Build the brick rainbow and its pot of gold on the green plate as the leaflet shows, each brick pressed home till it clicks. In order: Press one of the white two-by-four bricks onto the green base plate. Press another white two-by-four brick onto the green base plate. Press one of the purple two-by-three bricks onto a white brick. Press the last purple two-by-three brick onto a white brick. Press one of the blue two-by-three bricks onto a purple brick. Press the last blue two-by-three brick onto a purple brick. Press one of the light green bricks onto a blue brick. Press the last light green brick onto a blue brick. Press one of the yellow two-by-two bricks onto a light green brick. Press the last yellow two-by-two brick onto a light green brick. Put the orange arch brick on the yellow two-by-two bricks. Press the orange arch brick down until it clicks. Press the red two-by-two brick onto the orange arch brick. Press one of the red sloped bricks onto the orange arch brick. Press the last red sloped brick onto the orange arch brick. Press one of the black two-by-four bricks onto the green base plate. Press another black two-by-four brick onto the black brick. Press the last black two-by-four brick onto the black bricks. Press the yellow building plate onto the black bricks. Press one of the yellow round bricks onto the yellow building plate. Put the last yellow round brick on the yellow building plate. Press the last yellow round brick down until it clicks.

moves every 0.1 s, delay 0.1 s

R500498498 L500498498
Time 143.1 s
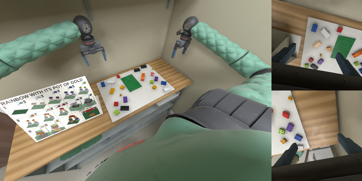C553 R587607424500600500586500551110e665582329 L431597385500600500586500552110e347557292 E470552

E509498
E533494
L499499499 E566488
E599482
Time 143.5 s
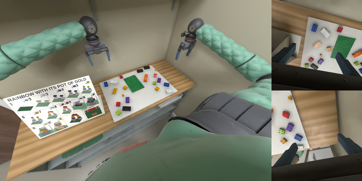C552 R600607418500600500589500545110e671582318 L442597389500600500589500546110e351557302 E474551

E625478
E636476
E634476
E617479
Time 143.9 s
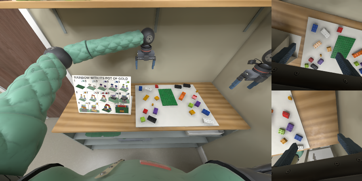C546 R687609331500600500599500488110e691584208 L540600395500600500599500489110e416559372 E507545

E587484
E551491
hold
hold
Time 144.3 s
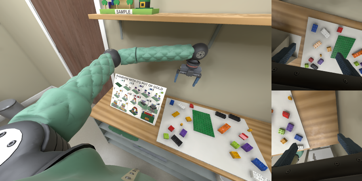C543 R709610273500600500592500460110e677586154 L585601376500600500592500461110e460560390 E524542

hold
hold
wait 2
B499502498
B494509486
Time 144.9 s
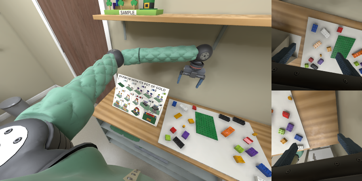C542 R709610269500600500591500459110e676586151 L588601375500600500591500459110e463560390 E525542

B487522468
B481534453
B478540445
B478540444
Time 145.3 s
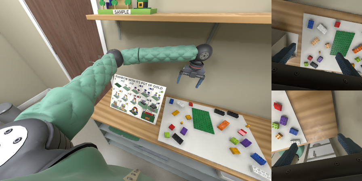C543 R707611268499600499591500459110e672586149 L586601374499600500591501459110e459560389 E525542

B481533453
B487521470
B494508487
hold
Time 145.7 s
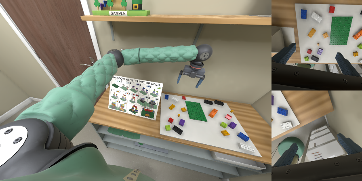C542 R710609270501600500591499459110e679585153 L589600376500600500591500459110e466561392 E525542

hold
hold
hold
hold
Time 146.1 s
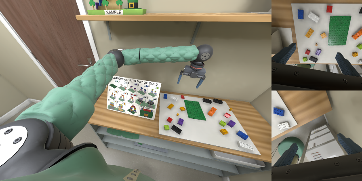C543 R709611269500600500591500459110e674586150 L588601374499600500591501459110e462560390 E525542

hold
hold
hold
hold
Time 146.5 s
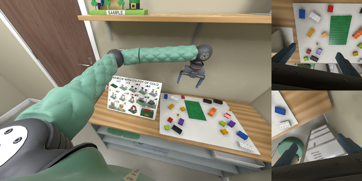C542 R709610269500600500591500459110e676585151 L588601375500600500591500459110e464560390 E525542

hold
hold
hold
R498499501
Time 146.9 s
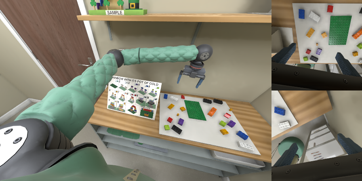C542 R709610269500600500591500459110e676586151 L588601375500600500591500459110e463560390 E525542

R498500502
R497500502
R496500503e504495505
R495500504e504496506
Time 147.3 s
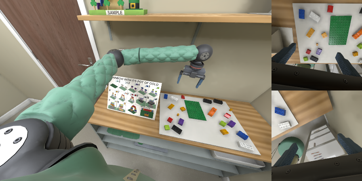C542 R709611270500600500591500459110e676585151 L588601375500600500591500459110e463560390 E525542

R495501505501499500500e504494506
R494501505e505491507
R494502506e505492506
R493502507500499500500e506492508
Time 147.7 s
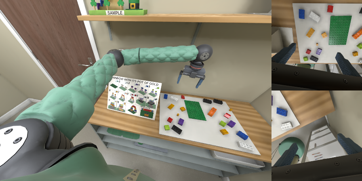C542 R707612272500600500591500460110e676586153 L588601375500600500591500459110e463560390 E525542

R493502508e506492509
R493502508501499501500e505493507
R492503509e505493507
R491503509501499500500e506493510
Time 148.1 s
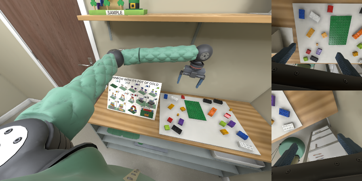C542 R705614276499600501592501461110e678586155 L588601375500600500591500459110e463560390 E525542

R491503510e506493510
R491503510501499500500e506493510
R490503510501498501500e506493510
R490504510e506494511
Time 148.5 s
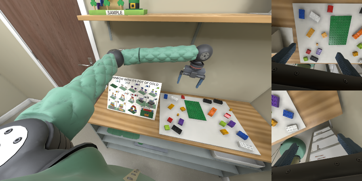C542 R702616281499600502592502462110e679585158 L588601375500600500591500459110e463560390 E525542

R490503510e506494513
R489504510500499500500e505498511
R489504510501499500500e505499513
R489504511501499500500e505500513
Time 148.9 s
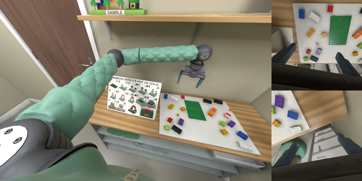C542 R698618285498600502593502463110e680583161 L588601375500600500591500459110e463560390 E525542

R489503511501499500500e505500515
R489503511501499500500e504504514
R489503510501499500500e503507513
R489504509e503508514
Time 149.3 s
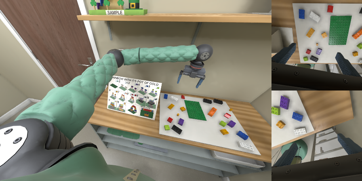C542 R694621291498600503594503465110e683579165 L588601375500600500591500459110e463560390 E525542

R489504509500499500500e504506516
R489504510e504506515
R489503510501499500500e503507515
R489503509501499500500e503506514
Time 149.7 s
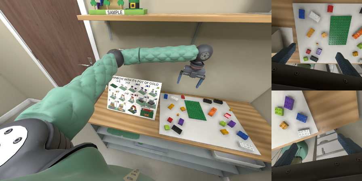C542 R690623295498600502594503466110e684578168 L588601374500600500591500459110e463560390 E525542

R489504508e503505514
R489503507500499500500e503505513
R490503507e503504512
R490504507e503503512
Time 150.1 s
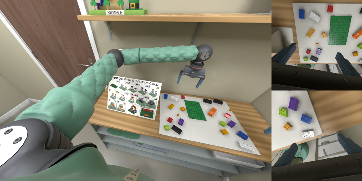C542 R686625299498600503594503467110e685576171 L588601374500600500591500459110e463560390 E525542

R490503506e503502512
R491503505e503501511
R492503505500500499500e503501511
R492503504e503499512
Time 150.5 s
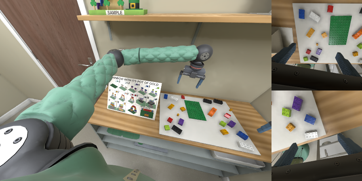C542 R682628302498600503595503468110e686574173 L588601374500600500591500459110e463560390 E525542

R492503503e503498511
R492503503e503498510
R492503503e503497510
R493503501e502499510
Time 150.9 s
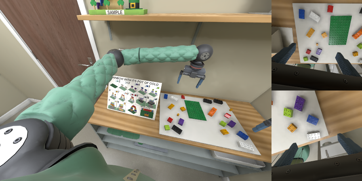C542 R679630304499600503595502467110e687571176 L588601374500600500591500459110e463560390 E525542

R494503500e502498509
R494503500499500499500e503496510
R495502500499501499500e503496510
R495502500e502498509
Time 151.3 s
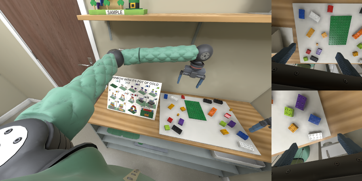C542 R677632304500600502595501467110e688567177 L588600374500600500591500459110e463560390 E525542

R495503499e502497507
R495503499500501500500e502497507
R496502499e502498507
R496503498500501500500e502496507
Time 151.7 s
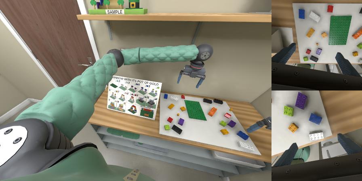C542 R675634304500600501594501466110e688564178 L588600374500600500591500459110e463560390 E525542

R496503498e501499507
R497502497500501500500e501499507
R497502496499501500500e502496507
R497502497e502497507
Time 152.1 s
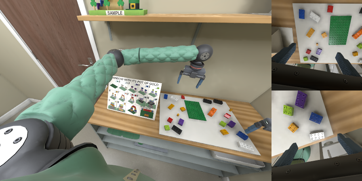C542 R674637303499600501594501465110e689562178 L588601374500600500591500459110e463561390 E525542

R497501498500501499500e502497506
R498502497e501499506
R498501497500501500500e501500506
R498501496e501498506
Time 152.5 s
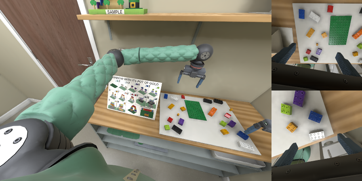C543 R674637302500600501593500464110e689560178 L588600374500600500591500459110e463560390 E525542

R498501497500501500500e502496506
R498501497
R498500498500501500500
R498500497
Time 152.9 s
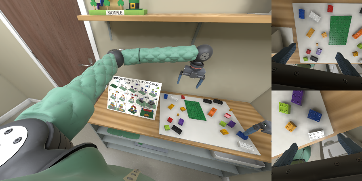C542 R674639301500600501593500463110e689559177 L588601374500600500591500459110e463560390 E525542

R498501497500501500500e502497507
hold
R499499499
R498500498
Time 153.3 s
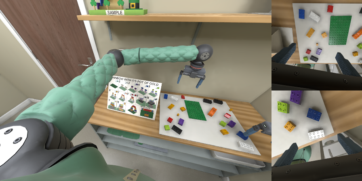C542 R673640301500600501592500461110e689558177 L588601374500600500591500459110e463560390 E525542

hold
R499499498499501500500
hold
hold
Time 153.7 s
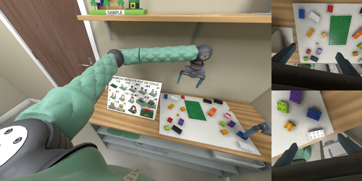C542 R673640300500600500592500461110e689558177 L588601374500600500591500459110e463560390 E525542

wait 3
R497497499
R497496499
hold
hold
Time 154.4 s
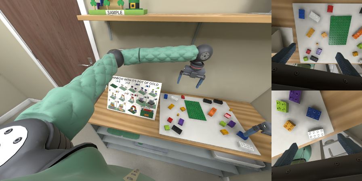C542 R673640300500600500592500461110e688558177 L588601374500600500591500459110e463560390 E525542

R498501499501500500467
R497516498
R495532496500500499500
R494540495e503507514
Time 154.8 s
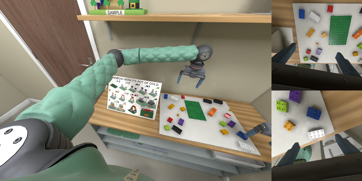C542 R673643299500600500592501461087e689559177 L588601374500600500591500459110e463560390 E525542

R495539495e503505513
R497528497
R497518498
R498509500
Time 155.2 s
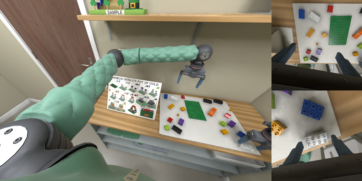C543 R671660298500600500592500461077e689561180 L588601374500600500591500459110e463560390 E525542

R498506500
hold
R499500499
hold
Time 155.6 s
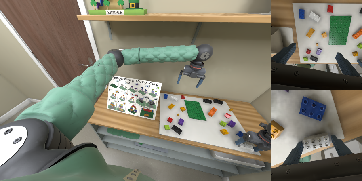C542 R671662298500600500592500461077e689561181 L588601374500600500591500459110e463560390 E525542

hold
R499498499500500500460 L493496494
R499496500500500500460 L487493488
R498486501500499500460 L482491484
R496476504500497500460 L480490483
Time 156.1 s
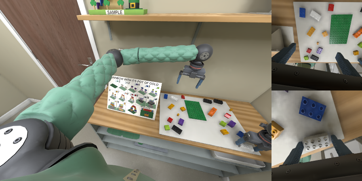C542 R671662298500600500592500461063e689561180 L585599371500600500591500459110e460560390 E525542

R489469516501491500490 L477490482
R481468529500483500490 L475489482
R475477539500477500490 L472489483
R473488545500475500500e507501555 L470488484e482495501
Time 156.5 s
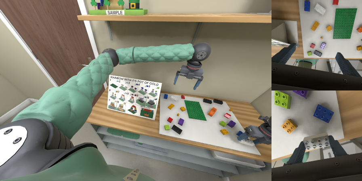C542 R667651305500600501596500473062e690560185 L577596365500600500591500459110e455559391 E525542

R472495546500474500500 L468488484
R471496546500473500500 L466487484
R470498546501473500500 L462486485
R471498545501473500500 L460486488
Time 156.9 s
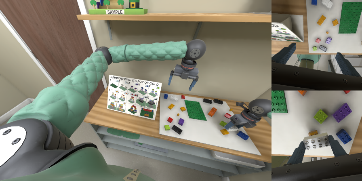C543 R655648323499600500599501512062e692561206 L564591357500600500591500459110e444556391 E525542

R472498545500474500500e495501559 L459487490
R471498547500473499500 L458488491
R471498546501473499500 L457489494
R471499545501473500500 L457488496
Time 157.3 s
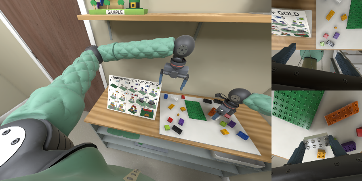C543 R642648346500600500584500554062e689562235 L545586352500600500591500459110e425554389 E525542

R471500545500473500500 L457488497
R471501546500473500500e481505560 L457489498
R472501545501474500500e480504555 L459490501
R472501545501474500500e478505553 L460490502
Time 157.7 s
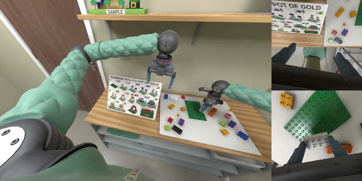C543 R631649363499600499560501580062e684563252 L530582351500600500591500459110e412553386 E525542

R472505545501474500500e475507554 L461491503
R475509541501476499500 L465492504e463499487
R482516529501482499500 L469493504e468498487
R490519515500491500500 L474493503
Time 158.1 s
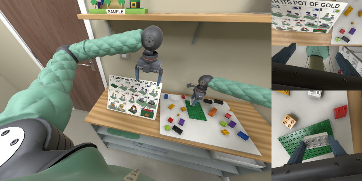C543 R620652381499600500526500597062e675564272 L514578353500600500591500459110e395552380 E525542

R497513504 L485496500
R500503500501499500500
hold
R501499498500500500500
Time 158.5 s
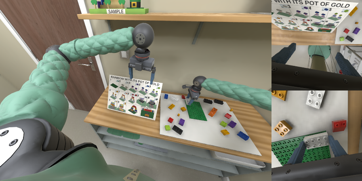C543 R618657386500600500517500598062e673567276 L507577353500600500591500459110e387551376 E525542

hold
hold
L500498498
R501499498 L500497498
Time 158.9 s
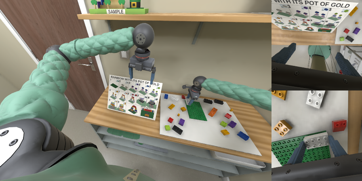C543 R617657385500600500517500598062e672567276 L507577353500600500591500459110e387551376 E525542

hold
R501499499
hold
R500498499
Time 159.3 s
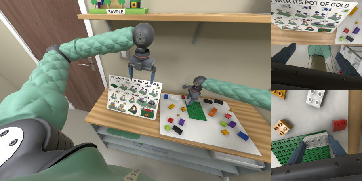C543 R618657385500600500518500598062e672567276 L507577353500600500591500459110e387551376 E525542

R499498499
R497499500501500501500
R497501501501500502500
R499503500
R500504499
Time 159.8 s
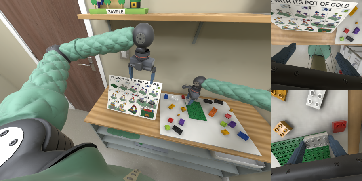C543 R617658386499600500518500598062e672568276 L507577353500600500591500459110e387551376 E525542

R500505499
R500508499
R500512499 L501499499
R500515499
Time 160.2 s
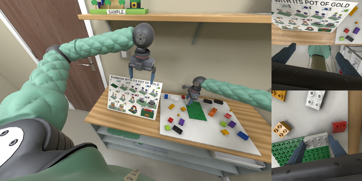C543 R617658387498600500518500598062e672569277 L507577354500600500591500459110e388551377 E525542

R500519499
R500520499
hold
R501513498
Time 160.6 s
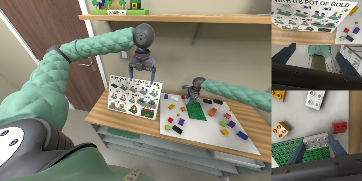C542 R617660387498600500518500598063e672570278 L507577354500600500591500459110e388551378 E525542

R501506498
R501503498
hold
R500502498
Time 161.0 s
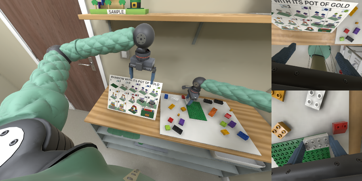C543 R617660386498600500517500598062e672570277 L507577354500600500591500459110e388551377 E525542

hold
hold
R500499498
R500496499500500500500
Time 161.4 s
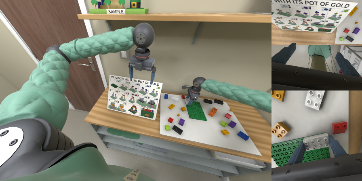C543 R617660386498600500518500598062e672570276 L507577354500600500591500459110e387551377 E525542

R501496498
R501498496
R501502496
R500504498
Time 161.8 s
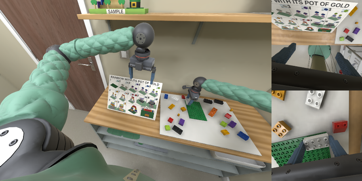C543 R617659385498600500518500598062e672569276 L507577353500600500591500459110e387551376 E525542

R500506499e496504505
R500509499e495504507
R500512498e495508506
R500514498
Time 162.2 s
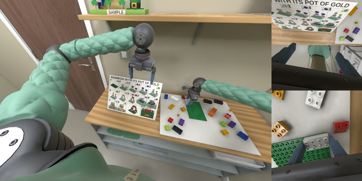C543 R618661386498600501518500598062e673569277 L507577354500600500591500459110e388551377 E525542

R500513498
R500512498
R500507498
R500501498
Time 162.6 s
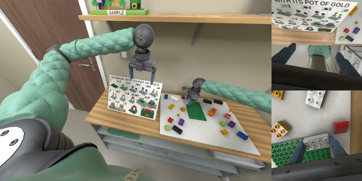C542 R618661386498600501518500598062e672570277 L507577354500600500591500459110e388552377 E525542

R500500498
hold
hold
R500500498500500500512
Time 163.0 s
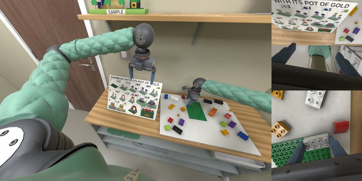C543 R617661386498600501518500598062e672570276 L507577354500600500591500459110e387551377 E525542

hold
hold
R500499499
R500492499
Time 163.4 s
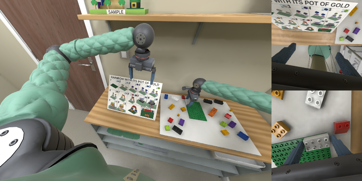C543 R617662385498600501518500598074e672570276 L507577353500600500591500459110e387551376 E525542

R500480499
R490474504500507500500
R471479512500518500500e485496525
R456488520499527499500e476499537
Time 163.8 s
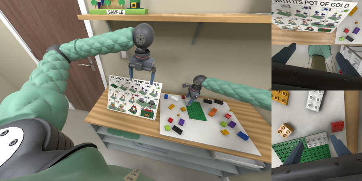C543 R614654387498600501525500597074e672568276 L507577353500600500591500459110e387551377 E525542

R451496523499530498500e470506542
R456503520499527499500e472509536
R465507514500521500500
R481507507500513500500
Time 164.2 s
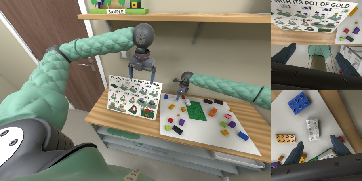C543 R595654395500600500561500579074e663567290 L507577353500600500591500459110e388551376 E525542

R493503502500506500500
hold
hold
hold
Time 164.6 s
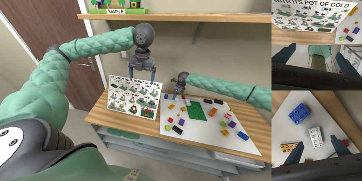C543 R592655397500600500568500574074e659569294 L507577353500600500591500459110e388551376 E525542

R500507499501500500471
R500515499
R500516499
R500511499
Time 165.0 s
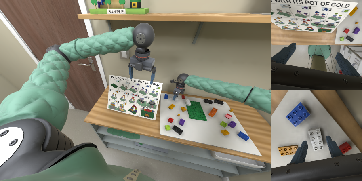C543 R592660397500600500567500574045e659571294 L507577353500600500591500459110e388551376 E525542

R500506499
hold
hold
hold
R501498498500500500460
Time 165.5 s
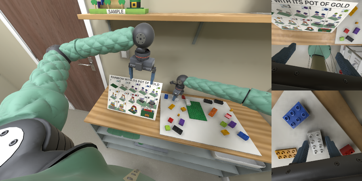C543 R591662397500600500567500574045e658573294 L507577353500600500591500459110e388551376 E525542

R501498499500500500460
R501498499500500500460
R500499499500500500490
R500493498500500500490
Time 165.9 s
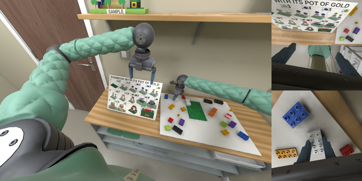C543 R592662397500600500567500574030e658573294 L507577353500600500591500459110e388551376 E525542

R501484497500500500490e498492504
R505475490500506500500e505489496
R510471478500514500500e514488485
R515474466500521500500
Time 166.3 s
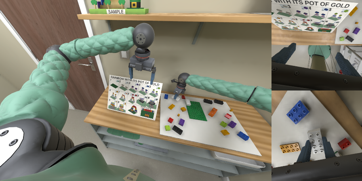C543 R593656394500600500572500569030e660570292 L507577353500600500591500459110e388551376 E525542

R519479460500526500500
R520488457500528500500
R519495457499528501500
R519499457499528501500e518502468
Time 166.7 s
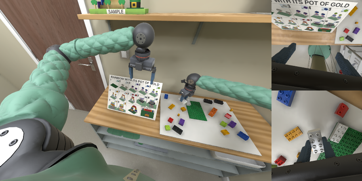C543 R601648378500600501593499538030e671565279 L507577353500600500591500459110e387551377 E525542

R520500456499529500500e519502464
R519504457500528500500e517502465
R517511461500525500500e514507468
R513516470500519500500
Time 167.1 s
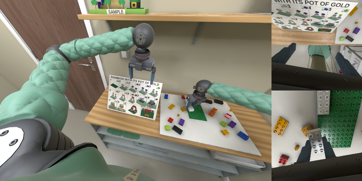C543 R610650359500600501600500493030e682566259 L507577354500600500591500459110e387551377 E525542

R508521483499511500500
R503518493499505500500
R500508498
R500501499
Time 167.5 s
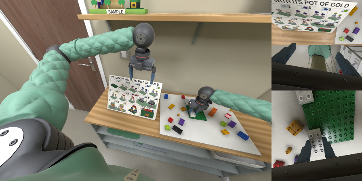C543 R612657354500600499598500482030e683569255 L507577354500600500591500459110e387551377 E525542

R500498499501500500500
hold
hold
R499502499
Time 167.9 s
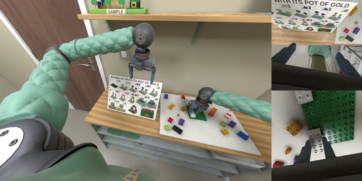C543 R612657354500600500598500482030e683569255 L507577354500600500591500459110e387551377 E525542

R499505499
R499506499
R500505499
R500506498
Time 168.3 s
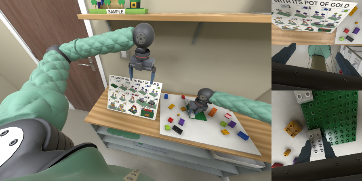C543 R612660354500600500598500482030e683571255 L507577354500600500591500459110e387551377 E525542

R500509498
R500512498
R500514499500500500500
hold
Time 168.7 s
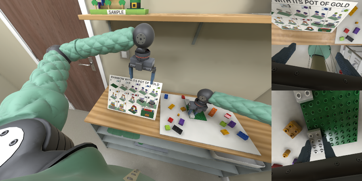C542 R612661355500600501598500482030e683572256 L507577354500600500591500459110e388551378 E525542

hold
R500506498
R500501498
R500500498
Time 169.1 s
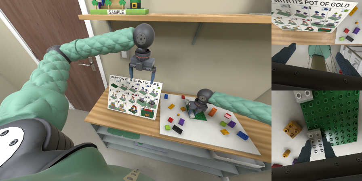C542 R612661355500600501598500482030e683572256 L507577354500600500591500459110e388551378 E525542

hold
hold
hold
R500500499500500500515
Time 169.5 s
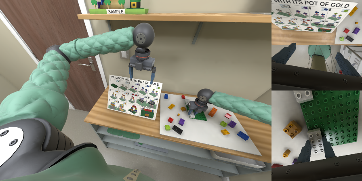C543 R612660354500600501598500482030e683572255 L507577354500600500591500459110e387551377 E525542

hold
hold
hold
R499496499
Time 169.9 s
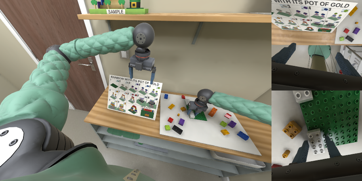C543 R612661354500600501598500482045e683572255 L507577354500600500591500459110e387551377 E525542

R499487498e499494504
R498476497500501500500e500489503
R488470491500506500500e500489503
R476472484500511500500
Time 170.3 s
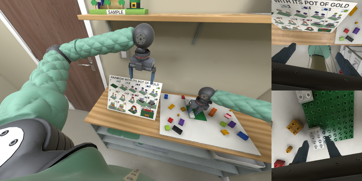C543 R611655353500600501598500480045e683569254 L507577354500600500591500459110e387551377 E525542

R467481479500515500500
R463493476500518500500
R462503475499518500500
R464508476499517500500e494510513
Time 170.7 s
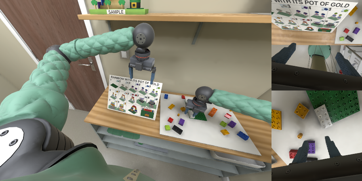C543 R597649344501600501591500458045e683568255 L507577354500600500591500459110e387551377 E525542

R473513481500513500500
R483516488500509500500
R492512493
R497504497500501501500
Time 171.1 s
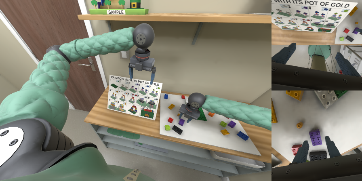C543 R587655338501600500583499444045e681572258 L507577354500600500591500459110e387551377 E525542

R500499499
hold
hold
hold
R499507499
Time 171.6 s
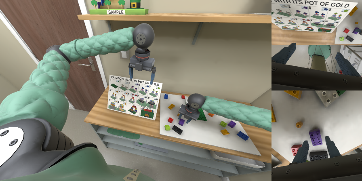C543 R587655337500600500582500443045e681573258 L507577354500600500591500459110e387551377 E525542

R499515500
R499517499
R500512499
R500506499
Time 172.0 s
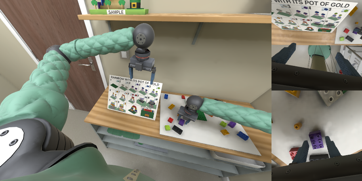C543 R587661338500600500582500443045e680577258 L507577354500600500591500459110e387551377 E525542

hold
hold
hold
R500499499500500500460
R500499499500501500460
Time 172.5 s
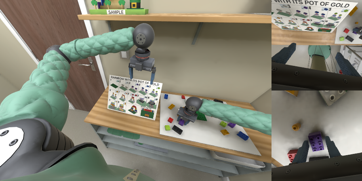C543 R587662338500600500582500443045e680577259 L507577354500600500591500459110e387551377 E525542

R500499499500500500460
R500499499500500500490
R501493499500500500490
R501482500500499500490e501491502
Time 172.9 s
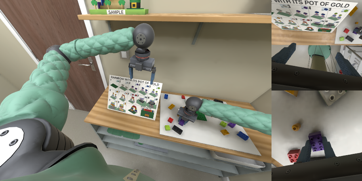C543 R587662338500600500582500443030e680577259 L507577354500600500591500459110e387551377 E525542

R508472505500496500500e502485501
R520467513500491500500e504479498
R530470520500486500500
R536477525500483500500
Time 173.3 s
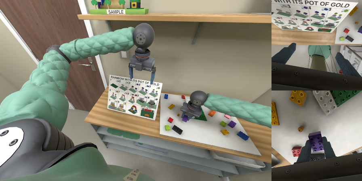C543 R595649343500600500589500454030e683568257 L507577354500600500591500459110e387551377 E525542

R537489525500483500500
R537499525500483500500
R532507522501485499500e498499505
R522514515501489499500
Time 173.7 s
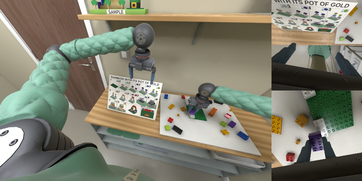C543 R608648353499600499597500474030e683566255 L507577354500600500591500459110e387551377 E525542

R512513507501494499500
R504507502
hold
R499499499500500500500
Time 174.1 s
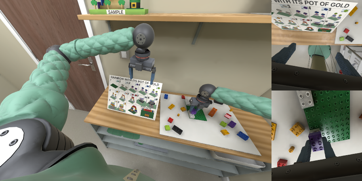C543 R612653356500600500598500482030e683567256 L507577354500600500591500459110e387551377 E525542

hold
R499501499
R499504499
R499506498
R499506498
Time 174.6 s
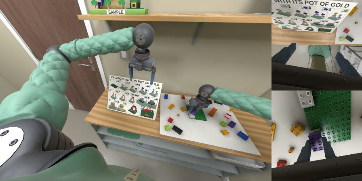C543 R612654356500600500598500482030e683568256 L507577354500600500591500459110e387551377 E525542

R499505499
R500507499
R500510499499500501500
R500512499
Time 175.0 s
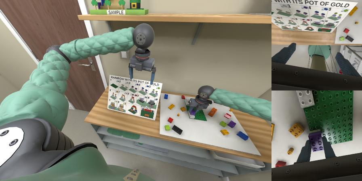C543 R612656357500600500598500482030e683569256 L507577354500600500591500459110e387551377 E525542

R500512499
R500512499500500500500
R500509499
R500503499
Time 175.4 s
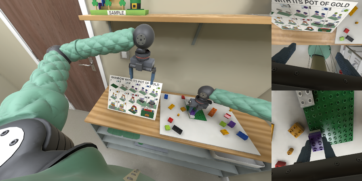C542 R613656357500600500598500482030e683570257 L507577354500600500591500459110e388552378 E525542

R500500499
hold
hold
hold
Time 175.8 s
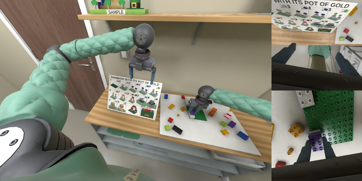C543 R612656356500600500598500482030e682570256 L507577354500600500591500459110e387551377 E525542

hold
R499500499500500500531
hold
hold
hold
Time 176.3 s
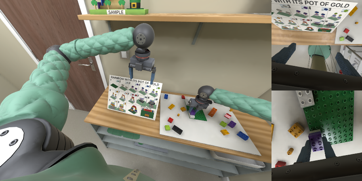C543 R612656356500600500598500482051e682570256 L507577354500600500591500459110e387551377 E525542

hold
hold
R501492498
R503482498500499500500
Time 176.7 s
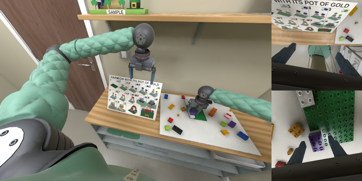C543 R612656356500600500598500482061e683569256 L507577354500600500591500459110e387551377 E525542

R513477495500495500500e504488493
R527479490500491500500e508487482
R539487485500487500500e509492475
R547495483500485500500e509497471
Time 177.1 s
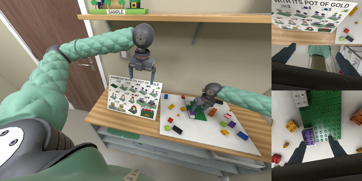C543 R620648353500600500600500492061e685565251 L507577353500600500591500459110e387551377 E525542

R549501483500484500500e508499471
R550504483500484500500e507498472
R549504483500484500500
R548504483500484500500
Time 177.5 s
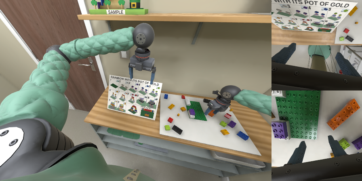C543 R641649347500600500599500515061e689563236 L507577354500600500591500459110e387551377 E525542

R548504482500483499500
R549504482501483499500
R549504482501483500500e502500481
R548505483500484500500e502497483
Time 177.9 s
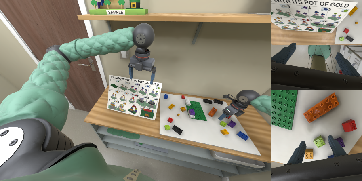C543 R665652339499600500591500542061e692562220 L507577354500600500591500459110e387551377 E525542

R541506485500486499500
R531508489500490499500
R516506494500494500500
R506503497
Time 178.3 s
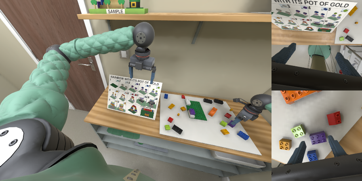C543 R678654335500600500583500555061e692561215 L507576354500600500591500459110e387551377 E525542

hold
R498498500500500499500
hold
R499498499
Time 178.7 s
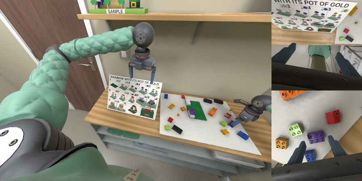C543 R679655335500600500583500556061e692562214 L507576354500600500591500459110e387551377 E525542

hold
hold
R498497500
hold
R498498500
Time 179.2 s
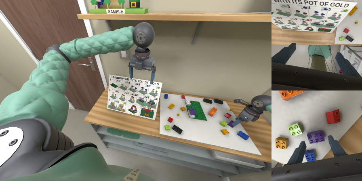C543 R679655335500600500583500556061e692562214 L507576354500600500591500459110e387551377 E525542

hold
hold
R498507500
R498515500
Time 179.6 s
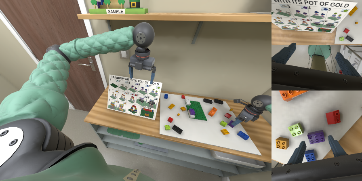C543 R679655335500600500583500556061e692562214 L507576354500600500591500459110e387551377 E525542

R499516500
R499511500
R499504499
hold
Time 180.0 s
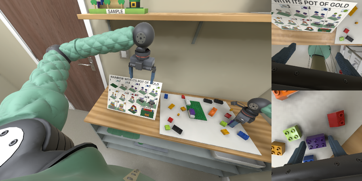C543 R679662335500600500583500556061e692564216 L507576354500600500591500459110e387551377 E525542

hold
hold
R499499500500500500460
R499499500500500500460
R498498499500500500460
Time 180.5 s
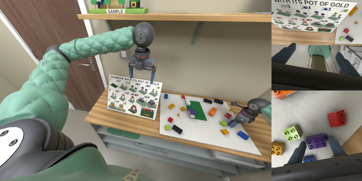C543 R679662335500600500583500556051e692564216 L507576354500600500591500459110e387551377 E525542

R498498499500500500490
R499496500500500500490
R499487500500500500490
R496478502500499500500e500493505
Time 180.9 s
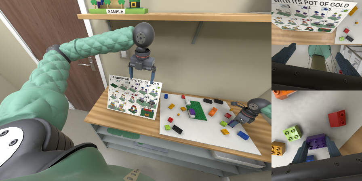C543 R679661335500600500583500556046e692564216 L507576354500600500591500459110e387551377 E525542

R486473510500495500500e499493515
R476474519500491499500e498495526
R466483526500488499500e497500534
R460492531500486500500e495502543
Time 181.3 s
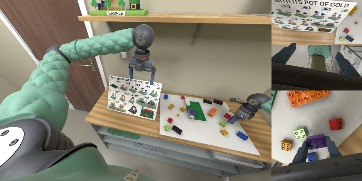C542 R674654339500600500579500562046e692563219 L507578354500600500591500459110e386552377 E525542

R459497532500486500500e493503547
R459497533500485500500e491504548
R459497532500485500500e490504546
R458496532501485500500e488503548
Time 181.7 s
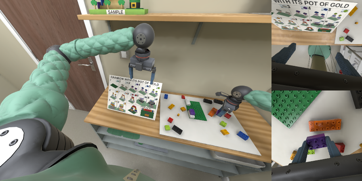C543 R657651352500600500564500577046e689562234 L507577354500600500591500459110e387551377 E525542

R459497531501485500500
R459496532500485500500
R459497532500486500500
R460497532500486500500e481503547
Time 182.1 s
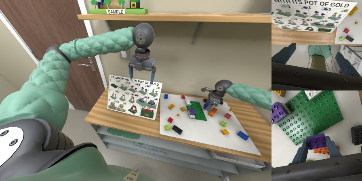C543 R638650368500600500543500590046e683563256 L507577354500600500591500459110e387551377 E525542

R460498531501485500500e479504547
R462499530501486500500e478504545
R469504523500489500500
R479506516500492500500
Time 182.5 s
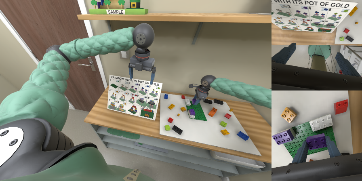C543 R623650379500600500525500597046e677564269 L507577353500600500591500459110e387551376 E525542

R490504507
hold
hold
hold
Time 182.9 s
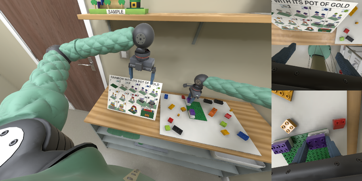C543 R617652384500600500518500598046e674565274 L507577353500600500591500459110e387551376 E525542

hold
R500499499
hold
R501500499
hold
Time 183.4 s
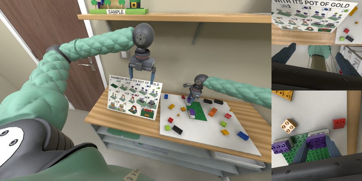C543 R617652384500600500518500598046e674565274 L507577353500600500591500459110e387551376 E525542

hold
hold
R500502498
R499506498
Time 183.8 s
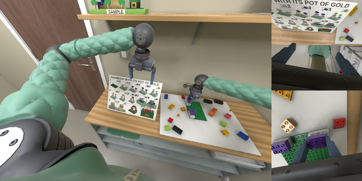C543 R617653384500600500518500598046e674565274 L507577353500600500591500459110e387551376 E525542

R499507498
R500506499
R500506499
R500508499
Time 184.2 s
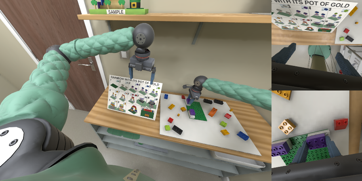C543 R617655384500600500518500598046e673567275 L507577353500600500591500459110e387551377 E525542

R500512499
R500512499500500500500
R500512498
hold
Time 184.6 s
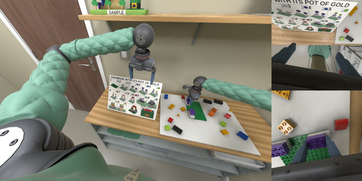C542 R618656385500600500518500598046e673568276 L507577354500600500591500459110e388551378 E525542

R501506498
R500501498
R500500498
hold
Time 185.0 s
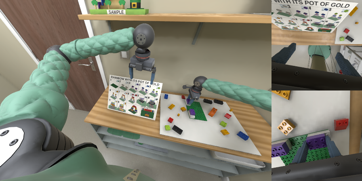C543 R617656384500600500518500598046e673567275 L507577354500600500591500459110e388551377 E525542

hold
hold
R500500499500500500515
hold
hold
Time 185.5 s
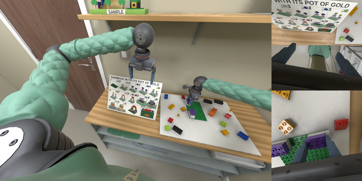C543 R617656384500600500518500598046e673567275 L507577354500600500591500459110e387551377 E525542

hold
hold
hold
hold
R500498498
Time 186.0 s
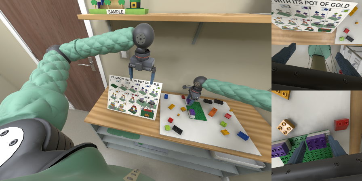C543 R617657384500600500518500598061e673568275 L507577353500600500591500459110e387551376 E525542

R500496498
R500487499e498496504
R497478501e497490507
R483477508500501500500
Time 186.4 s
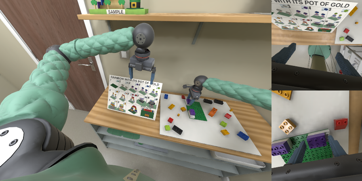C543 R617653384500600500518500598061e673566274 L507577353500600500591500459110e387551376 E525542

R466484515500503500500
R456494520500504500500
R453503522500504500500e471509540
R452506523500504500500e468510541
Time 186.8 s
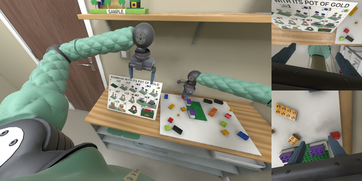C543 R600649392500600500523500597061e665565287 L507577353500600500591500459110e387551376 E525542

R453505522500504500500e468509538
R453506521501504500500e466510538
R456506520501504500500e466511535
R465508516500503501500
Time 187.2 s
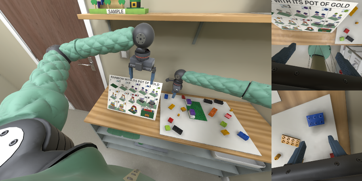C543 R582652400500600500528500596061e656566298 L507577353500600500591500459110e388551376 E525542

R476510511500502501500
R489507504
hold
R500498499
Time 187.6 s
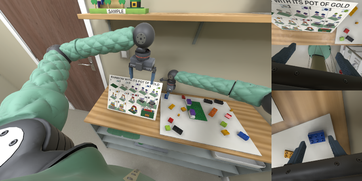C543 R574655404500600500531500595061e648570305 L507577353500600500591500459110e388551376 E525542

hold
hold
hold
R500507499
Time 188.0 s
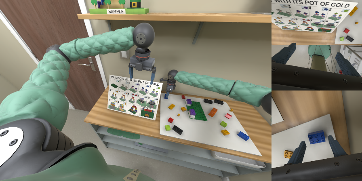C543 R573655404500600500530500595061e648570305 L507577353500600500591500459110e388551376 E525542

R500515499500501500500
R500516499
R501511499
R501505499
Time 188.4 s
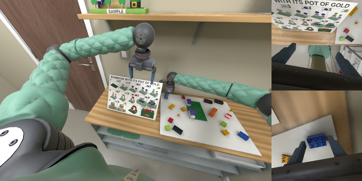C543 R573661404500600499531501595061e647573306 L507577353500600500591500459110e388551376 E525542

hold
hold
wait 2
R500499499500500500460
R500499499500500500460
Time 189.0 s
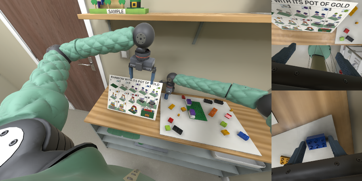C543 R573662404500600500531500595061e646574306 L507577353500600500591500459110e388551376 E525542

R500499499501500500460
R501498499501500500490
R501493498500500500490
R501483498500500500490e497493504
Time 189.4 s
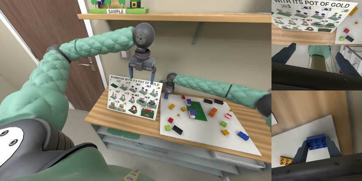C543 R573662404500600500531500595046e647574306 L507577353500600500591500459110e388551376 E525542

R507473496500499500500e502486501
R517465491
R528467484500498500500
R538473480500497500500
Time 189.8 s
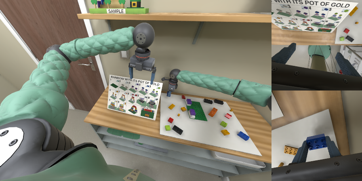C543 R578651402500600500530500595046e650568303 L507577353500600500591500459110e388551376 E525542

R543481478500496500500e525492473
R544485477500496500500e523493474
R544485478500496500500e522494473
R544486477499496500500e521496472
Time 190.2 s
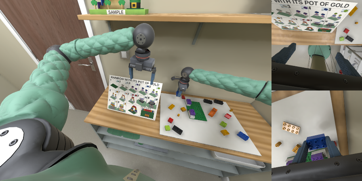C543 R598643393500600501524499597046e665562287 L507577353500600500591500459110e387551376 E525542

R542491478499496500500e519497473
R541503478500496500500e517503474
R532513483500497500500e510510483
R520518490e503510494
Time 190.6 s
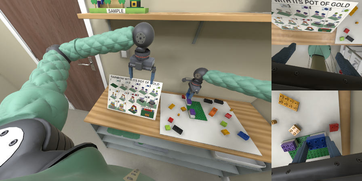C543 R615643385500600500518500598046e673561275 L507576353500600500591500459110e387551377 E525542

R509517495e499512500
R503508498e497509504
R500499499
hold
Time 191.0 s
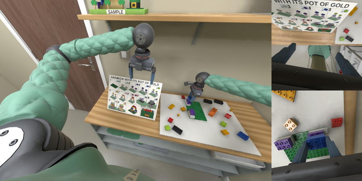C543 R617648384500600500518500598046e674563274 L507577353500600500591500459110e387551376 E525542

hold
hold
R500503499
R500507498
R500507498
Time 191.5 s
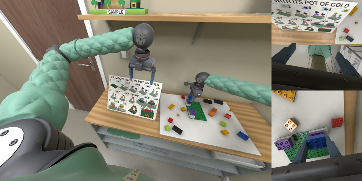C543 R617649384500600500518500598046e674563274 L507577353500600500591500459110e387551377 E525542

R500505499
R500505499
R500509499
R500512499500500500500
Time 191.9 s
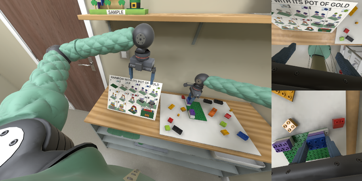C543 R617651384500600500518500598046e674565275 L507577354500600500591500459110e387551377 E525542

R500513499
hold
hold
R500506499
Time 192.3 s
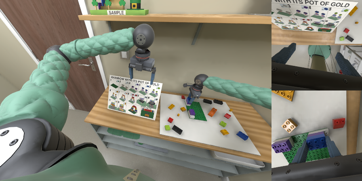C542 R617652385500600500518500598046e674566276 L507577354500600500591500459110e388552378 E525542

R500501499
R500500499
hold
hold
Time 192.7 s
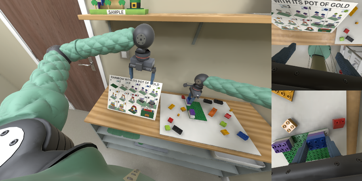C543 R617651384500600500518500598046e674565275 L507577354500600500591500459110e387551377 E525542

hold
R500500499500500500515
hold
hold
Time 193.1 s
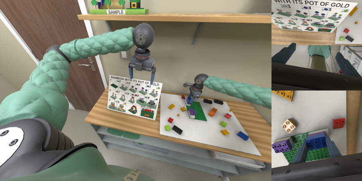C543 R617652384500600500518500598049e674565275 L507577354500600500591500459110e387551377 E525542

hold
R500496498
R500486498
R502476496500499500500e500491501
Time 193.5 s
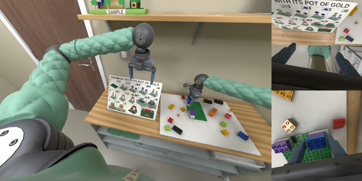C543 R617651383500600500518500598061e674565274 L507577353500600500591500459110e387551376 E525542

R512473485501495500500e507488489
R524479472501491500500e515490473
R534490463500489500500e518496464
R537498459500488500500e517499462
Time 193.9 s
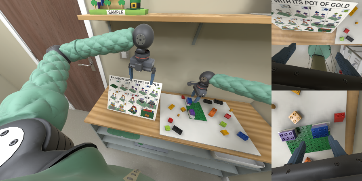C543 R622643378500600500511500599061e678560267 L507577353500600500591500459110e387551376 E525542

R536505459500488500500
R537506459500487500500
R536506459499487500500
R536506458499487500500e511500459
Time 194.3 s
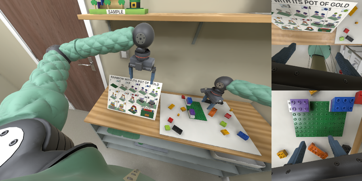C543 R638643361500600501493499600061e686559247 L507577354500600500591500459110e387551377 E525542

R535505459500488500500
R535504460500488500500
R536506459500487500500
R536506459500487500500e504501461
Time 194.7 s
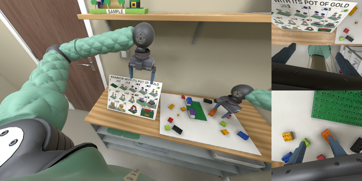C543 R654646344500600500475500597061e691559227 L507576354500600500591500459110e387551377 E525542

R536505459500487500500e503498461
R536505459500487500500e501499463
R534506460499488500500
R533507462500489499500
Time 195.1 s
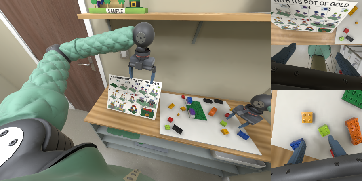C543 R670649328499600501456499590061e693558207 L507576354500600500591500459110e387551377 E525542

R524512471500491499500
R516513481500494500500
R507509491499497500500
R502502497
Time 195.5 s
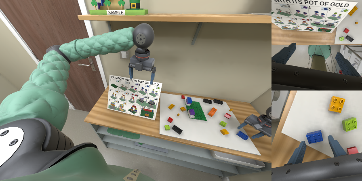C542 R682655315499600500444499583061e692560195 L507577354500600500591500459110e387551378 E525542

hold
hold
hold
hold
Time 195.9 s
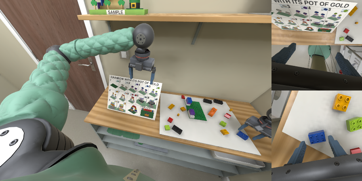C543 R682656314500600500444500583061e692560194 L507577354500600500591500459110e387551377 E525542

R498498500
hold
R498498500
hold
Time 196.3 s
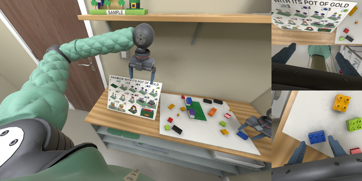C542 R682656315500600500444500583061e692560195 L507577354500600500591500459110e387551377 E525542

hold
hold
R498506500
R498514500
R498516500
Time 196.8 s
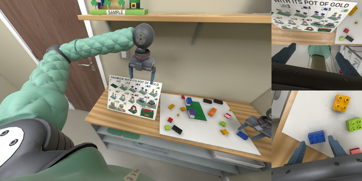C542 R681657315500600500444500583061e692561195 L507577354500600500591500459110e387551377 E525542

R499512500
R499505500
hold
hold
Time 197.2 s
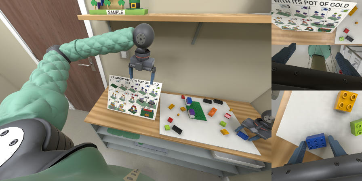C543 R681663315500600500444500583061e692562197 L507577354500600500591500459110e387551377 E525542

hold
R499498500501500500460
R499498500501500500460
R499498499500500500460
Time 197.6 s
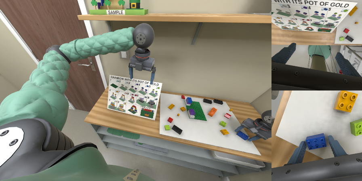C542 R681662315500600501444499583049e692562196 L507577354500600500591500459110e387551377 E525542

R498498499500500500460
R498496500500500500490
R497487500500501500490
R494477502500502499490e501492506
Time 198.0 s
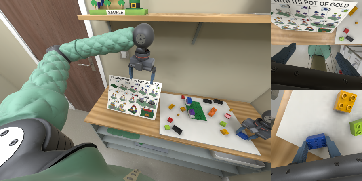C542 R681662315499600500444499583046e692562196 L507577354500600500591500459110e387551377 E525542

R483470510500505499500
R470470519500509500500
R459476525500512500500
R456484527500514500500
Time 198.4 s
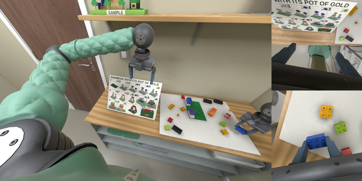C542 R672650321500600501453500588046e692559199 L507577354500600500591500459110e387551378 E525542

R454489528500515501500
R454491527500515501500e499501544
R453492527500514500500e498499546
R453491528500514500500e496499549
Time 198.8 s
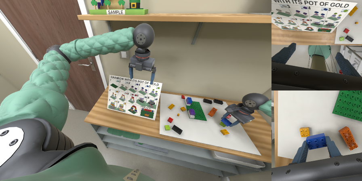C543 R651646333500600500475500597046e692559218 L507577354500600500591500459110e387551377 E525542

R453492528500515500500
R453492528500515500500
R454493527500514500500
R453492528500514500500e488503552
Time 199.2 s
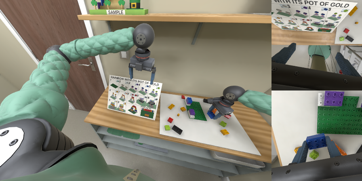C543 R634644343500600500494500600046e690560231 L507577354500600500591500459110e387551377 E525542

R454496528500514500500e486503552
R458502525500513500500e485506548
R468510518501510500500e487509537
R481515510501506500500
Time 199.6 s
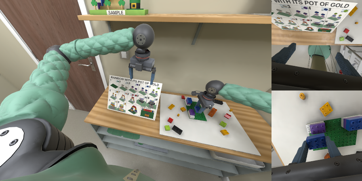C543 R615644355500600500514500599046e685561251 L507577354500600500591500459110e387551377 E525542

R492510504501503501500
hold
R500499499500500500500
hold
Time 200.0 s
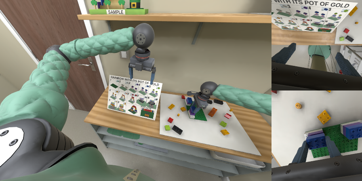C543 R612648356500600501518499598046e683563256 L507577353500600500591500459110e387551377 E525542

R500499499
R501502499
R501505499500500499500
R501506498
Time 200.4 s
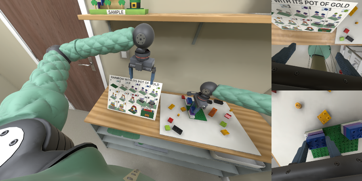C543 R612649356500600500518500598046e683563256 L507577354500600500591500459110e387551377 E525542

R500505499
R500506499
R500508499
R500511499
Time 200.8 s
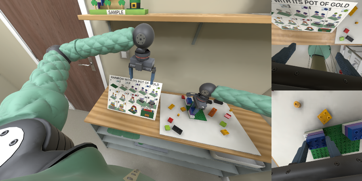C543 R612651357501600500518500598046e683564257 L507577354500600500591500459110e387551377 E525542

R500512499
R500512499
R500511499
R500506499
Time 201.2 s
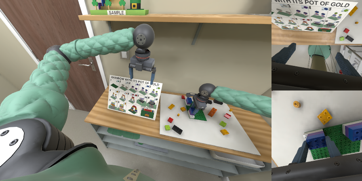C542 R613652357501600500518500598046e683565258 L507577354500600500591500459110e388552378 E525542

R500501499
R500500499
hold
hold
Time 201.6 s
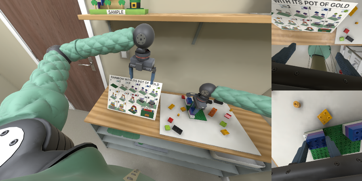C543 R612651357501600500518500598046e683565256 L507577354500600500591500459110e387551377 E525542

hold
R499500499500500500511
hold
hold
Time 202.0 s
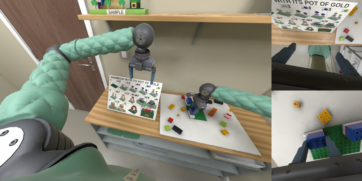C543 R612651357501600500518500598052e683565256 L507577354500600500591500459110e387551377 E525542

hold
R500496499
R500485498
R498473498e501488501
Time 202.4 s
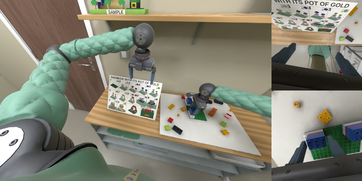C543 R612649356501600500518500598057e683564256 L507577354500600500591500459110e387551377 E525542

R491462494500499500500e500483503
R481457489500498500500e499484504
R468469482500496500500e497490508
R457489477500495500500e495500513
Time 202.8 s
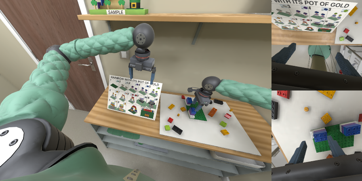C543 R607635353501600500516500599057e683558255 L507577354500600500591500459110e387551377 E525542

R451503474500494500500e492506519
R451508474500494500500e491507521
R451510473499494501500
R451509472500494501500
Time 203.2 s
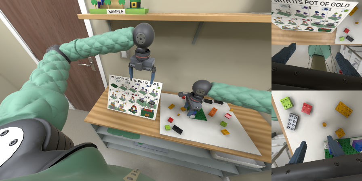C543 R587636342501600500507499600057e681558261 L507577354500600500591500459110e387551377 E525542

R451511472500494500500
R451512473500494500500
R455520475500495501500e482517529
R464529480500496501500
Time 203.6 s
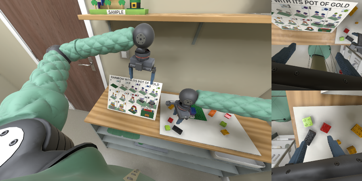C543 R566642331501600501498499600057e676563272 L507577354500600500591500459110e387551377 E525542

R476532486500497500500
R489528492500498500500
R497516497
hold
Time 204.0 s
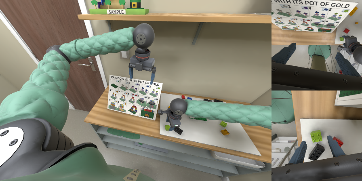C543 R558655326501600500495500600057e671572279 L507577354500600500591500459110e388551377 E525542

hold
hold
hold
hold
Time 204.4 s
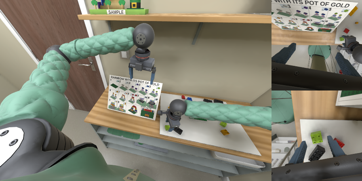C543 R557655326500600500495500600057e670573279 L507577354500600500591500459110e388551377 E525542

R502499499
hold
R502499498
hold
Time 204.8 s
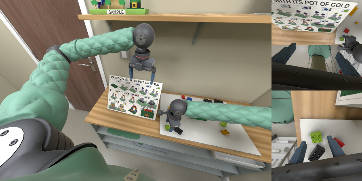C543 R558655326500600500495500600057e670573279 L507577354500600500591500459110e388551377 E525542

hold
R500499499
R500504500500500500488
R499512500
R499516499
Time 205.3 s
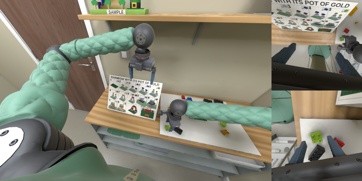C543 R558656326500600500495500600057e671573278 L507577354500600500591500459110e388551377 E525542

R500514499
R500508499
R500503499
hold
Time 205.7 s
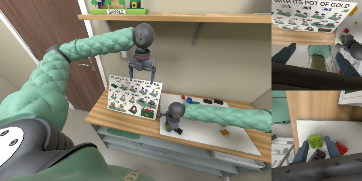C543 R558662326500600500495500600045e670577279 L507577354500600500591500459110e388551377 E525542

hold
hold
R501499498500501500460
R501499498500501500460
R500498499500500500460
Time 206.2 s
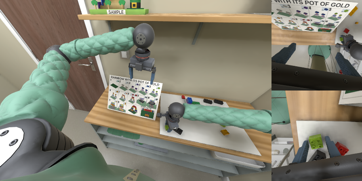C543 R558662326501600500495500600045e670577279 L507577354500600500591500459110e388551377 E525542

hold
R500499499
hold
hold
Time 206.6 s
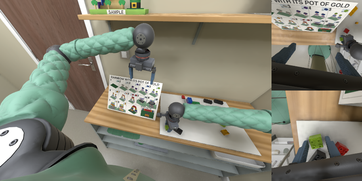C543 R558662326501600500495500600045e670577279 L507577354500600500591500459110e388551377 E525542

R501499499500500500469
hold
hold
R500493499
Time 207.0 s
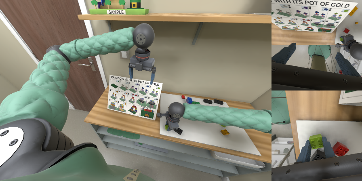C543 R558662326501600500495500600030e670577279 L507577354500600500591500459110e388551377 E525542

R501483499
R508474503500501500500e506483496
R518467509500502501500e509477490
R528470515500503501500
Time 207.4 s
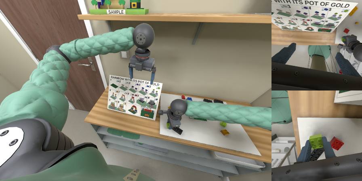C543 R560655327500600500496500600030e671573278 L507577354500600500591500459110e388551377 E525542

R537478520500504500500
R543484523500505500500
R544487523500506500500
R544488523500506500500e510488482
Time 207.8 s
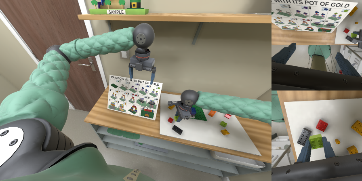C543 R576646337500600500502500600030e677565269 L507577354500600500591500459110e388551377 E525542

R543487523501505499500e508489485
R544486524501505499500e507492486
R543488523500505500500e505495489
R543490524500505500500e503496493
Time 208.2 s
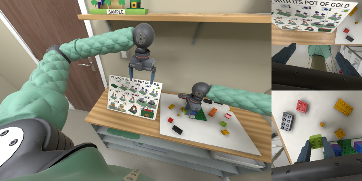C543 R594641347500600500510500599030e681561261 L507577354500600500591500459110e387551377 E525542

R543495523500505500500e502499495
R537503519501505500500e501503497
R527509514501503499500
R515510508500502499500
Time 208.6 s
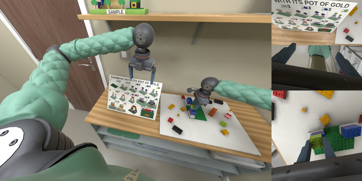C543 R610641357499600500517500598030e683559257 L507577354500600500591500459110e387551377 E525542

R505504502
R501500500
hold
hold
hold
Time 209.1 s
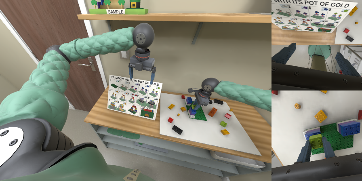C543 R613643359500600500518500598030e683560257 L507577354500600500591500459110e387551377 E525542

hold
R499499499
hold
R499498498
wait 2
R499502500
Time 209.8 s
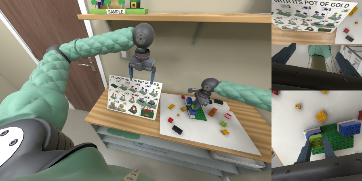C543 R613643358500600500518500598030e683560257 L507577354500600500591500459110e387551377 E525542

R499506500501500499500
R499507499
R499506499
R500506499
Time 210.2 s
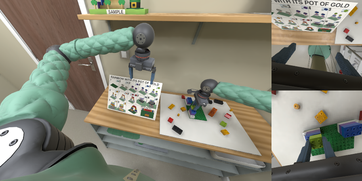C543 R612645358501600500518500598030e683561257 L507577354500600500591500459110e387551377 E525542

R500508499
R500511499
R500512499
R500513499
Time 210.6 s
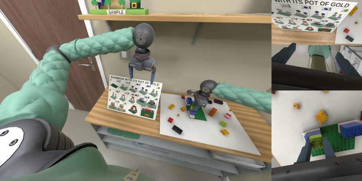C543 R613646359501600500518500598030e683562258 L507577354500600500591500459110e388551377 E525542

R500512499
R500507499
R500502499
R500500499
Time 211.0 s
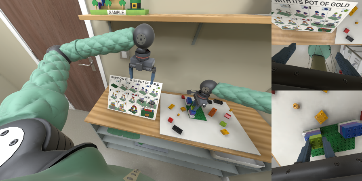C542 R613646359501600500518500598030e683562259 L507577354500600500591500459110e388551378 E525542

hold
hold
hold
R499500499500500500515
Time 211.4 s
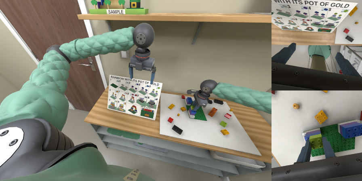C543 R613646359501600500518500598030e683562257 L507577354500600500591500459110e387551377 E525542

hold
hold
hold
R500497498
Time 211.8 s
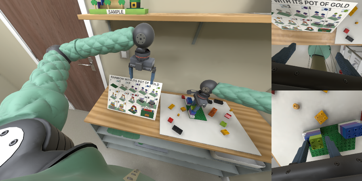C543 R612647359501600500518500598045e682562257 L507577354500600500591500459110e387551377 E525542

R500487498
R502478498e500492501
R516478491500506500500e504490490
R532485483500513500500e509495475
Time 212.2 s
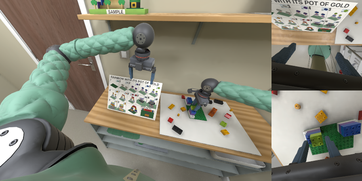C543 R613642358501600500518500598045e683561256 L507577354500600500591500459110e387551377 E525542

R542498479500516500500e511500468
R544509478500517500500
R546515477500518500500
R545514477500518500500
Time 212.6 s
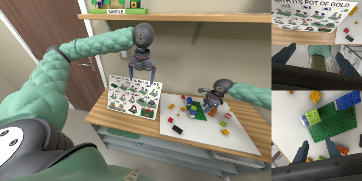C543 R629640351501600500539500592045e688558243 L507576354500600500591500459110e387551377 E525542

R545515477500517500500e506506469
R544514478500517500500e505503471
R543515478500517500500e504504473
R540516479500516500500e502507479
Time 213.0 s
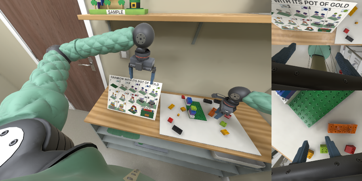C543 R650649341500600500564500577045e691561224 L507577354500600500591500459110e387551377 E525542

R533515484500513500500e501506486
R520512489500508500500
R510508494500504499500
hold
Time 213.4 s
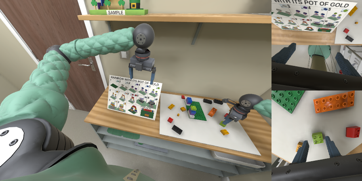C543 R663656335500600500576501565045e692563217 L507577354500600500591500459110e387551377 E525542

hold
R498498500500500500500
R499500499
R499507499
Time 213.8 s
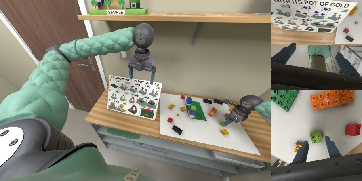C543 R663656335500600500576500565045e692563217 L507577354500600500591500459110e387551377 E525542

R499514500
R498515500
R498511500
R499505499
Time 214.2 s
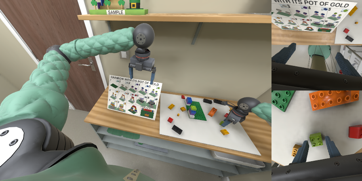C543 R663662335500600500576500565045e692566219 L507577354500600500591500459110e387551377 E525542

hold
hold
hold
R499498500
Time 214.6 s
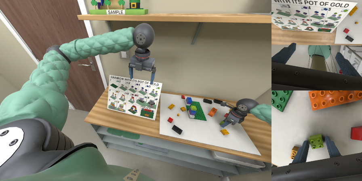C543 R663663335500600500576500565045e692566219 L507577354500600500591500459110e387551377 E525542

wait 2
R498497500
hold
R499498500
hold
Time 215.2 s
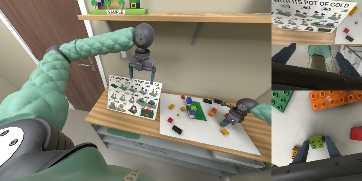C543 R663662335500600500576500565045e692566219 L507577354500600500591500459110e387551377 E525542

hold
R499498500500500500460
R499498500500500500460
R498498499500500500460
R498498499500500500469
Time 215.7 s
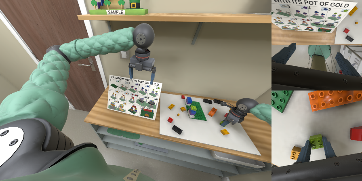C543 R663662335500600500576500565031e692566219 L507577354500600500591500459110e387551377 E525542

hold
hold
R499493500
R499482500500501500500
R494471505500503500500
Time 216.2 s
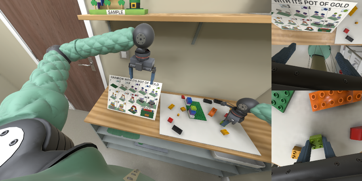C543 R663660335500600500576500565030e692565218 L507577354500600500591500459110e387551377 E525542

R486464513500507499500e499490518
R477467522500512499500e498490528
R471473529500515500500e496495536
R468480532500517500500e494500541
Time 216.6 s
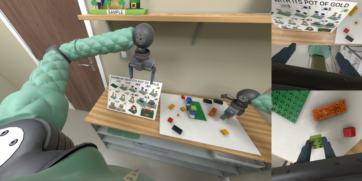C543 R655646344500600500586500552030e691561226 L507577354500600500591500459110e387551377 E525542

R467484533500518500500e492499545
R467486532500517500500
R468486532500517500500
R468486532501517500500
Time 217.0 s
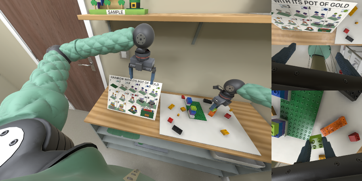C543 R643641356500600499595500531030e689560239 L507577354500600500591500459110e387551377 E525542

R468486532501517500500e486498545
R468486532500518500500
R468486532500518500500
R468493531500517500500
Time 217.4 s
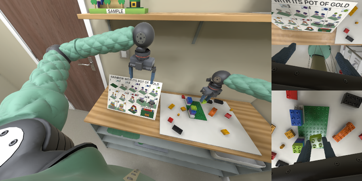C543 R629635370500600500600500505030e684558255 L507576354500600500591500459110e387551377 E525542

R470504530501516500500
R475514525501513500500
R485520515501508500500e486512525
R493516506501504500500
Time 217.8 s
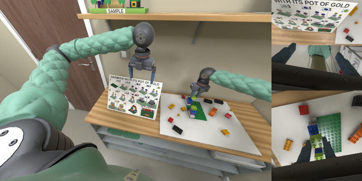C543 R617640382500600500599500483030e676562271 L507577353500600500591500459110e387551376 E525542

R498507500500502500500
hold
hold
hold
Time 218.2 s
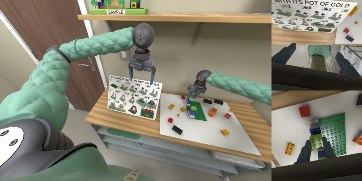C543 R616643382500600500598500481030e675563272 L507577353500600500591500459110e387551376 E525542

R500499499
hold
R501500498
hold
R501499498
hold
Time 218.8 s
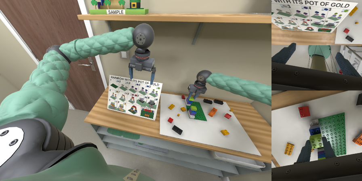C543 R617643382500600500598500481030e675563272 L507577353500600500591500459110e387551376 E525542

hold
R500501499
R500504499501499500500
R500506499
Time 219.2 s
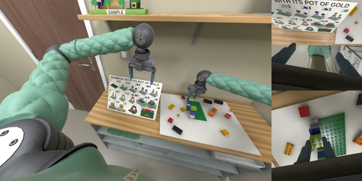C543 R617644382500600500598500482030e675564272 L507577353500600500591500459110e387551376 E525542

R501506499
R501509499
R501512499
R500516499
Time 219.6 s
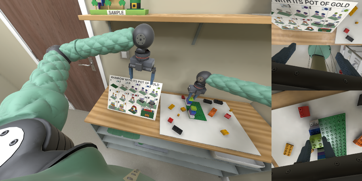C543 R617645383500600500598500482030e675565273 L507577354500600500591500459110e388551377 E525542

R500519499
hold
hold
R501510498
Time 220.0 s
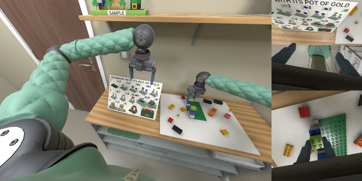C542 R618646384500600501598500482031e675566274 L507578355500600500591500459110e388552378 E525542

R501504498
R500503498
hold
hold
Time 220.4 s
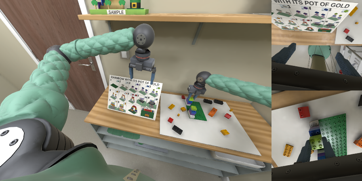C543 R617646383500600500598500482030e675565272 L507577354500600500591500459110e388551377 E525542

R500499498
R500497498
Re497498506
R500498497501501500500
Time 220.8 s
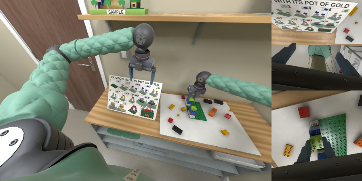C543 R617645382500600500598500482030e675565272 L507577354500600500591500459110e387551376 E525542

R499501497
R500503498
R500507498
R500510498
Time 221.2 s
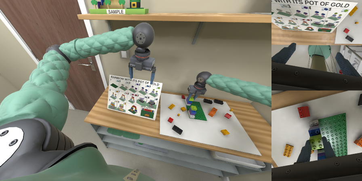C543 R617645382500600502598500481030e676564272 L507577354500600500591500459110e387551377 E525542

R500514498
R500517498
hold
R500516498
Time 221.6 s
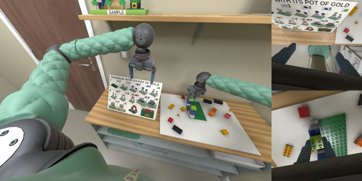C542 R618646383500600502598500481031e676565273 L507577354500600500591500459110e388551378 E525542

R500510498
R500505498
R499504498
hold
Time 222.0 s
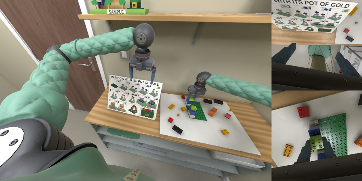C543 R617646383500600501598500481030e676565272 L507577354500600500591500459110e388551377 E525542

hold
hold
R500500498
R500497499
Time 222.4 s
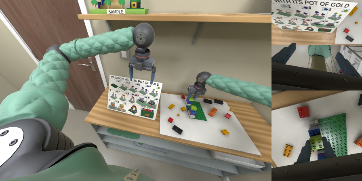C543 R617646382500600502598500481030e675565272 L507577354500600500591500459110e388551377 E525542

hold
R499497499
R499501498500499499500
R500504498
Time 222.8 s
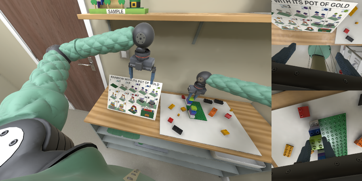C543 R617645382500600501598500481030e675564271 L507577353500600500591500459110e387551376 E525542

R500506499500500500500
R500509498
R500512498
R500512498
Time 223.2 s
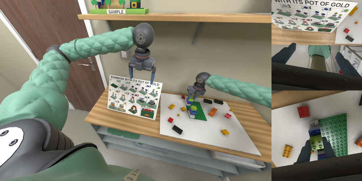C543 R617647382501600502598499482030e675565272 L507577354500600500591500459110e388551377 E525542

R500513498
R500512498
R500507498e497502505
R500502498
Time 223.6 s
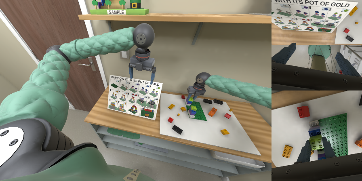C542 R617647383501600502598499482030e675566273 L507577354500600500591500459110e388551378 E525542

R500501498
R500500498
hold
hold
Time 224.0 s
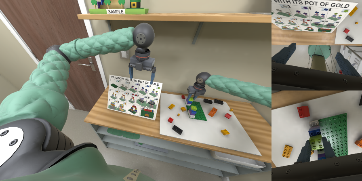C543 R617647382501600501598499482030e675565272 L507577354500600500591500459110e387551377 E525542

R500500498500500500515
hold
hold
R500499499
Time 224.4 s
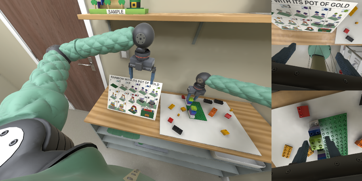C543 R617647382501600501598499482045e675565272 L507577353500600500591500459110e387551376 E525542

R500497499
R500487499
R502476496500502500500
R511475482500510500500
R520482465500519500500
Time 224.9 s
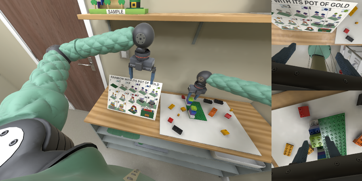C543 R617642381501600501598499481045e676563271 L507577353500600500591500459110e387551376 E525542

R526496454500524501500e518498461
R528505452500525501500
R529511451499526501500
R528512453499526500500
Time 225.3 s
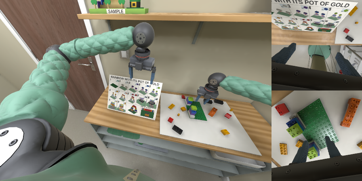C543 R629640363501600501585500447045e686561248 L507576353500600500591500459110e387551377 E525542

R528513452499526500500
R528513452500526500500e510504454
R528512452500526500500e508501455
R527512452500526500500
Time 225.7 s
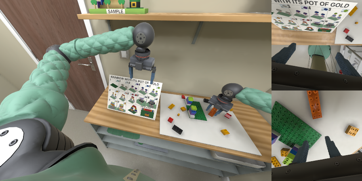C543 R641646343501600501558500419045e691563227 L507577354500600500591500459110e387551377 E525542

R527514452499526501500
R526514455499525501500
R520514465500520500500
R514513475500514500500
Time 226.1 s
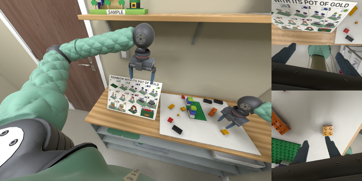C543 R651651326500600500529500404045e692564211 L507577354500600500591500459110e387551377 E525542

R506508487500507500500
hold
hold
hold
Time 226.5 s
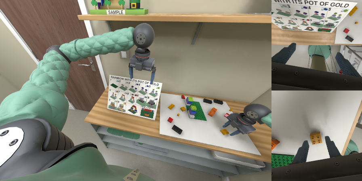C542 R656656320500600500515500401045e692565204 L507577354500600500591500459110e387551377 E525542

hold
hold
R498498500
R498497501
hold
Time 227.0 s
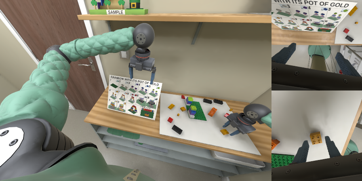C542 R656656320500600500516500401045e692565204 L507577354500600500591500459110e387551377 E525542

R498498500
hold
hold
R499507499
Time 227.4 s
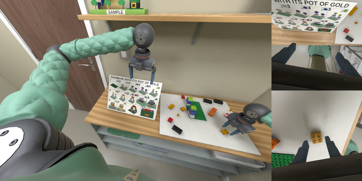C543 R655655320500600500516500401045e692565204 L507577354500600500591500459110e387551377 E525542

R498515499e500503511
R498516499
R499511500
R499505499
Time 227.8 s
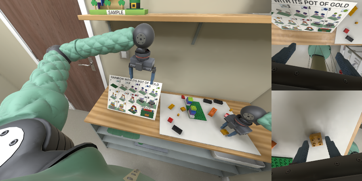C543 R655661320500600500516500401045e692566206 L507577354500600500591500459110e387551377 E525542

hold
hold
hold
R499499500500500500460
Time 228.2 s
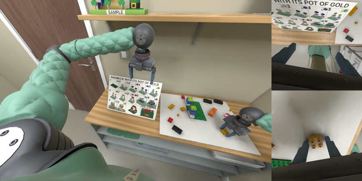C542 R655662320500600500516500401045e692566206 L507577354500600500591500459110e387551377 E525542

R499499500500500500460
R499498500500500500460
R499498499500500499490
R499496499500500499490
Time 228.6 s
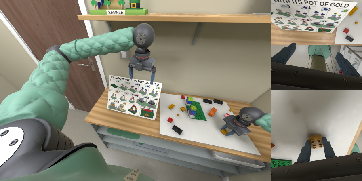C543 R655662320500600500516500401030e692566206 L507577354500600500591500459110e387551377 E525542

R498488500500500500490
R497477502
R490467508500502500500
R481462516500504500500
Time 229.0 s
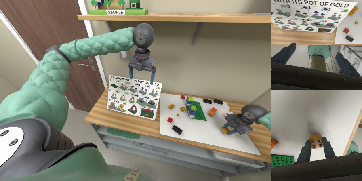C543 R654657320500600500515500401030e692565205 L507577354500600500591500459110e387551377 E525542

R473465524500506500500
R468472529499507500500e499496542
R466476531500508500500e497495547
R465477531500508500500e496496546
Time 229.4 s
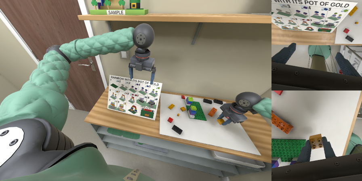C542 R643643331500600499506499400030e692563215 L507577354500600500591500459110e387551377 E525542

R464477531500508500500e494497548
R465478530500508500500
R464476532501508500500
R465480532500507500500
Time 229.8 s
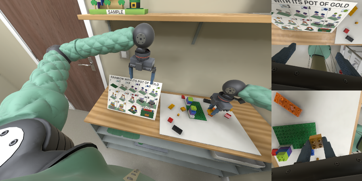C543 R628634344500600500494500400030e690560233 L507577354500600500591500459110e387551377 E525542

R464493531500507500500e486502550
R467508529500507500500e485505547
R477517520501506500500
R489520509
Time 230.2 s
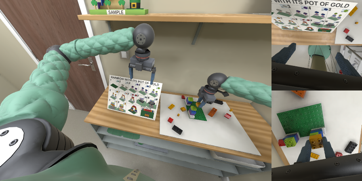C543 R614633357500600499484499401030e685560252 L507577354500600500591500459110e387551377 E525542

R496512502
R499503499500500500500
hold
hold
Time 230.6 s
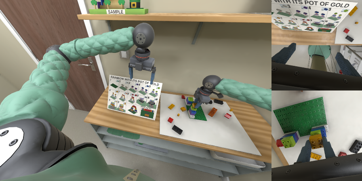C543 R612638358500600500482500402030e683563256 L507577353500600500591500459110e387551377 E525542

hold
hold
R501499499
hold
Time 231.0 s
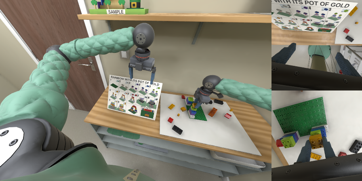C543 R612638358500600500482500402030e683563256 L507577354500600500591500459110e387551377 E525542

R501499499
hold
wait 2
R499502498
R499506498
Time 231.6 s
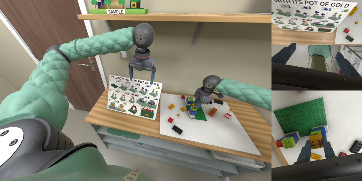C543 R612638359500600500482500402030e683563256 L507577354500600500591500459110e387551377 E525542

R499507499
R500506499
R500506499
R500509499
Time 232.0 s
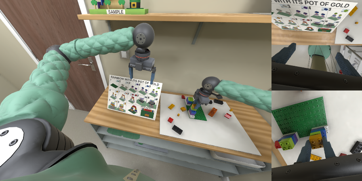C543 R612641359500600500482500402030e683565256 L507577354500600500591500459110e387551377 E525542

R500513499
R500516499
hold
hold
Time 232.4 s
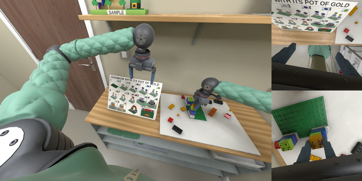C542 R613642359500600500482500402030e683566257 L507577354500600500591500459110e388551378 E525542

R500505499
R500500499
R500499499
hold
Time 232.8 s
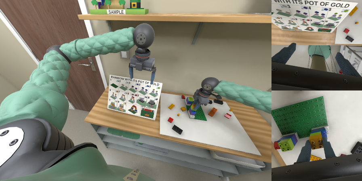C543 R612642359500600499482499402030e683566256 L507577354500600500591500459110e388551377 E525542

hold
hold
R500498498501500500515
hold
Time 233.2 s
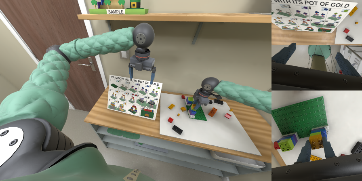C543 R612642359500600499482499402030e683566256 L507577354500600500591500459110e387551377 E525542

hold
hold
R499497500
R499488500
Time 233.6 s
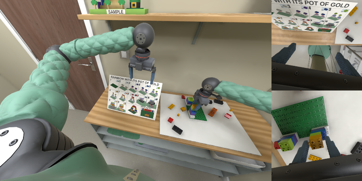C543 R612642358500600500482500402045e683566255 L507577354500600500591500459110e387551377 E525542

R499479500500499500500e499490505
R494477502500494499500
R489483505499488497500
R486490509499485495500
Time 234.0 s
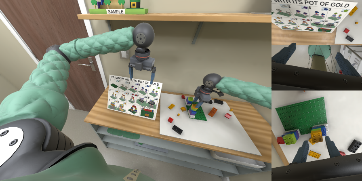C543 R610634360502600500491500400045e682561258 L507577354500600500591500459110e387551377 E525542

R486496510500484493500
R486498509501484492500
R487501508501484492500
R488509507501485493500
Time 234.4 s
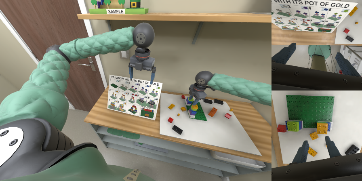C543 R605633363511599501511500401045e679559265 L507577354500600500591500459110e387551377 E525542

R489520506501488495500e490507519
R492534505501491498500e491514515
R495543503500494499500e492521512
R498540501500496499500e492522511
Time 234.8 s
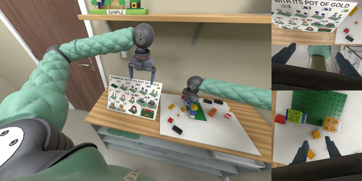C543 R601645366516599505528500404045e676562272 L507577354500600500591500459110e388551377 E525542

R498528500
R498514499501499500500
R500504499
hold
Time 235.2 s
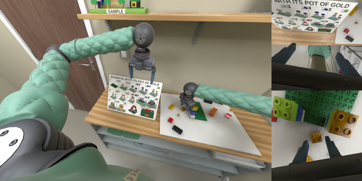C543 R600655367517598505530500405045e674568274 L507577353500600500591500459110e387551376 E525542

hold
R500507499
R500515499
R500517499
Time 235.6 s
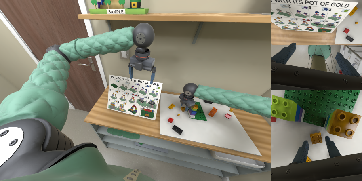C543 R600658367517598505530500405045e673570274 L507577354500600500591500459110e387551377 E525542

R500512499
hold
R500500499
hold
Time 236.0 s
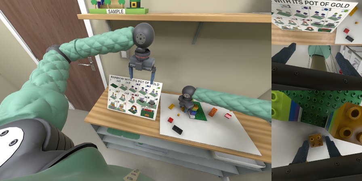C543 R600662367517598505530500405045e673572274 L507577353500600500591500459110e387551376 E525542

hold
R500499499500500501460
R500499499500500501460
R500499498500500500460
R500498498500500500490
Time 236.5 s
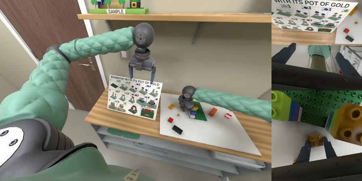C543 R600662367516599505530500405031e673572274 L507577354500600500591500459110e387551377 E525542

R500497499500500500490
R501488500500500500490e499494503
R502477500500501500500e499488504
R506464504500505500500
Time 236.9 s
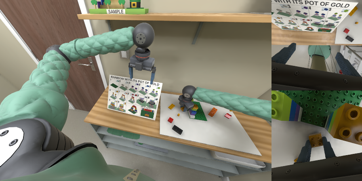C543 R600659367516599505530500405030e673569274 L507577353500600500591500459110e387551376 E525542

R510458508500509500500
R513452512500512500500
R514455512500513500500e498481506
R516469514500514500500
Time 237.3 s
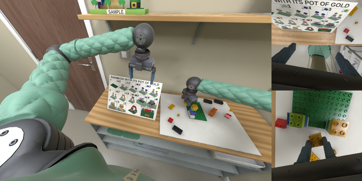C543 R604644370517599503519500402030e674564274 L507577353500600500591500459110e387551377 E525542

R518485515500515500500
R519496516500516500500
R518501515500516500500
R515504512500514500500
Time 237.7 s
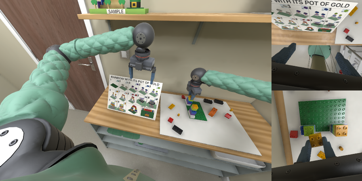C543 R612635378517599498494499400030e673560276 L507577354500600500591500459110e387551377 E525542

R511505509501510499500
R505503504
R501501500500501500500
hold
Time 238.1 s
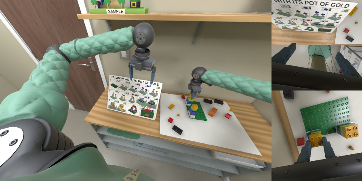C543 R616638382517598497482500402030e672562277 L507577353500600500591500459110e387551376 E525542

hold
R500502499
R500506499
R500507499
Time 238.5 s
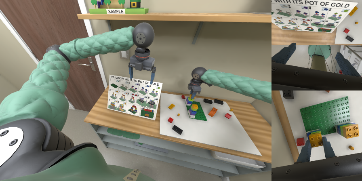C543 R616638382517598496482500402030e672562277 L507577353500600500591500459110e387551376 E525542

R500506498e496502506
R500506498e496502506
R500508498e496507505
R500511498
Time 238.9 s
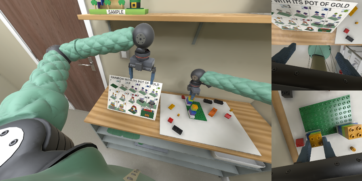C543 R616642382517598497482500402030e672563278 L507577353500600500591500459110e387551377 E525542

R500512498
hold
R500511498
R500506498
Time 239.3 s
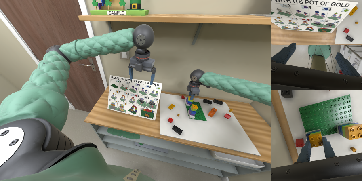C542 R616642383518598497482500402030e672564279 L507578354500600500591500459110e388552377 E525542

R500501498
R500500498
hold
hold
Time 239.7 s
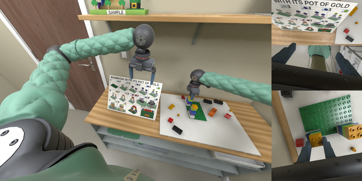C543 R615642382517598496482500402030e672564278 L507578354500600500591500459110e387551377 E525542

hold
R500500498500500500515
hold
hold
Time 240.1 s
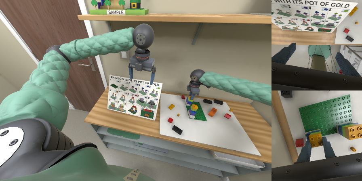C543 R615642382517598496482500402030e672564278 L507577353500600500591500459110e387551377 E525542

hold
R500496499
R500486499
R502476498501499500500
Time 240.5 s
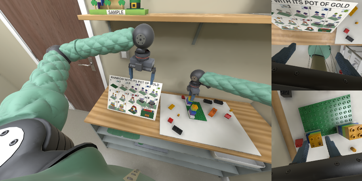C543 R615642382517598496482499402045e672564278 L507577353500600500591500459110e387551376 E525542

R513476493501493501500e506491491
R525484487500486502500e512493480
R532495483500483503500e514497475
R534504482500482503500
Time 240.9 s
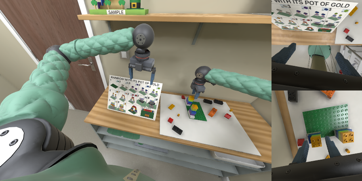C543 R621634379516599499492500400045e676559272 L507577353500600500591500459110e387551376 E525542

R533512483500482504500
R531516484499482505500
R531519484499482505500
R531517484499482505500
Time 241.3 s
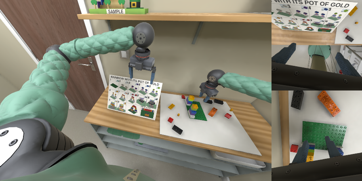C543 R634638373510599502519500402045e682560259 L507576354500600500591500459110e387551377 E525542

R532518483498482505500e506507482
R531517483498482504500
R531518483499482503500
R529520483499483503500
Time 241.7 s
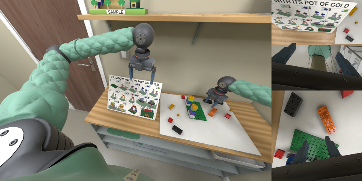C543 R648646367503600501544500410045e686564248 L507577354500600500591500459110e387551377 E525542

R525519486499486502500
R519516490499489500500
R508509495
R501502498500498500500
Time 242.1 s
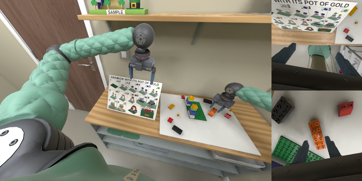C543 R659655361500600500562500422045e687567242 L507577354500600500591500459110e387551377 E525542

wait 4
R499498500
hold
R498498500
hold
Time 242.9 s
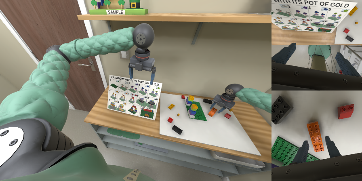C543 R660656361500600500564500423045e687568241 L507577354500600500591500459110e387551377 E525542

hold
hold
R499507499
R499515499e497505509
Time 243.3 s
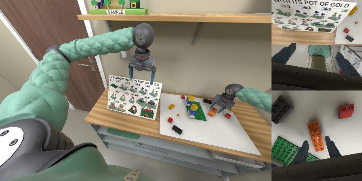C543 R659657361500600500564500423045e687568242 L507577354500600500591500459110e387551377 E525542

R499516499e497505509
R499510500e497506508
R499505499
hold
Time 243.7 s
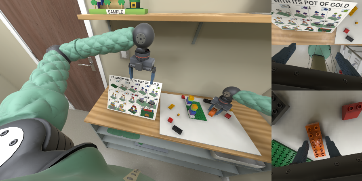C543 R659662361500600500564500423045e687569243 L507577354500600500591500459110e387551377 E525542

hold
hold
R499499499500501500460
R499499500500501500460
R499498500500500500460
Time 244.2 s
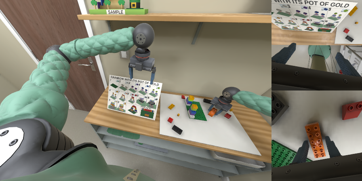C543 R659662361500600500563500422040e687569243 L507577354500600500591500459110e387551377 E525542

R499498499500500499469
R499496499
R498488499501499500500
R495477500501498500500
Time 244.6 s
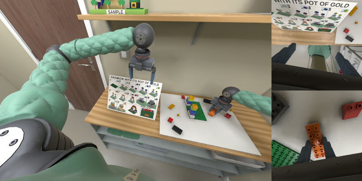C543 R659662361500600500563500422030e687569243 L507577354500600500591500459110e387551377 E525542

R484468503500493500500
R471464506499487500500
R463464508500484500500e495488521
R460467508500483500500
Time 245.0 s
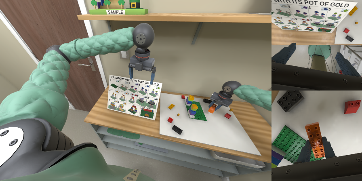C543 R651649363500600500573500432030e687566244 L507577354500600500591500459110e387551377 E525542

R460469508500483500500
R459468508500482500500
R459468508500482500500e492489525
R460471507499482500500e491491526
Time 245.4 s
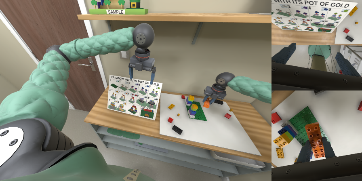C543 R634636366500600500588500453030e685560250 L507577354500600500591500459110e387551377 E525542

R461482507500483500500e489494529
R462496507500484501500
R471506505500487500500
R479509504500491500500
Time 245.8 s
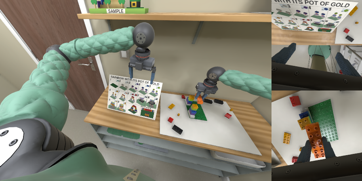C543 R618630369500600500597500476030e682556260 L507576354500600500591500459110e387551377 E525542

R490507501500495500500
hold
hold
hold
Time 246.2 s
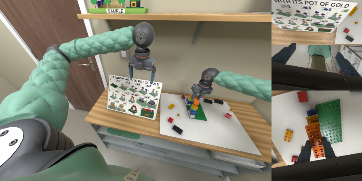C543 R614633370500600500598500482030e680558263 L507576353500600500591500459110e387551377 E525542

hold
R501499499
R501500499
hold
hold
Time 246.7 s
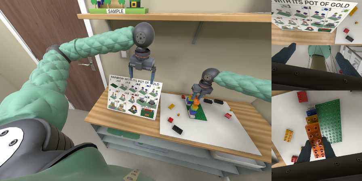C543 R614633370500600500598500482030e680558263 L507576354500600500591500459110e387551377 E525542

hold
R500502498
R500506498499501501500
R500507499
R500505499500500500500
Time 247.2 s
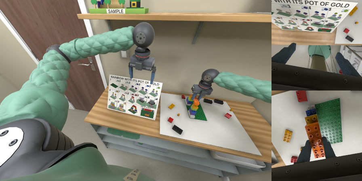C543 R615634370500600499598500481030e680559263 L507576354500600500591500459110e387551377 E525542

R500506499
R500509498
R500512498
R500515499
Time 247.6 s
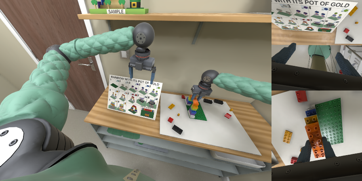C543 R615636370500600500598501481030e680560264 L507576354500600500591500459110e388551377 E525542

R500514499
R500513499
R500508499
R500503499
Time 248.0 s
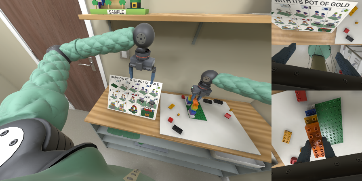C542 R615636371500600499598500481030e680560265 L507577354500600500591500459110e388551378 E525542

R500502499
hold
hold
hold
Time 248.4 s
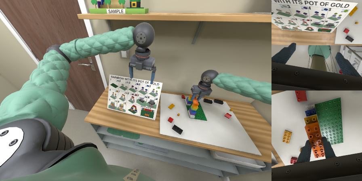C543 R615636370500600499598500481030e680560264 L507576354500600500591500459110e388551377 E525542

R500506499498500500500
R500510499497500501500e495503510
R500514500
R500517500
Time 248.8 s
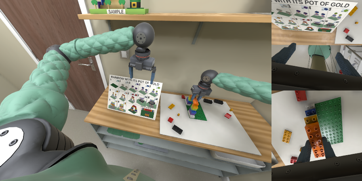C543 R615636370499600498598500482030e680560265 L507577354500600500591500459110e388551377 E525542

R501518499
R501516499
R501508499
R500500499
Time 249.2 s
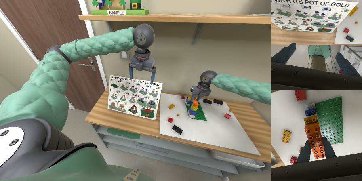C542 R615638371499600497598500482031e680561266 L507577355500600500591500459110e388552378 E525542

R500499499
hold
hold
hold
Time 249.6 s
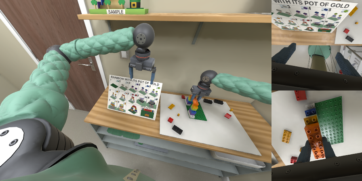C543 R615637370499600496598501481030e679560265 L507577354500600500591500459110e387551377 E525542

R500505499498500500500
R500510499497500500500
R500515500
R501519500
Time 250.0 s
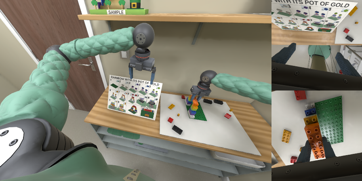C542 R615638371499600495598500482030e679561267 L507577354500600500591500459110e388551377 E525542

R501520499
R501517499
R501508499
R500501499
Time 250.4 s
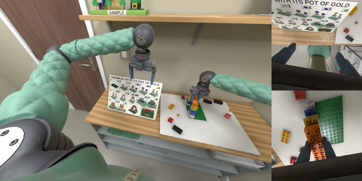C542 R615639371499600494598500482031e679562267 L507577355500600500591500459110e388552378 E525542

R500499499
hold
R500499498500500500500
hold
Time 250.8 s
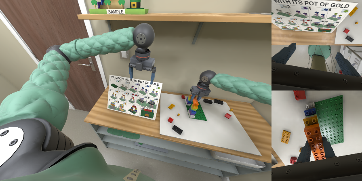C543 R615639370499600494598500481030e679562266 L507577354500600500591500459110e387551377 E525542

R500499498500500500512
hold
hold
hold
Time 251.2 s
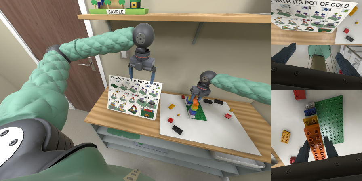C543 R615639370499600494598500481042e679562265 L507577353500600500591500459110e387551377 E525542

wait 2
R500496499
R500485499e498493505
R500474499
R500477500503500499500
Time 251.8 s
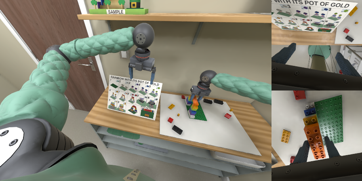C543 R615637370499600494598500482042e679560265 L507577353500600500591500459110e387551376 E525542

R500489499506500499500
R501496499505500499500
hold
hold
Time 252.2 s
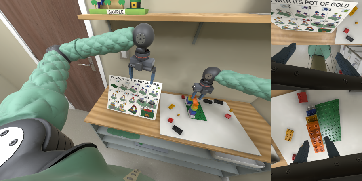C543 R615631370500600500598500482042e680557263 L507577354500600500591500459110e387551377 E525542

hold
R499499499500500500460
R499499499500500500460
R500499499500500500460
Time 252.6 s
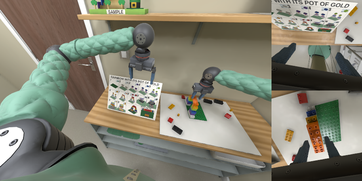C543 R615631370500600500598500482042e680557263 L507577353500600500591500459110e387551377 E525542

R500499499500500500478
hold
hold
hold
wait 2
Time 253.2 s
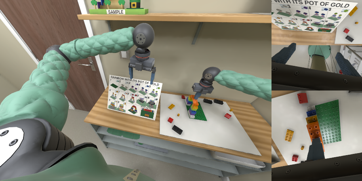C543 R615631370500600500598500482000e680558263 L507577353500600500591500459110e387551377 E525542

R500501498
R500504498
R500508499
R500511499
R500514499
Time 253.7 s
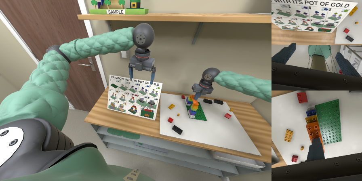C543 R615632370500600500598500482000e680558263 L507577354500600500591500459110e387551377 E525542

R500518499
R500519499
R500518499
R500509499
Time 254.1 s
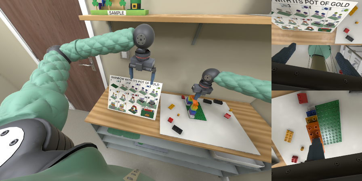C542 R616633372500600501598500482000e681559265 L507577354500600500591500459110e388552378 E525542

R500500499e498498505
R500494499
R500489499
R499488498
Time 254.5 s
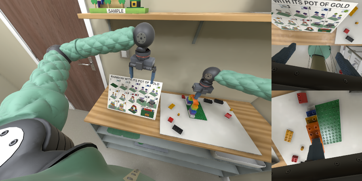C543 R615631371500600500598500482000e680557264 L507576354500600500591500459110e388551377 E525542

hold
hold
hold
hold
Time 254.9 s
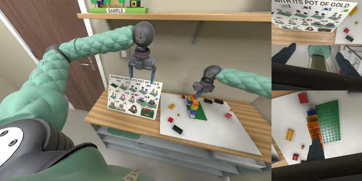C543 R615628370500600500598500482000e680556263 L507576353500600500591500459110e387550377 E525542

hold
hold
hold
R500499499
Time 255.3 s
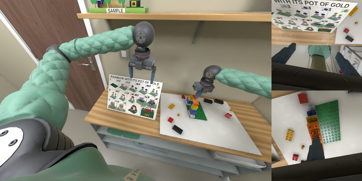C543 R615629370500600500598500482000e680556263 L507576353500600500591500459110e387550377 E525542

hold
hold
hold
R500499503500500500540
R501499507500500500540
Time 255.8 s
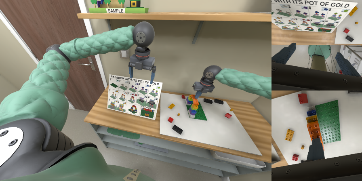C543 R615629370500600500598500482000e680556263 L507576354500600500591500459110e387550377 E525542

R502499510500500500540
R503499512501500500525
R503498513
R502498512
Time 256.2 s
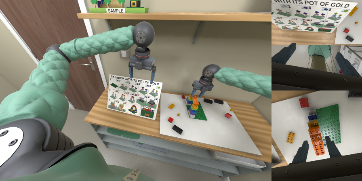C543 R616629375500600500598500482046e679556266 L507576354500600500591500459110e387550377 E525542

R502499511
R502501509
R501512505
R500524501e495512509
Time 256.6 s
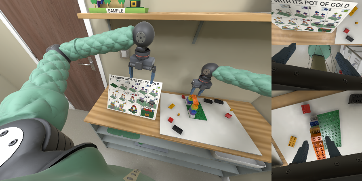C543 R617630380500600500598500482046e677558270 L507576353500600500591500459110e387550377 E525542

R500526498
R500520498
R500510499
R500502499
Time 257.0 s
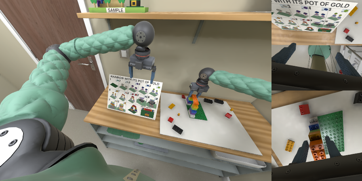C543 R617639380500600500598500482046e676560270 L507575353500600500591500459110e387550377 E525542

hold
hold
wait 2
R500498499
hold
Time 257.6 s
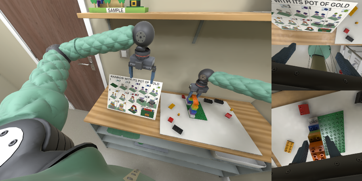C543 R617639380500600500598500482046e676561270 L507576353500600500591500459110e387550377 E525542

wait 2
R500498499500500500460
R500498499500500500460
R499498499500501500460
R499499499500501500460
R500499499500500500500
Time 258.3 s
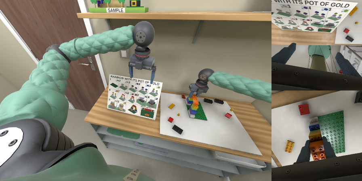C543 R617639380500600500598500481031e676561271 L507576353500600500591500459110e387550377 E525542

hold
R500501499
R500503499
R500506499
R500509499
R500512499
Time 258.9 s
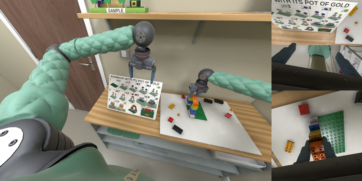C543 R617639381500600500598500481031e676561271 L507576354500600500591500459110e388550377 E525542

R500515499
hold
hold
R500506498
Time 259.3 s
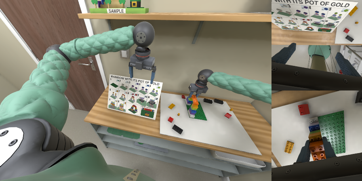C542 R617641382500600500598500481031e676562272 L507576354500600500591500459110e388551378 E525542

R500502498
R500500498
hold
hold
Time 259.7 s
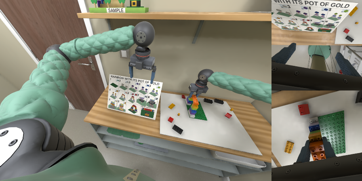C543 R617640381500600500598500481031e676562271 L507576354500600500591500459110e388550377 E525542

R500500498500500500514
hold
hold
hold
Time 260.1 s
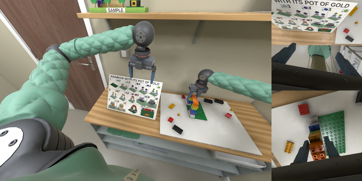C543 R617641380500600500598500481045e676562271 L507575353500600500591500459110e388550377 E525542

R500493499
R500482499e498493504
R498470497e499486503
R494460494500502500500
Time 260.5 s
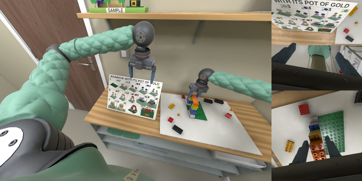C543 R617637380500600500598500481045e676559270 L507576353500600500591500459110e387551376 E525542

R483462487500505500500
R471474477500508500500
R463491470500510500500e499498502
R461500469500512500500e498501504
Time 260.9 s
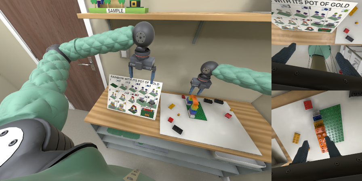C543 R610624375500600500597500474045e678554268 L507576353500600500591500459110e387550377 E525542

R461509469500512500500e496507507
R463519470499511501500e497513506
R464524471499510501500
R464526472500510500500
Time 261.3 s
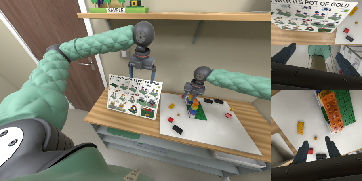C543 R592629361500600500590500456045e677557270 L507576354500600500591500459110e388550377 E525542

R465526472500510500500
R465525472500510501500
R466526472500510501500e491520512
R468530474500510500500e491520513
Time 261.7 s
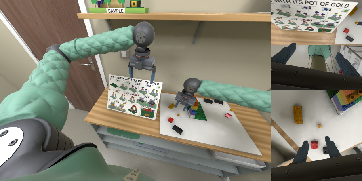C543 R579640350500600500584500445045e675563272 L507576354500600500591500459110e388551377 E525542

R475529479500507500500
R484527486500505500500
R492517493
R497508496
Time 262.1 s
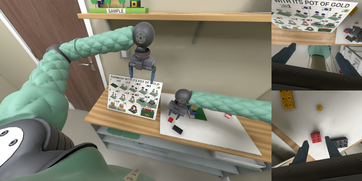C543 R568652342500600500577500436045e672571276 L507576354500600500591500459110e388551377 E525542

hold
hold
hold
R500507500
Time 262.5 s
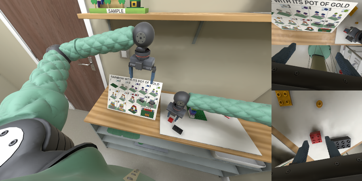C543 R567654341500600500576500436045e672573276 L507576354500600500591500459110e388551377 E525542

R499515500
R499516499500501500500
R500512499
R501506499e499502502
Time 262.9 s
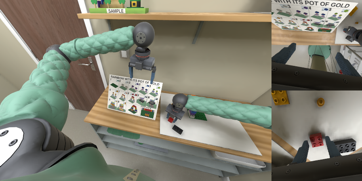C543 R567661341500600500576500435045e671577277 L507576354500600500591500459110e388551377 E525542

R501501498
hold
hold
R500499499500500500460
R500499499500500500460
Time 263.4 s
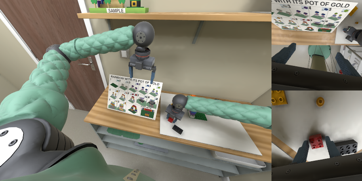C543 R567661341500600500576500435045e671576277 L507576354500600500591500459110e388550377 E525542

R500499499500500500460
R501498499500500500490
R501496499500500500490
R502487500500500501490
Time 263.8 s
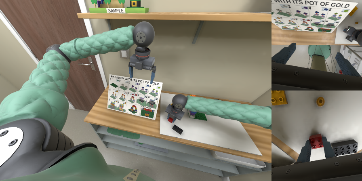C543 R567661341500600500576499435030e671576277 L507576354500600500591500459110e388550377 E525542

R504476501500502501500
R514466507500509500500
R523462512500515500500e508480491
R529464516500518500500
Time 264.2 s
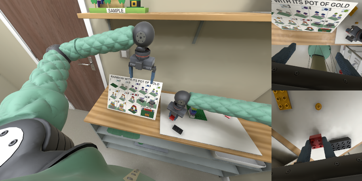C543 R570652343500600500572500431030e673572275 L507576354500600500591500459110e388550377 E525542

R531469517500519500500
R531473517500519500500
R530474516501518500500
R531473516500519499500
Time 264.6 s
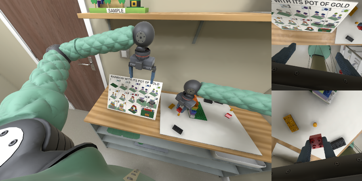C543 R582639350499600500551500414030e677564269 L507576354500600500591500459110e388550377 E525542

R530473517500519499500
R530473517500519500500e504488494
R530475517500519500500e502487497
R531478517501519500500
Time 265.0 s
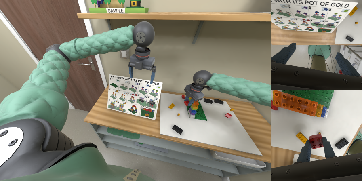C543 R595628358500600500525500403030e679559265 L507576354500600500591500459110e388550377 E525542

R531484517501519500500
R531494516500519500500
R529502516500518499500
R522511512500514499500
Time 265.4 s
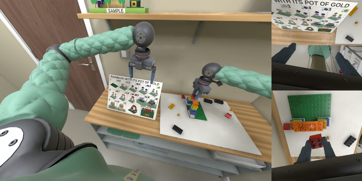C543 R608622366499600500496500400030e680557263 L507576354500600500591500459110e387551377 E525542

R514516508500509500500
R507511503501504500500
hold
hold
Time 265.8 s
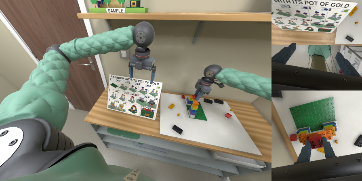C543 R615628370500600500482500402030e680559262 L507576353500600500591500459110e387550377 E525542

R499498499500500500500
hold
hold
R499503499
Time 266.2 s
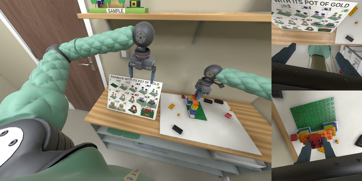C543 R615627370500600500481500402030e680559263 L507576354500600500591500459110e387551377 E525542

R499506499499501500500
R499506499
R499505499e496502508
R499506499
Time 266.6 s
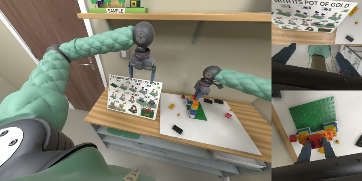C543 R614630371500600499481499402030e680561263 L507576354500600500591500459110e387551377 E525542

R500508499
R500512499
R500512499
hold
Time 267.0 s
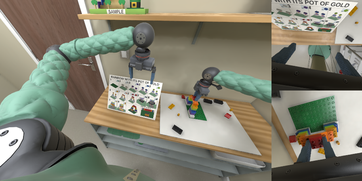C543 R615632371500600500481500402030e680561264 L507576354500600500591500459110e388551377 E525542

hold
R500506499
R500501499
R500500499
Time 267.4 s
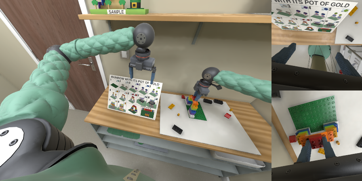C542 R615631371500600500481500402030e680561264 L507577354500600500591500459110e388551378 E525542

hold
hold
hold
R500500498500500500515
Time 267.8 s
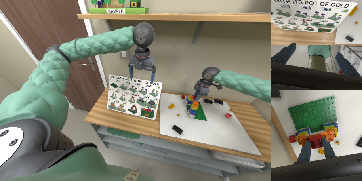C543 R615631371500600499481499402030e680561264 L507576354500600500591500459110e387551377 E525542

hold
hold
hold
R499497499
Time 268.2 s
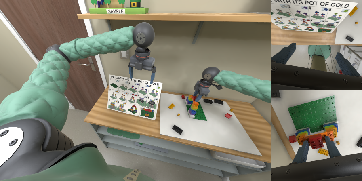C543 R615632370500600499481499402045e680561263 L507576354500600500591500459110e387551377 E525542

R499487499
R500477501
R500471513e494489514
R500472527501501500500e489489524
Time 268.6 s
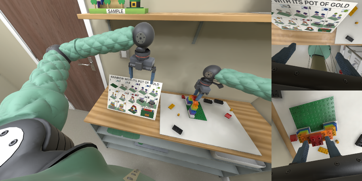C543 R614627371500600499481499402045e680559263 L507576353500600500591500459110e387551377 E525542

R500484539501502500500e482496535
R500501544500502500500e478505540
R500517544500502500500e477512539
R501529538501502499500e477518536
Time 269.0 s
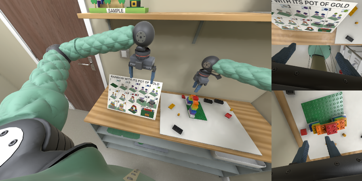C543 R614621386500600499478499402045e674556275 L507576354500600500591500459110e388551377 E525542

R501538529501502499500e480524528
R501544520e483524522
R501549513
R500546509
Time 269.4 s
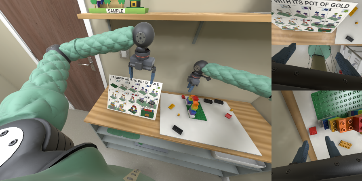C543 R615638400500600499476500403045e666565286 L507576353500600500591500459110e388550376 E525542

R500538506
R500528503
R501515500
hold
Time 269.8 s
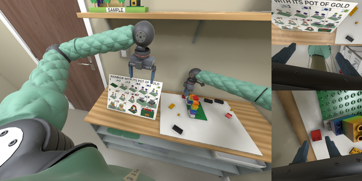C543 R614652403500600500476500403045e663572288 L507575353500600500591500459110e387550376 E525542

hold
hold
R500507499500501500500e493506507
R499515499e492510507
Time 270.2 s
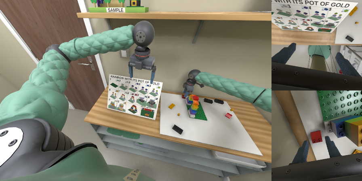C543 R614654403500600500476500403045e663573289 L507575353500600500591500459110e388550376 E525542

R499516499e492511507
R500512499e493511506
R500505499e494507506
hold
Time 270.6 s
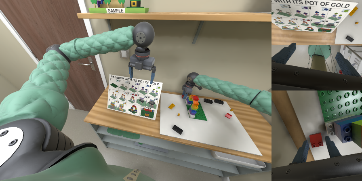C543 R614661403500600500475500403045e662575289 L507576353500600500591500459110e387550376 E525542

hold
hold
R500498499500500500460
R500498499500500500460
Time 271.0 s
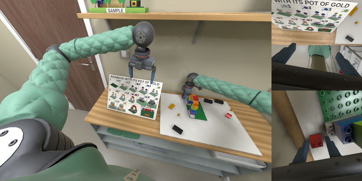C543 R614661403500600500475500403045e662575289 L507576353500600500591500459110e388550376 E525542

R500498499500500500460
R500499499500500500469
R500497499
R501487498
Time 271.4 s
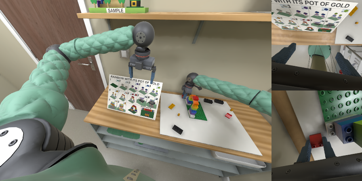C543 R614661403500600500475500403030e662575289 L507576353500600500591500459110e388550376 E525542

R501475498501498500500
R501463494501491501500
R501455488500482501500e506479497
R502452484499475500500
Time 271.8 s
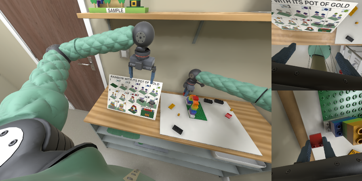C543 R614650401500600500484500401030e664572287 L507576353500600500591500459110e387550376 E525542

R501453483499471500500
R501461482500470500500
R501469483500470500500
R502476482500470500500e505491493
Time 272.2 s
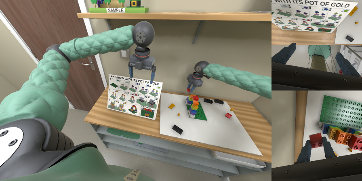C543 R615632395500600501526500403030e669561282 L507576353500600500591500459110e388550376 E525542

R502480482499470500500e505491493
R501484482500469500500e504494494
R501489482500469500500e505500492
R501487483500470500500e504495493
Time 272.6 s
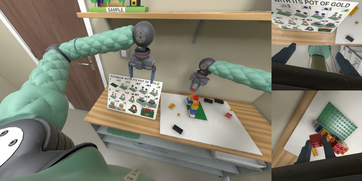C543 R615624387500600501570500429030e674556275 L507576353500600500591500459110e387550376 E525542

R501493481499470500500
R501491483500470500500
R501496483500471500500
R501499486500477500500
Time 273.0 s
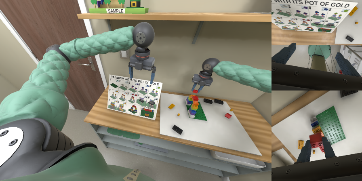C543 R616622380500600500594500465030e677556269 L507576353500600500591500459110e387551377 E525542

R500503489499483500500
R501503494499491500500
hold
R500499499
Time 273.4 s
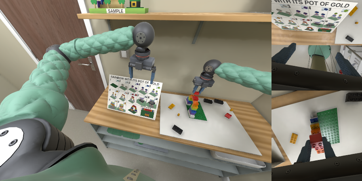C543 R616623378500600500598500481030e678556268 L507576354500600500591500459110e387551377 E525542

hold
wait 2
R500503499
R500508499500500501500e497503506
R500511498e497505506
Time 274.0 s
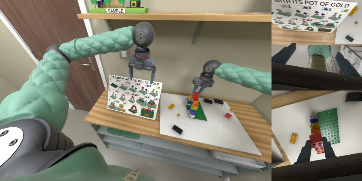C543 R616624378500600499598500480030e678557268 L507576353500600500591500459110e387551377 E525542

R500510499
R500509498
R500507498
R500505498
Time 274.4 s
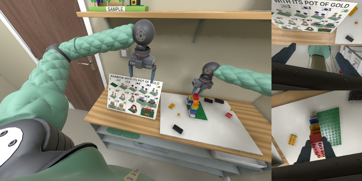C543 R616627377499600499598501480030e678556268 L507574353500600500591500459110e388550377 E525542

R500505498
R500506499
R500509499
R500512499
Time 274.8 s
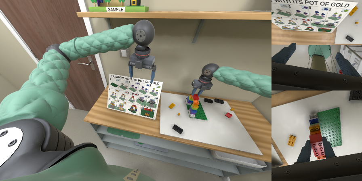C543 R616629378499600500598500480030e678558268 L507574354500600500591500459110e388550377 E525542

R500512499
R500513499
R500512499
R500507499
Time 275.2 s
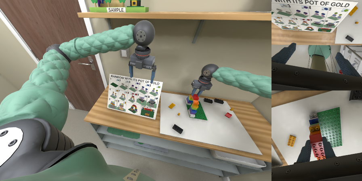C542 R617630378500600500598500480030e678559269 L507575354500600500591500459110e388550378 E525542

R500502498
R500501498
hold
hold
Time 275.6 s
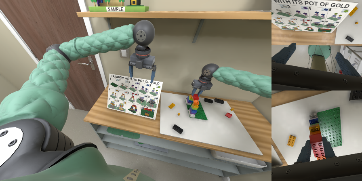C543 R616629377499600500598500480030e678558268 L507575354500600500591500459110e388550377 E525542

R499501499500500500515
hold
hold
R500500499
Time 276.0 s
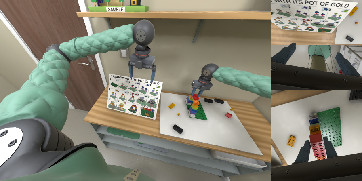C543 R616630378500600499598500480045e678558268 L507574354500600500591500459110e388550377 E525542

hold
hold
R500492498
R500482498
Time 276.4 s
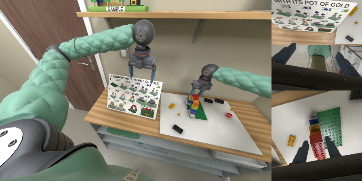C543 R616629377500600499598500480045e678558268 L507574353500600500591500459110e388550377 E525542

R508475496500503500500
R523475490500507500500
R538483485500511500500e510494479
R544499481500513500500e510500477
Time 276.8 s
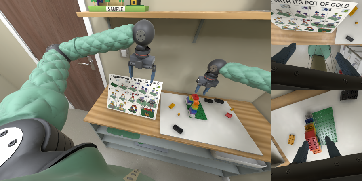C543 R625620374500600500596500472045e681554261 L507574353500600500591500459110e388550377 E525542

R547512480500514500500e510506475
R545519482500514500500
R544522483500513500500
R545524482500513500500
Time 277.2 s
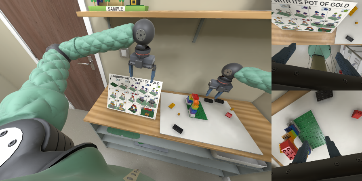C543 R642626368499600500589500455045e685555251 L507574354500600500591500459110e387550377 E525542

R544522482500514499500e505511481
R543521482500514499500e504507484
R543521482501513499500e504507483
R543523481500513500500e503512485
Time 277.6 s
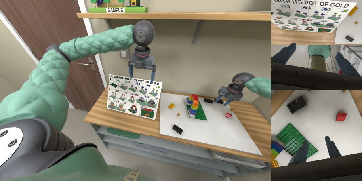C543 R663638360500600500577500436045e689560237 L507574354500600500591500459110e387550377 E525542

R543522483500513500500e502511487
R542524483500513500500e501511490
R534524486500511499500e500512495
R523521490500507499500e499511501
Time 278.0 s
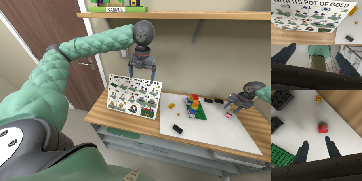C543 R679648354499600499565500424045e690564231 L507575354500600500591500459110e387550377 E525542

R512515494501504499500e499507504
R504506498
hold
R498497500500500500500
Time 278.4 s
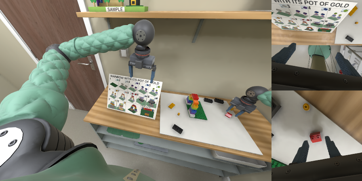C543 R685653352500600500561500421045e690565229 L507574354500600500591500459110e387550377 E525542

hold
R498503499
R498511499
R498515499
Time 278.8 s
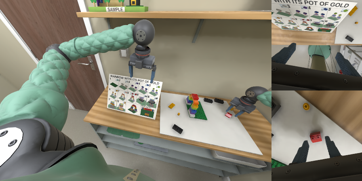C543 R684654352500600500561500421045e690566229 L507574354500600500591500459110e387550377 E525542

R498513500
R498508500
R499503499
hold
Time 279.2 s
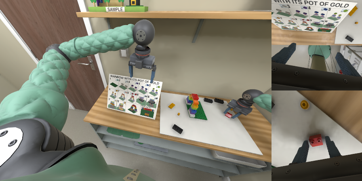C543 R684660352500600500561500421045e690568230 L507574354500600500591500459110e387550377 E525542

hold
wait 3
R498497500
hold
R498497500
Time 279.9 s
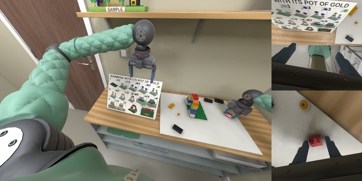C543 R684660352500600500561500421045e690568230 L507574354500600500591500459110e387550377 E525542

hold
hold
R499498499500500500460
R499498499500500500460
R499498499500500500460
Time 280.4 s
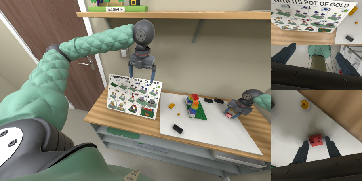C543 R684660352500600500561500421035e690568230 L507574354500600500591500459110e387550377 E525542

R499498500500500500490
R498497500500500500490
R497487500500500500490
R495476500500499499500
R483466502500495499500e500488506
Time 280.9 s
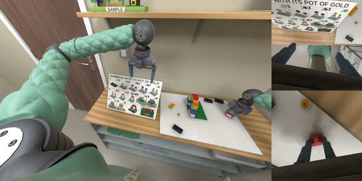C543 R684656352500600500561500421030e690567229 L507574354500600500591500459110e387550377 E525542

R469463504500492500500
R459464506499489500500
R455468507499487500500
R453472507500486500500
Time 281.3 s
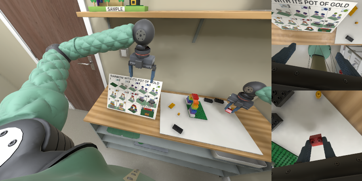C543 R671642354500600500571500429030e690561232 L507574354500600500591500459110e387550377 E525542

R453472507500486501500e496493521
R453472506500487501500e495492524
R452472507500487500500e495492524
R452473506500487500500e494493526
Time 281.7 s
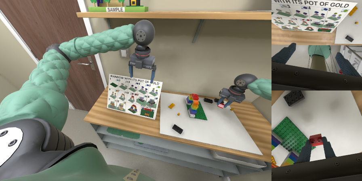C543 R651632357500600500583500445030e689558238 L507575354500600500591500459110e387550377 E525542

R452472507500486500500e493493528
R452471507500486500500e492491530
R454474506499487500500e491493530
R453481507500487501500e490495531
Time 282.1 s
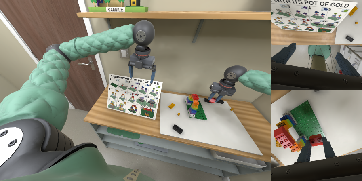C543 R633621359500600500592500461030e687555245 L507575354500600500591500459110e387550377 E525542

R454491507500487500500
R466504505500490500500
R479514502500494500500
R490512500500497501500
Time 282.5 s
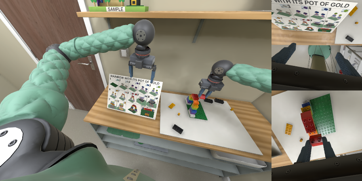C543 R615618362501600500597499478030e683553256 L507574354500600500591500459110e388550377 E525542

hold
hold
hold
hold
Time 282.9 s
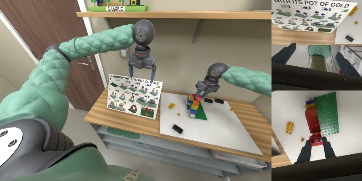C543 R613621362500600500598500480030e683555257 L507574354500600500591500459110e387550377 E525542

hold
R500499499
R501499498
hold
hold
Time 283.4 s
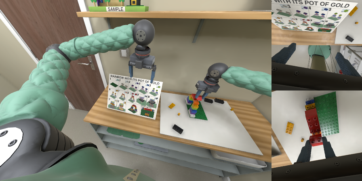C543 R613621362500600500598500480030e683555257 L507574354500600500591500459110e388550377 E525542

R499499499
hold
R500501499
R500505499
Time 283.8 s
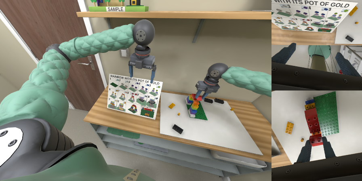C543 R613621362500600500598500480030e683555257 L507574354500600500591500459110e388550377 E525542

R500509498500499500500
R499511499
R500510500
R500508500
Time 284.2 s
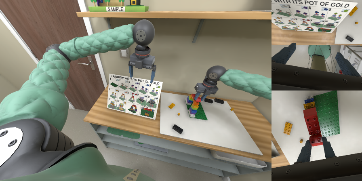C543 R613626362500600499598500481030e683557257 L507574354500600500591500459110e388550377 E525542

R500506500
R499505499
R499505499
R500507498e498501505
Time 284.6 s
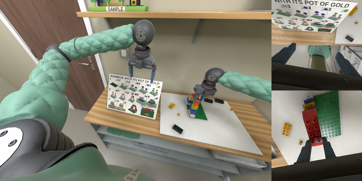C543 R613628363500600500598500481030e682558258 L507574354500600500591500459110e388550377 E525542

R500510498e497505506
R500511499e498507505
R499512499
hold
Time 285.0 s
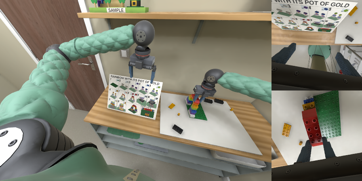C542 R614629363500600500598500481030e683558259 L507574354500600500591500459110e388550378 E525542

R500509498
R500504498
R500501498
R499500498
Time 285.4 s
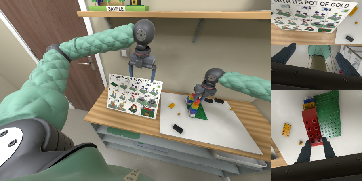C543 R613628363500600500598500481030e683557258 L507574354500600500591500459110e388550377 E525542

hold
hold
hold
R499500499500500500515
hold
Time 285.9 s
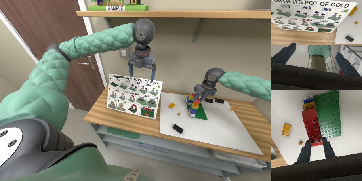C543 R613628363500600500598500481030e683557258 L507574354500600500591500459110e388549377 E525542

hold
hold
R500492498
R500480498
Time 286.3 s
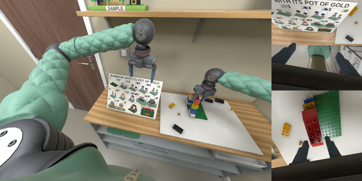C543 R613629363500600500598500481045e682558258 L507574354500600500591500459110e388549377 E525542

R491475490500494500500
R476481476500482500500e500492500
R466496466500475500500
R464514463500473500500
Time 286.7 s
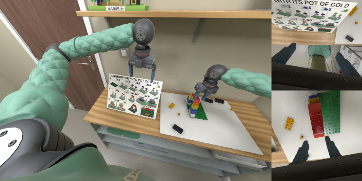C543 R609622358500600500600500492045e683554256 L507574353500600500591500459110e388550377 E525542

R465528464500474500500
R467531467500475500500e497516506
R467531467500475500500e497516506
R467530466500475500500e496515508
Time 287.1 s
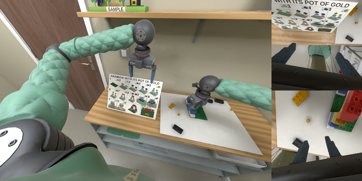C543 R592632342500600500594499535045e683560256 L507574354500600500591500459110e388549377 E525542

R466530465500474500500
R467531466499475500500
R471528471500479501500
R479525479500485501500
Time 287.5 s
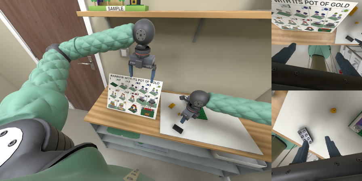C543 R578646327500600500574500567045e681567260 L507574354500600500591500459110e388550377 E525542

R488518487500491500500
hold
R499500498500499500500
R500498499
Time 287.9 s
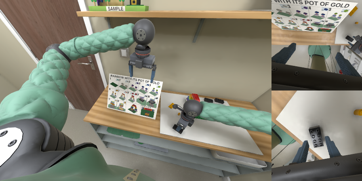C543 R574652323500600500566500575045e680570261 L507574354500600500591500459110e388550377 E525542

hold
R500503499
R500512500
R499516500e497508504
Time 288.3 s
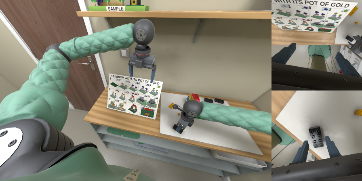C543 R574654323500600500566500575045e680571261 L507574354500600500591500459110e388550377 E525542

R499514499e497506504
R500508499
R501503499
hold
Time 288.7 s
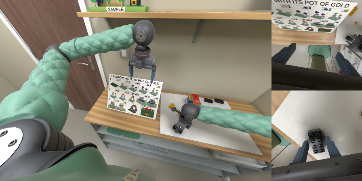C543 R574660323500600500566500575045e679574262 L507575354500600500591500459110e388550377 E525542

hold
hold
R500499499500501500460
R500499499500501500460
R500499499500500500460
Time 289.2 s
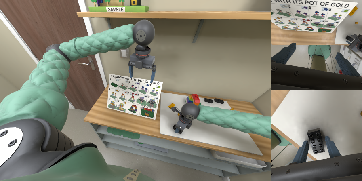C543 R574660323500600500567500574031e679574262 L507574354500600500591500459110e388550377 E525542

R500499499500500500469
hold
hold
R500493500
R501482500
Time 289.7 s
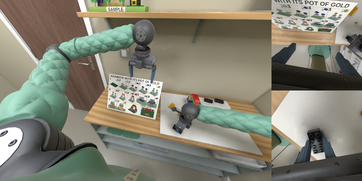C543 R574660323500600500567500574030e679574262 L507574354500600500591500459110e388550377 E525542

R508472505500504500500
R518465511500509500500
R526463517500513500500
R532463521500515500500e508479486
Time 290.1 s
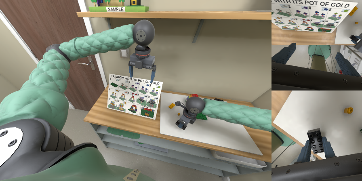C543 R579648327500600500573500568030e681569259 L507574354500600500591500459110e388550377 E525542

R533466521500516500500e506481488
R534466522500516500500e506482488
R532466522500516500500
R533466523500516500500
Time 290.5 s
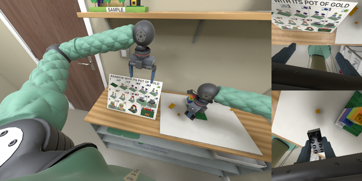C543 R593633337500600500587501549030e684560253 L507575354500600500591500459110e388550377 E525542

R533466523500516499500
R533466522500517499500
R533473522501517500500e500490499
R535485524501517500500e499494502
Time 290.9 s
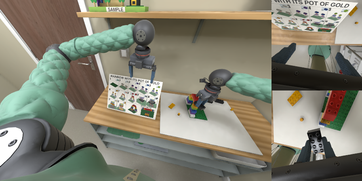C543 R607619347500600500596500527030e686554249 L507575354500600500591500459110e388550377 E525542

R535495524500517500500e499499504
R536500525500518499500e498504507
R533511522500516499500e498507507
R527527518501513499500e497513509
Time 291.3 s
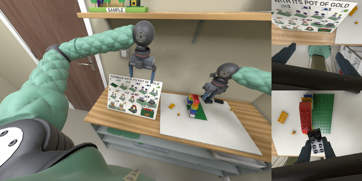C543 R624620359500600499600500498030e686553249 L507575354500600500591500459110e388550377 E525542

R522539515501511500500e496519511
R519546513500510500500e496521511
R515546510500507500500
R511547507501505499500
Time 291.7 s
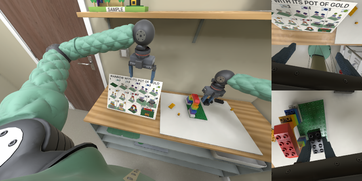C543 R632638365499600499599500484030e685561252 L507575354500600500591500459110e387550377 E525542

R507544504501504499500
R503537501
R500525499e496512508
R499511499
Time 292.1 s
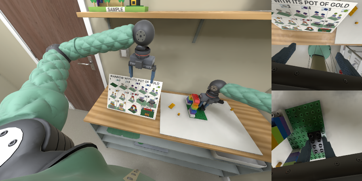C543 R634654366500600500598500481030e684567253 L507575353500600500591500459110e387550377 E525542

hold
hold
hold
R499502500
R499506500
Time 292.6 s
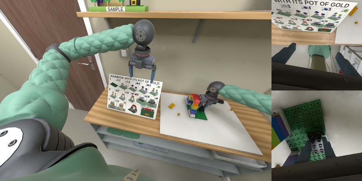C543 R634655366500600500598500481030e683568254 L507574354500600500591500459110e388550377 E525542

R499507499
R499505499
R499505499
R499509499
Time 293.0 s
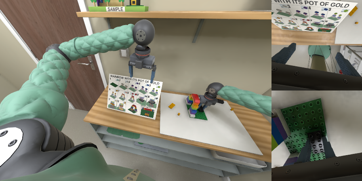C543 R634657367500600500598500481030e683569254 L507574354500600500591500459110e388550377 E525542

R499512499499500501500
R499513499
R499512499
hold
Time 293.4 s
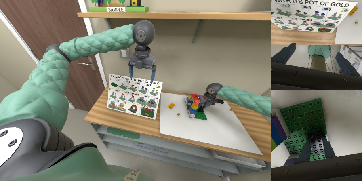C542 R634658367500600500598500481030e683570256 L507574354500600500591500459110e388550378 E525542

R500506499
R500501499500500500500
R499500499
R499500499
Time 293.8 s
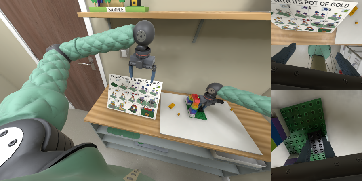C542 R634658367500600499598500481030e683570255 L507575354500600500591500459110e388550378 E525542

hold
hold
R499500499500500500540
R499500499500500500540
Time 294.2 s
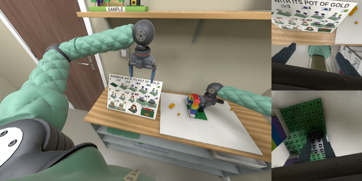C543 R634658367500600499598500481030e683570255 L507574354500600500591500459110e388550377 E525542

R499500499500500500540
R500498499500500500522
hold
hold
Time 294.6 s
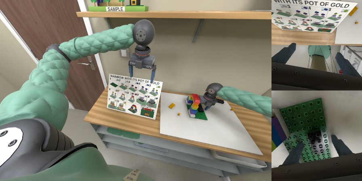C543 R634659366500600499598500481077e683570254 L507574354500600500591500459110e387550377 E525542

R499497499
R499487499
R500475500e500490503
R504464502500501500500e500485504
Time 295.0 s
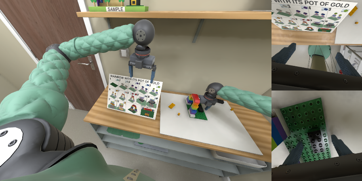C543 R634655366500600499598500481077e683567254 L507574354500600500591500459110e387550377 E525542

R509462506500502500500e499486506
R522478516500504500500e497495509
R535495525500507500500e493502518
R542507530500508500500
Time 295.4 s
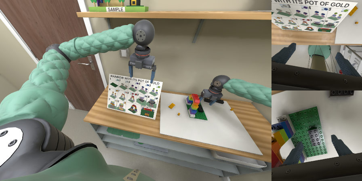C543 R641644372500600499597500476077e683563256 L507574354500600500591500459110e388550377 E525542

R542509530501508500500
R541511528501508499500
R538510526501507499500e487510528
R530511521501505499500e488509524
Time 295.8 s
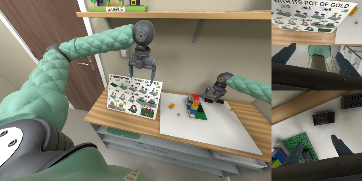C543 R656648383499600499594500466077e680566261 L507575353500600500591500459110e387550377 E525542

R521511515501504499500e489509521
R511507507
R503501502
R500499498500500500500
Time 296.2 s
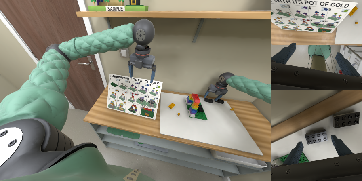C543 R666653390500600500592500461077e677568266 L507574353500600500591500459110e387550376 E525542

hold
R500500499
R499508500
R498515499
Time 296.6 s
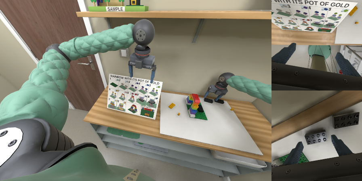C543 R666653390500600500592500461077e677569267 L507574353500600500591500459110e387550377 E525542

R498515499
R500511499
R500505499
hold
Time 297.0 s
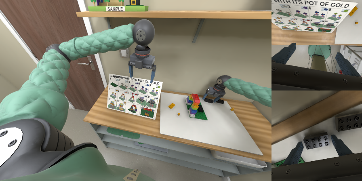C543 R666659390500600500592500461077e677571267 L507574353500600500591500459110e387550377 E525542

hold
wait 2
R499498499500500500460
R499498499500500500460
R500498499500500500460
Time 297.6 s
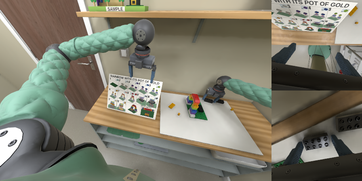C543 R666660390500600500592500461077e677571267 L507574353500600500591500459110e387550377 E525542

R500499499500500500460
R499499499500500500490
R499499499500500500490
R499492499500500500490
R497481498
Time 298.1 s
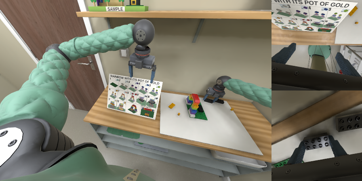C543 R666660390500600500592500461062e677571267 L507574353500600500591500459110e387550377 E525542

R489472493500498500500e501489500
R475469484500495500500
R463472476500493500500
R457479472500492500500
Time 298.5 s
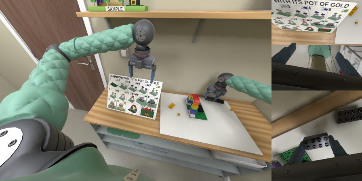C543 R661650387500600500593500464062e679566264 L507574353500600500591500459110e387550376 E525542

R455487471500492500500e504495492
R455497472499491500500
R461506476499492501500
R472514483500495501500
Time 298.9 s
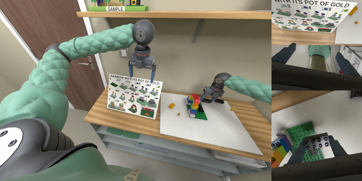C543 R640645374501600500597499477062e683564257 L507574354500600500591500459110e388550377 E525542

R485514490500498501500
R494508495
hold
hold
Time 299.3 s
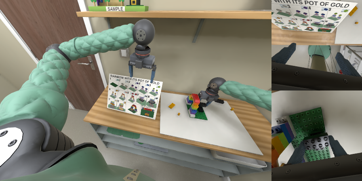C543 R635650370500600500598500480062e683566256 L507574354500600500591500459110e387550377 E525542

hold
hold
R499502500
R499506499499499499500
R499507499
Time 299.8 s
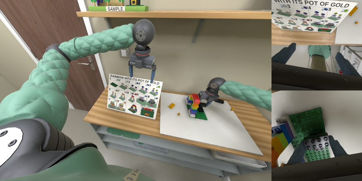C543 R635651370500600500598500480062e682567257 L507574354500600500591500459110e388550377 E525542

R499505499500500500500
R499505499
R499508499
R499511499
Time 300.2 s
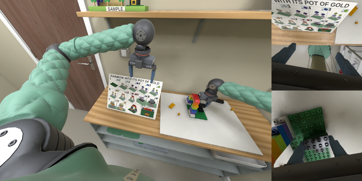C543 R635653371500600499598500481062e682567257 L507574354500600500591500459110e388550377 E525542

R499512499e496505508
hold
hold
R499506499
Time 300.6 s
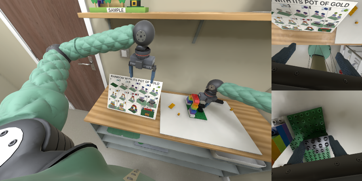C542 R635654371500600500598500481062e682568259 L507575354500600500591500459110e388550378 E525542

R499501499
R499500499
hold
hold
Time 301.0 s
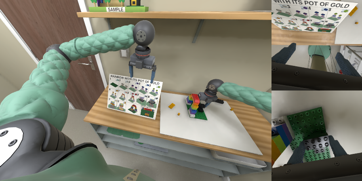C543 R635654371500600499598500481062e682567258 L507575354500600500591500459110e388550377 E525542

hold
R499500499500500500515
hold
hold
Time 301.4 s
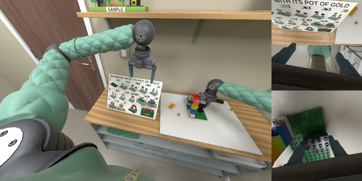C543 R635654371500600499598500481062e682567257 L507575354500600500591500459110e388550377 E525542

hold
R499497498
R499486498
R502476499
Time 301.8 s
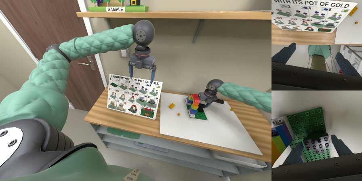C543 R635653370500600499598500481077e682567257 L507575353500600500591500459110e387550377 E525542

R514473504500502500500
R528477509500504500500
R540490512500505500500e498497506
R548501515501506500500e497500508
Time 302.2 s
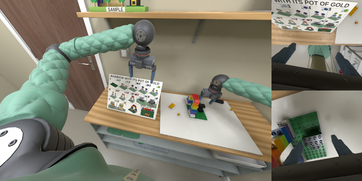C543 R643644373500600499597500477077e683563256 L507575354500600500591500459110e388550377 E525542

R551506516501506500500
R550506515500506500500
R551506515500506499500
R551506515501507499500
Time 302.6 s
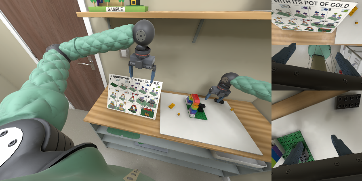C543 R661646380499600499595501470077e682564257 L507574354500600500591500459110e387550377 E525542

R549507516501507499500
R547507515501506499500e489508524
R537509512500504499500e488508523
R526509508500503499500e489510520
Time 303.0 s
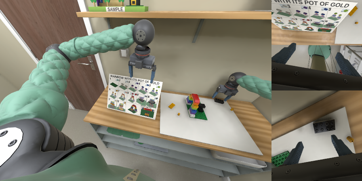C543 R682650387500600500592500461077e680567262 L507574353500600500591500459110e387550377 E525542

R513506504e491508515
hold
hold
hold
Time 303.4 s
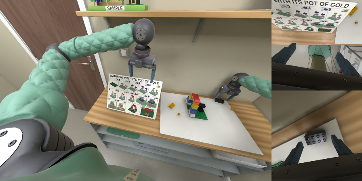C543 R690652389500600500591500458077e678567265 L507574353500600500591500459110e387549376 E525542

hold
hold
hold
R498498500
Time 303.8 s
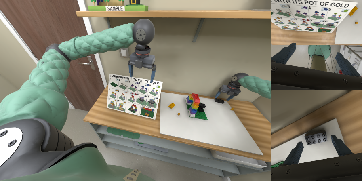C543 R690652389500600500591500458077e678568265 L507574353500600500591500459110e387549377 E525542

hold
hold
hold
R499507499
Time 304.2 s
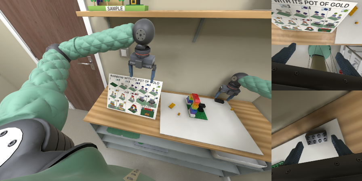C543 R689652389500600500591500458077e678568265 L507574353500600500591500459110e387549377 E525542

R499515499501501500500
R499516499
R499511499500500500500
R499504500
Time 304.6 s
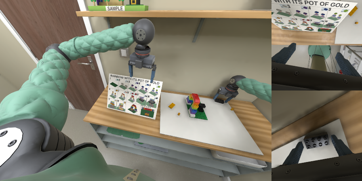C543 R689658389500600500591500458077e678570265 L507574353500600500591500459110e387549377 E525542

hold
R500498499
hold
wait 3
R499498498
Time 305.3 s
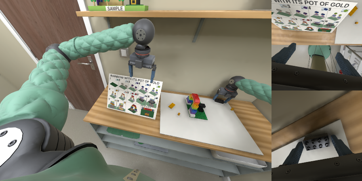C543 R689659389500600500591500458077e677571266 L507574353500600500591500459110e387549377 E525542

hold
hold
hold
R500498499500500500460
R500498499500500500460
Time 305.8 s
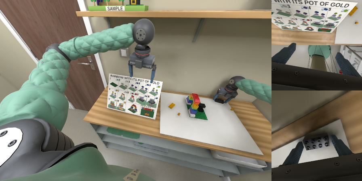C543 R689659389500600500591500458077e677571266 L507574353500600500591500459110e387549377 E525542

R499498499500500500460
hold
R499498499500500500490
R499498500500500500490
R499492499500500500490
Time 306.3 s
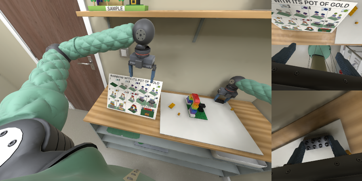C543 R689659389500600500591500458062e677571266 L507574353500600500591500459110e387549377 E525542

R498482499
R492472496e500490501
R481465491500498500500e503485495
R469466485500496500500e505487492
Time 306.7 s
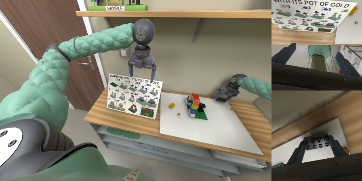C543 R688653388500600500591500458062e678568264 L507574353500600500591500459110e387549377 E525542

R460474481500495500500e505492490
R454482479500494500500e505494489
R454485479500494501500
R454485478499494501500
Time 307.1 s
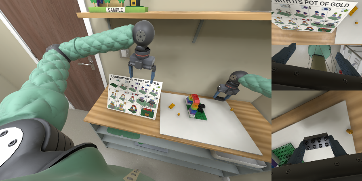C543 R670642380501600501594500465062e684562254 L507574353500600500591500459110e387550377 E525542

R453485478499495501500
R453488478500495500500
R452492478500494500500e500498500
R452500478499494501500e499499503
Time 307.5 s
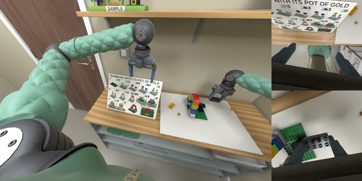C543 R654637372501600501596500472062e685560250 L507574353500600500591500459110e387550377 E525542

R456508480499495501500
R464516483500496500500
R477520490500497500500
R489517495
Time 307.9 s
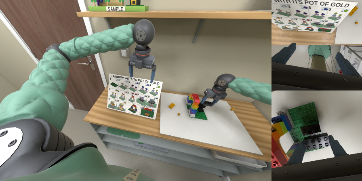C543 R635641363501600500598499480062e685562250 L507574354500600500591500459110e388550377 E525542

R497508498
hold
hold
R499498499
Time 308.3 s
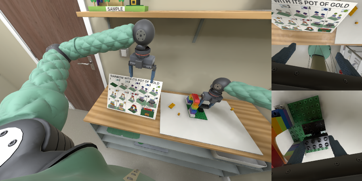C543 R633645362500600500598500480062e685563250 L507574354500600500591500459110e387550377 E525542

R499501499
R499505499
R499509499499499500500
R499511499
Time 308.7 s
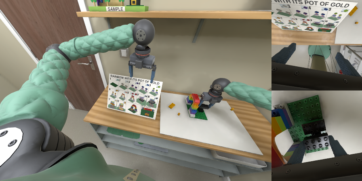C543 R633646362500600500598500480062e685564250 L507574354500600500591500459110e388550377 E525542

R499510499
R500508500
R500506500
R500505499
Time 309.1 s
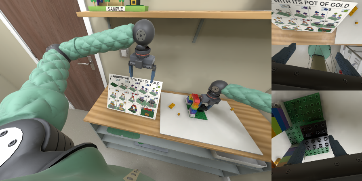C543 R633651363500600499598500481062e685566251 L507574354500600500591500459110e388550377 E525542

R499505499
R499507499
R499511499e497505507
R500514499e496507509
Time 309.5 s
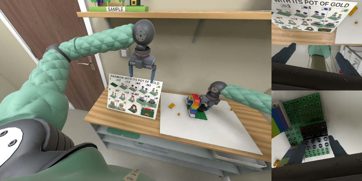C543 R633652363500600500598500481062e685567251 L507574354500600500591500459110e388550377 E525542

R500516499e496508509
hold
R499507499
R499501499
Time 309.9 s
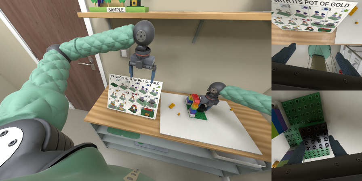C542 R634654364500600499598500481062e685567253 L507575354500600500591500459110e388550378 E525542

R499498499
hold
hold
R499498498
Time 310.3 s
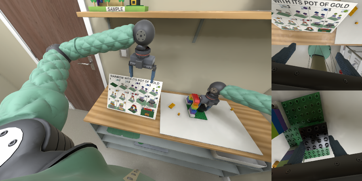C543 R633654363500600499598499481062e684567252 L507574354500600500591500459110e387550377 E525542

hold
hold
R500498499
R500498499500500501515
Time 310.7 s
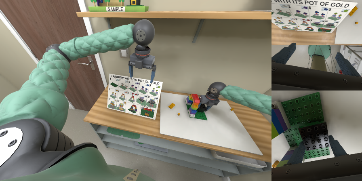C543 R633654363500600499598500481062e684567251 L507574354500600500591500459110e387550377 E525542

hold
hold
hold
hold
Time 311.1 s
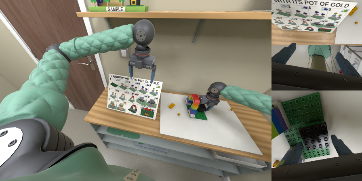C543 R633654363499600499598500481077e684567251 L507574354500600500591500459110e387550377 E525542

hold
R499492499
R499481499
R499466499
R498454500e500481504
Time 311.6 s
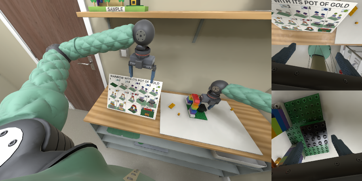C543 R633649362499600499598500481077e685566250 L507574354500600500591500459110e387550377 E525542

R497446501500499499500
R496444500500498500500
R489452502500495500500
R478468505500489500500
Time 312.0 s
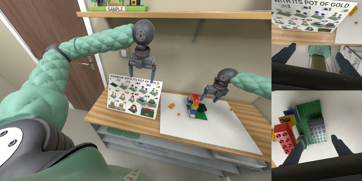C543 R632627363500600499599500483077e686557249 L507574354500600500591500459110e388550377 E525542

R468484507500485500500e491495526
R463494508500482500500e489498529
R461497509500481500500e488500530
R460499508500481500500e487502531
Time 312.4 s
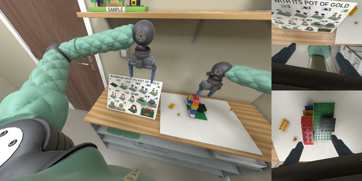C543 R618621366500600499600500506077e683554256 L507575354500600500591500459110e388550377 E525542

R460498508500481500500e486502531
R462499508501482500500e486504531
R463506508501482500500e484507531
R465518508500483500500e484512530
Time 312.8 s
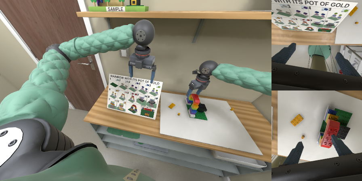C543 R602621370500600500594500533077e678553267 L507574354500600500591500459110e388550377 E525542

R468530507500485500500e484518528
R470539506500485501500e483523527
R471544505500485501500e483527525
R473545505501487500500e483527523
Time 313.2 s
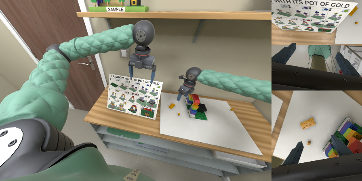C543 R588635373500600499584501554077e672559278 L507575354500600500591500459110e388550377 E525542

R477540504501489500500e483523522
R482532503501491500500
R490521501500495500500
R497508500500498500500
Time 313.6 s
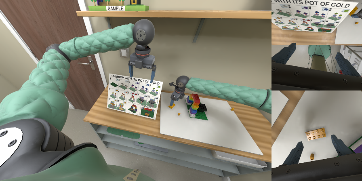C543 R579651375500600500575500566077e666567286 L507574353500600500591500459110e388550376 E525542

hold
hold
hold
hold
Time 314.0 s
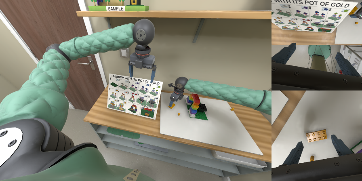C543 R579652375500600500574500567077e665569287 L507574353500600500591500459110e388550377 E525542

hold
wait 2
R501509499
R500519500
R500521499
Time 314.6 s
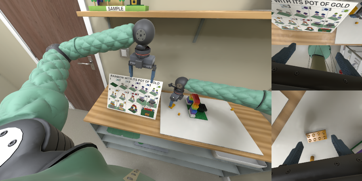C543 R579654375500600500574500567077e665569287 L507574353500600500591500459110e388550377 E525542

R500514499
R501507499
hold
hold
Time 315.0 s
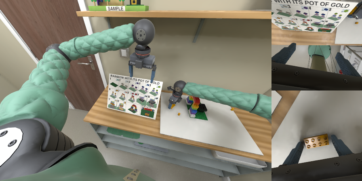C543 R579661375500600500574500567077e664574287 L507574353500600500591500459110e388550377 E525542

hold
R500499499500500500460
R500499499500500500460
R500499498501500500460
R501499498501500500460
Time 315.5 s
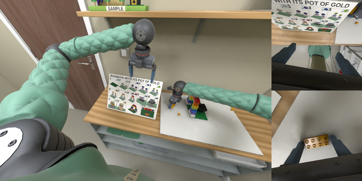C543 R579661375500600500574500567063e664574287 L507574353500600500591500459110e388550377 E525542

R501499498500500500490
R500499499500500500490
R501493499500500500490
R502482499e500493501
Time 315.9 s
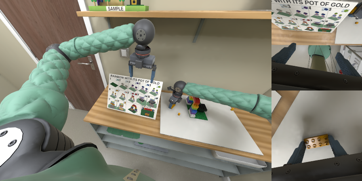C543 R579661375500600500574500567062e664574287 L507574353500600500591500459110e388550377 E525542

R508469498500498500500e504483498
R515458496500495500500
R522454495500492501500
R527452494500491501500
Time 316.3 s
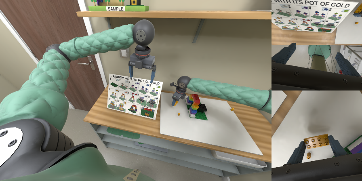C543 R585645374500600500570500572063e669565282 L507574353500600500591500459110e388550377 E525542

R530454494500491500500e513478482
R530454494500490500500e511476484
R530456494500490500500
R530460493500490500500
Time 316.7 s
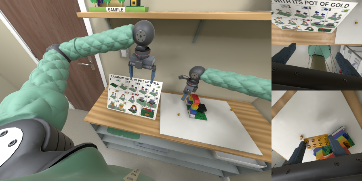C543 R595628373499600500560500580063e673556276 L507574353500600500591500459110e388549377 E525542

R538467493500488499500
R545485491500485499500
R550498489499483500500e512502475
R550503490500484500500e511501475
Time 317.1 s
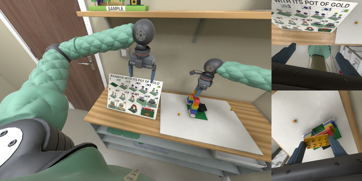C543 R615619370500600500540500592062e681552262 L507575354500600500591500459110e388550377 E525542

R542514492500486500500
R529533494500490500500
R520544496500493499500
R517549496500495499500e500522499
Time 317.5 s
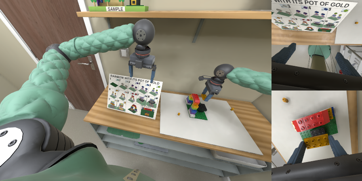C543 R629630368500600500525500597062e684557255 L507574354500600500591500459110e388550377 E525542

R513543496500495500500e499518501
R509533497
R505520498501498500500
R501509498
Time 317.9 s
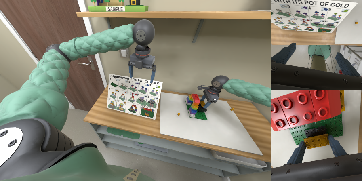C543 R634646366499600500520500598062e684563253 L507574353500600500591500459110e387550377 E525542

R499500499
hold
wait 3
R499498500
hold
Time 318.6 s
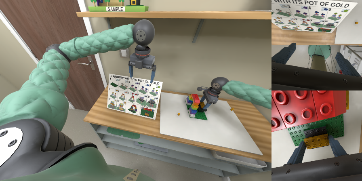C543 R634647367499600500519500598062e684563253 L507574354500600500591500459110e387550377 E525542

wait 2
R499502499500500499500
R499506499
R499507499
R500506499
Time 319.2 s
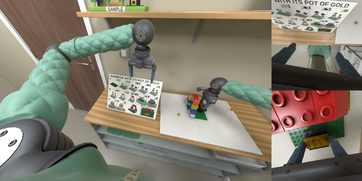C543 R634648367500600500519500598062e684564254 L507574354500600500591500459110e388550377 E525542

R500506499
R499508499
R499511499
R499514499
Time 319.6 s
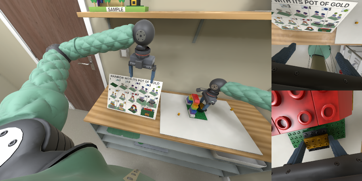C543 R634650367501600500519500598062e684565255 L507574354500600500591500459110e388550377 E525542

hold
hold
R500505498500500500500
R500500498
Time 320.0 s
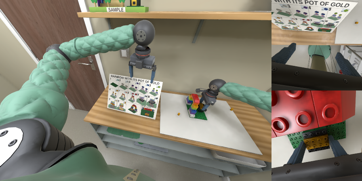C542 R634650368501600500519500598063e684565255 L507575354500600500591500459110e388550378 E525542

R500498498
R499498499
hold
hold
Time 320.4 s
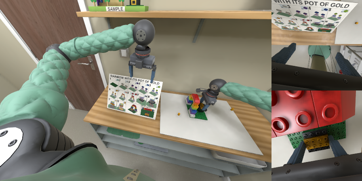C543 R634650367501600500519500598062e683565254 L507574354500600500591500459110e387550377 E525542

hold
hold
R499498499500500500512
hold
hold
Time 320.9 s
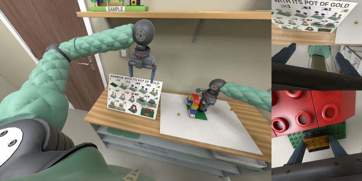C543 R634650367501600500519500598068e684565254 L507574354500600500591500459110e387550377 E525542

R500499499
R500493499e498497506
R499483499e499493504
R494470498e499488505
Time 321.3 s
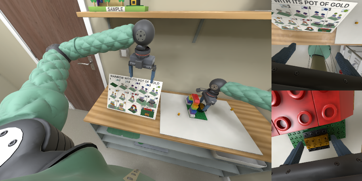C543 R634649367501600500519500598074e684564254 L507574354500600500591500459110e387550377 E525542

R486460495
R479455493
R476454493
R472459492
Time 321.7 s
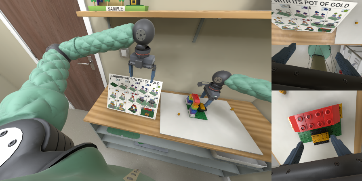C543 R627632365501600500519500598074e684557253 L507574354500600500591500459110e388550377 E525542

R467467491e496488511
R461480489e494493516
R454490487
R454506487500500501500
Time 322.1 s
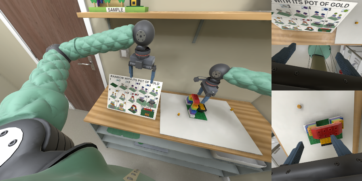C543 R613621361501600500519500598074e683553256 L507575354500600500591500459110e388550377 E525542

R462523489e492514519
R470535491e492517518
R473542491e492521517
R474543492e490524519
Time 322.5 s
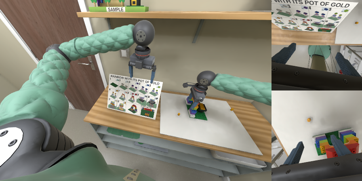C543 R597632356500600500519500598074e681557262 L507575354500600500591500459110e388550377 E525542

R476542492e490524518
R480537493
R485528495
R492519496
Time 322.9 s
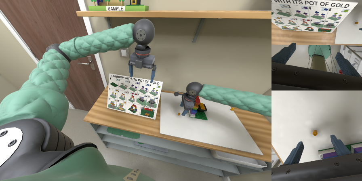C543 R588649353500600500519500598074e677565268 L507574354500600500591500459110e388550377 E525542

R496508498
hold
hold
hold
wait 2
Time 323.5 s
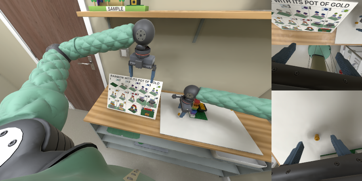C543 R586652353500600500519500598074e676568270 L507574354500600500591500459110e388550377 E525542

R501499499
hold
R501499498
hold
hold
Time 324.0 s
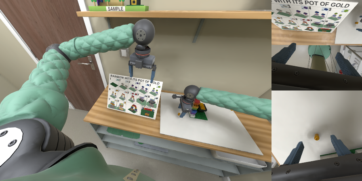C543 R586652353500600500519500598074e676568269 L507574354500600500591500459110e388550377 E525542

R500507500500501500460
R500514500500501500460
R500515500500500500460
R500511499500500500460
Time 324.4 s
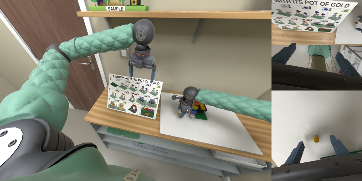C543 R586657353500600500520500598049e676570270 L507574354500600500591500459110e388550377 E525542

R500506499500500500480
hold
hold
hold
hold
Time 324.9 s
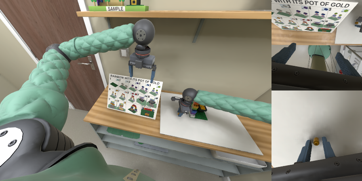C543 R586659353500600500520500598029e676572270 L507574354500600500591500459110e388550377 E525542

hold
R500499499500500500470
hold
hold
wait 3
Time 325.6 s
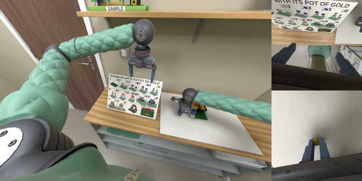C543 R586659353500600500520500598014e675572270 L507574354500600500591500459110e388550377 E525542

R501492499
R502482499
R508470501500501500500e503484498
R515460504500502500500
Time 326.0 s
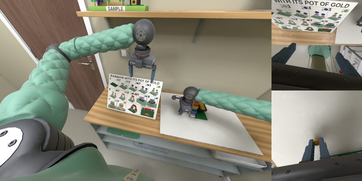C543 R588653354500600500521500598014e677568269 L507574354500600500591500459110e388550377 E525542

R520453505500503500500
R523451506500504500500
R524452507500504500500e506480490
R524453507500504500500e504478492 Le501502501
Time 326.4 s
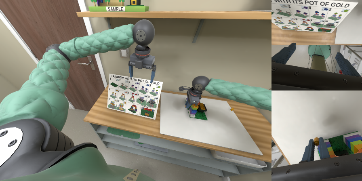C543 R597633357500600500526500597014e680559264 L507575354500600500591500459110e388550377 E525542

R528457508500504500500e505481491
R532468509500505500500e504488491
R539478512500506500500
R545490513500507500500
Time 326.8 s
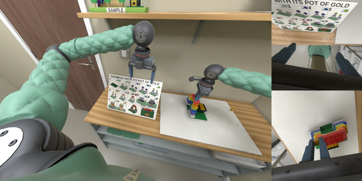C543 R608621361500600500532500595014e682553259 L507575354500600500591500459110e388550377 E525542

R545507513500507500500
R537526511500506500500
R527539508501505499500e499517503
R522545506501504499500e498520504
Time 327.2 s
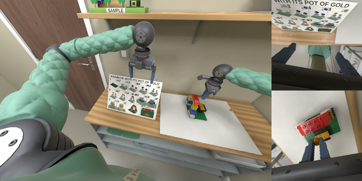C543 R625627367499600499540501591014e683555255 L507575354500600500591500459110e387550377 E525542

R517539505e497521506
R513532503500502500500e497515506
R507523501
R503507501
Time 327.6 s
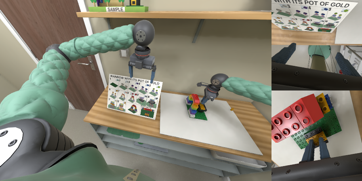C543 R632643369499600500544501590014e683561255 L507575353500600500591500459110e387550377 E525542

hold
hold
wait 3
R498498499
hold
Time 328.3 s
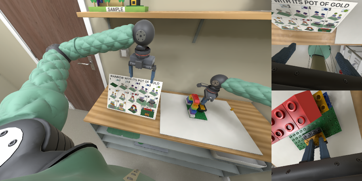C543 R633644369500600500544500590014e683562256 L507574354500600500591500459110e387550377 E525542

hold
R500499499
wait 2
R499502498
R499506498
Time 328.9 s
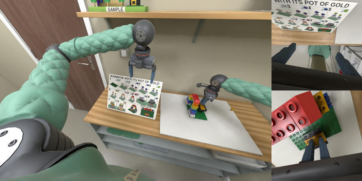C543 R633644369500600500544500590014e683562256 L507574354500600500591500459110e387550377 E525542

R500507498501500499500
R500505499
R499505499500500500500
R499509499
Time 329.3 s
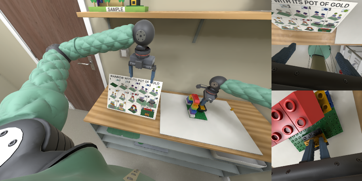C543 R633646369500600501544499590014e683563256 L507574354500600500591500459110e388550377 E525542

R499513499
R500515499
R500511499
hold
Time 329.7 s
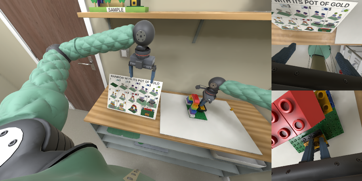C543 R633648369500600500544500590015e683564257 L507575354500600500591500459110e388550377 E525542

R500503499
R500499499
R500498499
R500497499
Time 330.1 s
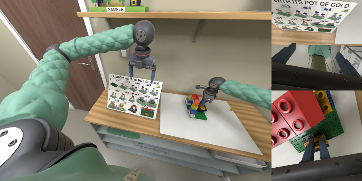C543 R632648369500600500544500590014e683564256 L507575354500600500591500459110e388550377 E525542

hold
hold
R500498498500500500515
R500498499
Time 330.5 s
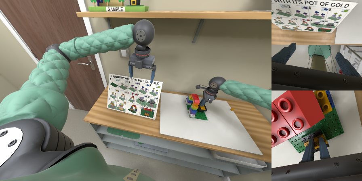C543 R632647369500600500544500590014e683564256 L507574353500600500591500459110e387550377 E525542

hold
hold
R499497499
R499488499
R503478499e499491504
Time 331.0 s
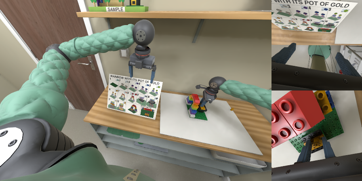C543 R632647369500600500544500590029e683564256 L507574354500600500591500459110e387550377 E525542

R518478498500502500500e502491496
R535484497500504500500e504494490
R547496496500505500500e504500489
R551504497500506500500
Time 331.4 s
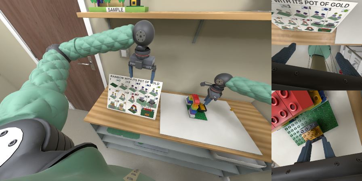C543 R643640368500600500547500588029e686560250 L507575354500600500591500459110e388550377 E525542

R551508497500506500500
R552509496500506500500
R551508496500506499500e501504495
R551508496501506499500e500504500
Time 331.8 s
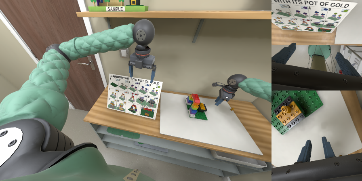C543 R662643368499600500554501584029e686561246 L507574354500600500591500459110e387550377 E525542

R552507497501506499500e499507502
R550509497500505500500e498508504
R549509497500505500500e497509509
R547510497500506500500e497509509
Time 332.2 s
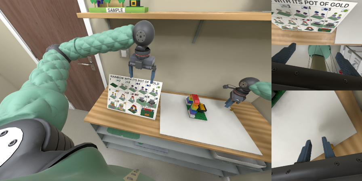C543 R687648367499600500562501579029e687564243 L507575354500600500591500459110e387550377 E525542

R537510497500505499500
R525511498
R511504499501501499500
R502500499
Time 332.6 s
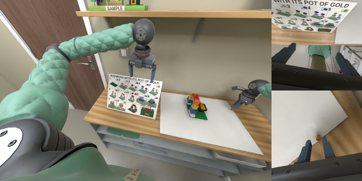C543 R701652366499600500566501575029e687565244 L507574354500600500591500459110e387549377 E525542

hold
hold
hold
hold
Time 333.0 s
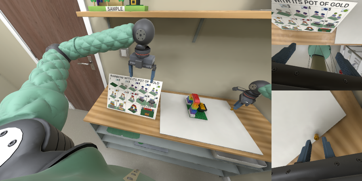C543 R702652366500600500566500575029e687565243 L507574354500600500591500459110e387549377 E525542

R499498500
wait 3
R498506500
R498514500
R498515500
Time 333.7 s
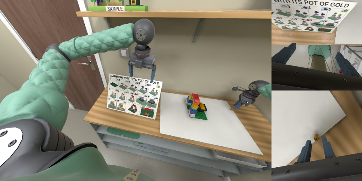C543 R702653367500600501566500575029e687566244 L507574354500600500591500459110e387549377 E525542

R499511499
hold
R498500499500500500500
R498497500
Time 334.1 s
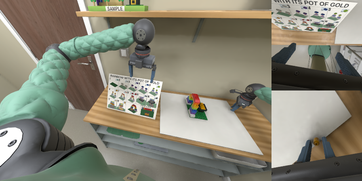C543 R701659366500600500566500575029e686568244 L507574353500600500591500459110e387549377 E525542

hold
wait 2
R499498499500500500471
R499498499
hold
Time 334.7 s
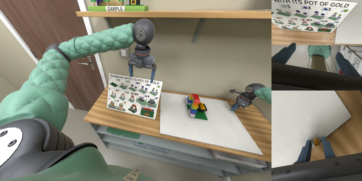C543 R701659367500600500566500575029e686568245 L507574354500600500591500459110e387549377 E525542

hold
hold
hold
R498493499
R496483499e498495507
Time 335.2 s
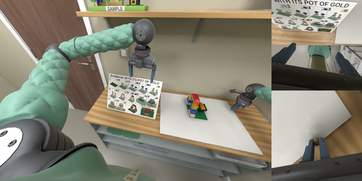C543 R701659366500600500566500575014e686568245 L507574354500600500591500459110e387549377 E525542

R487476499500501500500e499491506
R472473499500503500500
R459479498500505500500
R452481500500505500500
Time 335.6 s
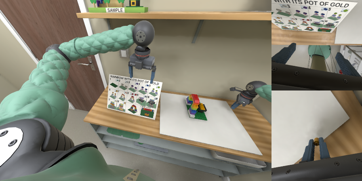C543 R696653366500600500568500574014e687565243 L507575353500600500591500459110e387550377 E525542

R449484500499505500500e498495508
R449485499499506500500e498494509
R451486498500506500500e497498512
R450485498500505501500e497499511
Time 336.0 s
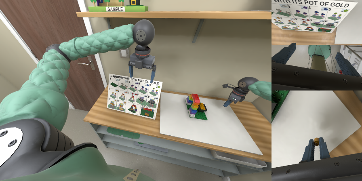C543 R673644366501600500574499567014e688561242 L507574354500600500591500459110e387549377 E525542

R450485498500505501500e496497515
R450486499500505500500
R450486500500505500500
R451488499500506501500
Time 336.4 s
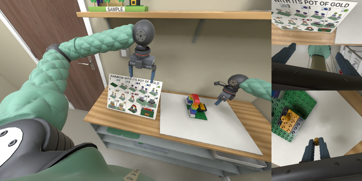C543 R655640365500600500578499562014e687560245 L507574354500600500591500459110e387550377 E525542

R458493498500505501500
R469501498499503500500e494503518
R482505499499502500500e495502515
R492503499
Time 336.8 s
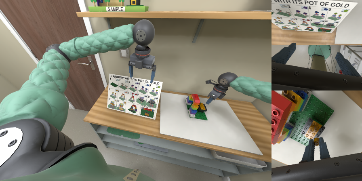C543 R637638365500600500583500556014e686560249 L507574354500600500591500459110e388550377 E525542

hold
hold
hold
hold
hold
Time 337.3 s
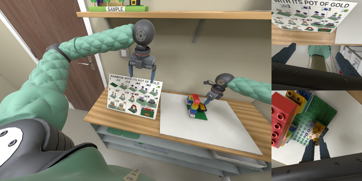C543 R635639364500600500583500556014e685560250 L507574354500600500591500459110e388550377 E525542

hold
R500499499
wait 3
R499503498
R499508497
R499511498
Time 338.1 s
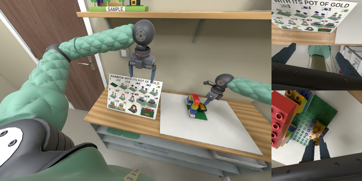C543 R636640364500600500583500556014e685560250 L507574354500600500591500459110e388550377 E525542

R500511499501500500500
R500509499
R499507499
R499505499
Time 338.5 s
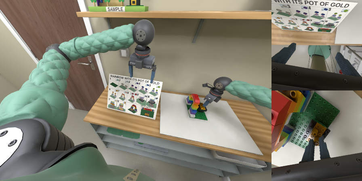C543 R636645364500600500583500556014e685562250 L507574354500600500591500459110e387550377 E525542

R499505499
R500506499
R500509499
R500513499
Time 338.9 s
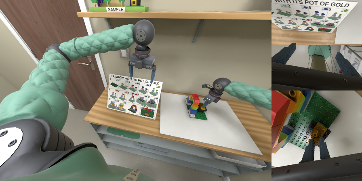C542 R636646365500600501583499556014e685564251 L507574354500600500591500459110e388550377 E525542

R500516499
R500515499
R500512499
R500507499
R500503499
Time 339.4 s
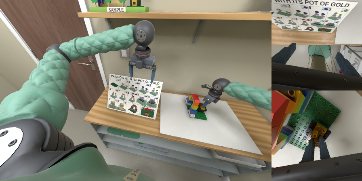C542 R636647365500600501583499556014e686564252 L507575354500600500591500459110e388550378 E525542

R500502499
R500501499
hold
hold
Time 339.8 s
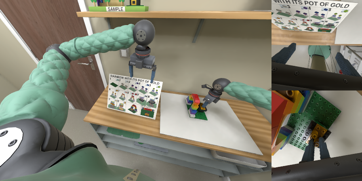C543 R636647364500600500583500556014e685564251 L507574354500600500591500459110e388550377 E525542

R499499498500500500510
R499499498500500500509
hold
hold
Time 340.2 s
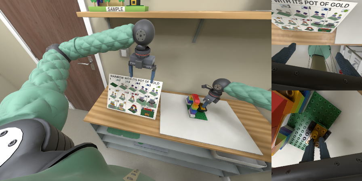C543 R636647364500600500583500556020e685564250 L507574354500600500591500459110e388550377 E525542

R500498500
hold
R499497499e498499506
R500491499e498497506
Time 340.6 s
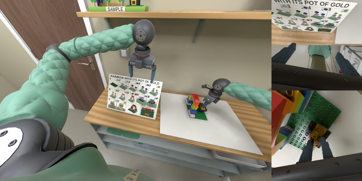C543 R636647364500600500583500556023e685564250 L507574354500600500591500459110e387550377 E525542

R500485499e498494507
R500488499e498499506
Re498501506
hold
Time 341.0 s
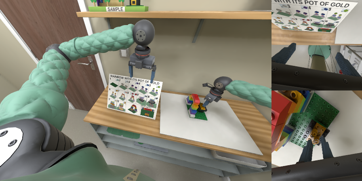C543 R636643364500600500583500556023e685562250 L507574354500600500591500459110e388550377 E525542

hold
R499499499500500500477
hold
hold
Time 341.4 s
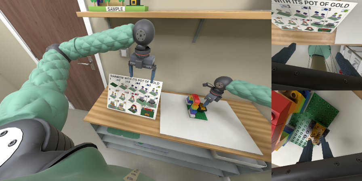C543 R636643364500600500583500556017e685561250 L507574354500600500591500459110e387550377 E525542

hold
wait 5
R500501499
R500503499
R500505499
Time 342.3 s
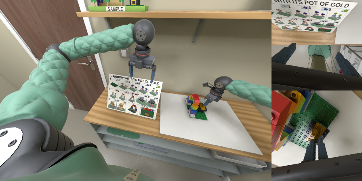C543 R636644364500600500583500556008e685561250 L507574354500600500591500459110e388550377 E525542

R500508499
R500511499
R500514499
R500514499
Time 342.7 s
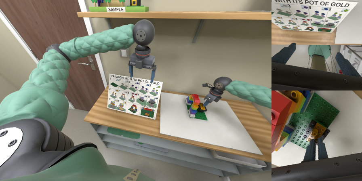C542 R636644365500600501583500556008e686562251 L507574354500600500591500459110e388550378 E525542

R500512499
R500507499
R500501499
R500500499
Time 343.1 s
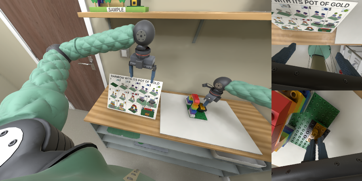C542 R636644365500600500583500556008e686562251 L507574354500600500591500459110e388550378 E525542

hold
hold
hold
R500500499500500500514
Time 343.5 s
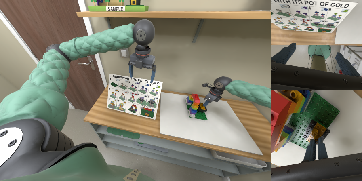C543 R636644364500600500583500556008e685562250 L507574354500600500591500459110e388550377 E525542

hold
hold
hold
hold
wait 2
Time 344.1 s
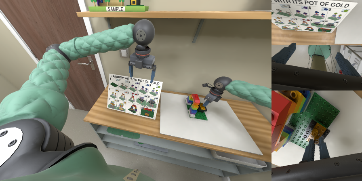C543 R636644364500600500583501556022e685562250 L507574354500600500591500459110e388550377 E525542

hold
R499496499
R499488499
R498479496
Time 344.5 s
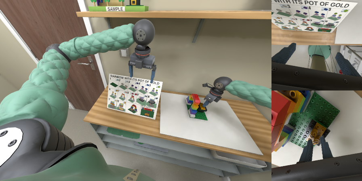C543 R636644364500600500583501556022e685562250 L507574354500600500591500459110e387550377 E525542

R493471487
R488467476e504489488
R484467468e505487484
R481469464e506487481
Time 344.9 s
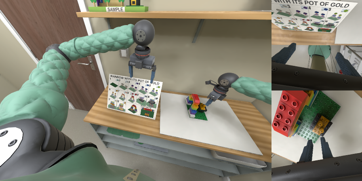C543 R632633357500600500583500556022e687559245 L507575353500600500591500459110e387550377 E525542

R481472462
R481471463
R481472465
R482477465
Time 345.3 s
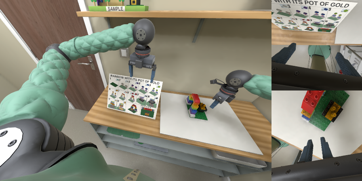C543 R625620342500600500583500556022e690553235 L507574354500600500591500459110e388550377 E525542

R484485470
R489495479e501498494
R494499489
R497500496
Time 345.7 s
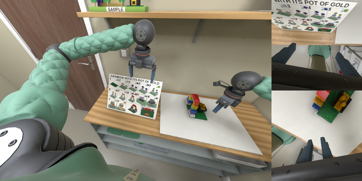C543 R619616331500600500583500556022e691552228 L507574354500600500591500459110e388550377 E525542

hold
hold
hold
hold
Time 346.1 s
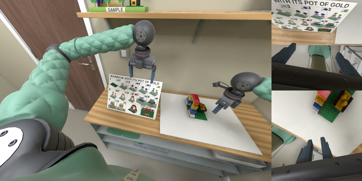C543 R619616331500600500583500556022e691552227 L507575354500600500591500459110e388550377 E525542

hold
hold
hold
hold
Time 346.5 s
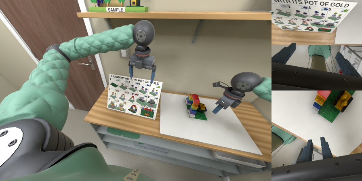C543 R619616331500600500583500556022e691552227 L507575354500600500591500459110e388550377 E525542

hold
hold
hold
hold
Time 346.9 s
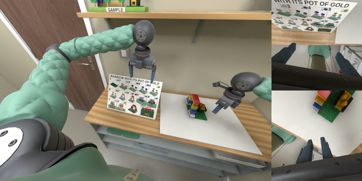C543 R619616331500600500583500556022e691552227 L507575354500600500591500459110e388550377 E525542

done
